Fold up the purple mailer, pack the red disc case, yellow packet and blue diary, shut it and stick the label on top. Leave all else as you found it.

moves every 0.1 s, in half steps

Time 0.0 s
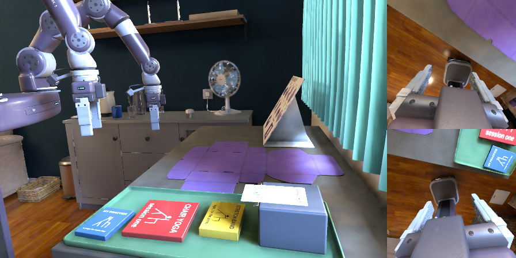C512 R428535432500600500510500400094e396416423 L460551516499600500511500401094e419437514

R498498499 L498498499
R524502498 L505492503
R566506494 L514484508
R593508491 L521480512
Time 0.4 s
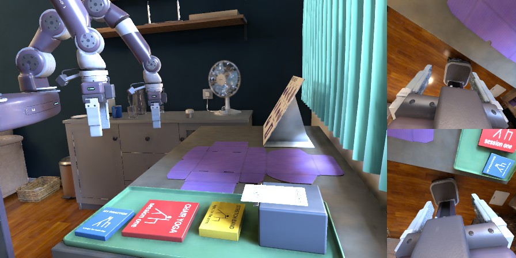C512 R437535432499600501510501400094e400418423 L462549517499600500511500401094e419437514

R603508490 L525478512
R601508489 L524476511
R601508489 L521476512
R601508489 L521476512
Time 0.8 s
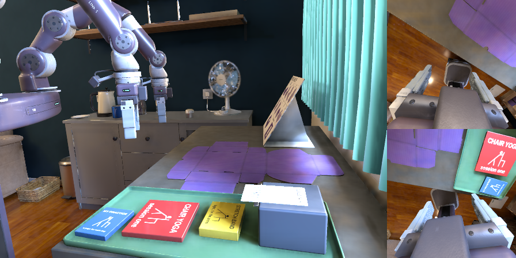C512 R459538430499600501510501400094e414426423 L467544519499600499511500401094e419437515

R601508489 L523478513
R603508490 L523478513
R603508490 L523478513
R574506492 L516482509
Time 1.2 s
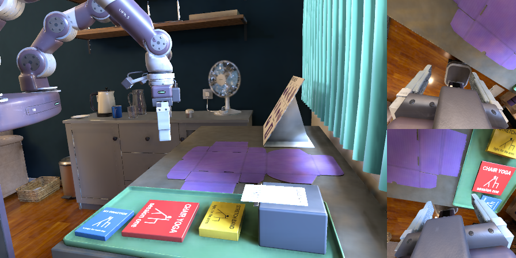C512 R480540428499600501510501401094e427436422 L473540522499600499511499401094e420437517

R534500497 L507490504
hold
R497496501
hold
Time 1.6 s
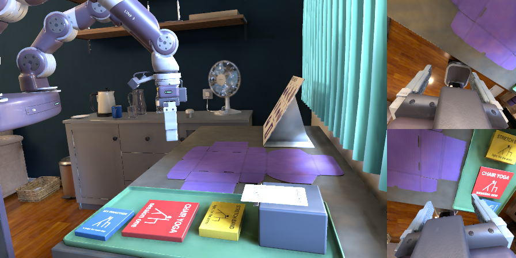C512 R482539428500600501510501401094e429439421 L473539522499600499511499401094e420437517

hold
B501501499
B505505495
B512513487
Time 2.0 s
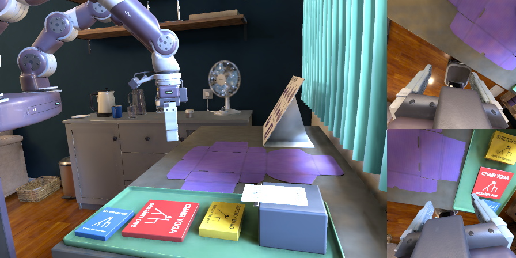C512 R483539427500600501509501400094e430439422 L475539522500600500510500400094e421437517

B520523478
B528531470
B535538463
B541543457
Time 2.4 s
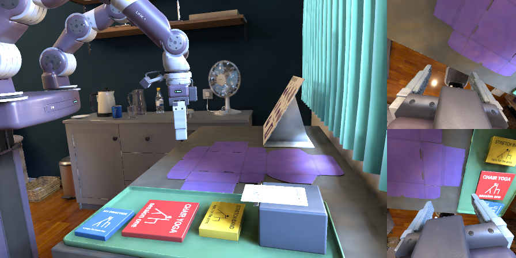C512 R491540430500600501500501400094e436439428 L491539525499600500500500400094e436438524

B544547453
B546548451
B546548451
B545547453
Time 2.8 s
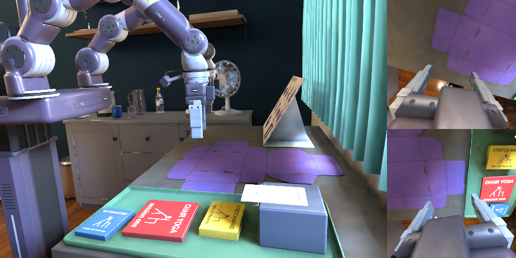C512 R503540432500600501485501401094e448439437 L517539526499600500486499401094e461437532

B541544456
B536539461
B530532468
B523525475
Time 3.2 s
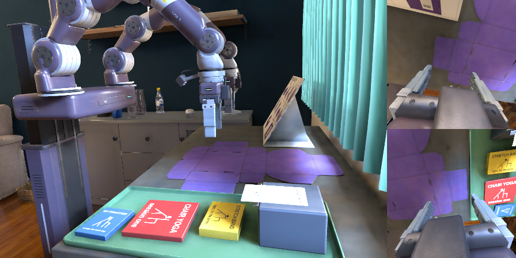C512 R511540432500600501476501403094e458438444 L535540524499600499476499403094e482437537

B515517484
B507508493
hold
hold
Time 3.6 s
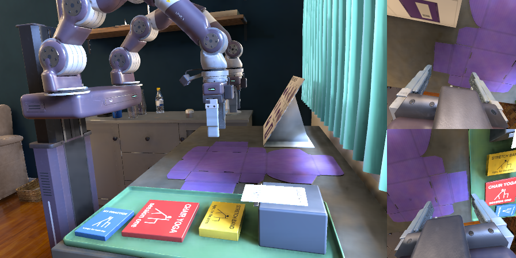C512 R514539432500600501473501404094e461438445 L539539523499600500474499404094e488437537

hold
hold
hold
hold
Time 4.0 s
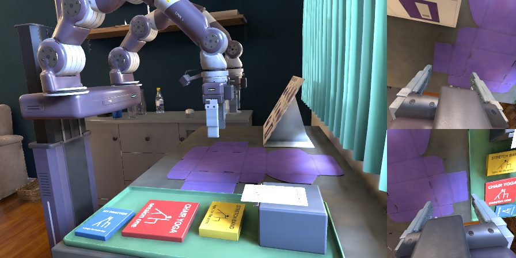C512 R514540431500600501473501404094e462439445 L540539523499600500474500404094e488437537

hold
hold
R519528495499500497460 L520528498499500497460
R541560489499500495460 L541562496499500495460
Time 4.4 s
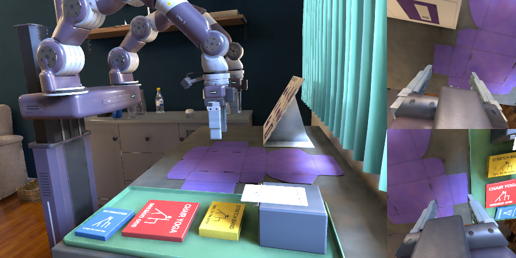C512 R516543431501600501473501404061e463441445 L542543523500600499474500404076e490439537

R554576487499500495460 L554578494499500495460
R555574485497500494460 L554578494499500495460
R549574487498498492460 L550576496498500492460
R544574488498498492485 L543576497499500490478
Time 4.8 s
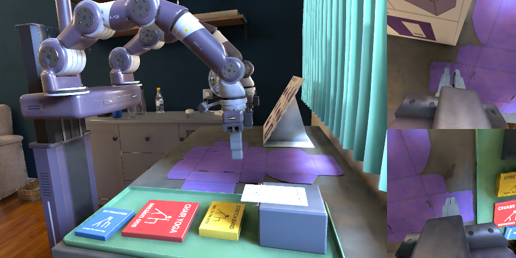C512 R528560428505600499474501404000e471457443 L554560521504600498474500404000e498456536

R534580489498500492500 L536580497498500492500
R527580493498500492500 L527580497498500492500
R515562497 L516562500
R504538500 L504538500
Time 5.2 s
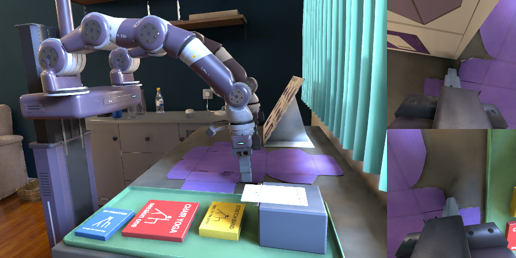C512 R533574426508600499474501404000e475473442 L559575521507600498474500404000e502471535

R497520501 L499520502
R497514501 L497514501
hold
hold
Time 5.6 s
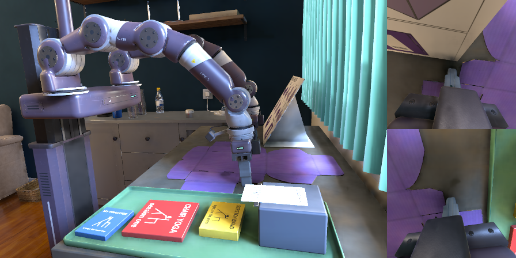C512 R533576426509600498474501404000e476476441 L558577521508600498474500404000e503474535

R497502510 L496502484
R497502517 L494500471
R497502517 L493492473
L495482485
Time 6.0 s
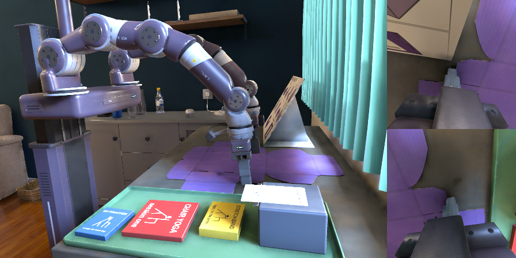C512 R532576428509600498473500404000e476475442 L558576518508600499474501404000e502474533

L494470487
L493462484
L491456479
L491452472
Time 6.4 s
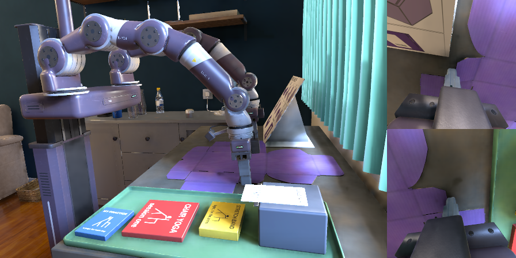C512 R532576428508600497473500404000e476475443 L557570516509600499474501404000e501468532

L489454459
L486460448
L482472439
L479486435
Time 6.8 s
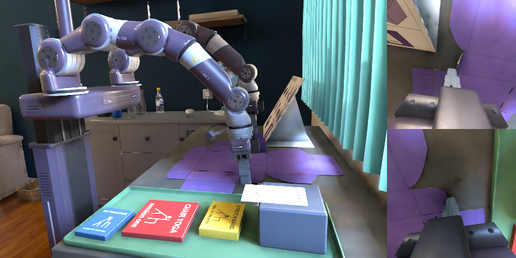C512 R532576428508600498473500404000e476475443 L554561505508600498474500404000e498462527

L482498435
L482514439
L483532449
L487548463
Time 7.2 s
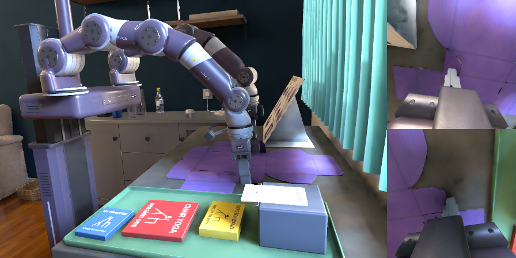C512 R532576428508600498474500404000e476475443 L551564493508600498474500404000e496466520

L493554480
L497552494
L498540499
L497526501
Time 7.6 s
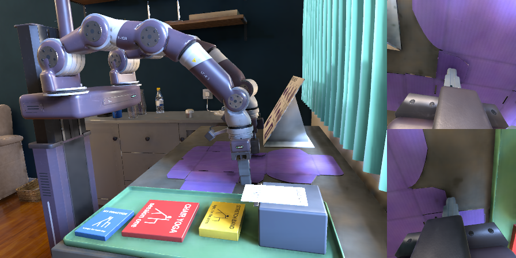C512 R532576429508600498474500404000e476475443 L550575490508600498474500404000e496476518

R499500506 L499512502
R500500512
R502492513
R502482513 L497510501
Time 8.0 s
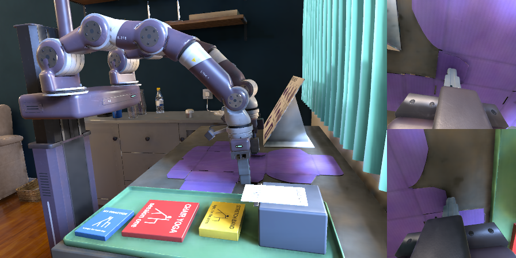C512 R532576429508600498473500404000e476474443 L550575490508600498473500404000e497476518

R503470515
R503462518
R505456524
R508454530
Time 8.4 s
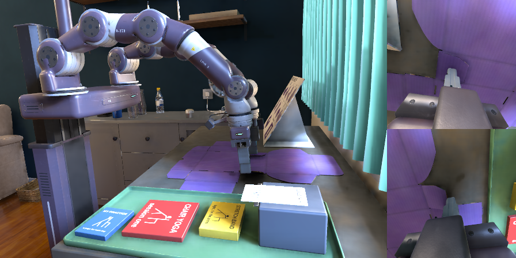C512 R533567431509600497474500404000e475468445 L550575491508600498474500404000e497476518

R510454543
R514460552
R517472563
R518484565 L497510501
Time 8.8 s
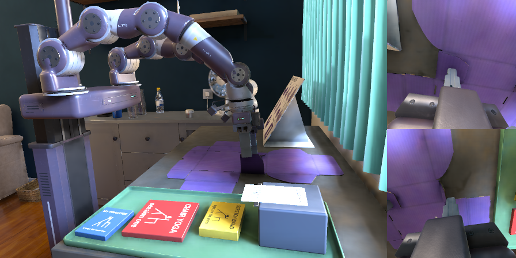C512 R536560443508600498474500404000e475463450 L550575491508600498474500404000e497476518

R519500568
R517516563
R514534552
R510548538
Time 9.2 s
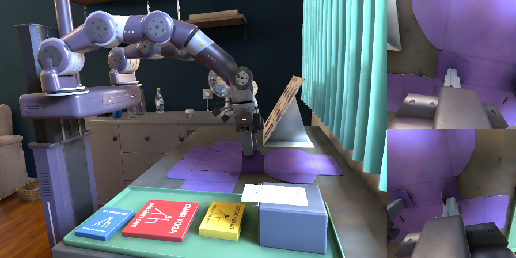C512 R539565455508600498474500404000e478467458 L550575491508600498474500404000e497476518

R505554524
R501552510
R499538502
R499518497 L498504503
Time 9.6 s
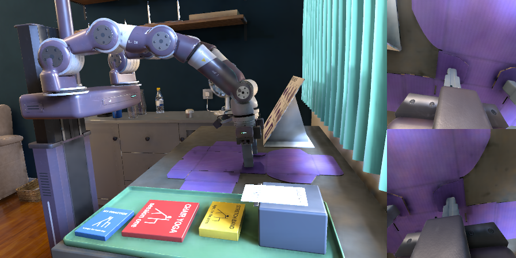C512 R540574457508600498474501404000e479476459 L550575491508600498474500404000e497476518

R495478481 L502476520
R488448461 L508448539
R480448442 L515446559
R477468432 L515466571
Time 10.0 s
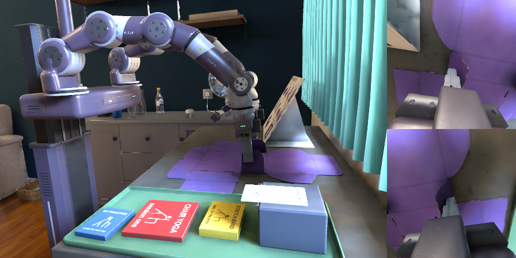C512 R537567448509600499474501404000e477468455 L553567499508600497474500404000e497468522

R479482435 L514482568
R478490450 L508488555
R448498475500500504500 L470496549501500505500
R412502493501500510500 L428502549504500509500
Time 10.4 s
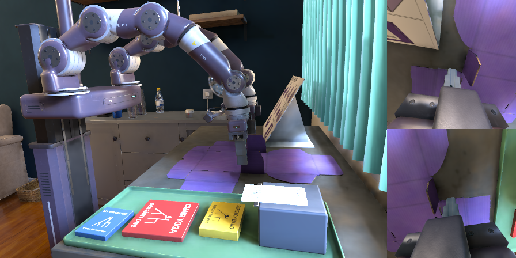C512 R532565439508600499474501404000e475463449 L552566510507600497474499404000e498463529

R392502503502500513500 L406504552505500512500
R391504505504500514500 L403506553505500512500
R393508506504500514500 L404508551504500514500
R394508504504500514500 L407508550504500514500
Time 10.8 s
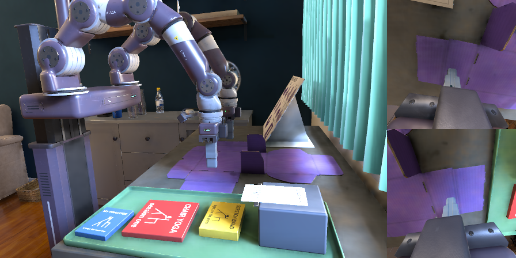C512 R507567440498600501474500404000e469454448 L531568522497600500474500404000e494453533

R392508503504500514500 L406508552504500514500
R393510506504500514500 L404510551504500514500
R398520506504500514500 L409520547504500514500
R410530504502500513500 L421530542505500512500
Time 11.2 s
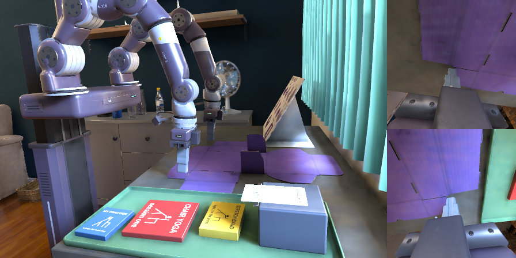C512 R488569440490599503474501404000e464450446 L514570531490599502474500404000e492449537

R443532502502500508500 L450532527502500508500
R478528502 L481528510
R497522501 L497522501
R500516500 L500514500
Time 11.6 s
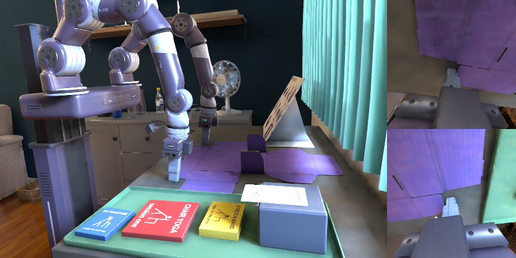C512 R481576440487599504474501404000e465454444 L508577535486599503474500404000e493453538

L497506501
R497502501
hold
hold
R501502514 L496500495
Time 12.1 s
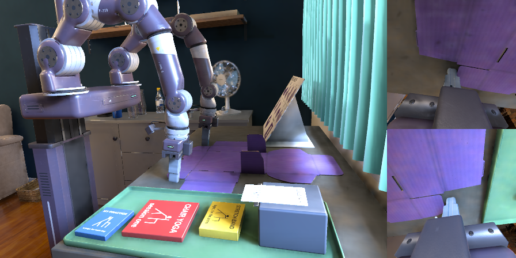C512 R481576440487599504474501404000e465454444 L508577535487599503474500404000e493454538

R504502525500502500500 L495498488
L496498484
R500502512 L496498486
L496492486
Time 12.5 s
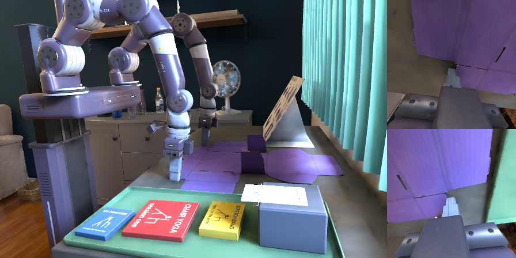C512 R481576442487599503473500404000e466454446 L507577533486599504474500404000e493454536

L496482486
L495470485497502501500
L494462483
L492456477
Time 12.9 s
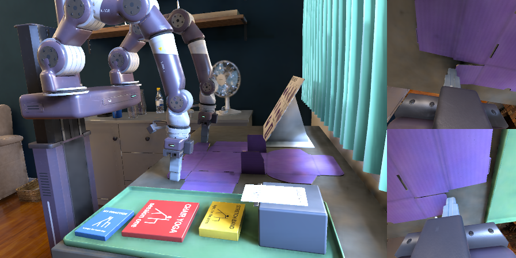C512 R481576443487599502473499404000e466454446 L507572532487599505473502404000e491449536

L492454470
L489456459
L485462450
L482474439
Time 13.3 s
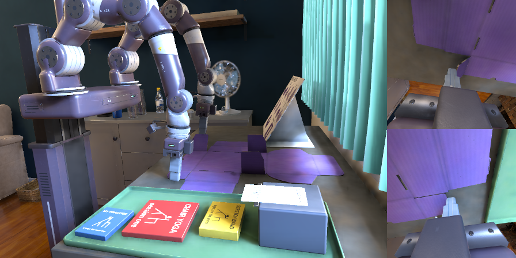C512 R481576443487599503473499404000e466454447 L505562524487599505473501404000e486442532

L482484435
L481498436
L482514439
L483534449
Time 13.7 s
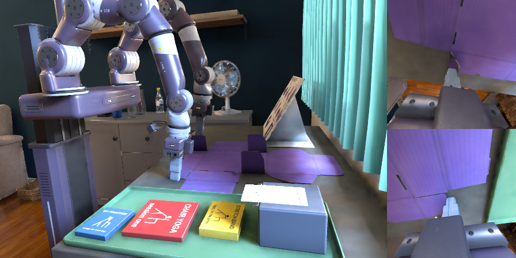C512 R482576443487599503473500404000e466454447 L501562511486599504473501404000e482442523

L488548461
L493554480
L497552494
L498540499
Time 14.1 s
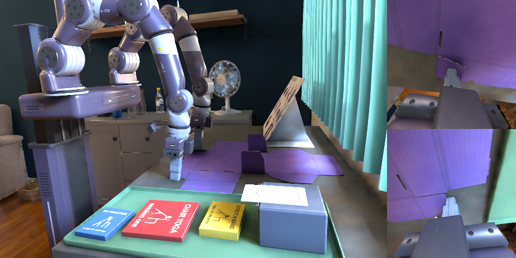C512 R482576443487599504473500404000e466454447 L500572505486599504473500404000e484451518

L497526501
R501500507 L499512502
R500500512
R502492513 L499510502
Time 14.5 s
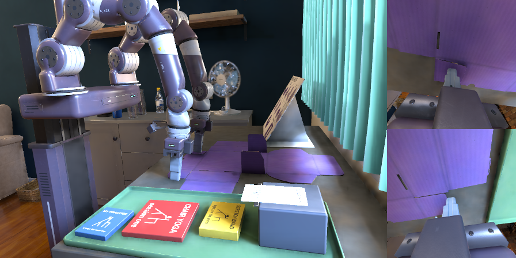C512 R482576444487599504473500404000e466454447 L500575505487599504473500404000e485453517

R504482514
R504470516
R505462519
R508456523
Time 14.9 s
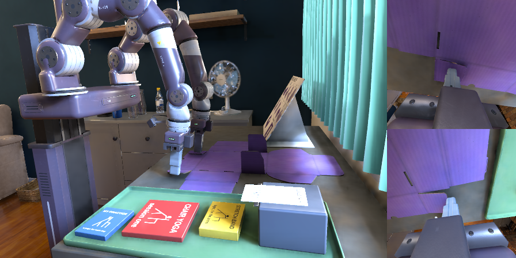C512 R482571445487599503473499404000e464450449 L500575505487599504473501404000e485453517

R508452530
R513454542
R516460553
R517472563
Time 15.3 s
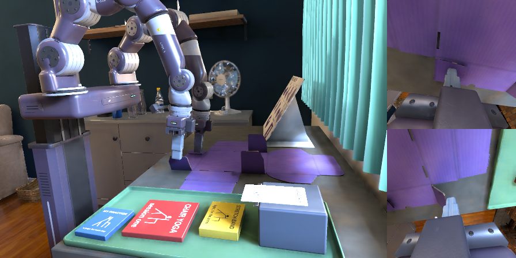C512 R484561452487599503473500404000e462442454 L500575505487599504473500404000e485454517

R520484566
R521498567
R519516564
R513534554
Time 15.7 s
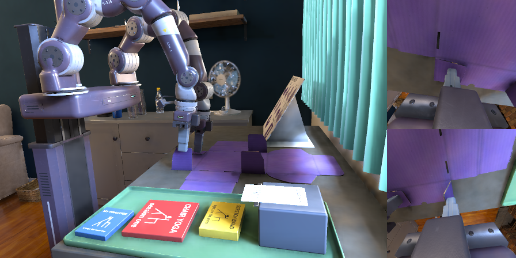C512 R488561466487599504473500404000e463443463 L500575505487599504473500404000e485453517

R512548539
R506554522
R501552510
R499538502
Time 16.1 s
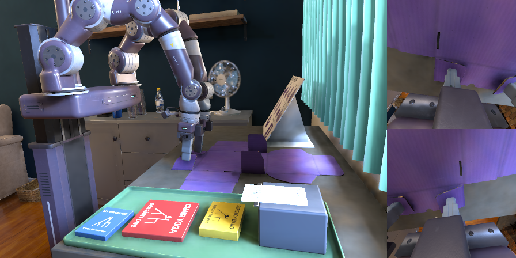C512 R489570471487599504473500404000e468452467 L500575505487599503473500404000e485453517

R499518497 L500504504
R495480481 L504476521
R488448461 L509448540
R480448442 L514448561
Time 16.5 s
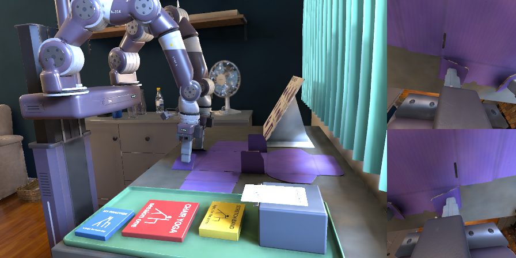C512 R489569467487599505473501404000e466450464 L501570509486599503473499404000e485449521

R477470432 L514468572
R479484435 L515484566
R486486448499498502500 L511490553
R500474468500484500500 L500494532501500498500
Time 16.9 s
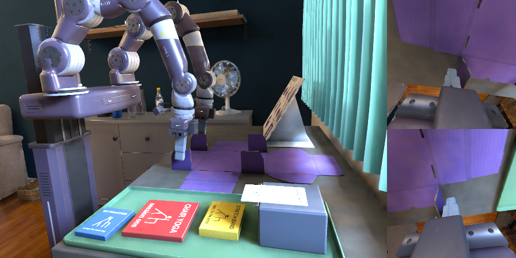C512 R485564455487599505473501404000e463445455 L504565521486599503473499404000e486444530

R512460484499468497500 L486498517
R522454494499460497500 L480500507500500496500
R529456502501460498500 L476500505
R535464511502460497500 L479500504499500497500
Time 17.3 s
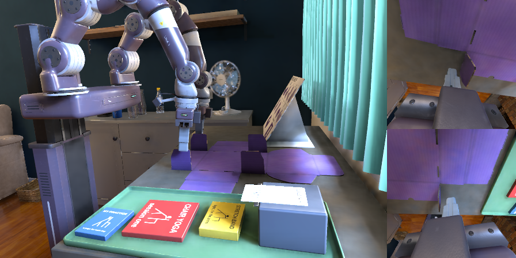C512 R489556453488599502499502400000e461440456 L501565524488599503473500404000e485443531

R538470517502462497500 L481500505499500497500
R539478525502462497500 L479502504499500497500
R538484526502460497500 L478502506499500497500
R538490531502460497500 L479500504499500497500
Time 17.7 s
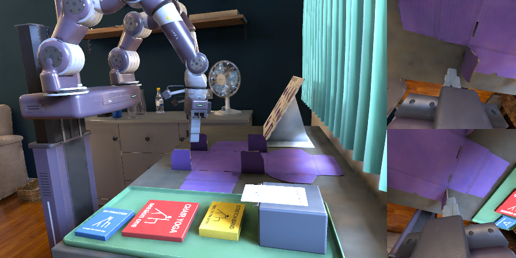C512 R498551458490600501528503404000e462439459 L497566525490600502473500404000e483442531

R538494533502462497522 L477502503499500497500
R537500535502462497500 L478502502499500497500
R537502535501460494531 L478502502499500497500
R536506534503460495500 L478502502498500496500
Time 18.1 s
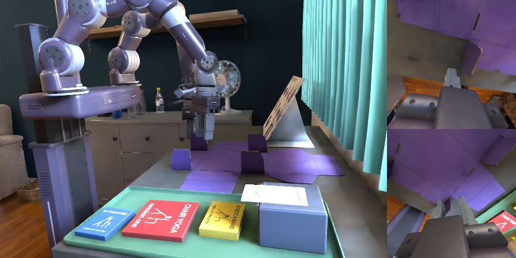C512 R506551465493600499554503416044e465442464 L493566525492600502473500404000e482441531

R536510534503460495522 L478502502
R534516533502462497500 L479502500499500497500
R532522532502460497521 L479502497499500497500
R525532528503460495500 L478504494499500497500
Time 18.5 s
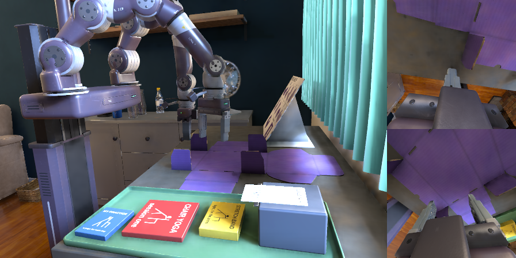C512 R514554472495600499576503435087e469448468 L489567525495600501473500404000e480441530

R518538524503462495507 L482504492499500497500
R513544517503462495500 L484502488499500497500
R510548515503462495500 L486502485499500497500
R506556513502464497500 L489504482499500497500
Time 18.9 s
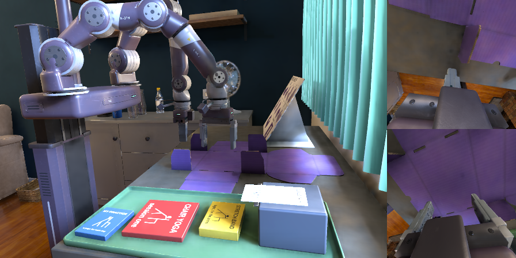C512 R517562476498600500590502456094e472455470 L486568524497600501473500404000e478441527

R506558510500470496500 L496504479498500496500
R503550506500482496500 L500504479498500496500
R499538502 L500502479499500497500
R498526499
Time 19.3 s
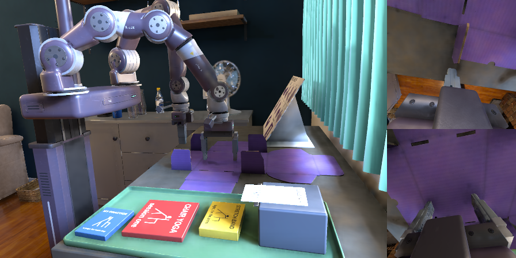C512 R519574478500600500596500473094e474464472 L485569520499600500473500404000e477442524

R498518499
R498510499
hold
hold
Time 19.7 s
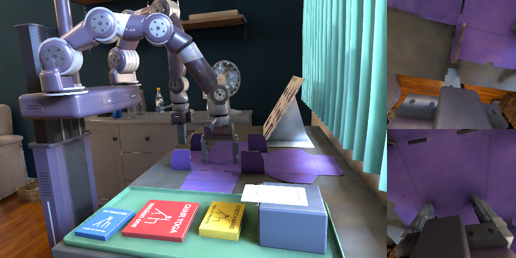C512 R519576478500600501596500473094e475466471 L485569519499600500473500404000e477443524

L501500498
L503498499
R498512499 L514496499
R498514499 L530490496500502500500
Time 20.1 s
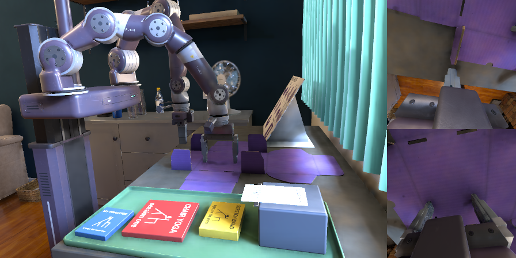C512 R519576478500600501596500473094e475466471 L487569518499600500473500404000e478442524

L538472494
L539456492
L546448487
L561450482
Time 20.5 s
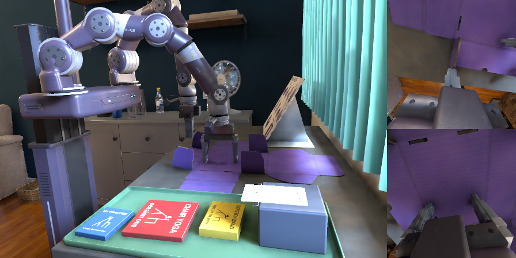C512 R519576478500600501596500473094e475466471 L494561517499600500472499404000e478437526

L572462479501500503500
L579480478502500508500
R494516499500500500500 L577498477505500512500
L572514479505500512500
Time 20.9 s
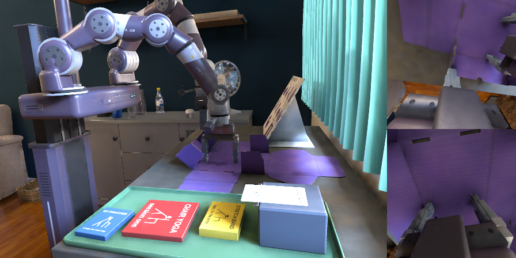C512 R519576478500600501596500473093e475466471 L509555512493600502472500404000e482437527

L561528482504500514500
L549534487504500514500
L530532492503500511500
L514522496503500506500
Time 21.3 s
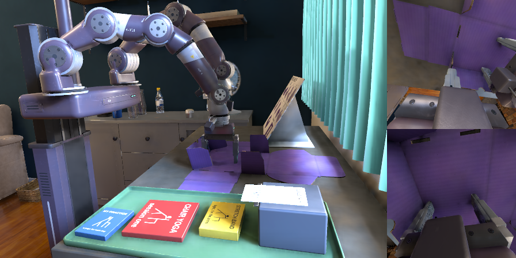C512 R519576478500600501596500473093e475466471 L521558509485599504472500404000e490447525

L502492501
L503462499500500500500
L541460489495500488500
L577480477492500477500
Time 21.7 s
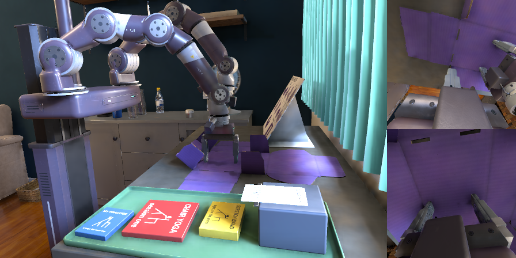C512 R519576478500600501596500473093e475466471 L524553508487599504472500404000e489446526

L596494472492500470500
L602496471490500469500
L602496471490500469500
L602496471491500467500
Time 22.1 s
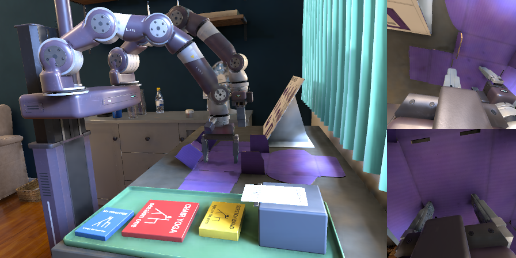C512 R519576478500600501596500473093e475466471 L545552502507600497472499404000e492450525

L603498469491500467500
L598502469491500467500
L587522473493500473500
L570544478493500480500
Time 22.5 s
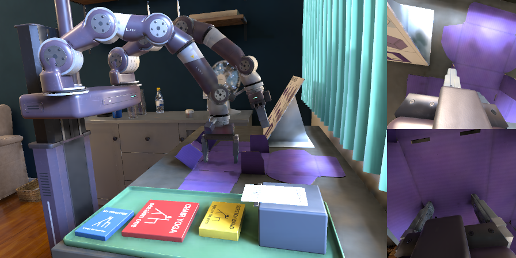C512 R519576478500600501596500473093e475466471 L566554496527596492472500404000e496461524

L537572487495500488500
L507582495
L483554502
L474512506
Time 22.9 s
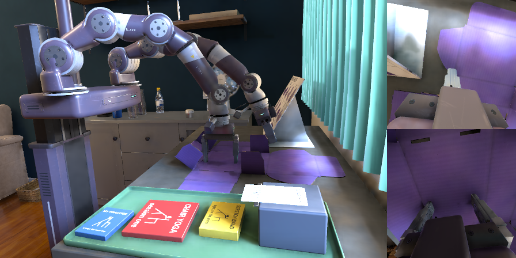C512 R519576478500600501596500473093e475466471 L570567495532594490472499404000e499473523

L466476508502500501500
L455464511502502508500
L444458514505502512500
L435458518505500515500
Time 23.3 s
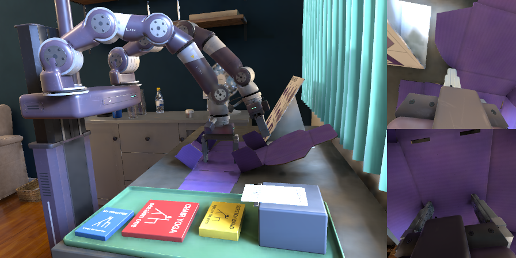C512 R519576478500600501596500473093e475466471 L562560497530595491472500404000e496461524

L426468520504500514500
L425480519503500511500
L426496520502500508500
L430508518502500508500
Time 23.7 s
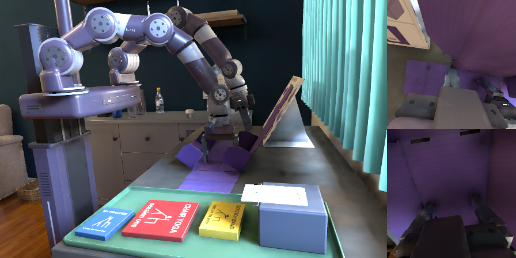C512 R519576478500600501596500473093e475466471 L547555501524597493472500404000e490449525

L437522517502500508500
L448528514502500508500
L465524510
L479518504
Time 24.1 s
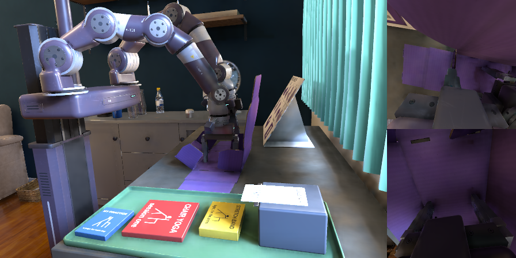C512 R519576478500600501596500473093e475466471 L537559504520598494472499404000e488447525

hold
hold
hold
R492468498
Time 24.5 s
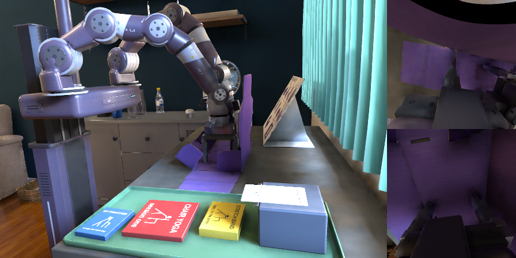C512 R519576478500600501596500473093e475466471 L535560504520598494472499404000e488447525

R484424496500502500479
R473396487499504497500
R450402478500504500478 L500506500
R429422467
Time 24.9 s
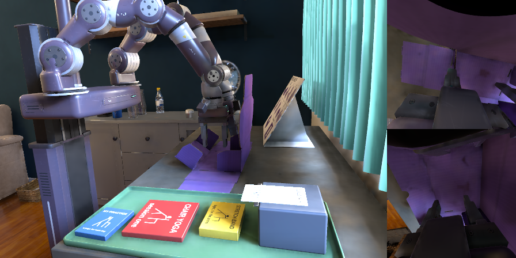C512 R513559475501600501596499471054e468449470 L535560504519598494472499404000e488447525

R418444453499504502500
R420474434
R431498426
R460518449501502503500
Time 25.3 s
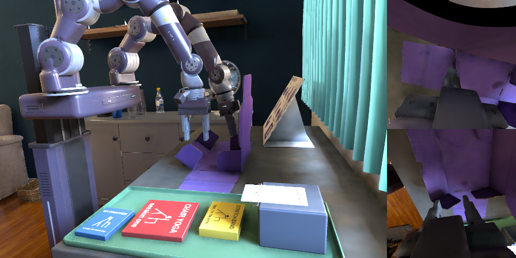C512 R498552463501600500595499470054e459437462 L535560504519598494472499404000e488447525

R490526478
R520516489
R542502487
R554506482
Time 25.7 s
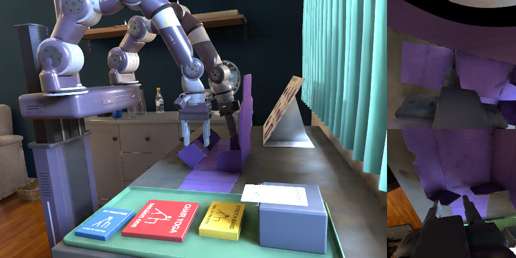C512 R499555459500600501595501469054e462441460 L535560504519598494472499404000e488447525

R557516482
R552526481
R544534484 L503504499
R524530491 L503498499
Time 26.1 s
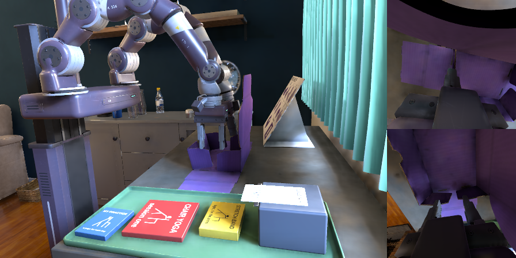C512 R511557456499600501595501469054e468448457 L535560504519598494472499404000e488447525

R505524499 L503490499
R498520508 L502478501
R499520518 L504470505
R502522524 L516478537
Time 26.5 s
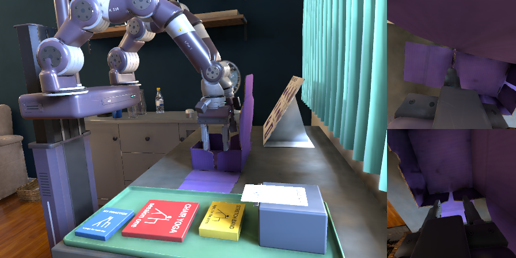C512 R514558455500600501595500469053e469449458 L535557504520598494472500404000e487444526

R500522525 L529490570
R497522517 L529504590501502505500
L523518594505502512500
L514528593505502515500
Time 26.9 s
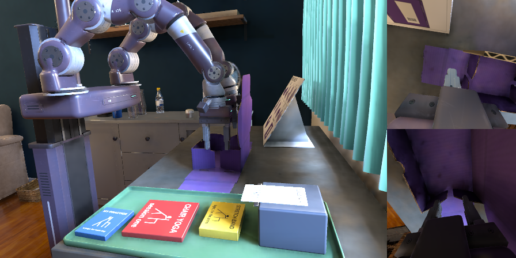C512 R515559459501600500595499469053e469450460 L541557521515599495471499404000e491445536

L509534590507502516500
R493518501 L505538588507502516500
L506542586505502515500
L506552575505502512500
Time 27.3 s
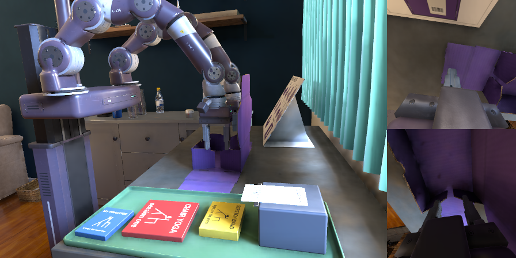C512 R515559459501600501595499469053e469450460 L543565540504600498470499405000e498453546

L505560560504500509500
L502552533
L500536512
L498522499
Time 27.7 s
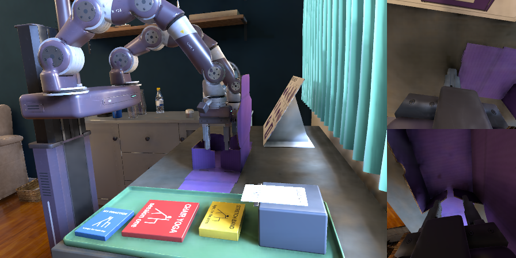C512 R515559460501600500595499469053e469450460 L543576549499600499470499405000e501463551

L499514497
L500506496
L499502497
hold
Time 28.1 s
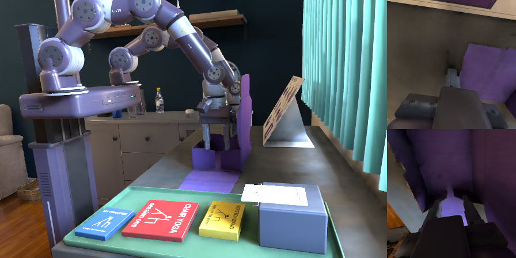C512 R515559460501600501595499469053e469450460 L543577549500600499470499405000e502464551

hold
L497502482500502500500
L494500471
L492494474492500502500
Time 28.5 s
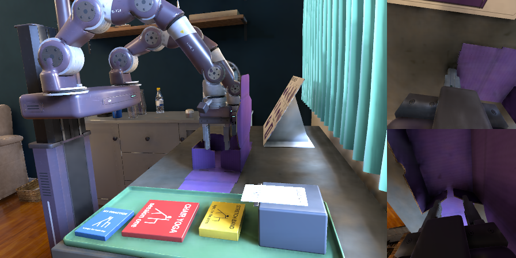C512 R515559460501600501595499469053e469450460 L543577546499600499469499405000e502464549

L495484485481500505500
L494472490472500509500
L495464488465500512500
L492460482464500511500
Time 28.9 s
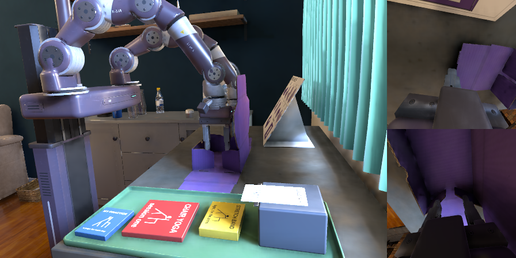C512 R515559460501600500595499469053e469450460 L542572544492597478470477407000e502463554

L490460473464500511500
L487466463466500511500
L483476453472500509500
L481490448483500506500
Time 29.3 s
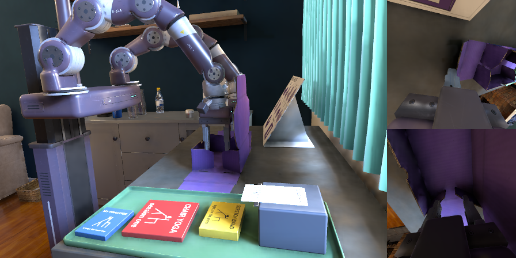C512 R515559459501600500595499469054e469450460 L540565537487590458472456415000e501461559

L479504444
L485502454502500501500
L487498467
L491498479503500499500
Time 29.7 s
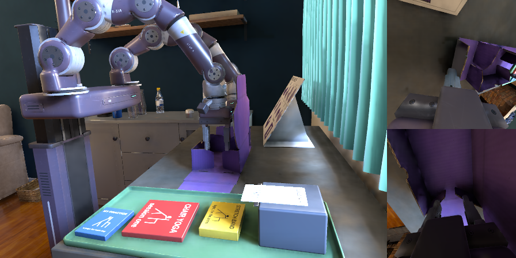C512 R515559459501600500595499469054e469450460 L537565529486590458472456415000e501460554

hold
hold
hold
L491482483500500500510
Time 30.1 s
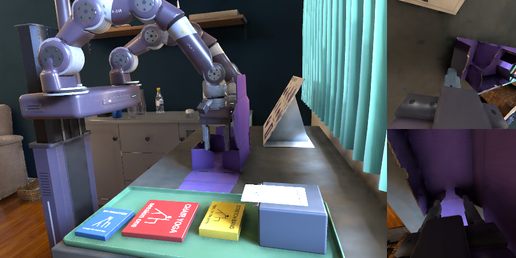C512 R515559459501600500595500469054e469450460 L537565528486590458472456415000e501460553

L487464467500500500520
L485454462
L485456462500500500516
L485462454
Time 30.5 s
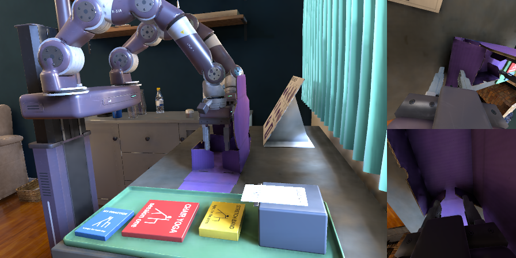C512 R515559459501600500595500469054e469450460 L535557521487590458472456414036e497452549

L481470448499502502516
L482482443496502502500
L481496441492500502512
L481510441489500503500
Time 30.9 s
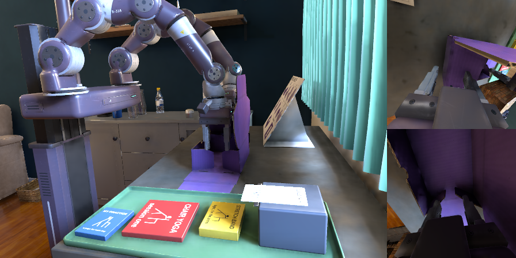C512 R515559459501600501595499469054e469450460 L531553509485588455473453416063e495449543

L482520446492500502494
L486528455505500499500
L490534469520500493494
L494540483531500490500
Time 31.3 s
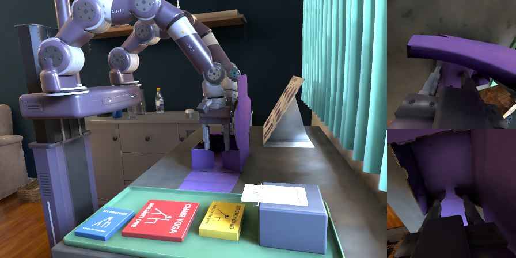C512 R515559459501600500595499469054e469450460 L528559501487591462472460413052e495452536

L497542494534500489494
L499540502536500489500
L501542507536500489494
L504538509537500487500
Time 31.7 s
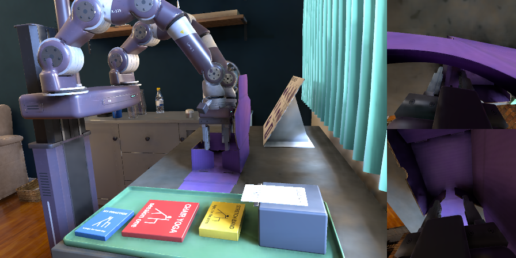C512 R515559459501600500595499469054e469450460 L528568501495599486470485406040e493454527

L502540508535500488494
L503530506523500492500
L500524504509500496494
L502514508
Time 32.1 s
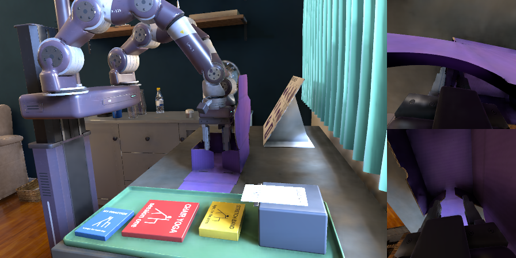C512 R515559459501600500595499469054e469450460 L529573502499600500469499405029e493459521

L501510510500500500494
L504502509
L501500505500500500494
L501496503
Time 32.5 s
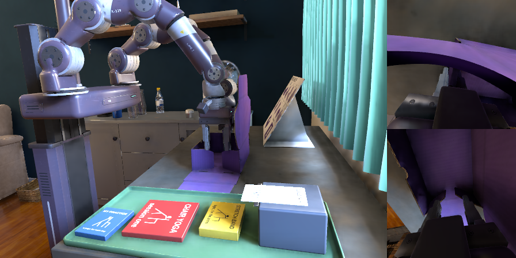C512 R515559459501600500595499469054e469450460 L529574504499600499469499405018e493460522

L501494503501500498494
hold
L500496500500500500495
hold
hold
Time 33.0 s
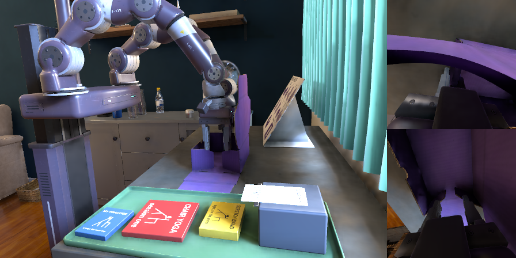C512 R515559459501600500595499469054e469450460 L529574504500600500469500405013e493459522

hold
hold
L498494499
L498492499
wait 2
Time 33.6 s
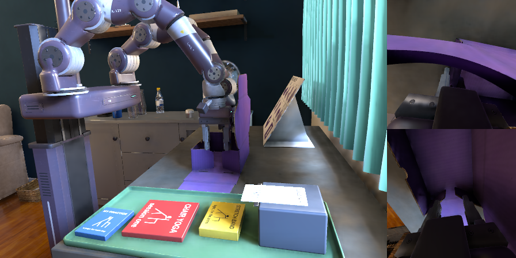C512 R515559459501600500595499469054e469450460 L529573504500600500469500405013e493459522

hold
R492492502
R489470499500506500494 L500494500
R481460480500528500500
R466464462500552500494 L496496502500500500500
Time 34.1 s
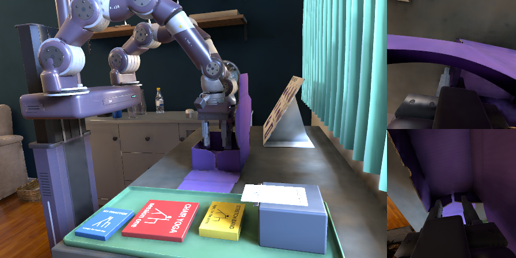C512 R513555457500600500592500462048e467446459 L530573504499600500469500405013e493458522

R460472449502564501500 L497496510
R463480444500566500494 L502498517
R466492442500566500500 L508500523
R472504440499566502494 L508500526
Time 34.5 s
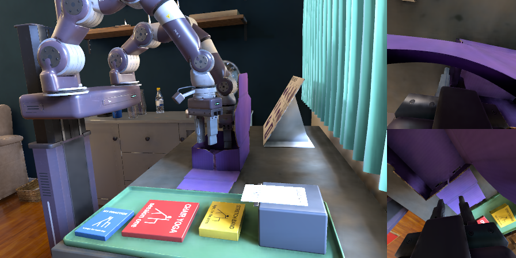C512 R507551448501600500569500428036e462440453 L530572506500600500469500405013e494458524

R476516440499566502500 L507498525
R481526441500564500494 L505498524
R486534444500564500500 L505498524
R491540447500566500494 L505498524
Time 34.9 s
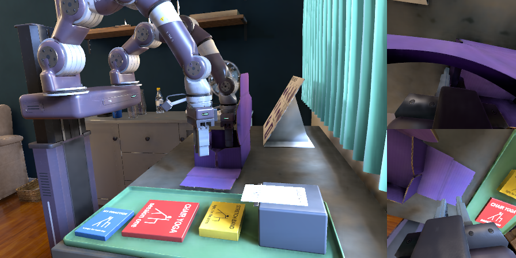C512 R502556434500600501522501402024e462443445 L532572512500600500469500405013e495458527

R493546452500566500500
R494550455498562499494
R495558460498552499500
R496564468498538499496
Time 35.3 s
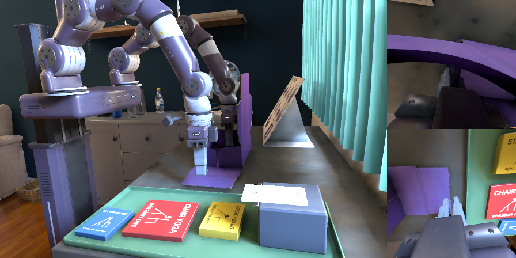C512 R502565425500600501481501402012e465453437 L532573514500600500469500405013e495458528

R497554482500520500500 L499498502
R499536495500506500497
R499522502498500499500
R498514503
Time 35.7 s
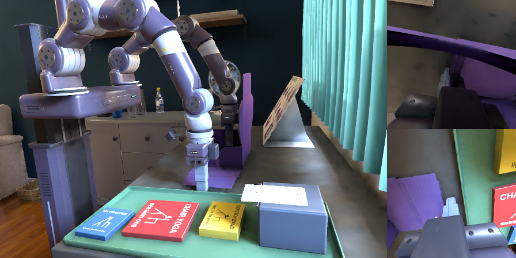C512 R502576421500600501468501405000e467460435 L533573514500600500469500405013e495458528

R499506502
hold
hold
hold
hold
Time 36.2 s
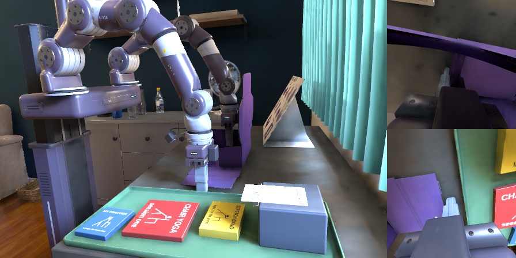C512 R501577421500600500468500405000e467461435 L532573514500600500469500405013e495458528

hold
L497500501
hold
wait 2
R503502515
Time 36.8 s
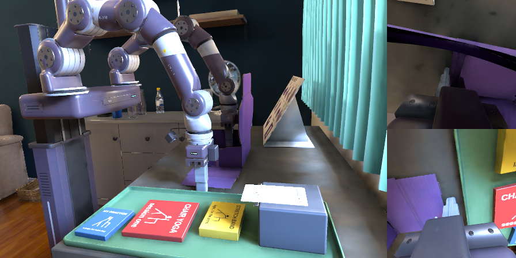C512 R502577421500600500468500405000e467461435 L532573514500600500469500405013e495458528

R506500529503500499500
R505494528509500496500
R502484517517500494500
R502472513528498491500
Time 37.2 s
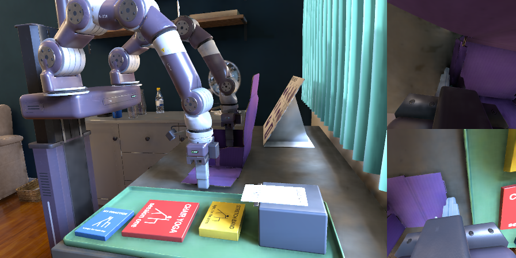C512 R503575425502600506468506406000e466460435 L533573515500600501469500405013e495458528

R501464514536498489500 L496498495
R504460521539500488500
R506460529537500487500
R509466540535498488500
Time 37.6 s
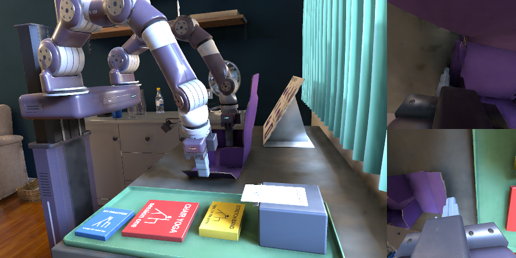C512 R504567428512594533470535411000e462457429 L532573514500600501469501405013e495458528

R513476549531498490500
R516488553519498495500
R514496552
R511496545501500498500
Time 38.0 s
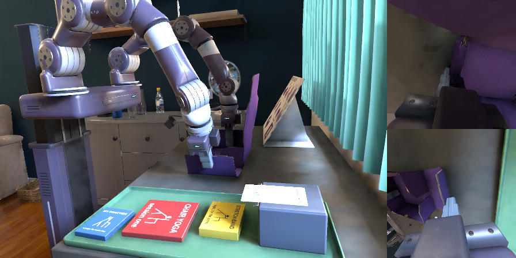C512 R507565438514589543472545415000e462457430 L533573514500600501469500405013e495458528

R509496537498500499500
R506496522
R501498510
hold
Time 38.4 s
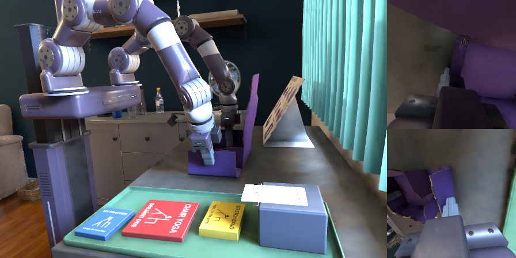C512 R508564442514590542471544415000e463456434 L532573514500600501469500405013e495458528

hold
hold
R501480505500500500509
R505462512500500500520
R508454523
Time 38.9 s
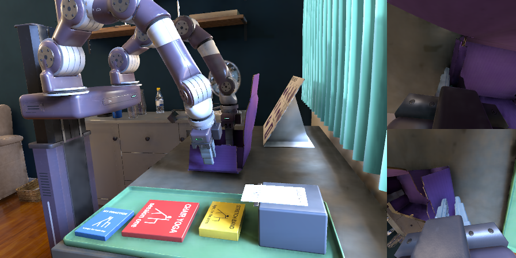C512 R509561443514590542471544415020e463454435 L532573514500600500469500405013e495458528

R511454534500498500516
R514460545
R516470553500500500516
R518482557504500498500
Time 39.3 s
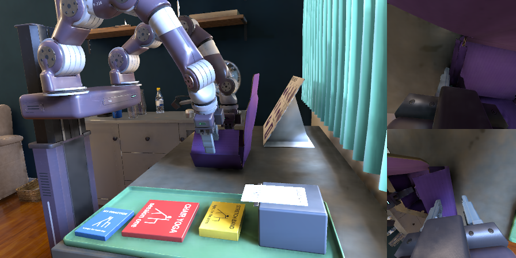C512 R511554450514590542472544415049e463448441 L532573514500600500469500405013e495458528

R519494559508500498512
R517508558511500497500
R515520555508500498494
R511530541495500501500
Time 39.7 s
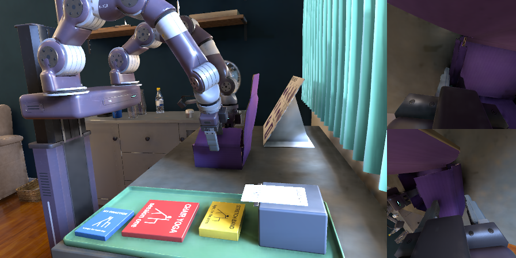C512 R516555463515587547472549417062e465450446 L532573514500600500469500405013e495458528

R506534529481500505500
R503536515470500508494
R499538506466500511500
R498538496464500511494
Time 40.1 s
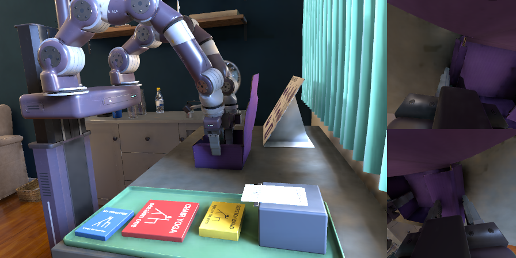C512 R517561467511594533470534411052e469453454 L532573514500600501469501405013e495458528

R496538491463500513500
R494538490461500512494
R496536491465500510500
R497530494476500505494
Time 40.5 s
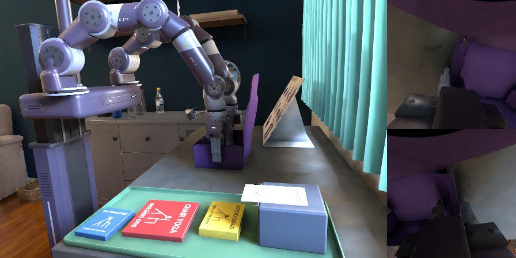C512 R517570465501600505469505405040e474458462 L532573514500600501469500405013e495458528

R497522494
R496510491498500499494
R494502487
R494500490500500500494
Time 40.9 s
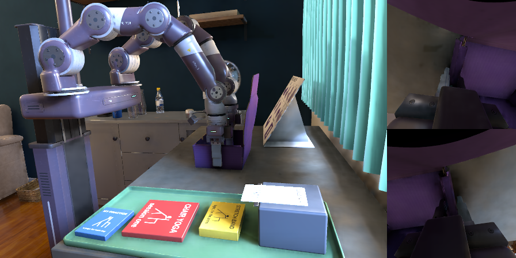C512 R516573464500600501469501405028e474460463 L532573514500600501469500405013e495458528

R496498495
R497496498500500500494
R498494499
R498494499498500499494
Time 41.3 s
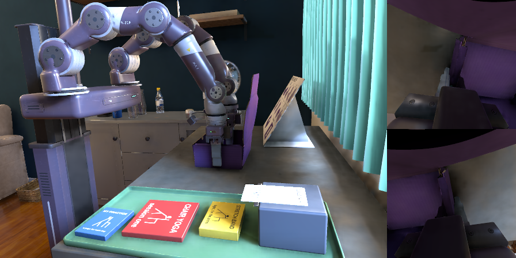C512 R516573463500600501469501405017e474460462 L532573514499600500469500405013e495458528

hold
R497498501500500500496
hold
R500498500500500500496
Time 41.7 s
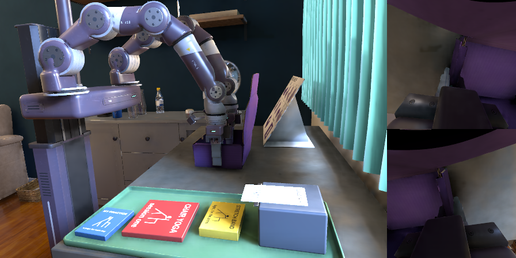C512 R516573463500600501468501405013e474460462 L532573514500600500469500405013e495458528

R500498500500500500504
hold
R497496501 L498496499
R497488501 L498488499
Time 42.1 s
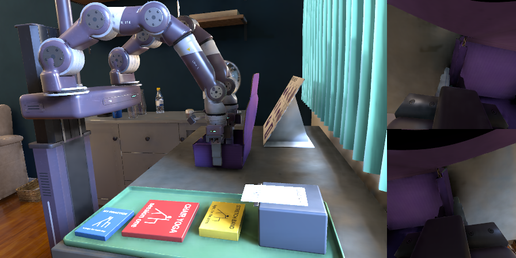C512 R516573463500600501468501405013e474460462 L532573514499600500469500405013e495458528

R500480504 L498480503
R511480518500496500500 L506480517500498500500
R523486532500494500500 L513484533500496500500
R530490540500494500500 L519488543500494500500
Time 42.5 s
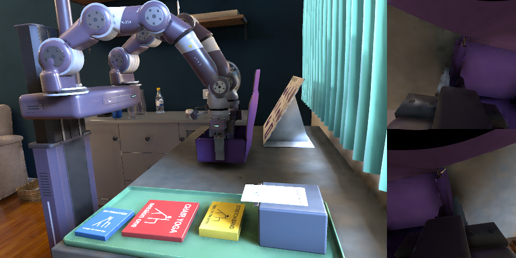C512 R519569467500600501471501404013e474459464 L535569519499600500471500404013e495455531

R528490539498494499500 L517490542500494500500
R517492523 L510492527
hold
hold
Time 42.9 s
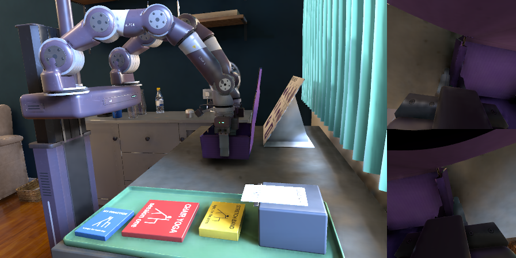C512 R523568472500600500473500404013e475460468 L537568523500600500473500404013e496455535

hold
hold
hold
R497498501
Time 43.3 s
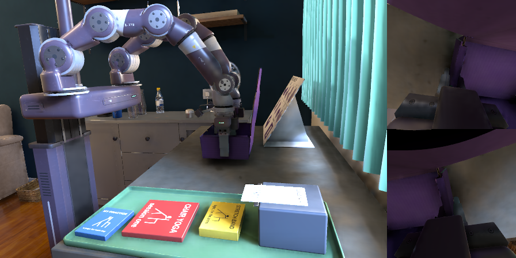C512 R522568471500600500472500404013e475460467 L537568523500600500473500404013e496455535

hold
R497498498
hold
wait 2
B500496500
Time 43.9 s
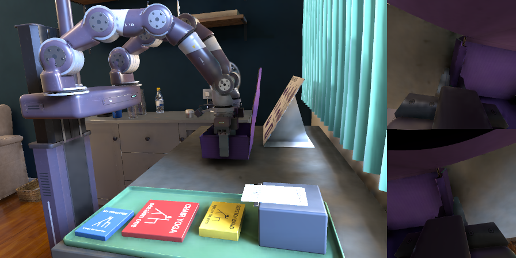C512 R522568471500600500472500404013e475460467 L537568523500600500473500404013e496455535

B501486499
B503471499
R496498491501498498500 B504457498
B505447498
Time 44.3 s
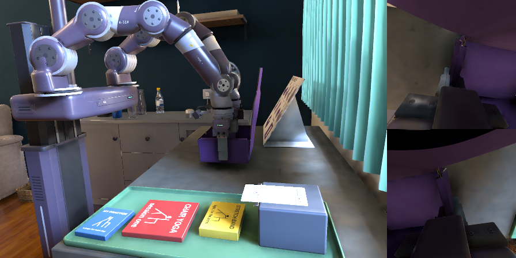C512 R520568461500600500472500404013e473460456 L535569513500600499473499404013e494455523

B505441498
B505441498
B504445498
B504454498
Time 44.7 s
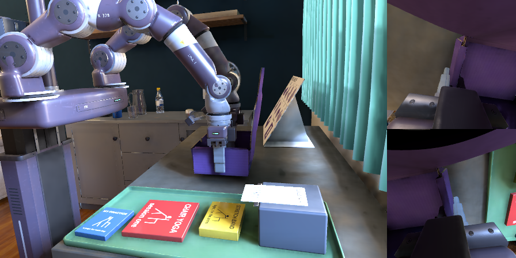C512 R515568433500600501472501404013e468460432 L530568484500600500472500404013e490455499

B503466498
B502482499
hold
hold
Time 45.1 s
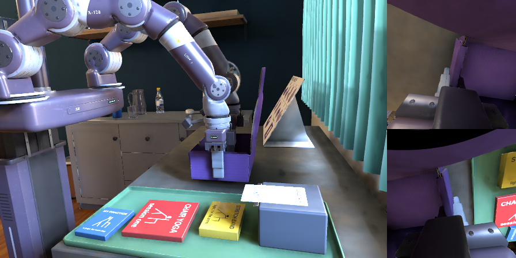C512 R513568426500600501471501404013e466460423 L528568477500600500472500404013e488455490

hold
hold
hold
hold
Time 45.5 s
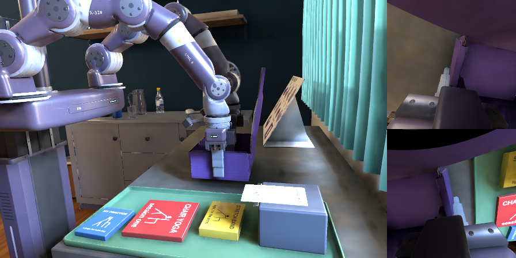C512 R513568426500600501471501404013e466460423 L529568478500600500472500404013e488455490

hold
hold
R497516501500500500508 L497516501500500500508
R497532501 L498532499
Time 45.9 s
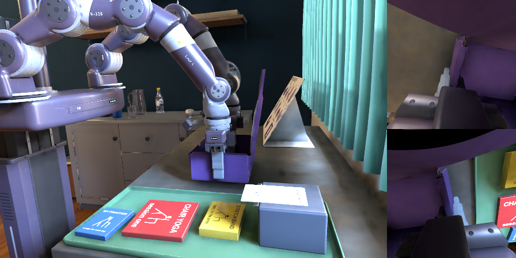C512 R513571426499600501471500404013e466461423 L528571478499600500472500404013e489456490

R498532499 L498530499
R498518499 L498518499
R497510501 L498510499
R496510500 L496510500
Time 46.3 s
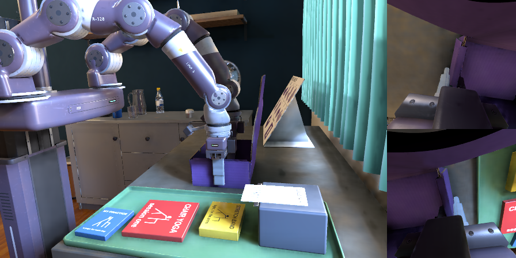C512 R514574426500600501471501404014e467465423 L529574478500600500472500404014e490459489

R496512500 L496512500
R496510500500500500525 L496510500500500500525
R496506500 L496506500
R498496499 L498496499
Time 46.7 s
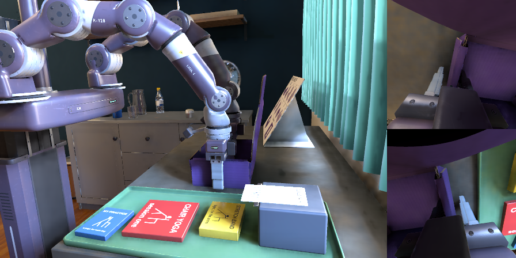C512 R513575426500600501471501404039e468466423 L528575478500600500472500404039e490461489

R497488501 L497488501
hold
hold
hold
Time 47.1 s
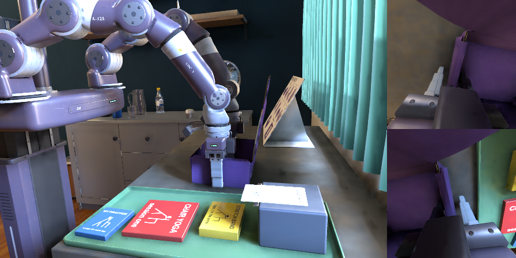C512 R513574426500600501471501404039e467465423 L528574478500600500472500404039e490459489

R501454498 L498456499
R500410500497500501500 L498414499503500499500
R497390501489500503500 L497394498511500497500
R496404502481500505462 L495406497519500495462
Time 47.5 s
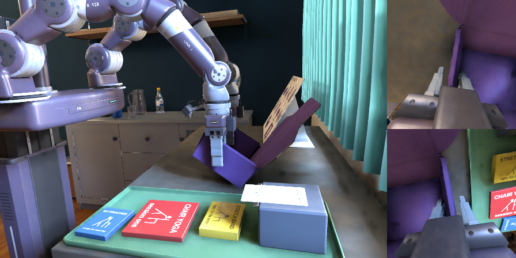C512 R513557427499600496471496404039e464454424 L528558477501600504472505404039e486449489

R499448502484500504500 L497448498516500496500
R501492498 L499492497
R506514510 L499516490
R503518511 L496518491
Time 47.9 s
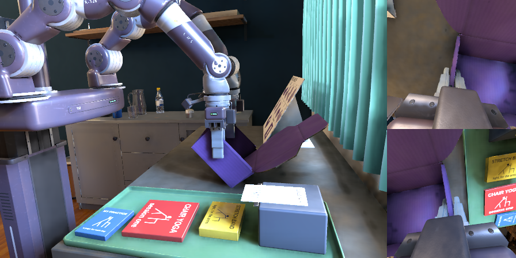C512 R513555425498600495473494404015e463451424 L529555478502600506471506404015e484445489

R500516512 L493520492
R501522510 L493526492
R502526508 L496530491
R504530509 L498534492
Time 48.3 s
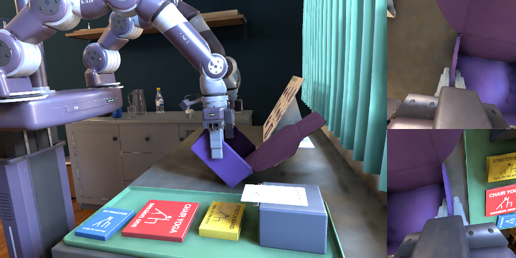C512 R513555426501600495473496404014e463452424 L528555478504600504472505404014e484446489

R504534509 L498538492
R510506499499500502500 L510506499499500502500
hold
R509506496495502504500
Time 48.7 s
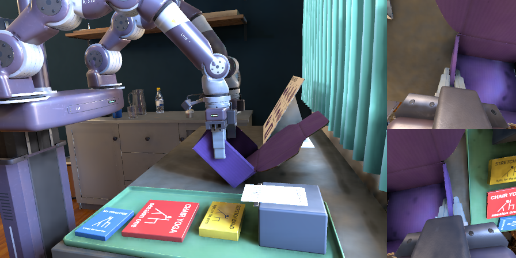C512 R515555426502600498473499404013e463451423 L530556477503600501472502404013e484446490

hold
R495506497
hold
hold
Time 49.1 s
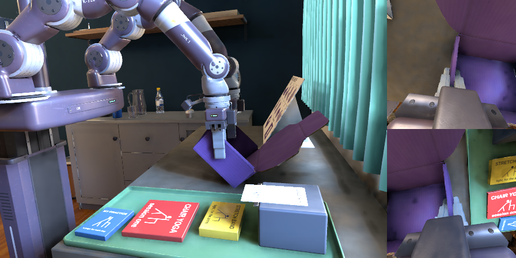C512 R515555426503600498473499404013e463451423 L530556477503600501472502404013e484446490

L496506502507502499500
hold
hold
R492508498494500503509 L494508503507502499509
R489512499 L490512506
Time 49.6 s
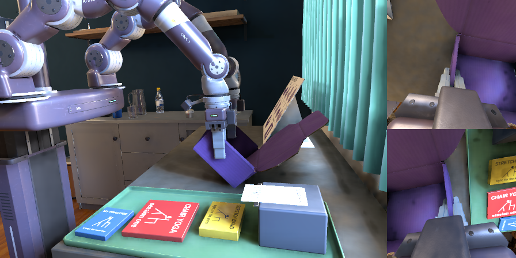C512 R514555426503600498473499404013e463451423 L530556477504600501472502404013e484445490

R480516502495500501500 L480518507505500499500
R471522506497500501509 L470522508501500498509
R464526507497500501500 L465526510502500497500
R463528509498500499500 L465528510502500497500
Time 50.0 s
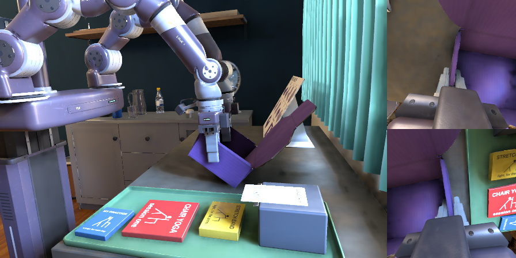C512 R509558427504600496473497404015e461450425 L525559479506600502472504404015e483445490

R464530507498500496500 L465530510499500497500
R466530508 L465530510499500497500
R468530507498498499500 L469530510499500497500
R474530506499498497500 L474530508499500497500
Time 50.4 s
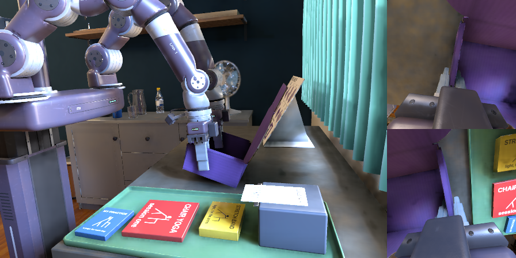C512 R503565429506600495474497404015e460450427 L518565481509600501473503404015e482446490

R480528502 L481528505499500497500
R488526500499500497500 L489526503499500497500
R495524497 L496524502
R498520496 L499522502
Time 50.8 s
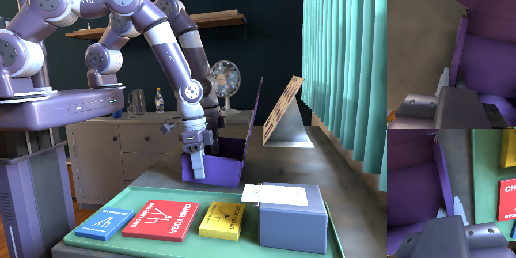C512 R501570429509599495474498404015e461453427 L516570482510599500473503404015e483449490

R497512498 L499514502
hold
R497500498
hold
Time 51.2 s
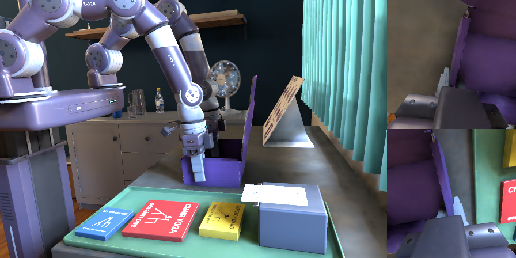C512 R501572429509599495474498404014e461455427 L516572482510599500474503404014e484451490

R498498496499500502504 L499500502500500500504
R497496498 L499496502
R499492497 L501492503
R513490494497500501504 L517490498503502499504
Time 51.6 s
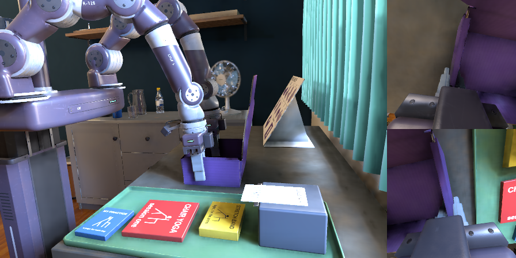C512 R501571429509600496474498404013e461454427 L516572481510600499474502404013e484450490

R528490488497502501500 L533490494
R534492485 L542490492504504498500
R533492487496502500500 L541490493
R519494490496502500500 L525492496
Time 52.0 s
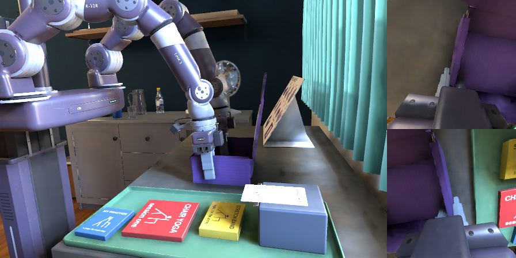C512 R508570427509600496472498404013e463456426 L524570479510599499472502404013e486452490

L511494501
hold
hold
R498508496497500501508 L500508504504502500508
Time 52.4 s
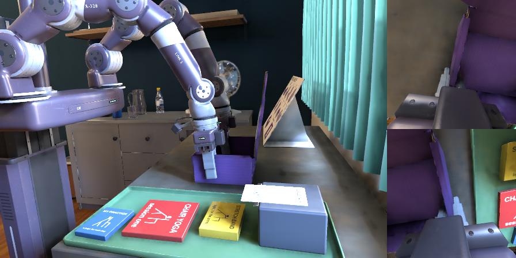C512 R509570427509599496472498404013e463456426 L525570479510599499472502404013e486452490

R498516496497500501511 L501518503
R498514496 L500518504503500499500
R502504497 L499512502
R523498492497500489500 L496510502
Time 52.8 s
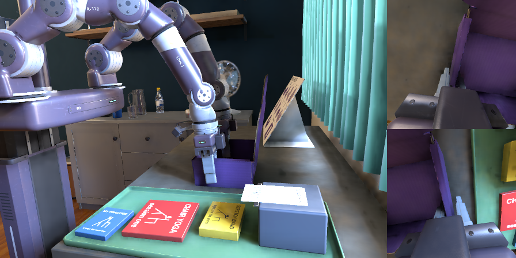C512 R509572427509599495472497404024e464458426 L525573479510599499472502404014e487454490

R547496486496498479500
R556498483493498475500
R554498482493500473500
R547494486492500470500
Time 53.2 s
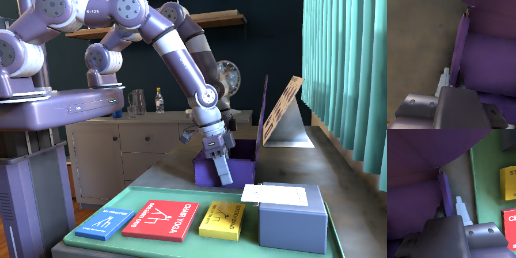C512 R519572424525597491472498404024e464461425 L525573479511599499472502404014e487454490

R542492487490500469500
R536492489490500469500
R528492491492500470500
R515494495493500480500
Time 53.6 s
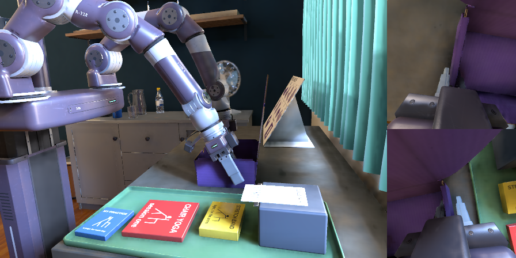C512 R527571422544589486472499404025e457467425 L525573479510599499472502404014e487455490

hold
hold
R499500497500500500497
hold
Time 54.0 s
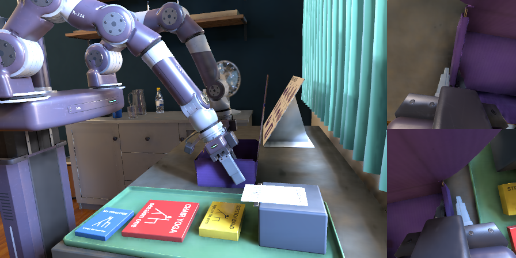C512 R527571422547587485472498404022e455469426 L525573479510599499473502404014e487455489

hold
R499498497500500500497
hold
R498498496500500500497
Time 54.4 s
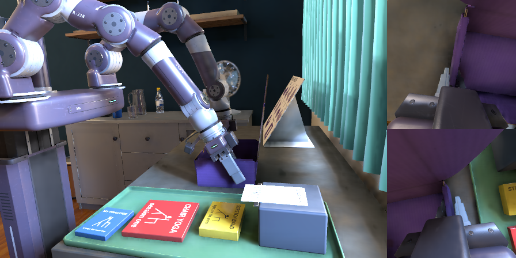C512 R527571422548587485472499404018e455469426 L525573479510599499473502404014e487455489

hold
R499498495500500500497
hold
R499498495500502500497
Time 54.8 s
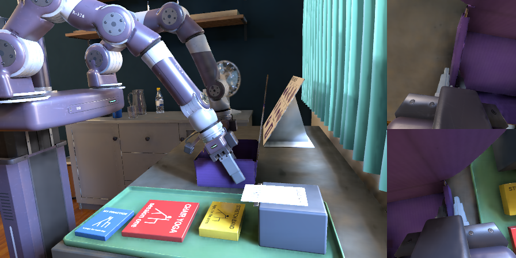C512 R527571422548587485473499404014e455469426 L525573479510599499472502404014e487455489

hold
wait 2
R499504493
R499512493
R499516493
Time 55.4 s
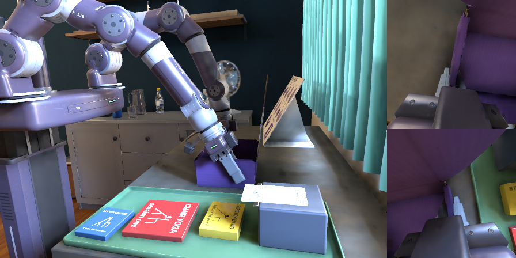C512 R527571422548587485472499404015e454470426 L525573479510599499472502404014e487455489

R499520493
R498522492
R498520492
R495520493
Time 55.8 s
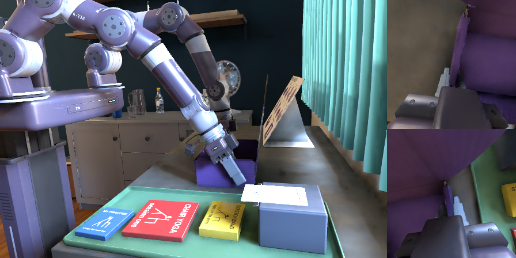C512 R528572422548586486472500404015e455471425 L525573479511599499472502404014e487455489

hold
hold
hold
hold
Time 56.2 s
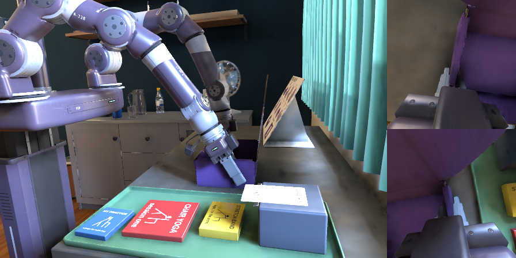C512 R528572422548587486472500404014e455471425 L525573479511599499472502404014e487455489

R502520492497498501500 L497506505502502501509
R508522493497496501500
R508524493
R507524492 L498506503
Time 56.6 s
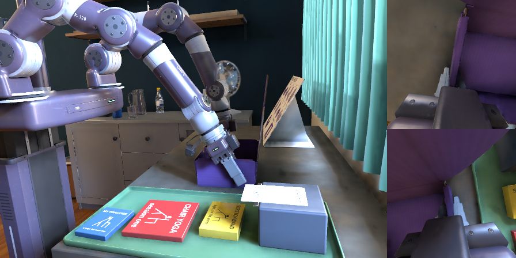C512 R528573422548587487474499403014e456471425 L525573479511599499472502404015e487455489

hold
hold
R505526491498500499506
hold
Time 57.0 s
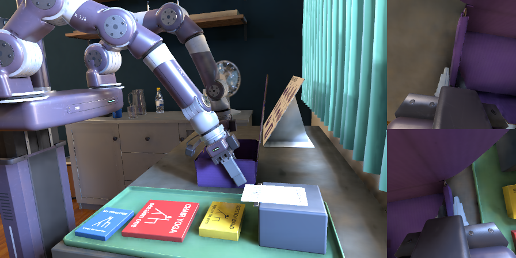C512 R528573422548587487474499403019e456471425 L525573479511599499472502404015e487455489

hold
hold
R506524494
hold
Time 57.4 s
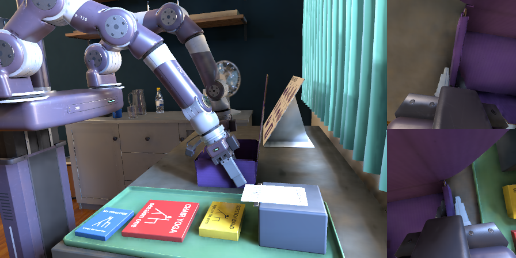C512 R528573422547587486474499403020e457471425 L525573479511599499472502404015e487455489

hold
hold
hold
hold
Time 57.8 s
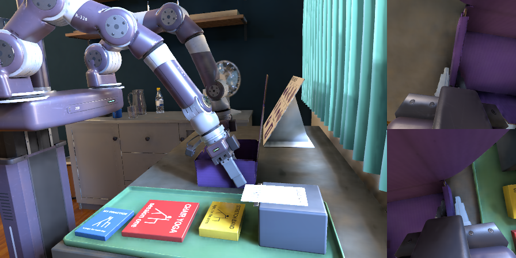C512 R528573422547587487474499403020e457471425 L525573479511599499472502404015e487455489

hold
hold
R503508495498498499500
R498494496499498502500
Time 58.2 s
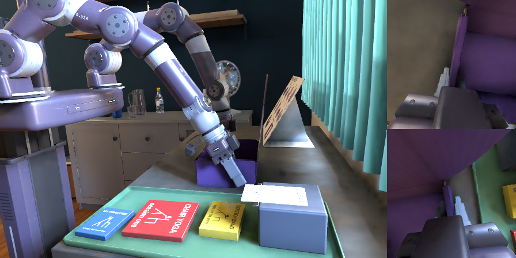C512 R528573422546588487474499403021e457470425 L525573479510599499472502404015e487455489

R483488502
R471486506
R475488507
R487494502
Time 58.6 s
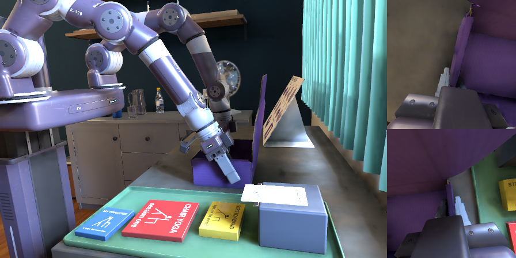C512 R524571423546588487475499403020e453467426 L525574479510600499471502404014e487455490

hold
R497500498500500500497
hold
R498500499500500500497
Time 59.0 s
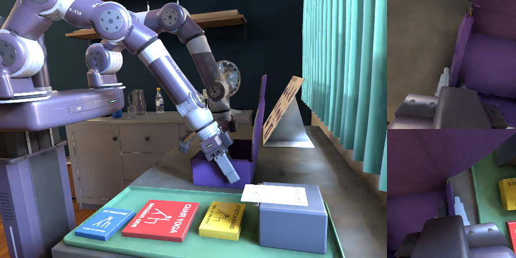C512 R524571423546588487475499403015e453467426 L525574479510599499471502404014e487455490

hold
R498500499500500500497
hold
hold
R496506500
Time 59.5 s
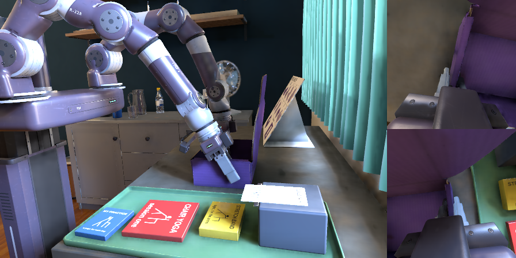C512 R524571423546588486474499403014e453467426 L525574479510599499471502404014e487455489

R493514501
R493520501
R493524501499498502496
R494524499499498502508
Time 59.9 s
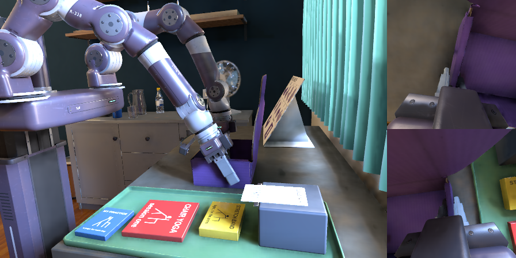C512 R524572423546588486474499403015e453469426 L525574479510599499471502404014e487455489

R494522499
R496522500
R497524498
R497522498
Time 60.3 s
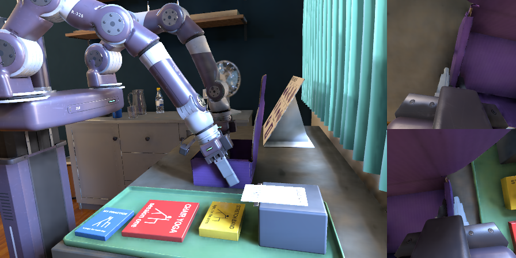C512 R523573423545588487474499403015e454469426 L525574479510599499471502404014e487455489

hold
hold
hold
hold
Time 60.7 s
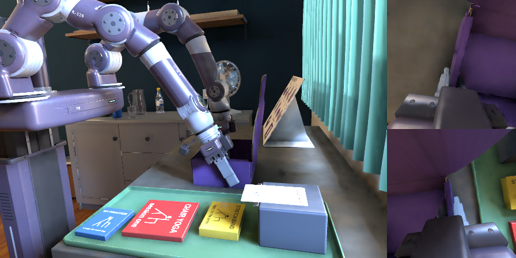C512 R523573423545588487474499403014e454469426 L525574479510599499471502404014e487455489

hold
hold
R498514496498502496504 L500500500503500499504
R498510496498506496500
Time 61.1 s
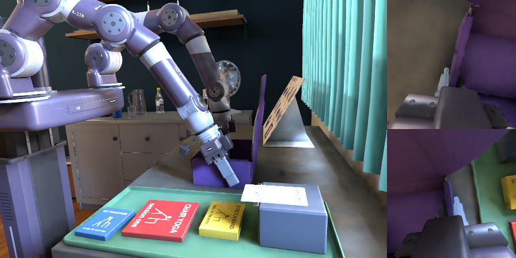C512 R523573423545588487473499404014e454469426 L525574479510599499471502404014e487455489

R499508497
R499508497496502495504
L499500502503498499504
hold
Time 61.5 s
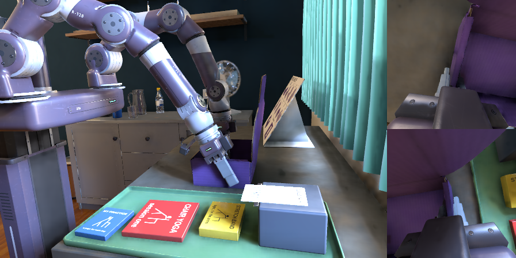C512 R523573423545588486471500404013e454469426 L525574479510600499471501404013e487455490

hold
R500510496496500495509 L501500503504500498511
R500514496 L503500502
L514494499500500488500
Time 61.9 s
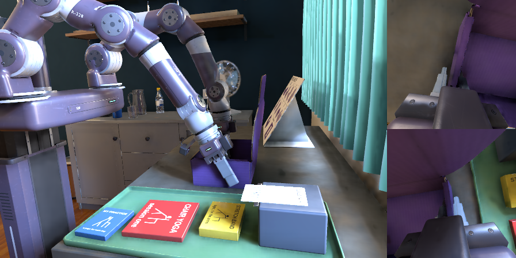C512 R523573423545588486471499404014e454469426 L525574480511599499471502404024e487455490

L527488497492502477500
L533488494491504472500
L532494493491502472500
L534494489491500472500
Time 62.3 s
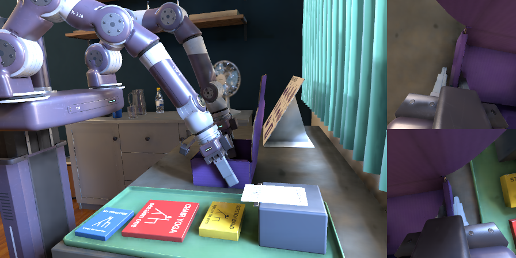C512 R523573423545588486471499404014e454469426 L532572478530595492470501405024e486454491

L533494491491500472500
L528494491494500471500
L522496494494500474500
R501514498498500496500 L513496498497500482500
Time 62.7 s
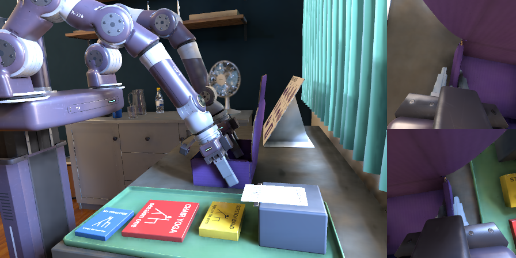C512 R523573423545588486471499404014e454469426 L537571477547587487470502405025e481458492

Le409562526
Le412560526
L500500500500500500497e412558526
L500500500500500500496e412558526
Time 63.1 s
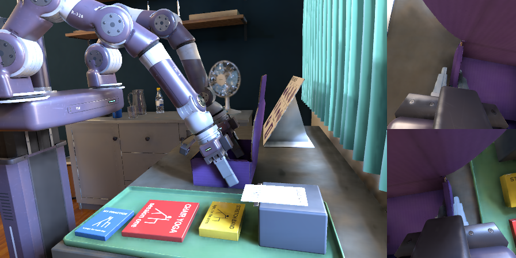C512 R523573423545588486471499404014e454469426 L537571477548587487470502405021e480459493

Le412558526
L500500500500500500497
Le448530519
L501500503499500502497
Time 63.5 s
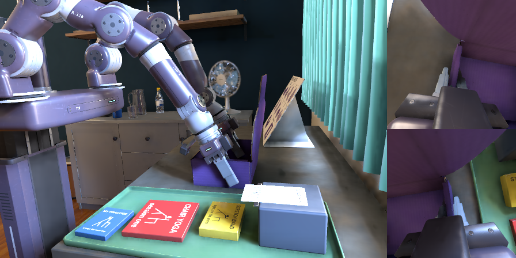C512 R523573424545588486471499404014e454469426 L537571476548586487470502405017e477461493

hold
L501498503
hold
hold
hold
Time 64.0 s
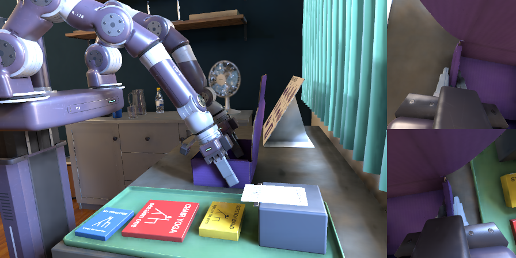C512 R523573424545588486471499404014e454469426 L537571476548587486470502405017e474463494

hold
hold
hold
hold
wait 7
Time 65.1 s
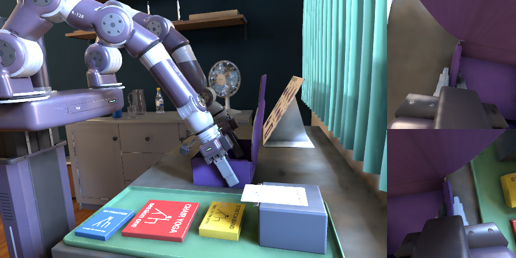C512 R523573424545588486471499404014e454469426 L537571476548587486470502405017e474463494

hold
hold
hold
hold
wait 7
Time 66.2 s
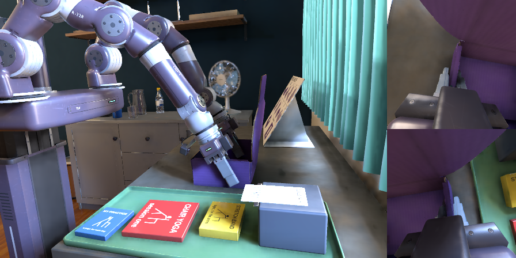C512 R523573424545588486471499404014e454469426 L537571476548587486470502405017e474463494

hold
hold
hold
hold
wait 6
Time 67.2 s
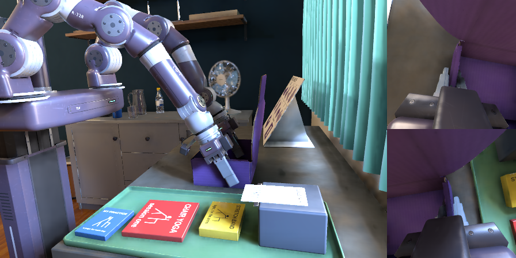C512 R523573424545588486471499404014e454469426 L537571476548587486470502405017e474463494

hold
hold
hold
hold
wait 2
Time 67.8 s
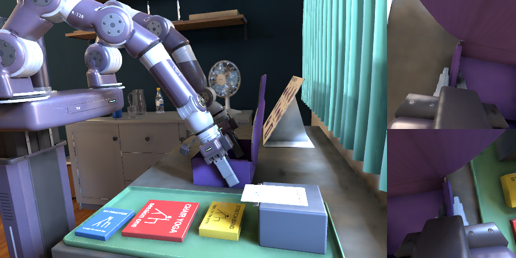C512 R523573424545588486471499404014e454469426 L537571476548587486470502405017e474463494

hold
L501500503
L501506503
L502512501
L501518503
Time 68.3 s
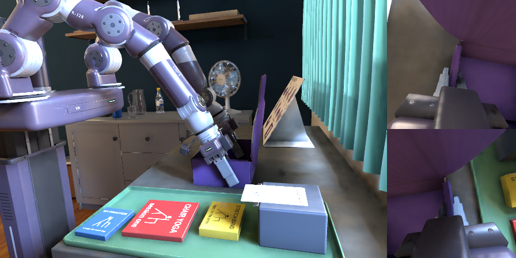C512 R523573424545588486471499404014e454470426 L537572476548587486470501405016e474464494

L501518503502500501497
R499516495 L500518504
R499518495 L501520505
R499520495 L501520505
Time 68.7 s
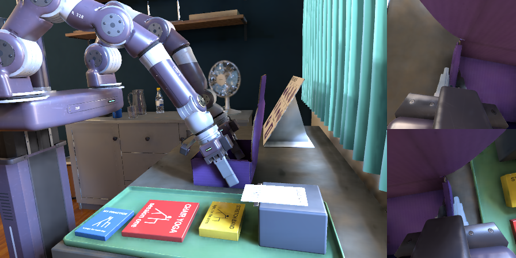C512 R523573424545588486470499404014e454470426 L537573476548587487470502405015e475465494

R500522496 L500522504
L500522504e460548514
Le460546514
Le460546514
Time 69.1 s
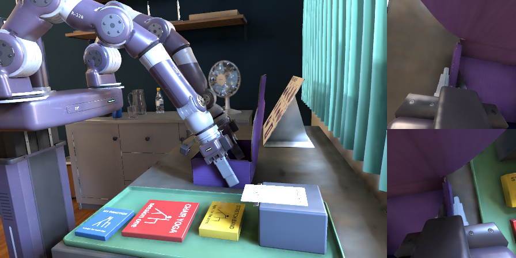C512 R523574424545588486470500405014e454470426 L537574476548587487470502405015e475465494

Le460546514
hold
hold
hold
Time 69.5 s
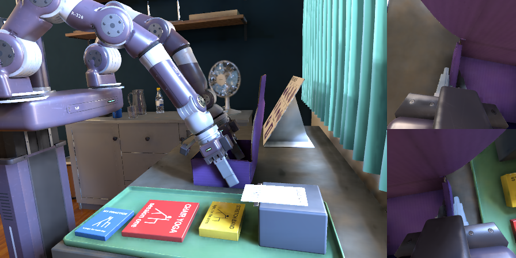C512 R523574424545588486470500405014e454470426 L537574476548587487470502405015e475465494

hold
hold
hold
R499522495497498498510 L500522504500500500507
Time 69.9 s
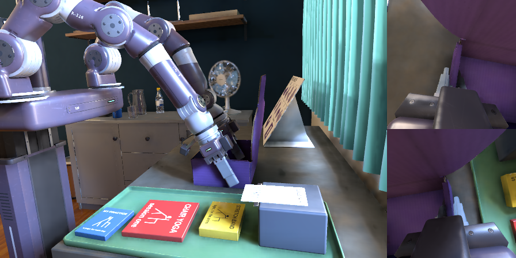C512 R523574424545588486470500405014e454470426 L537574476548587487470502405015e475465494

R499522495497498498508
R499524495 L501524503
R500524496 L502524501499502497500
hold
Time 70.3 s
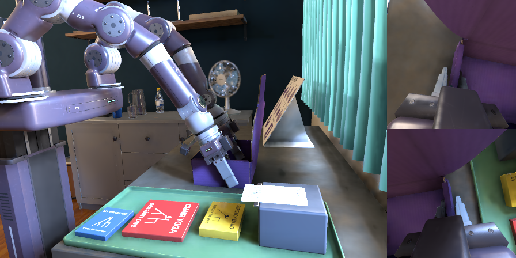C512 R523574423544589485470499405022e455470427 L537574477547588488471502404022e476465494

hold
hold
R501506498497500494508 L504506498498504496508
R500490500499502495516 L506492497498506496516
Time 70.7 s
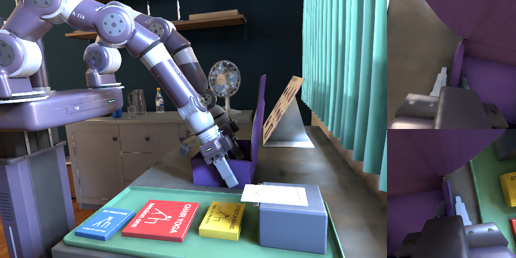C512 R523574423543589485470499405022e455469427 L537574477547588488471502404025e475465494

R500482500499502497500 L503484495499506497500
R502476501500500500500 L494480494501504503500
R497482501 L491482495
hold
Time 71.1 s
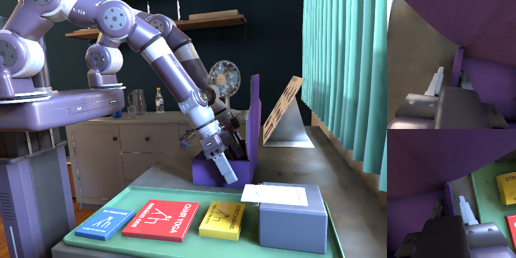C512 R523570423542589484469498405038e454466427 L538571477545589487469502405038e475461495

hold
hold
hold
hold
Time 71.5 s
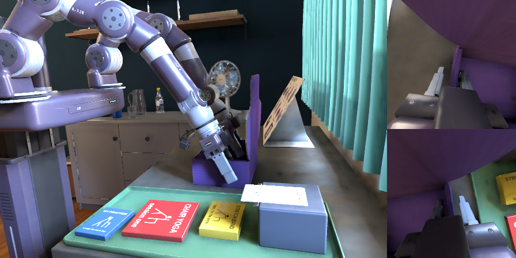C512 R523570423543589484469498405038e454466427 L538571477545588487469502405038e475461494

R497498501 L496500500
hold
hold
L498500499
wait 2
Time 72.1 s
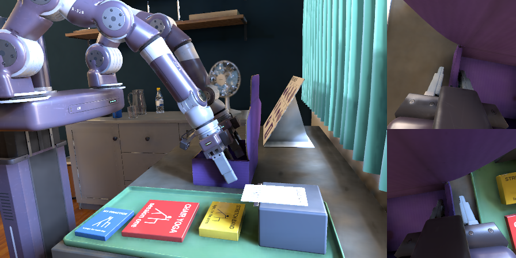C512 R523570424543589484469498405038e454466427 L538571477545588487469502405038e475461494

R493508501499502493500 L503508495498502496500e521504496
R486516504500502488500 L505518491495502493500e537506491
R489518503499502490500 L501520494497502494500
R496516500 L499516497
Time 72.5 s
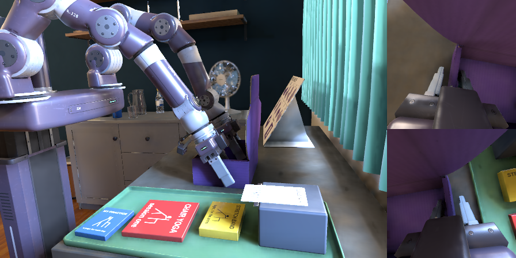C512 R521573424548586483468499405038e449470427 L539573475548586485468501405038e480462493

R497516498 L497518501
R497520498 L497520501
R497520498 L499522502
R497522498 L499522502
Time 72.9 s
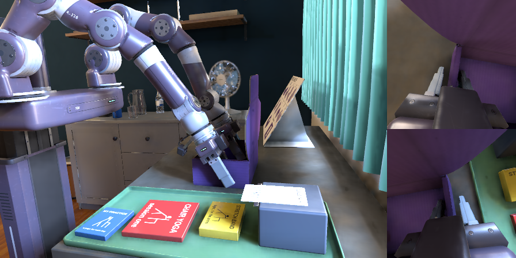C512 R521573424547587484468500405038e450471427 L539574475547587485467501405038e480463493

hold
hold
hold
hold
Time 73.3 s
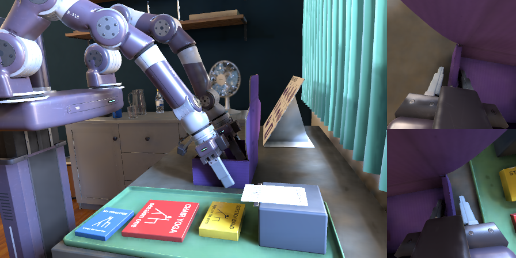C512 R521573424546587484468500405038e451471427 L538574475546587485467501405038e480463493

hold
L500520500
hold
hold
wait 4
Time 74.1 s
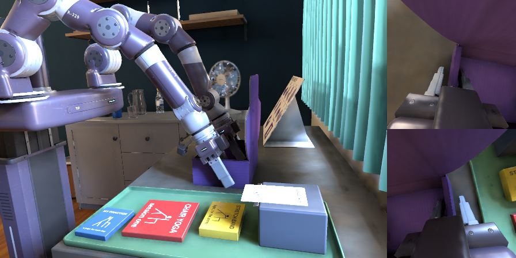C512 R521573424546587484467500405038e451471427 L538574475546587485467501405038e480463493

R495492497498500499500 L497494501499500497500
R491466500498500503500 L492468502501500503500
R494436503503500511500 L489438503503500511500
R485424505507500520500 L483422506507500520500
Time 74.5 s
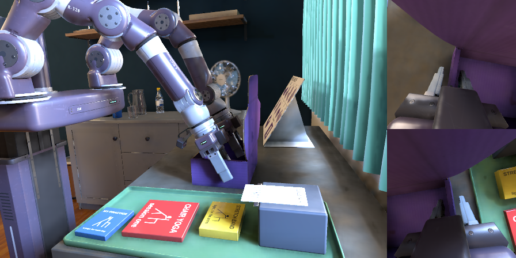C512 R520567425541590485467499405038e452462427 L537568476542590486467501406038e480455493

R481436505508500523500 L483434509510498522500
R484456504507500520500 L485456503507500520500
R486466504505500519500 L486466501503500518500
R485466503506500517500 L485466503503500518500
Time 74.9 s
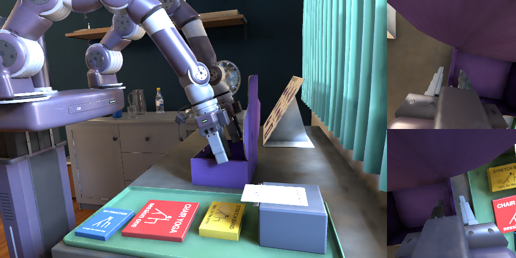C512 R517556426528595489468499405038e457448426 L534557477529595491468501405038e484442491

R474466490509500524500 L474464492508500523500
R463466472510500531462 L462466474511500529462
R453478453510500527500 L454476448508500526500
R449492436507500516500 L446492425505498515500
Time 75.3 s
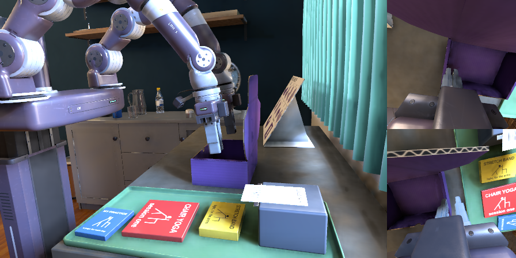C512 R510550421511599495468499405005e457443421 L528551472511599497467501406000e481438488

R448500426503498506500 L441502413502498508500
R446502425502498504500 L439504412
R446502425 L440502411498498503500
R448502426501498503500 L442502412498498503500
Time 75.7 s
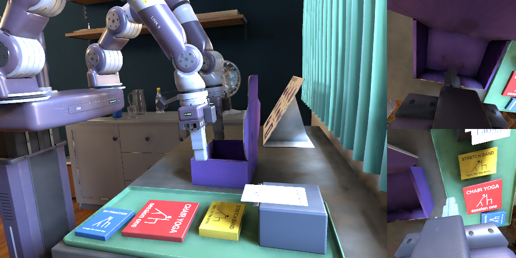C512 R500551405508600498469501405000e453439411 L516552453507600498469501405000e475438476

R448504426500498504500 L442502412500498504500
R448504426501498505500 L441504413
R448502426 L441504413498498503500
R448502426500498504500 L441504413498498503500
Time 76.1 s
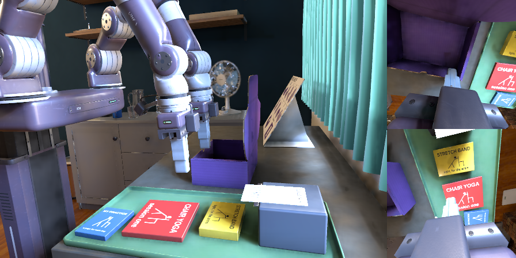C512 R491551391505600500470501405000e448437401 L505552437505600499470501405000e468440465

R448502426500498504500 L442502412498498503500
R448504426500498504500 L441504413498498503500
R449510427501500503500 L443510414497498505500
R450520430501500503500 L444518417
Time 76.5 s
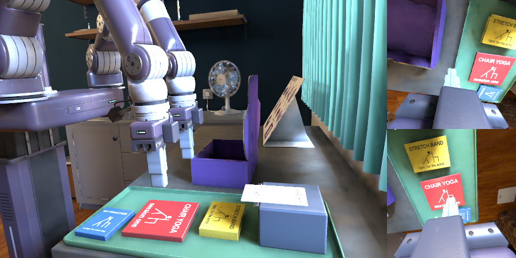C512 R479553374503600501471502404000e443437391 L492554417502600499471500404000e462445455

R458540444500498504500 L452540431500500504500
R471560463500498504500 L466566451500498504500
R485552482 L483560474
R496522495499500502500 L495530493
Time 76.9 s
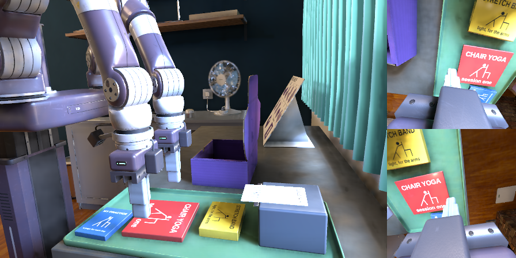C512 R473563365501600502472502404000e444445383 L484565405500600500472500404000e459456447

R497502501e509500492 Le506498497
hold
hold
L499498502
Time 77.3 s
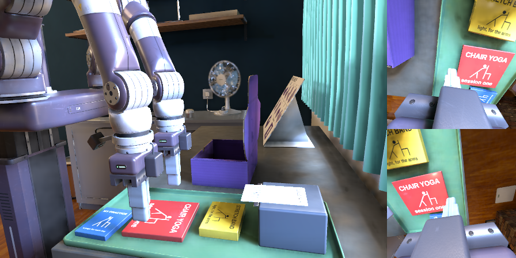C512 R472563365500600502472502404000e445445382 L484565406500600499472499404000e459457447

hold
R501496503
R501496505
hold
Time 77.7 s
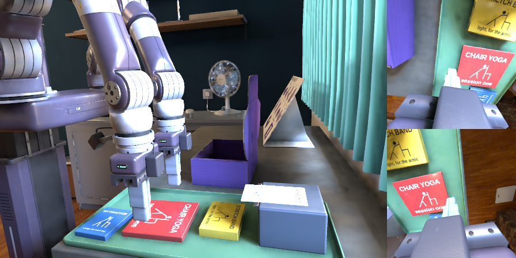C512 R473563365500600502472502404000e445445382 L484565406500600499472499404000e459457447

hold
hold
R504532500501496498500 L499526495497498501500
R510560499501494498500 L500552488497496501500
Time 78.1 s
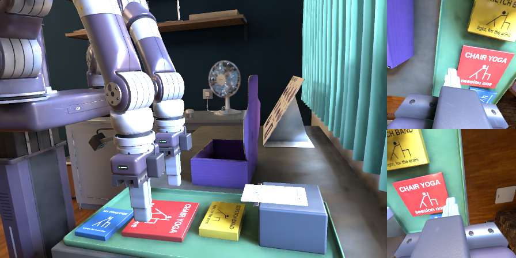C512 R473565365501600502473502404000e446447382 L484567405500600498473498404000e459458446

R507562499 L500556491
R503542502 L500538496
R501520507 L498518499
R499504511 L497504498
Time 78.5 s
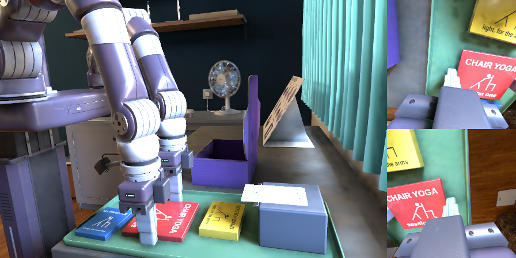C512 R475575364500600503474503403000e449455380 L484576403499600498474498403000e460466444

R500498512 L496498495
R501498510 L496498495
hold
hold
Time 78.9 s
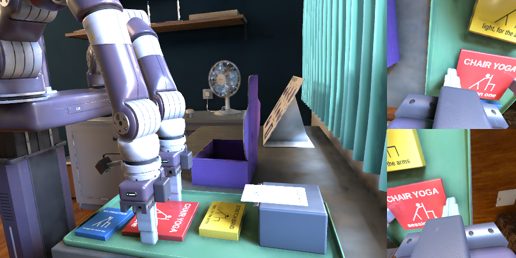C512 R475575365501600502474502403000e450455380 L484576403499600499474499403000e460467444

hold
R499492506 L499492495
R499480506 L498480496
R501450507 L499450497
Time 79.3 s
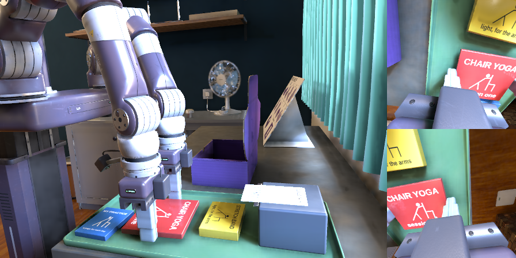C512 R475573365501600502474502403000e449454381 L484574403499600499474499403000e460466444

R504424514 L502424504
R510414527 L511414518
R519422543502502501500 L521420532497502501500
R530442561502504501500 L534440549497504501500
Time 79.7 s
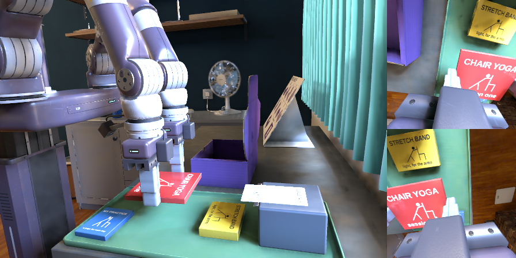C512 R477559369501600501474502403000e446442387 L486560407500600498474498404000e460453449

R539462573 L543460561499504502500
R544478580503504499500 L546478568499504502500
R546490581 L546488572
R545496583503504499500 L548492573500504500500
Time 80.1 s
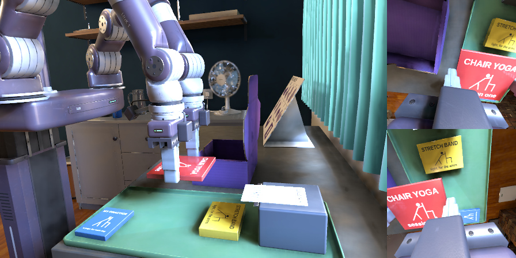C512 R487554386500600502471501404000e449439397 L498554423499600498471498404000e465446458

R545496586 L548494573500504500500
R546494584502502497500 L548496573500504500500
R546496584502504497500 L547496575498504499500
R546496584 L547496575
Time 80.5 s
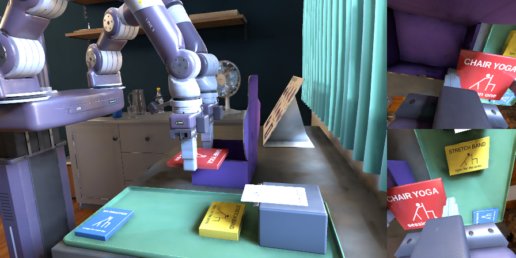C512 R496553402500600501468501405000e454440407 L508554439499600498468498405000e472443467

R546496584501504498500 L548494573500504500500
R548496585 L547496575
R549496583 L547496575
R549494583 L547496575
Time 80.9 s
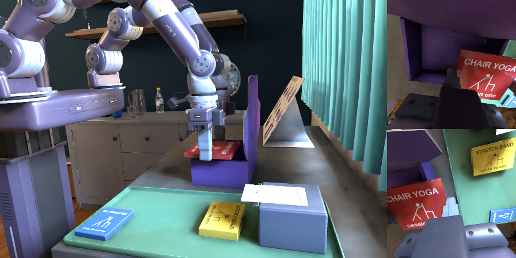C512 R506553418500600501467501406000e458444417 L518554455499600498467498406000e478443476

R547496582 L545496574
R548496581 L542496575
R546496577 L541496569
R529496551 L525496544
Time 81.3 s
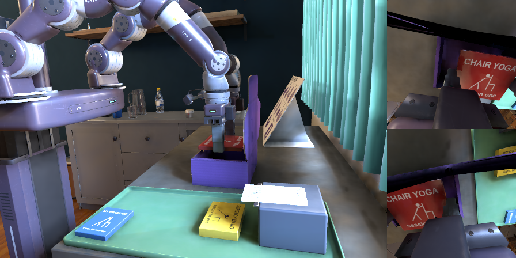C512 R515553433500600501467501405000e462450426 L528554470499600498467498406000e483444486

R512496523
hold
hold
L496498495
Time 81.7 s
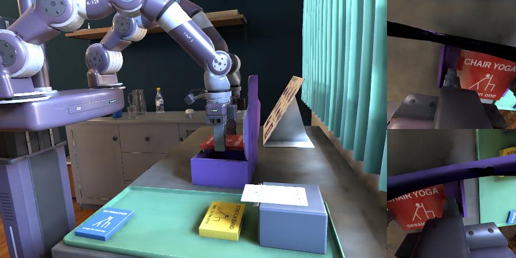C512 R515553434500600501467501405000e463451427 L528553471500600498467498406000e484444487

hold
R502498504
R502516501 L499518495499502502500
R502540501502502497500 L498542492
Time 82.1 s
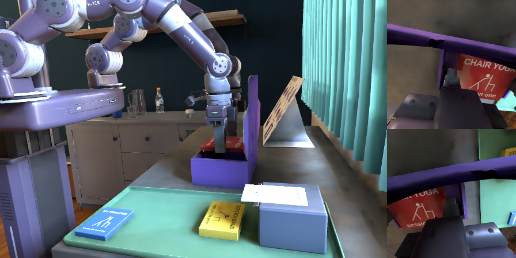C512 R515556434500600502467502406000e463452427 L529556471499600498466498406000e485446487

R502558501 L498558492
R502560501501502498500 L499562495
R501560503 L496562495
R501558503 L496560495498502499500
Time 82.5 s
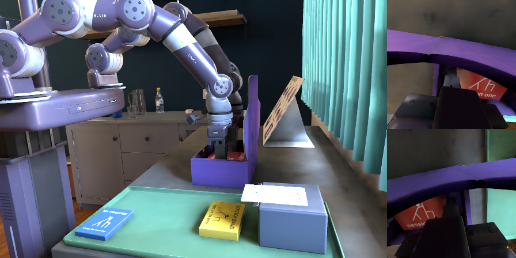C512 R516569434500600501466501406000e466461427 L529570470499600498466498406000e489455486

R499546502 L496548495
R501530503 L496532495
R501516503 L496518495
R501510503 L497510498
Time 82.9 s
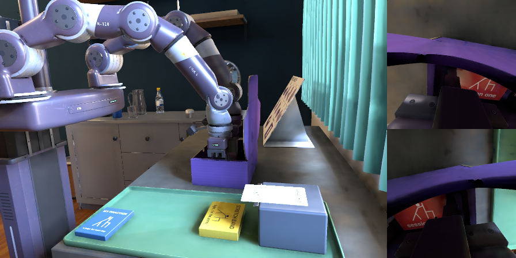C512 R516576434500600501466501406000e468468427 L529576470499600498466498406000e490462485

R499504497 L499504502
R498496492 L501498507
R496462491 L501466507500502500500
R498416496 L500426504498506499500
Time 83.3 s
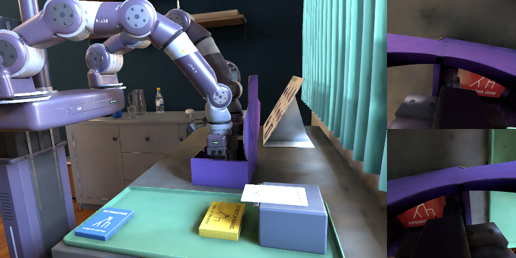C512 R516571433501600502466502406000e467465426 L530572471499600498465498407000e490460486

R497388498500498500500 L497412501498516496500
R496386500500496500500 L497424501499530495500
R496398495500484500500 L500434500498536492500
R496414491500470500500 L501440503497538494510
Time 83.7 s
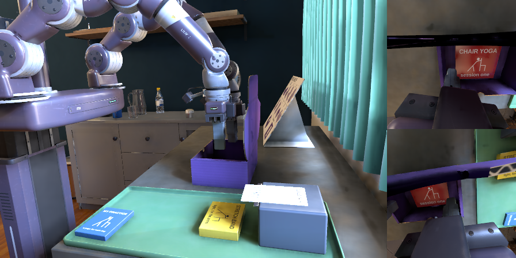C512 R515549432502600502474503404000e462449426 L530557471504600495446498416003e485447488

R492426477501462498500 L500440509497538494506
R486434464501460498500 L499442518498538492500
R478448450501460498500 L498448529498538492506
R472464440500460500510 L497456537498538492509
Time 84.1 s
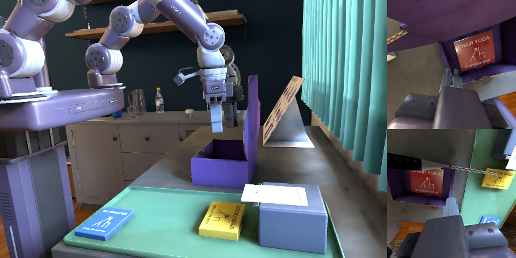C512 R512537424503600504503504400000e456438421 L530545476507599491424500435011e481437493

R471480433500462500507 L497468546497538494500
R472490429499462497506 L497478554497538494505
R472498429499460497500 L498488556498538492500
R472498429499460497504 L500494557498538492504
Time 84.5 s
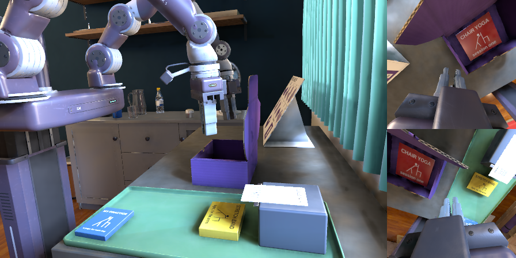C512 R507535411504600505527504404009e452434413 L530542486510599487411503455016e478432501

R474498428501462498500 L508494555498538492500
R480498426501462498504 L516492553498538492505
R488498424499460497500 L530490540498538492500
R497500425499460497504 L542488527498538492503
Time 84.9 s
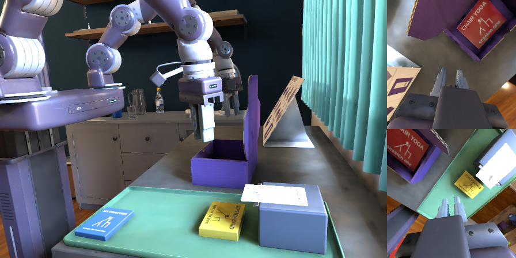C512 R504535396504600507553504416017e450434404 L533540496511598481402507481025e479433509

R507508428498460499500 L552486509498538492500
R515518433499460497505 L556486495498538492500
R515538449499462497500 L555486485496538491500
R511558465499462497503 L552484481497538489500
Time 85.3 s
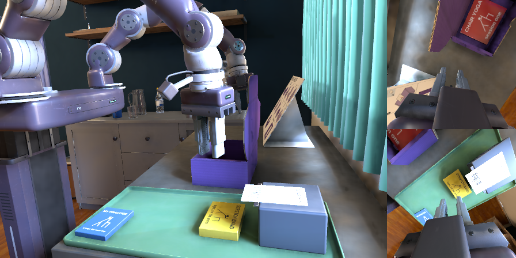C512 R507541381503600508578503437029e453440396 L547537496510596475402514512028e484439510

R505570482499460497500 L550484480496538491500
R502572492500460496500 L550484480496536491500
R500574500500462496500 L536488486497524494500
R497574501500462496500 L513494494499510497500
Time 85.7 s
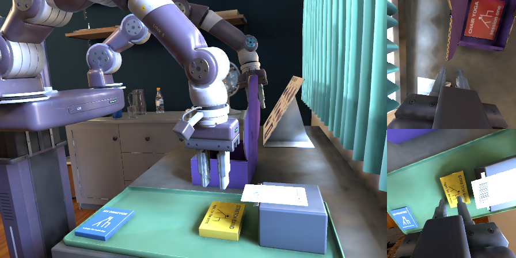C512 R508557379503599510592501462029e458452392 L556535492509595471407519532028e489446510

R496550502499474497500
R497518501499490497500
hold
R497498501
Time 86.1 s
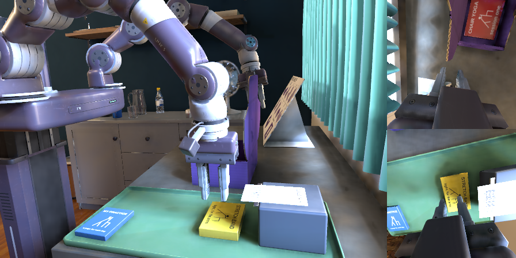C512 R508561379503599510595500470029e459456392 L556535492509595471407519533028e489446510

hold
hold
hold
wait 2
R501528498 L499498502
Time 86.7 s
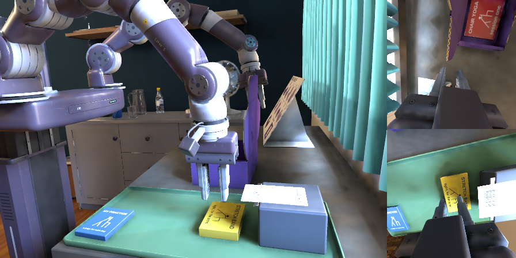C512 R508562379503599510595500469029e459456392 L556535492509595471407519532028e489446510

R504556498
R503554499
R498532499 L498498499
R487512502
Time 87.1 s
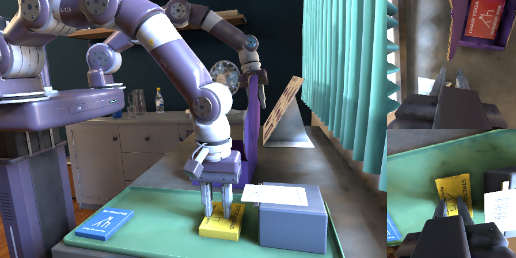C512 R509571379503599510595500469029e461464391 L556535492509595471407519532028e489446510

R474506506
R468506507
R469506505
R469506505
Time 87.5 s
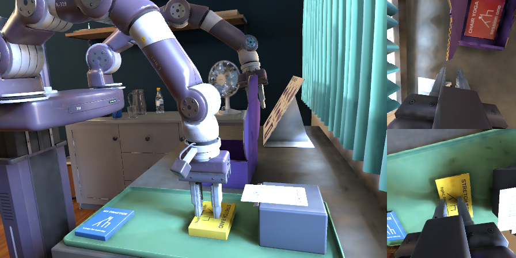C512 R503571380504599509595500469029e460461391 L556535492509595471407519532028e490447510

R471504506
R479494504
R490486501502500501540
R508480498500500500540
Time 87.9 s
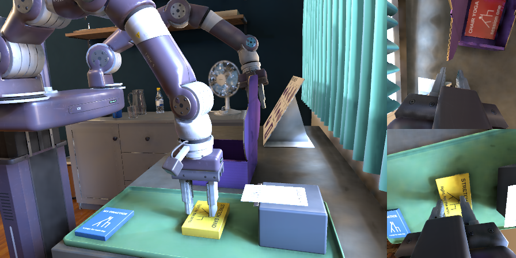C512 R500569381503599510595500469056e458458391 L556535492509595471407519532028e489447510

R518482497500500500540
R513490498500500500519
R503496499
hold
hold
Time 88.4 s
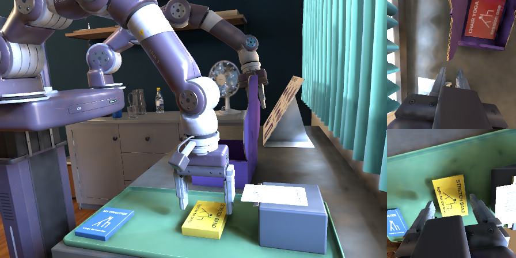C512 R503568380503599510595500469087e459458391 L556535492509595471407519532028e489446510

hold
hold
R497514501
R496528502
R496534502500502500500
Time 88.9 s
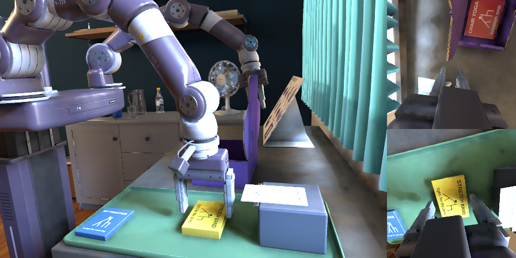C512 R503570380503599510595500469087e460461391 L556535492509595471407519532028e489446510

R497528501
R497516501
hold
hold
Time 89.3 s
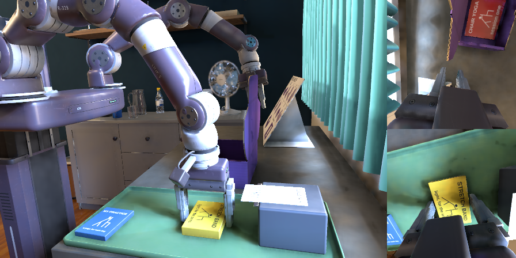C512 R503575380503599510595500468087e460464391 L556535492509595471407519532028e489446510

R497498501501500498497
hold
R498498499500500500497
hold
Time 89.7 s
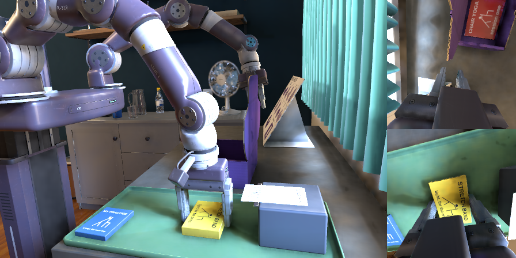C512 R503575380503599510595500468081e460464391 L556535492509595471407519532028e489446510

R497498501500500500497
R497498501
R497498501500500500497
hold
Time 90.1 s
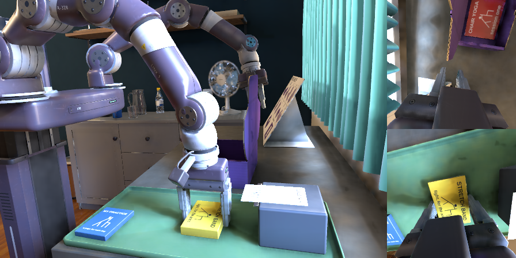C512 R503575380503599510595500468075e460464391 L556535492509595471407519532028e489446510

R500498500500500500497
hold
R497494501
R497474501
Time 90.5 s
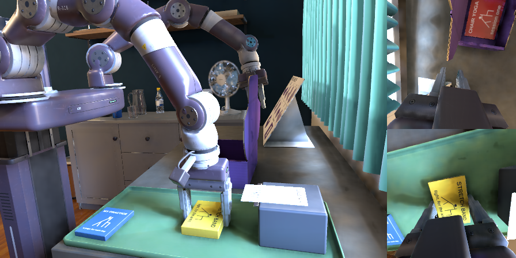C512 R503575380503599510595500468074e460463391 L556535492509595471407519532028e489446510

R498456499
R498464499
R497484501
hold
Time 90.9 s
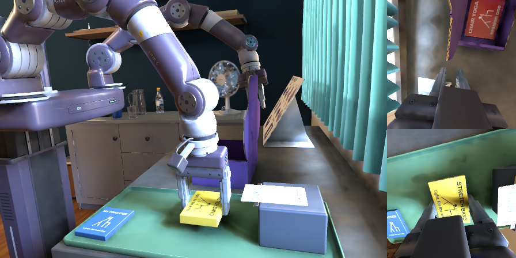C512 R502569380503599510595500468074e459459391 L556535492509595471407519532028e489446510

L498498499
R497492501
R496454502
R497416510
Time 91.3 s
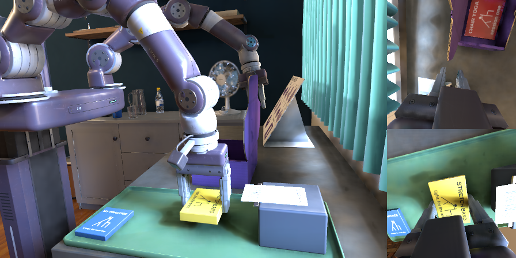C512 R503565381503599510595500468074e458456392 L556535492509595471407519532028e489446510

R495408534
R495424562
R502456586
R510484603
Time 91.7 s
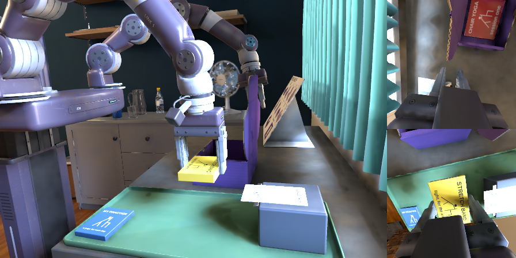C512 R502551389504599510595499468074e454443400 L556535492509595471407519532028e489446510

R519498608500500500500
R526500607500502500500
R532498606
R535498605
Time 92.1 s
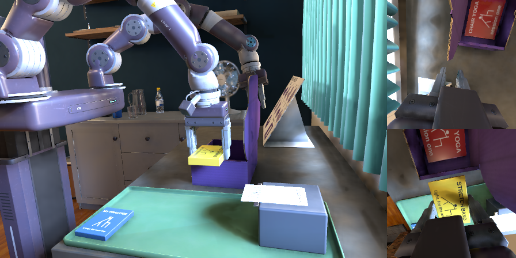C512 R507550411503600509595500467074e457443413 L556535492509595471407519532028e489446510

R537498604
R537500604
R536502603
R535508600501502498500
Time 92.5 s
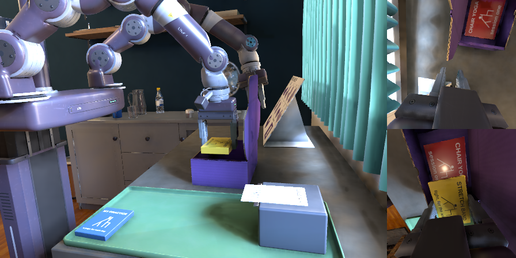C512 R515550433503600509595500467074e461448425 L556535492509595471407519532028e489446510

R532530594
R526554579
R516580553
R507592527
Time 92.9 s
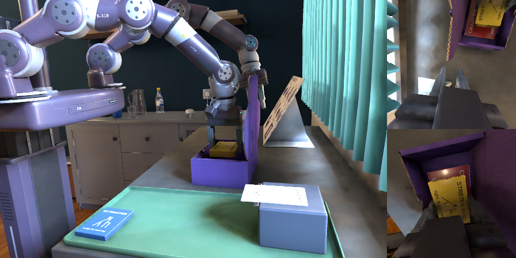C512 R521561452503600509594500467074e466462435 L556535492509595471407519532028e489446510

R502572508
R499540502
R497518498
R496512500501500498514
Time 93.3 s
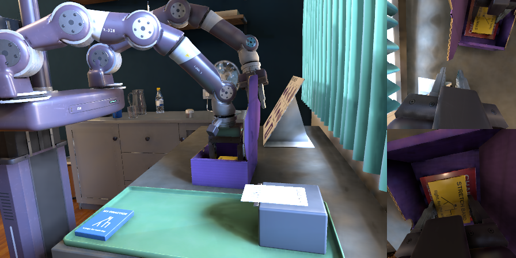C512 R522572453503600509594500467074e468471435 L556535492509595471407519532028e489446510

R498504499
hold
hold
R497490498
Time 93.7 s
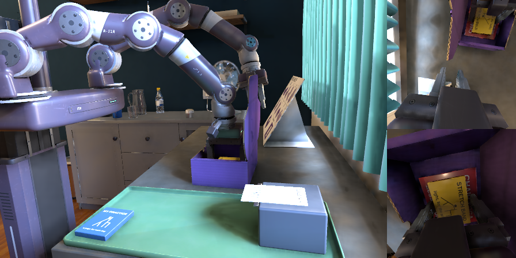C512 R522573453503599509594500467088e468471435 L556535492509595471407519532028e489446510

R497450498
R495408497
R484390484
R466396467
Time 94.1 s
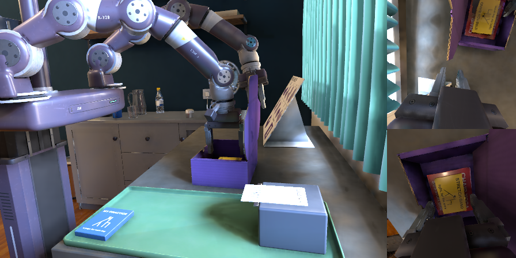C512 R521560453504599510594499467088e465458434 L556535492509595471407519532028e489446510

R446424446502500501500
R429452430504500500500
R419478419504500500500
R417490416504500500497
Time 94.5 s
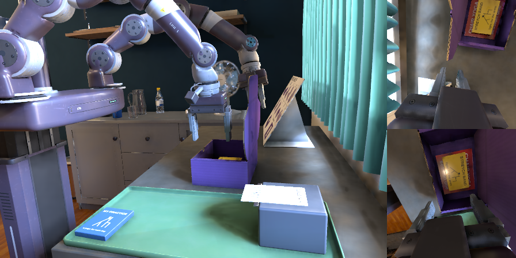C512 R508546439505599512594499466088e456441426 L556535492509595471407519532028e489447510

R414498416504500500500
R414498416504500500497
R416498417504500500500
R415498415504500500497
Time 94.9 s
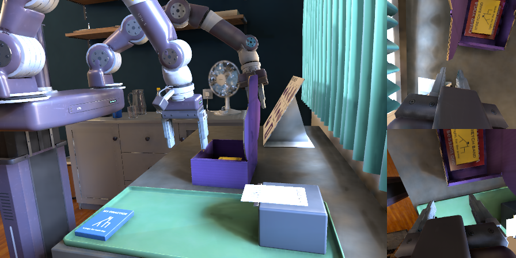C512 R493546424506599515594499466082e447433415 L556535492509595471407519532028e490447510

R415500415
R414500416503500499497
R414500416503500499500e460484445
R414500416504500500497e460490445
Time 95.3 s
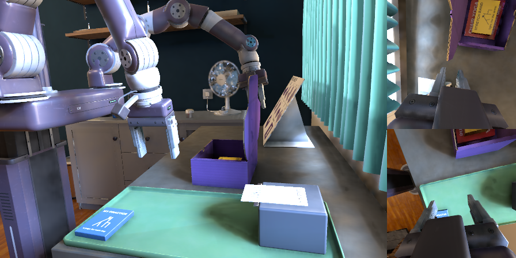C512 R474546404508598518594499466076e437429404 L556535492509595471407519532028e490446510

R414500416504500500500e458494444
R414504416504500500497e457500443
R417518420
R424540427503500499497
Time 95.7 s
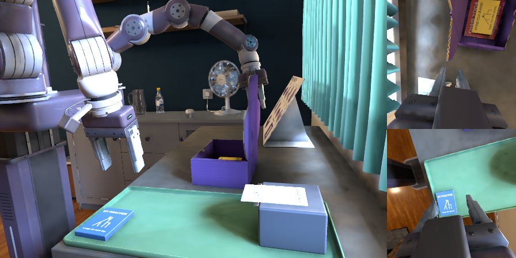C512 R457548387509597522594500466070e428429392 L556535492509595471407519532028e490447510

R446572449503500499500
R468590471503500499497
R484566488
R492524498499500502497
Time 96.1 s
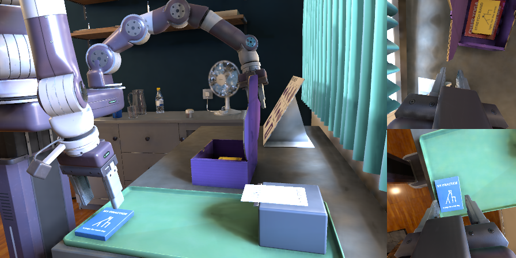C512 R450562379509596525594500466064e428441381 L556535492509595471407519532028e490447510

R497502501497500501500
R497498501498500499497
hold
R497498501500500500497
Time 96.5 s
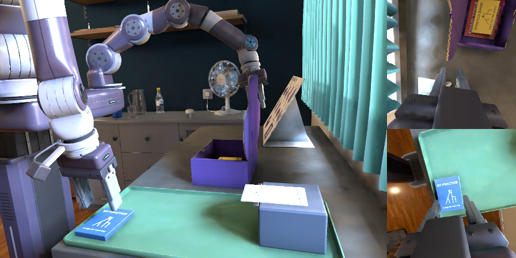C512 R449563379509597524594500466058e428442381 L556535492509595471407519532028e489447510

hold
R499500502500500500497
hold
R499498502500500500497
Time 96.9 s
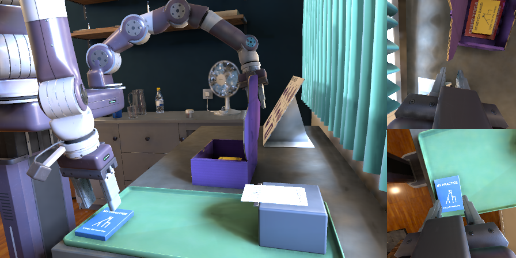C512 R450563379509597524594500466052e429442381 L556535492509595471407519532028e489447510

hold
R498498499500500500497
hold
R497500501500500500497
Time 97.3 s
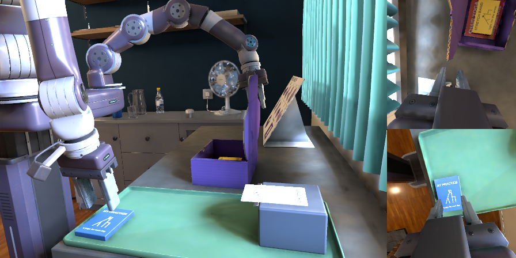C512 R450563379509597524594500466046e429442381 L556535492509595471407519532028e489447510

hold
R499498502500500500497
hold
R497498501500500500497
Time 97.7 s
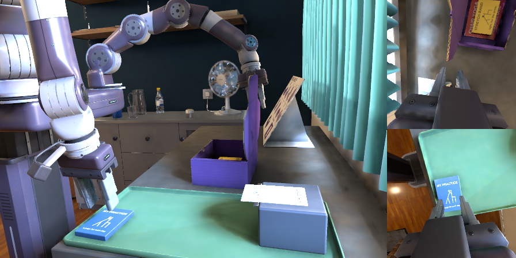C512 R450563379509597524594500466040e429442381 L556535492509595471407519532028e489447510

hold
R498498499500500500497
hold
R499500502500500500494
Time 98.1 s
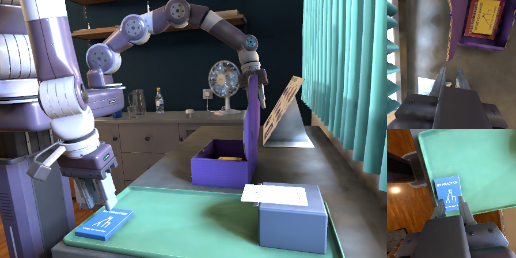C512 R450563379509597524594500466034e429442381 L556535492509595471407519532028e489447510

R503522511
R508550523
R507554520
R501536510
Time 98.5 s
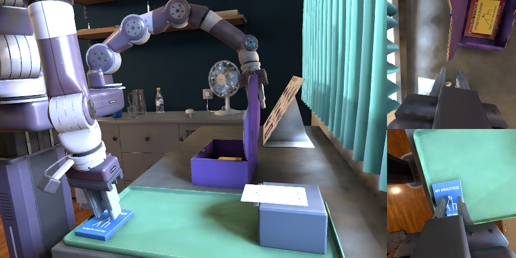C512 R451571382508597525594501466028e432449381 L556535492509595471407519532028e489447510

R506516501499502497500
R515506497
R524506495
R526506494
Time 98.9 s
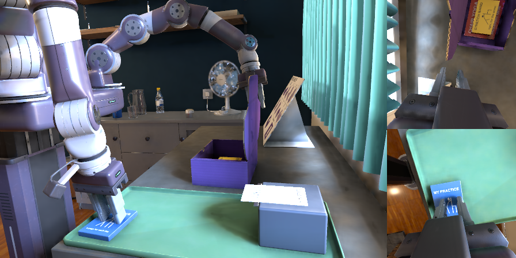C512 R454572382509597524594500465028e434450381 L556535492510595471407519532028e490447510

R518500497
R507488499500500500540
R493482501500500500540
R479482504501500498540
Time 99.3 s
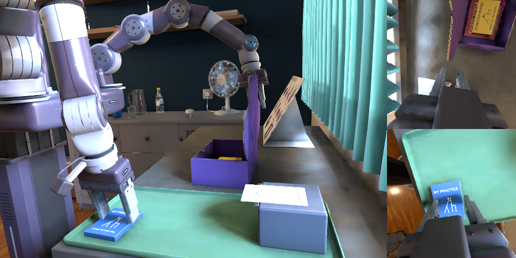C512 R456570382508597524594501465068e435449381 L556535492509595471407519532028e489447510

R479488504501500498519
hold
hold
hold
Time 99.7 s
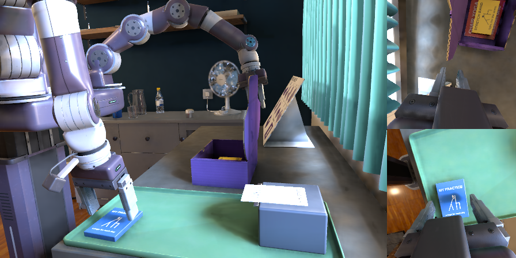C512 R453569382509597524594500465087e433447381 L556535492509595471407519532028e489447510

hold
hold
hold
hold
R498506503509500496500
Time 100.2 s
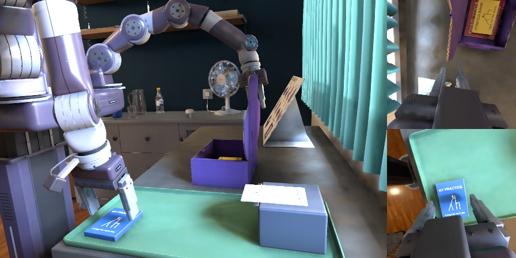C512 R454569382509597524594500465087e433447381 L556535492509595471407519532028e489447510

R498516503516502493500
R496522502512502495500
R497522501
R496514502
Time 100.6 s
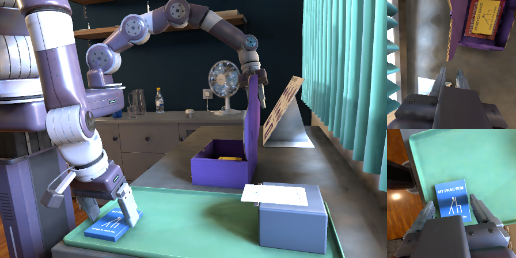C512 R453573383512594532593500464087e432453378 L556535492509595471407519532028e489447510

hold
R499498502
R500498500500500500497
hold
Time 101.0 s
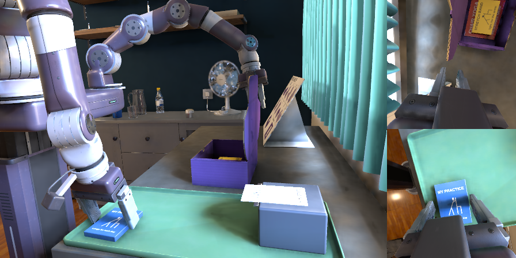C512 R454574383512594532593500464084e432454378 L556535492509595471407519532028e489447510

R497498501500500500497
R497498501
R497498501500500500497
hold
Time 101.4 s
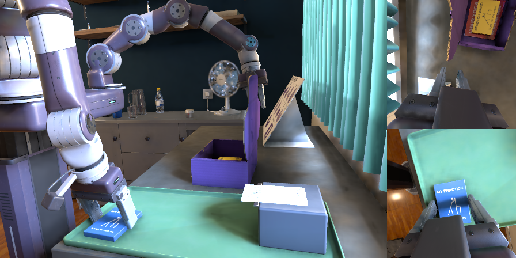C512 R454574383512594532593500464078e432453378 L556535492509595471407519532028e489447510

R499500502500500500497
hold
R497498501500500500497
R498498499
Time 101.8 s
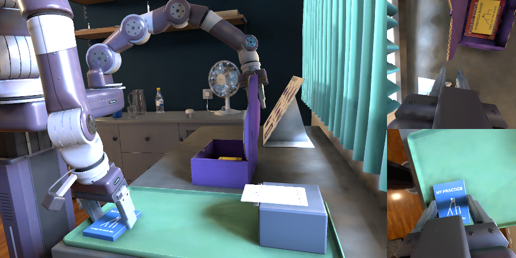C512 R453574383512594532593500464074e432454378 L556535492509595471407519532028e489447510

R498498499500500500497
hold
R499494502500500500497
R499474502500500500497
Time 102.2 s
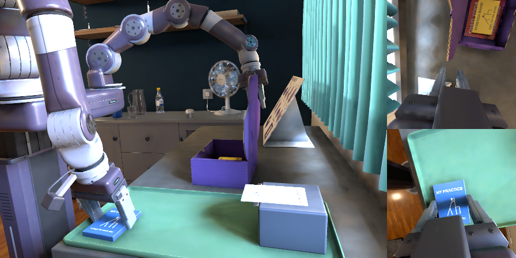C512 R454574383512594532593501464074e432453378 L556535492509595471407519532028e489447510

R497456501
R497464501501500498497
hold
R500498500500500500500
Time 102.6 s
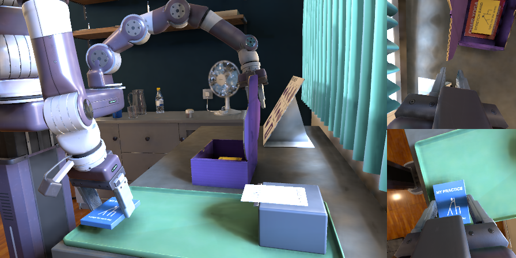C512 R453568383512594532593500464074e430448379 L556535492509595471407519532028e489447510

hold
hold
R503452506
R510408515
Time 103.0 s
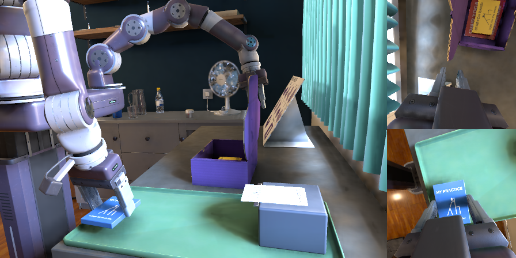C512 R454565383512594532593500464074e430445381 L556535492509595471407519532028e489447510

R532406537
R553432560e519448552 Le503504499
R570460575502498501500
R578482581
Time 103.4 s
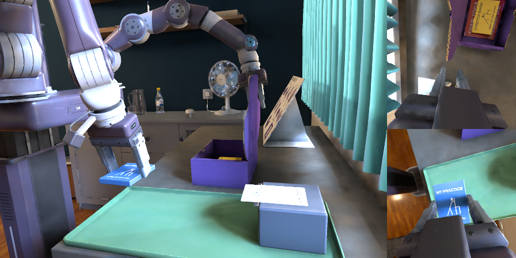C512 R464550393512594531593500464074e432433392 L556535492509595471407519532028e490447510

R580494585503498499500
R578496586
R578496586501498498500
R578498586
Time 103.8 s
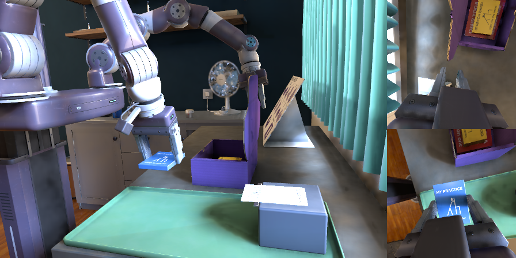C512 R481549411511594531594501466074e442435403 L556535492509595471407519532028e489447510

R580498585
R580498585
R579498584
R579498584501498498500
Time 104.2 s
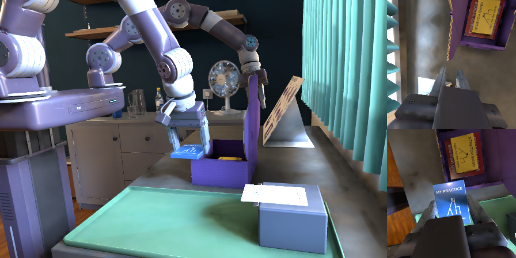C512 R497550428511594531594501466074e451439413 L556535492509595471407519532028e489447510

R579498584
R577500583
R576510580
R572528576
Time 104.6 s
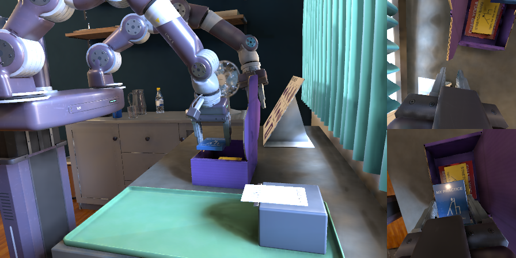C512 R514551445510594532594501467074e459447423 L556535492510595471407519532028e489447510

R552560558
R532582537
R512568516
R502538504
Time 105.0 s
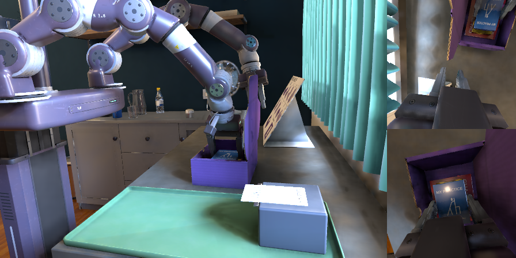C512 R522564454510594532594501467074e466463428 L556535492509595471407519532028e489447510

R498518499
R497510501501500498515
R497504501
hold
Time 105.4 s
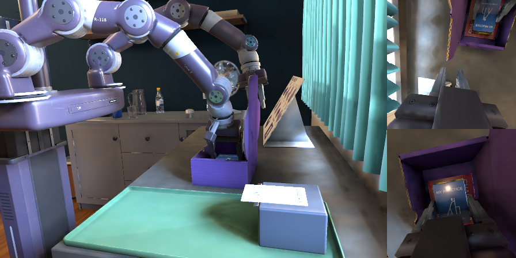C512 R522567454511594532594500467074e466465428 L556535492509595471407519532028e489447510

hold
hold
hold
R498490499
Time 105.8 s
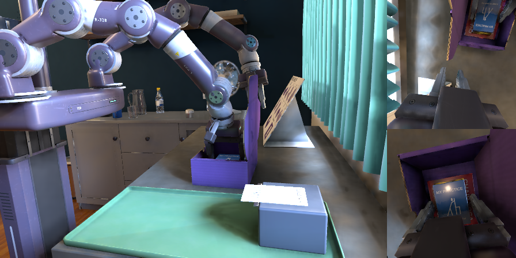C512 R522567454511594532594500467089e466465428 L556535492509595471407519532028e489447510

R498452499
R498408496498500499500
R495384493497500498500
R489386482495500497497
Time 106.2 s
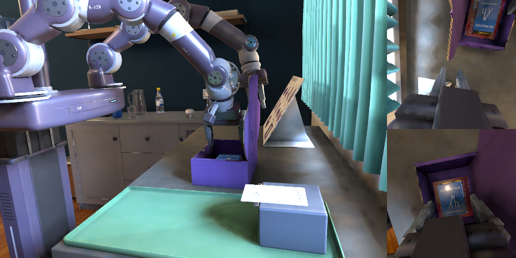C512 R522555454512594532594499467089e463453428 L556535492509595471407519532028e489447510

R475402458494500494500
R461422436494500494497
R449450416493500496500
R442476405493500496497
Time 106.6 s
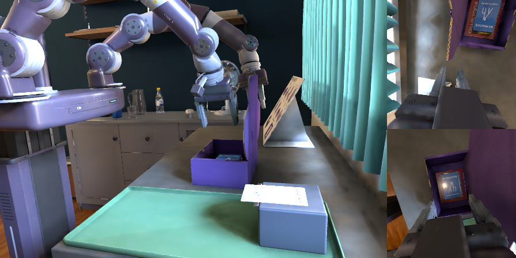C512 R516536442517595527594493467083e453437422 L556535492509595471407519532028e489447510

R437492400493500496500
R439496396493502496497
R453498393493502496500
R476498392493500496497
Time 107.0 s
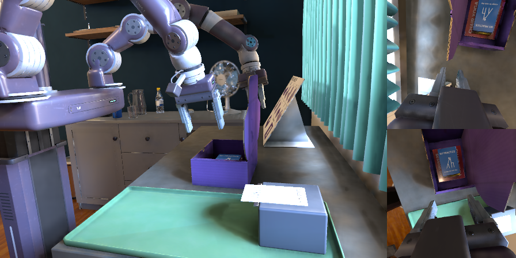C512 R505535421521595523593488466077e445431413 L556535492509595471407519532028e489447510

R520498401491500495500
R562498416491500495497
R590498434491502495500
R597498452491502495497
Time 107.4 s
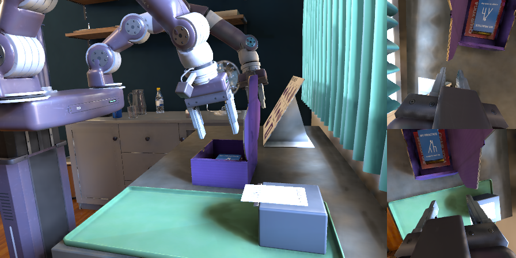C512 R513535405524595519593484467071e449436405 L556535492510595471407519532028e489447510

R562498473
R522498490498500496497
R499496497
R496496500498500499497
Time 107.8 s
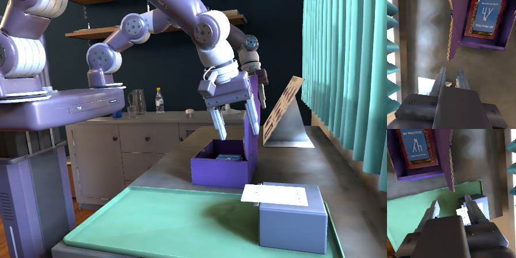C512 R524535400526595517593481467065e453440404 L556535492509595471407519532028e489446510

R498498499500500500500
R500500500500500500497
hold
R497498501500500500497
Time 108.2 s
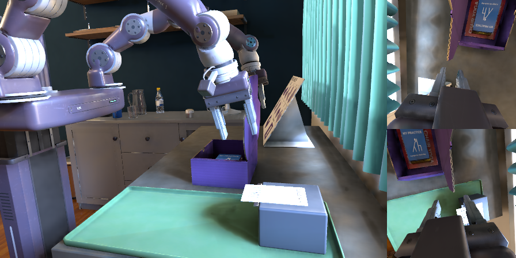C512 R524535400526595516593481468059e454440404 L556535492509595471407519532028e489447510

hold
R497498498500500500497
R498498499
R498498499501500498497
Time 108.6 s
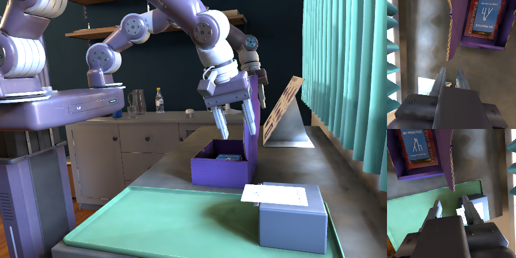C512 R524534400525595516593481468053e454440404 L556535492509595471407519532028e489447510

hold
R497498501500500500497
R497498501
R497498501500500500497
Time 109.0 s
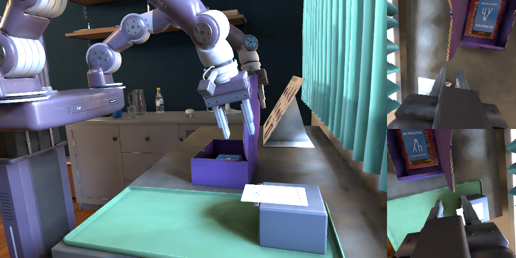C512 R524534400526595516593481467047e454440404 L556535492509595471407519532028e489447510

hold
R498498499500500500497
hold
R498498499500500500497
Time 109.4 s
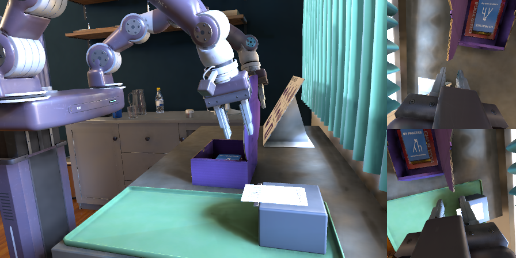C512 R524534400526595516593481467041e454440404 L556535492509595471407519532028e489447510

hold
R496498500500500500497
hold
R497498501500500500497
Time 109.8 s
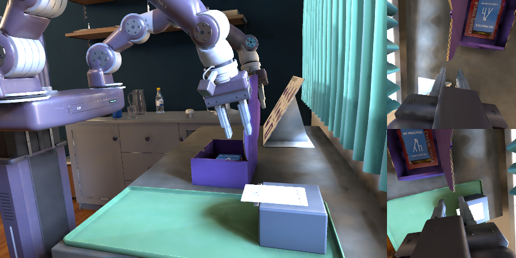C512 R524534400525595516593481467035e453440404 L556535492509595471407519532028e489447510

hold
R501498507500502500497 L496498491
R507498525501502503500 L490498469502504501500
R513500542502502504500 L485498450502506504500
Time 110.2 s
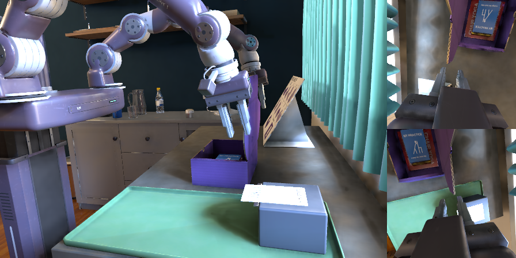C512 R525534403525596516593482467029e454440405 L555535489509595471408519533028e489446508

R516500548503502506500 L483498442502506504500
R513498542505512507481 L485498450500492504482
R504498525509540505500 L488496472497460510500
R493498512510566506500 L488498493495434513500
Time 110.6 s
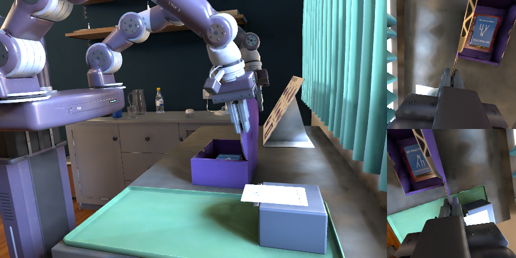C512 R527535411522596517588488454010e457442409 L553535480507596472404514524011e488445503

R481496512512576507500 L477496503495424513500
R477496517509578508500 L468496503495420513497
R475496520508578509500 L466496499498420512507
R476498521507576508500 L467496497499420513500
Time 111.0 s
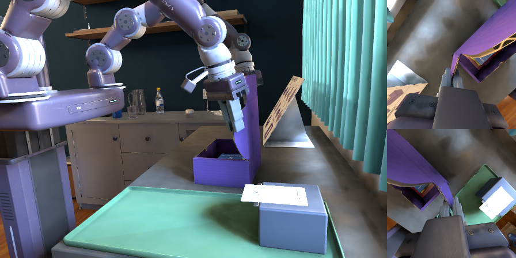C512 R524534413524596512556496418010e454438413 L548535480512596475403506475008e484439502

R485498514502552504500 L477498496500446509500
L490498497
hold
hold
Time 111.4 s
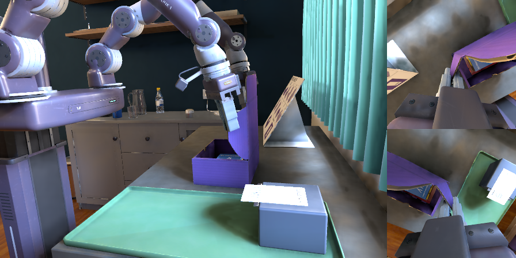C512 R522535416524597506530499405010e453436415 L545535480515597479415501447010e482437501

hold
hold
hold
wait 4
R493498508500526500500 L489498496499474502500
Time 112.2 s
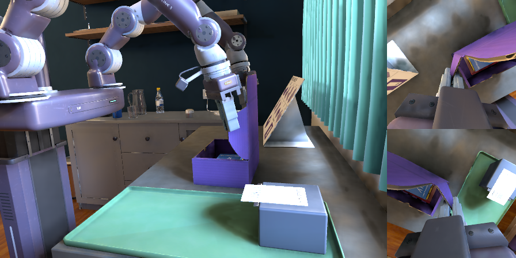C512 R522535416524597507530499405010e453436415 L545535480514597479415501447009e482437501

R489496515502552501500 L477498492501448503500
R487494523503568499500 L471496486499430502500
R491496527501574498500 L471496481499422502496
R497498530500578500500 L476496477500418500497
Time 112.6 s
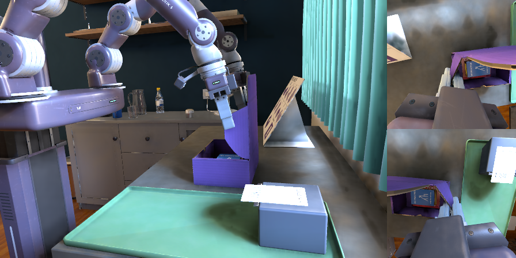C512 R520534420524597497487500401012e452435420 L540535477520597487447500415008e478433496

R499500530500580500500 L482498476498418499500
R504498525498576499500 L487498474498424499500
R501498514498548499497 L491498483498452499500
L496496495500480500500
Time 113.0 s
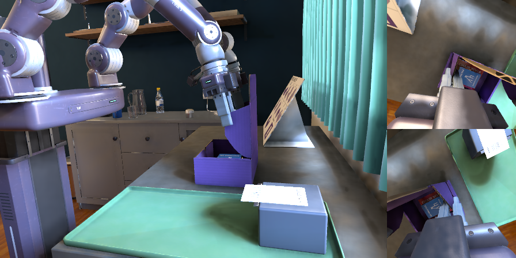C512 R521534426520597486444500417012e454437427 L538535472524597499492501400008e475432490

L497496501500494500505
hold
R497498498500502500500 L498498499497500501497
hold
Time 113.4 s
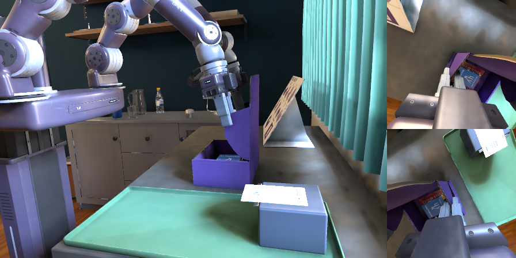C512 R521534426520597486442500418009e454437427 L537535472524597499494500400011e475432490

L498498499500500500500
hold
hold
hold
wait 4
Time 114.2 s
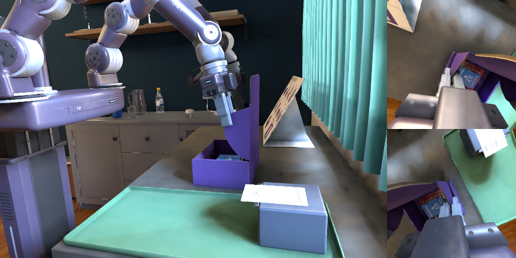C512 R521534426520597486442500418009e454437427 L537535472524597498494500400010e475432490

R501498507500516500500 L497498494500482500500
R503500511503526499540 L496500491497472501540
R499504502514498496540 L498504499488502505540
R494508487525458493540 L501508514478542510540
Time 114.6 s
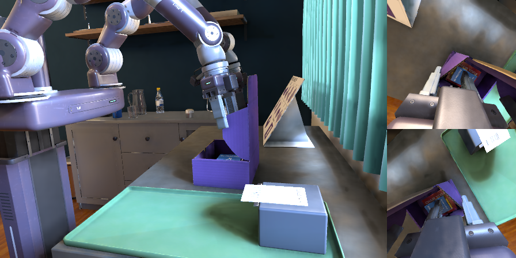C512 R521535426521598492441506420062e454438426 L538536472521598494497494400064e475432490

R489506480531440490540 L503504523471560511540
R486480469521456491530 L507480532478544506529
R481450452 L514452545490520501500
R474442428503496499500 L523444568
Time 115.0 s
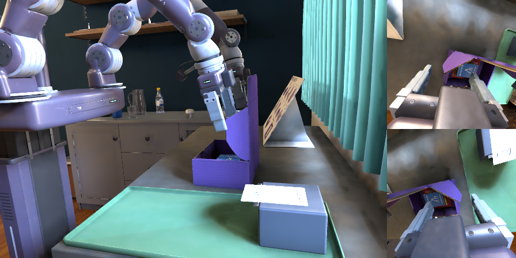C512 R518529418526596509463519409094e450432417 L540530480514596477472481406094e478432500

R474456405 L536454590
R488486396 L553484585
R508512405 L564512566
R530526451 L556528518
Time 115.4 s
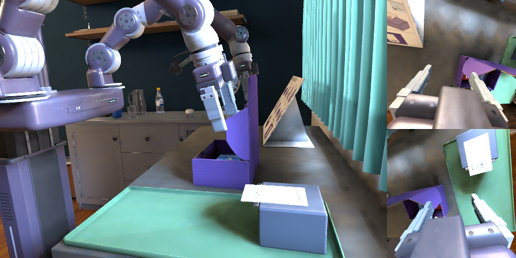C512 R518528399525596510463519409094e448431406 L552528495513596477472481406094e483436509

R545526498 L536526472
R532514516 L513516461
R510504510
hold
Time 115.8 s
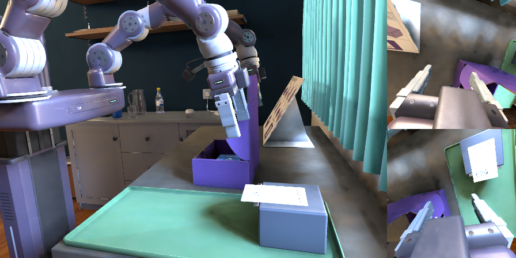C512 R524531401525596510463519409094e453437406 L555531490514596477472482406094e486441507

hold
R505500531 L489500466
R513500558 L480500438
R511498553 L481500445
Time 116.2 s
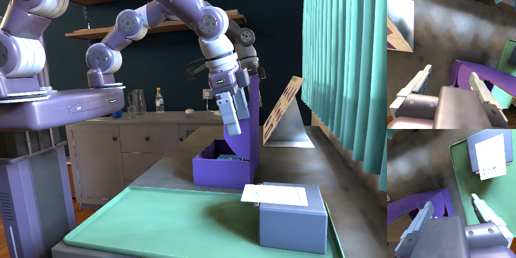C512 R525531407525596510463519409094e453437409 L553531484514596477472482406094e485440503

R504498532 L484500468
R486500520 L474502490
R468504523 L459506500
R445516531502498501500 L438516508498502503500
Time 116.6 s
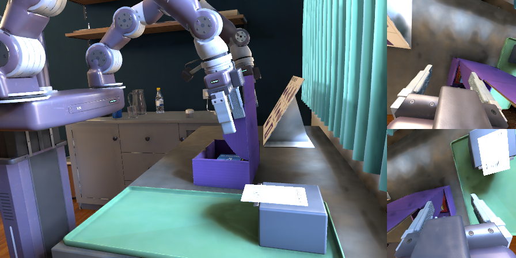C512 R523531411526596509462518409092e452435412 L549531482515596478473483405092e483437502

R428528537502498504500 L420530514499504506500
R423546539505496507500 L416548514500504512500
R430562538506496510500 L421564513502504513500
R441578535505496515500 L432578507503504515500
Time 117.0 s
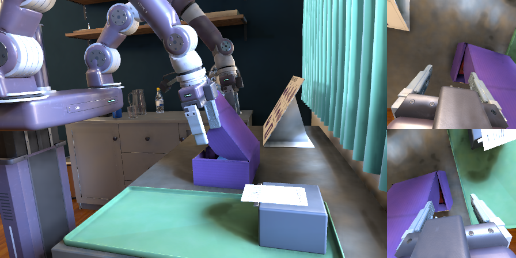C512 R507538416524597510461519410091e447432414 L534538488513597478474482405091e479434505

R453586531504496516500 L441588503504502516500
R467584522504496516500 L457586499506502517500
R477574517505496515500 L467576497504504516500
R482546499 L482546508
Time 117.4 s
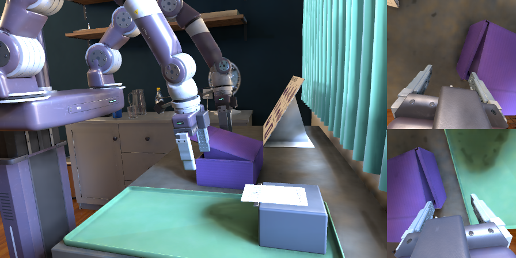C512 R499555419513598513459518410092e452440414 L526556491503598481475483405092e484442505

R485508482 L498512520500506504500
R484454484 L530482520500518496500
R485410494501498498460 L559466510501532487500
R487390499500498496460 L570464498499546481500
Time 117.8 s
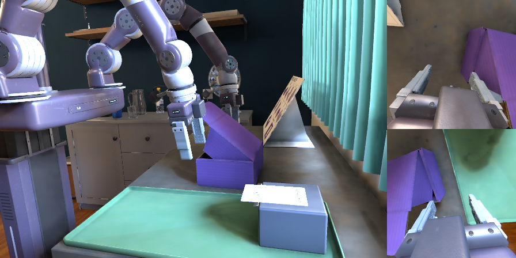C512 R497544416514598514461519410067e448435413 L535553493504598481459484410094e486444507

R488388500499498495460 L571470492499556477500
R490388501498496492460 L572476483499560474500
R491388504498496492460 L569478475499560474500
R493392517499498493485 L567484467499560474500
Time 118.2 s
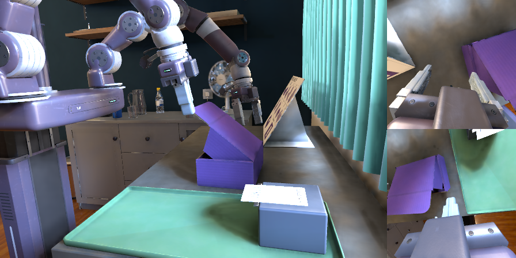C512 R495521418520597513464520409000e434421415 L550548489512596476423494437094e488448507

R498400536499498493500 L564490461498560471500
R509424565499498493500 L559496453498560471500
R518452589499496493500 L558498448498560471500
R522482602499496493500 L552502445499560474500
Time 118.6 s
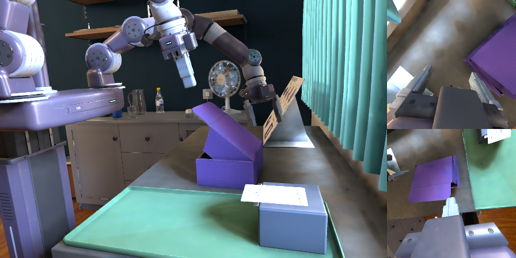C512 R497508430525596513467521408000e426414420 L561547481517593469405508471094e493456504

R525498606499498490500 L546504439499560474500
R527506610499498490500 L534506432497560473500
R525508609500496491500 L521508427497558473500
R525508606502498492500 L506510421498550476500
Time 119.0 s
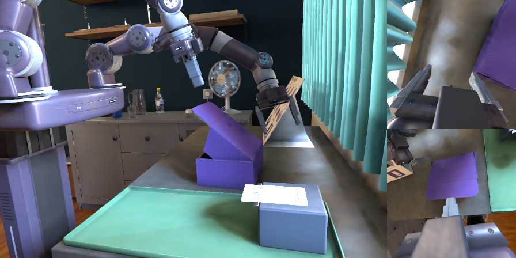C512 R504509455531594512470521407000e430417429 L570549465518589459406528518094e496468499

R521506600 L491514414499540481500
R513504565 L476518408499522490500
L467520412498508496500
L473512443
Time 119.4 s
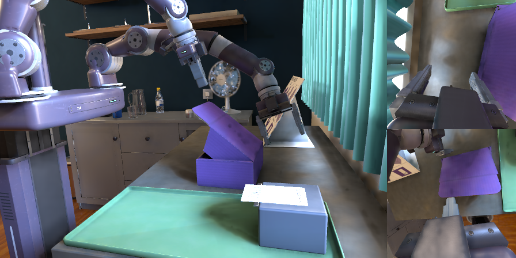C512 R506510466532594512470522407000e433420436 L565554448518588456411534532094e495472491

L486500476
hold
L499498502
R497502501501498498500 L496500500
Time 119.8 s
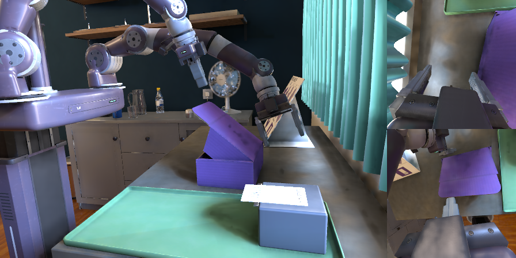C512 R506510466532594513470523407000e433420436 L565554447518588455411534531094e494472489

R492524502504500493500 L478506483500502500500
R486546504508502486500 L462512467
R485558505510502483500 L469508473501502498500
R485556505509500484500 L487500490
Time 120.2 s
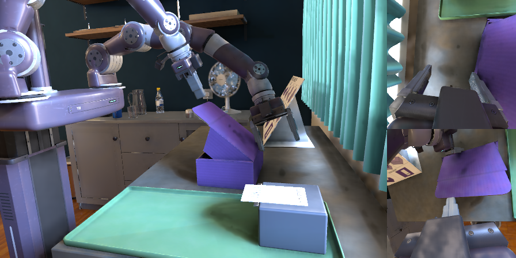C512 R504520466540590517472530409000e433422436 L559555442518588455412535532094e492470487

R488546505506500490500 L496498500500502500500
R491534504
R487540506
R485556505501500498500
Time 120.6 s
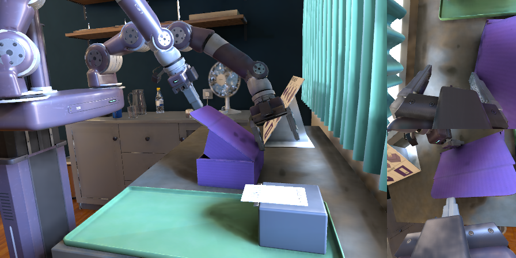C512 R502527468543588519473533410000e435425438 L560555442518587455412535533094e492470487

R495564501507500488500
R509564496511500476500
R524558491512502467500
R529548489513502466500
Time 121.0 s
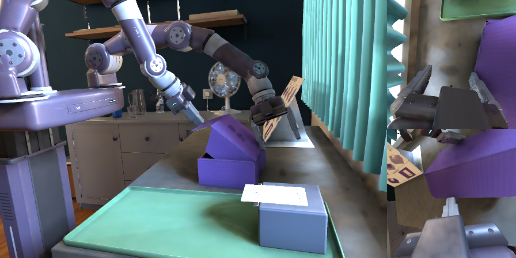C512 R504541467558578525479543412000e440434440 L560555442519587455412536532093e492470487

R518526492508500477500
hold
R501498498499502497500
hold
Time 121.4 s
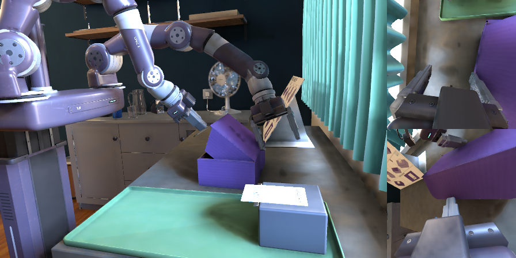C512 R505543467563573527482547413000e442438440 L560555442518587455412535532093e492469487

hold
R523522492502500485500
R544546484504502472500
R549558475505504466500
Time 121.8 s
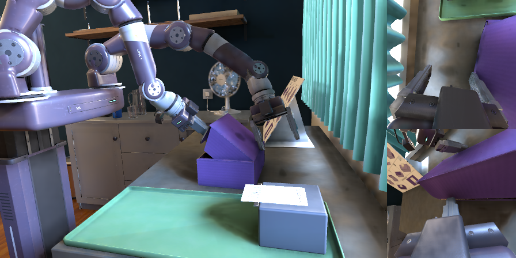C512 R511549465572564527488550414000e446445440 L560555442518588455412535533094e492469487

R539554472504504468500 L496496500
R522534478503504479500 L501462498
R506512490500502491500 L498426499
L457420515
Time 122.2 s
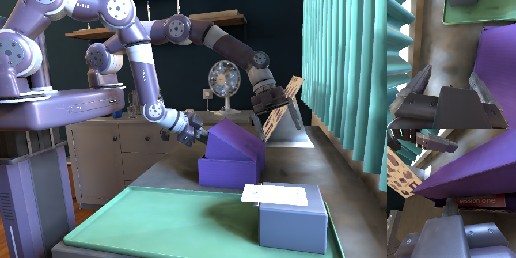C512 R515555462579554527493553416000e451457439 L560548442518588455412535533094e491464487

R497500498 L408446533
L397472536
L411492530
L441512519501500503500
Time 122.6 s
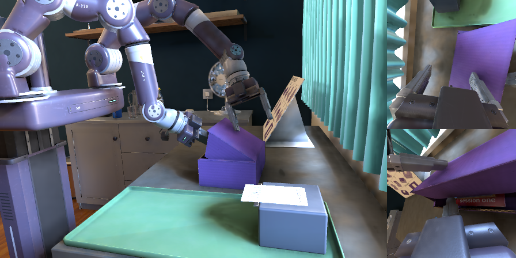C512 R515555461579554527493553415000e452458439 L541540449519587455412536532094e481445491

R497498501 L466524511
R487484511504498500500 L478530506
R471472523506496501500 L484528504
R455462527508496502500 L486528504
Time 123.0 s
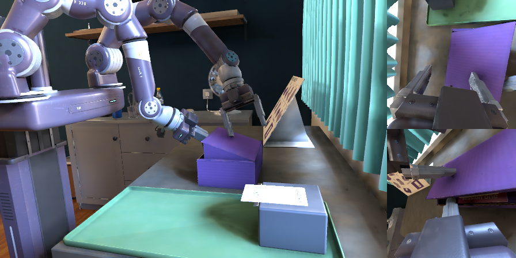C512 R510552464578555530493555417000e450455440 L538546450518588455412535532094e480446491

R446460518508496502500 L487532502
R444462477 L490536501
R445468434498498499500 L495536501
R456474412481494496500 L498528499
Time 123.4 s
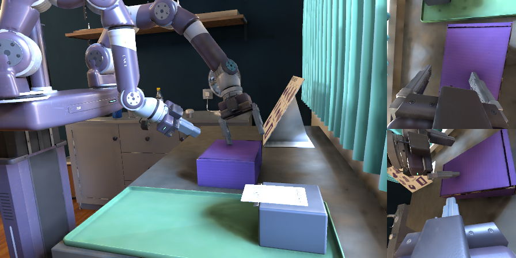C512 R499545457577555531494555417000e444447436 L536553451517588455412534533094e481450491

R467480408460490493500 L498512499
R480490410445486492500 L498484499
R491496410439484493510 L499462502500500500460
R501502409438484492508 L512458511505500503460
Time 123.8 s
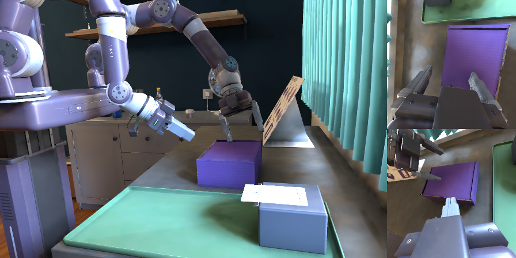C512 R496544438577561517506520402010e442441427 L537548451517588456412534533076e480448491

R509506408436484491511 L527468522511498509460
R518512409436484491500 L534478529515496511460
R524514413436486491506e508512482 L535480531516496512460e525500500
R524514413434486490500e520530472 L533480530517496510478e517502498
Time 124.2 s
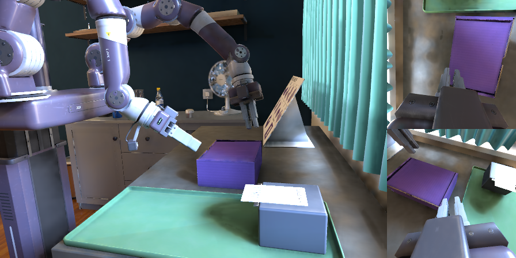C512 R500547420580560499518474405017e443443420 L544544457511593466409523534000e484447492

R523514412434486490505 L530480529516496509500e519514499
R523514412436486491500 L517488519510498506500e512516500
R526512414436484491506 L505494507e506508501
R523512414436484491500 Le503502499
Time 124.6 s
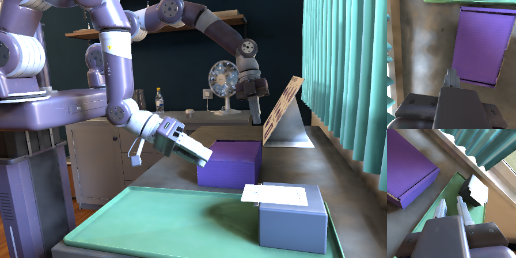C512 R506550402585550483525434429028e447452413 L547542460508596472408518534000e487449492

R523510414434486490500
R523510414436486491500
R524510417436484491500
R524510417434484490500
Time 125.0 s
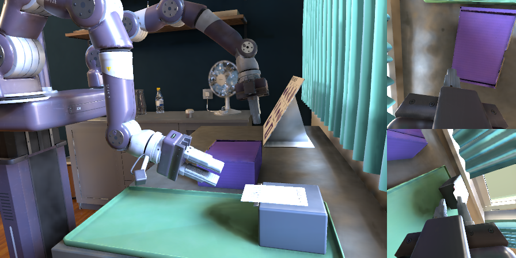C512 R511553384590535474527409469028e450463403 L547542460508596471408518534000e487448492

R521508422439486490500
R513504450462492494500
R504498481485498498500
R498496499
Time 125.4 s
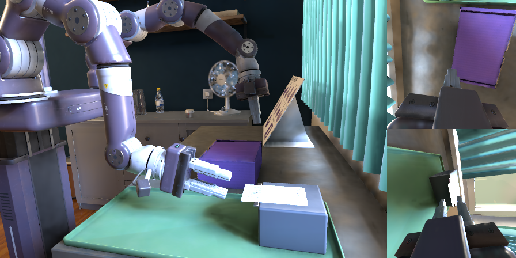C512 R514554376592526471525403492028e450471396 L547542460508596472408518534000e487448492

R498496503498500499500
hold
R504500498
R523510488
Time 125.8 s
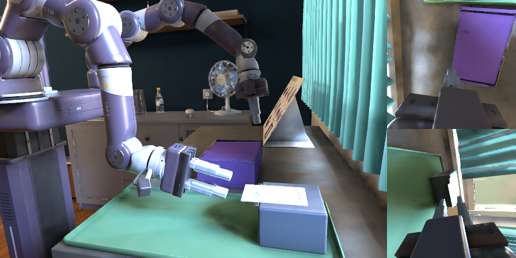C512 R515554375592526471525403493028e450472396 L547542460508596472408518534000e487448492

R541518480
R540516482
R528508488
R514500496 L497498501
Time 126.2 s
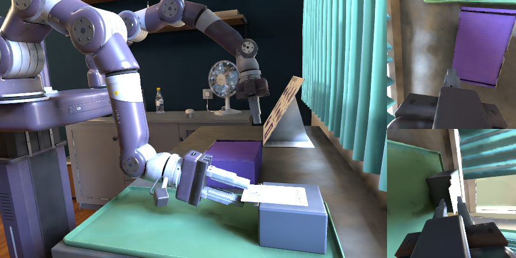C512 R522558372592526471524403492028e452476395 L548542460508596472408518534000e487448492

R503498499
hold
R497498501500500500495
hold
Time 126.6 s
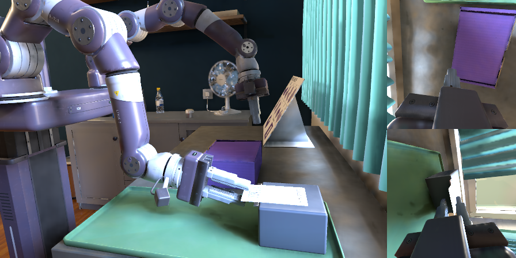C512 R523557372592526471524403492023e453476395 L547542460508596472408518534000e487448492

R499498502500500500495
hold
R498498499500500500495
hold
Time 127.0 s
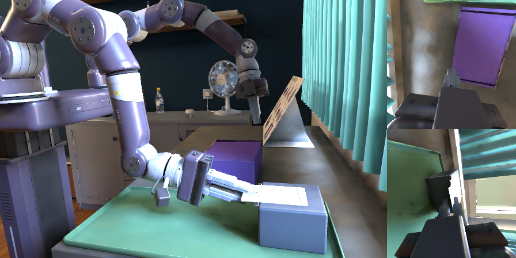C512 R523558372592526471525403492013e453476395 L547542460508596472408518534000e487448492

R497498501500500500496
hold
R499496502500500500497
hold
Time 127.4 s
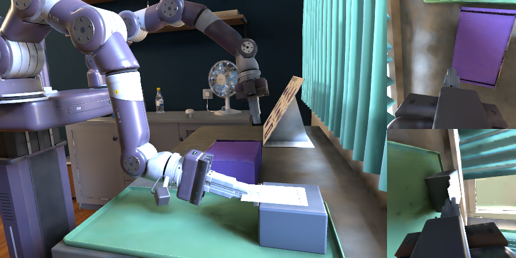C512 R523557372592525471524403492003e453476395 L547542460508596472408518534000e487448492

R497500501500500500497
R496488502
R491482504
R481456512
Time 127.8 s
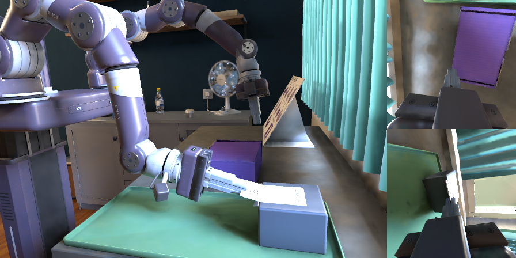C512 R522554372592525471524403492000e452474395 L548542459508596472408517534000e487449492

R473424526
R471426550
R476444574
R483468590
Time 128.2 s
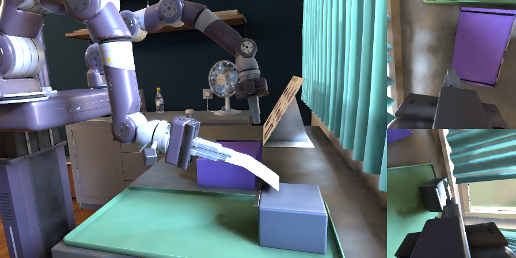C512 R516541384592526471525403492000e449460402 L547542460508596472408518534000e487448492

R489486595
R492494599
R489498600501502498500
R489500600
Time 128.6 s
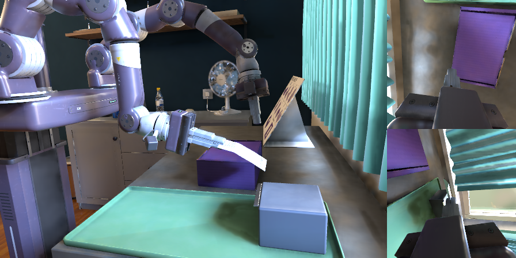C512 R514540404592526470524403492000e450458419 L547542460508596472408518534000e487448492

R489498600
R490500598
R490500598
R493502597
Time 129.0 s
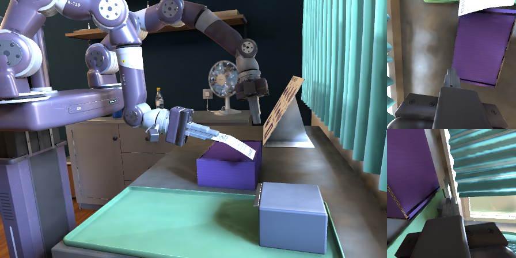C512 R513540422592525470524403492000e448458436 L547542460508596472408518534000e487448492

R495502598
R500504597502500501500
R506508595
R515512594500500500500
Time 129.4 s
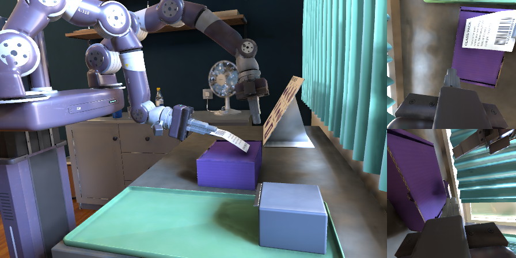C512 R513542445592526470524403492000e445460451 L547542460508596471408518534000e487448492

R520512585
R514508552
R503502518
hold
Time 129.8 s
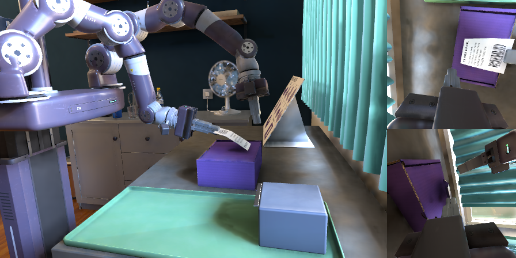C512 R516544455592525469524403492000e444465458 L548542460508596471408518534000e487448492

hold
hold
R498498499
R497500494 L494500494501484503510
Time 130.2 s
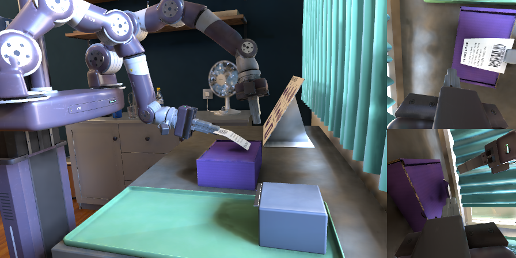C512 R516544455592526470524403492000e444464458 L547542460508596472407517533000e487448492

R493504484 L485502482502454508507
R492516482 L479502472505432512509
R494534487 L477504468506424513500
R495540497 L477504471506424513505
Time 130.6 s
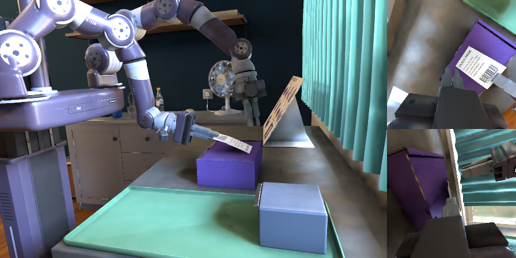C512 R515549452592526470524403492000e445468457 L543543455511597480401509487013e484447487

R495530501 L478508474506424513500
R494518503 L478508474506422513503
R493514501 L478510474506422513500
R494510499 L477514475506424513500
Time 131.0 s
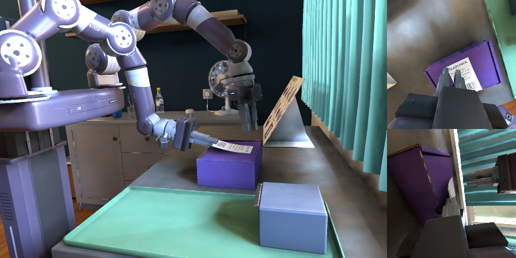C512 R514553452592525470524403492000e446473459 L539545449510599491423502436016e482448480

R496506500 L479520476505424515500
L481530480504426514500
L486540488503432511500
L490542494503452506500
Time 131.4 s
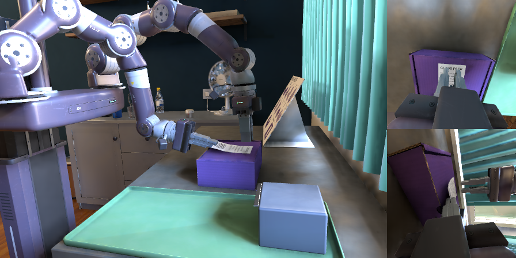C512 R514554452592526470524403492000e446473459 L536553446503600498463500407016e484455475

L492536498502478504500
L496528500
L498524499
L500516500
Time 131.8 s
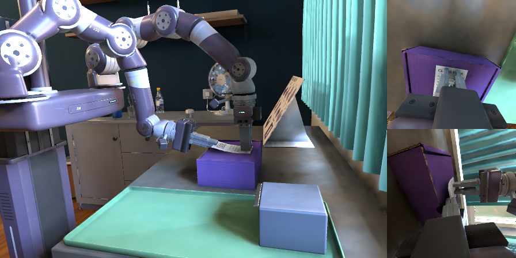C512 R514554452592525470524403492000e446473459 L536558446502600499468500405016e485460474

hold
hold
hold
R497498501500500500515
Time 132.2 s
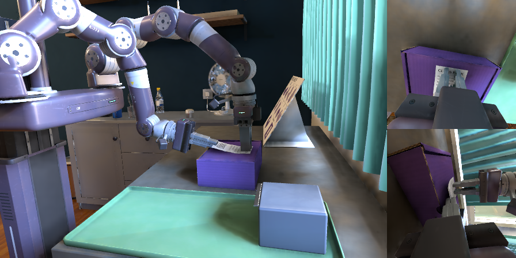C512 R514554452592525470524403492000e446474459 L536558446502600499468500405016e485461474

hold
hold
hold
R484498504 L498510499
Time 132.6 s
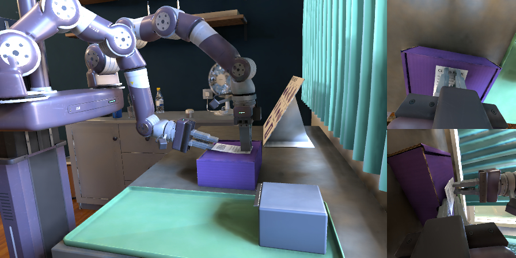C512 R514554452592525469524403492015e446474459 L536558446502600499468500405016e485461474

R455494514
R442488497 L497512501
R453480457
R465474425503500506500 L497504501
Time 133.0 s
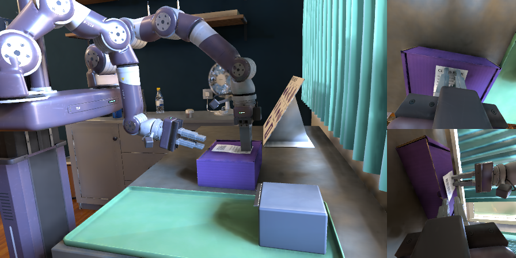C512 R504551448592526470525403492015e442470460 L536558446502600499468500405016e485461473

R471472414506502517500 L497490501
R472470415508502526526 L477480508
R471466417509500528500 L442480517
R469460418507500527538 L433498521
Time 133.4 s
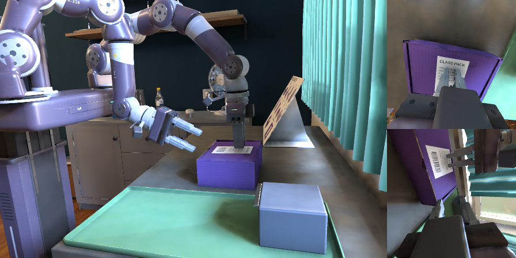C512 R498545431585544473542410486056e442453446 L529556448503600499468500405016e482454474

R470460419507502527500 L458520513
R475462419509502528526 L486528504
R478462418509502528500
R480468434506500522500 L500512500
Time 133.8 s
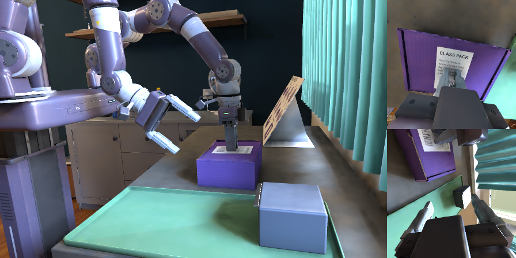C512 R493538417576560475557420481094e437436428 L526559449502600499468500405016e481453474

R490484465502500513500
R499496490
hold
hold
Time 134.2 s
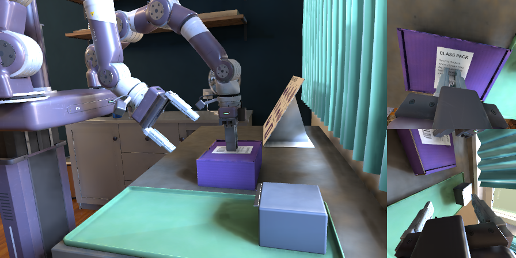C512 R492536412573564476561423480094e435432424 L526558449502600499468500405016e481453474

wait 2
R503500499
R505500499
R503500499
hold
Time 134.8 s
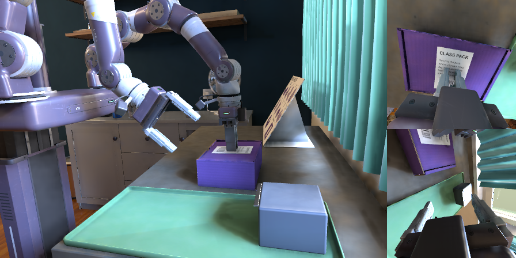C512 R492536412573564476561423480094e435432424 L526558449502600499468500405016e481453474

hold
L500496500
L495484501
L462484510
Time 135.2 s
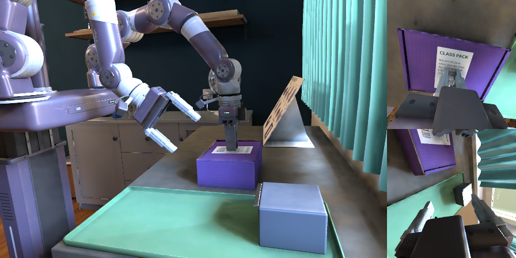C512 R493536412573564476561423480094e435432424 L526558449502600499468500405016e481452475

L430496522
R495496501 L441512519
L474522508
L496520502
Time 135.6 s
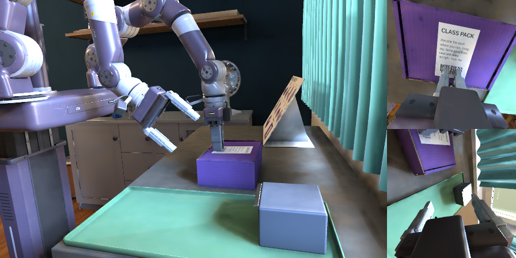C512 R492536412573564476561423480094e435432424 L516559452503600499468500405016e477447475

L502510501
L502496501
L502484501500500500538
L502484501
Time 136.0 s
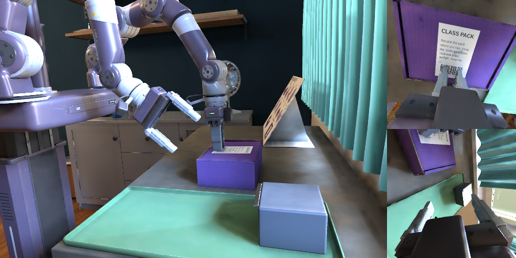C512 R493536412573564476561423480094e435432424 L516558452502600499468500405037e477446476

hold
hold
L498500499
L500512500
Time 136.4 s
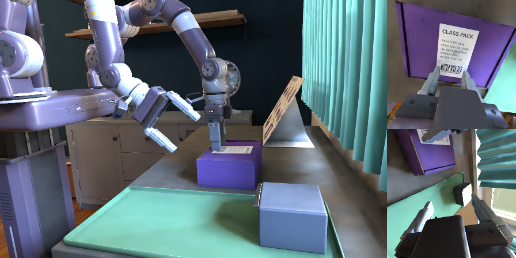C512 R493536412573564476561423480094e435432424 L516557452502600499468500405054e477446476

L500522500
L497518501
L497510501
L497498501
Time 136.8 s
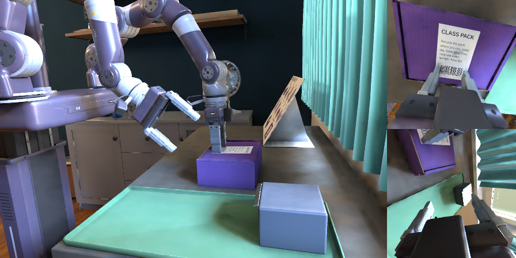C512 R492536412573564476561423480094e435432424 L516559452503600499468500405054e477447475

L503484499
L536482489
L565490479
L550510485
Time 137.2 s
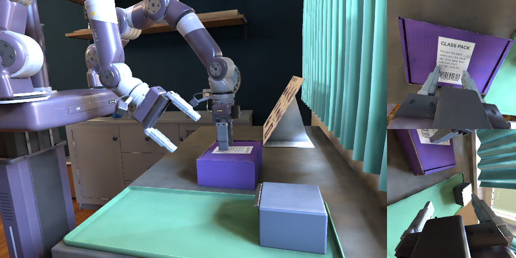C512 R492536412573564476561423480094e435432424 L523557450502600499468500405054e480450475

L520522493
L503518499
L496510502
L496496502
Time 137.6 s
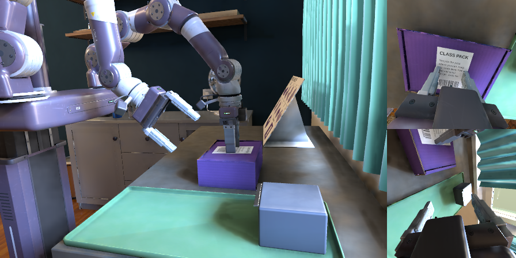C512 R492536412573564476561423480094e435432424 L526558449503600499468500405054e481453475

L503484499
L536480489
L563490478
L550512485
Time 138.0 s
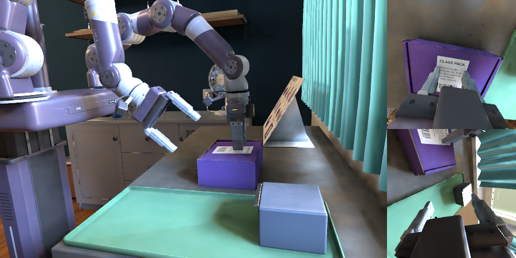C512 R493536412573564476561423480094e435432424 L531556447502600499468500405054e484457474

L519524495
L500516500
L495512501
hold
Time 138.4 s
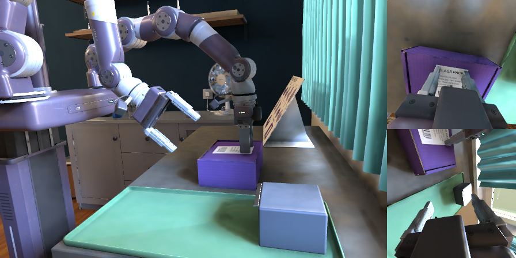C512 R492536412573564476561423480094e435432424 L536558446503600499468500405054e485461474

hold
L495496501
L494476503
L487438511499498497500
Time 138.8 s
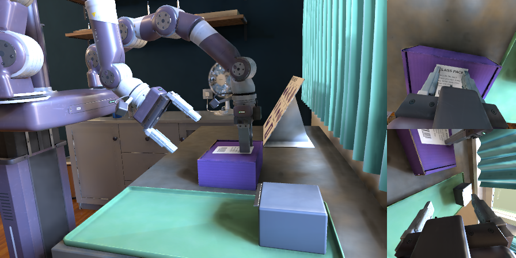C512 R493536412573564476561423480094e435432424 L536558446502600499468500405054e485459474

L478408527500498496506
L475406552500500496500
L479424578499500497511
L486448598499500497500
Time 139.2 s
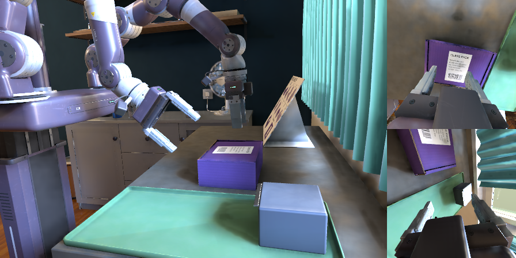C512 R492536412573564476561423480094e435432424 L532541453506600498468500405071e478441481

L490464607499500497512
L491474612499500497500
L491476612499500497511
L490476614499500497500
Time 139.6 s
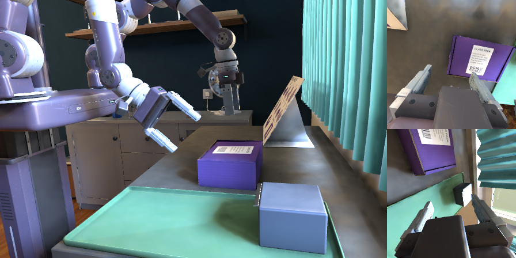C512 R493536412573564476561423480094e435432424 L531534475508600497468499405094e474431495

L492478606
L494486568501500498500
L497494526
hold
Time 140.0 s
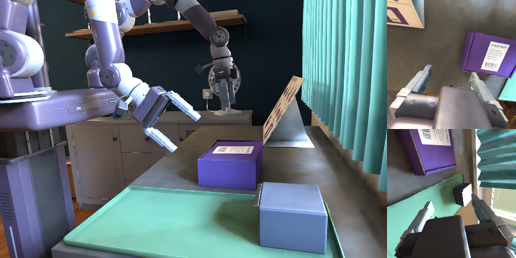C512 R493536412573564476561423480094e435432424 L530530493510599496468499405094e472427502

hold
hold
hold
R495498501
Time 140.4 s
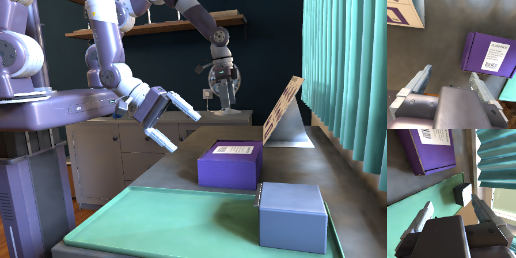C512 R493536412573564476561423480094e435432424 L530530493510599496468500405094e472427502

R493498501
hold
hold
hold
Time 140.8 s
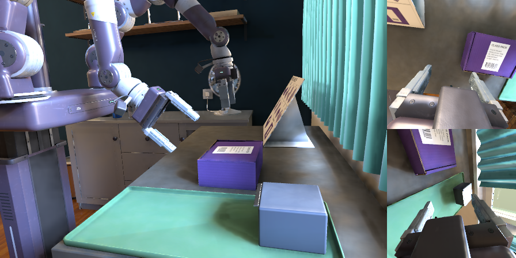C512 R492536412573564476561423480094e435432424 L530530493510599496468500405094e472427502

hold
hold
hold
hold
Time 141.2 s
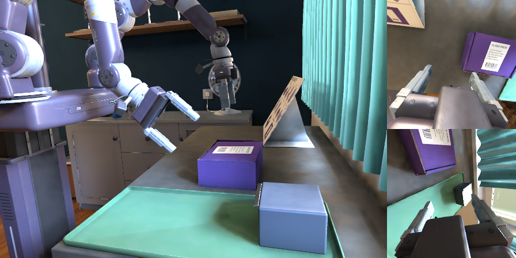C512 R492536412573564476561423480094e435432424 L530530493510599496468500405094e472427502

hold
hold
hold
hold
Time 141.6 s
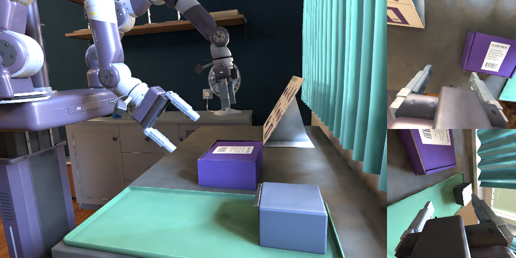C512 R492536412573564476561423480094e435432424 L530530493510599496468500405094e472427502

done
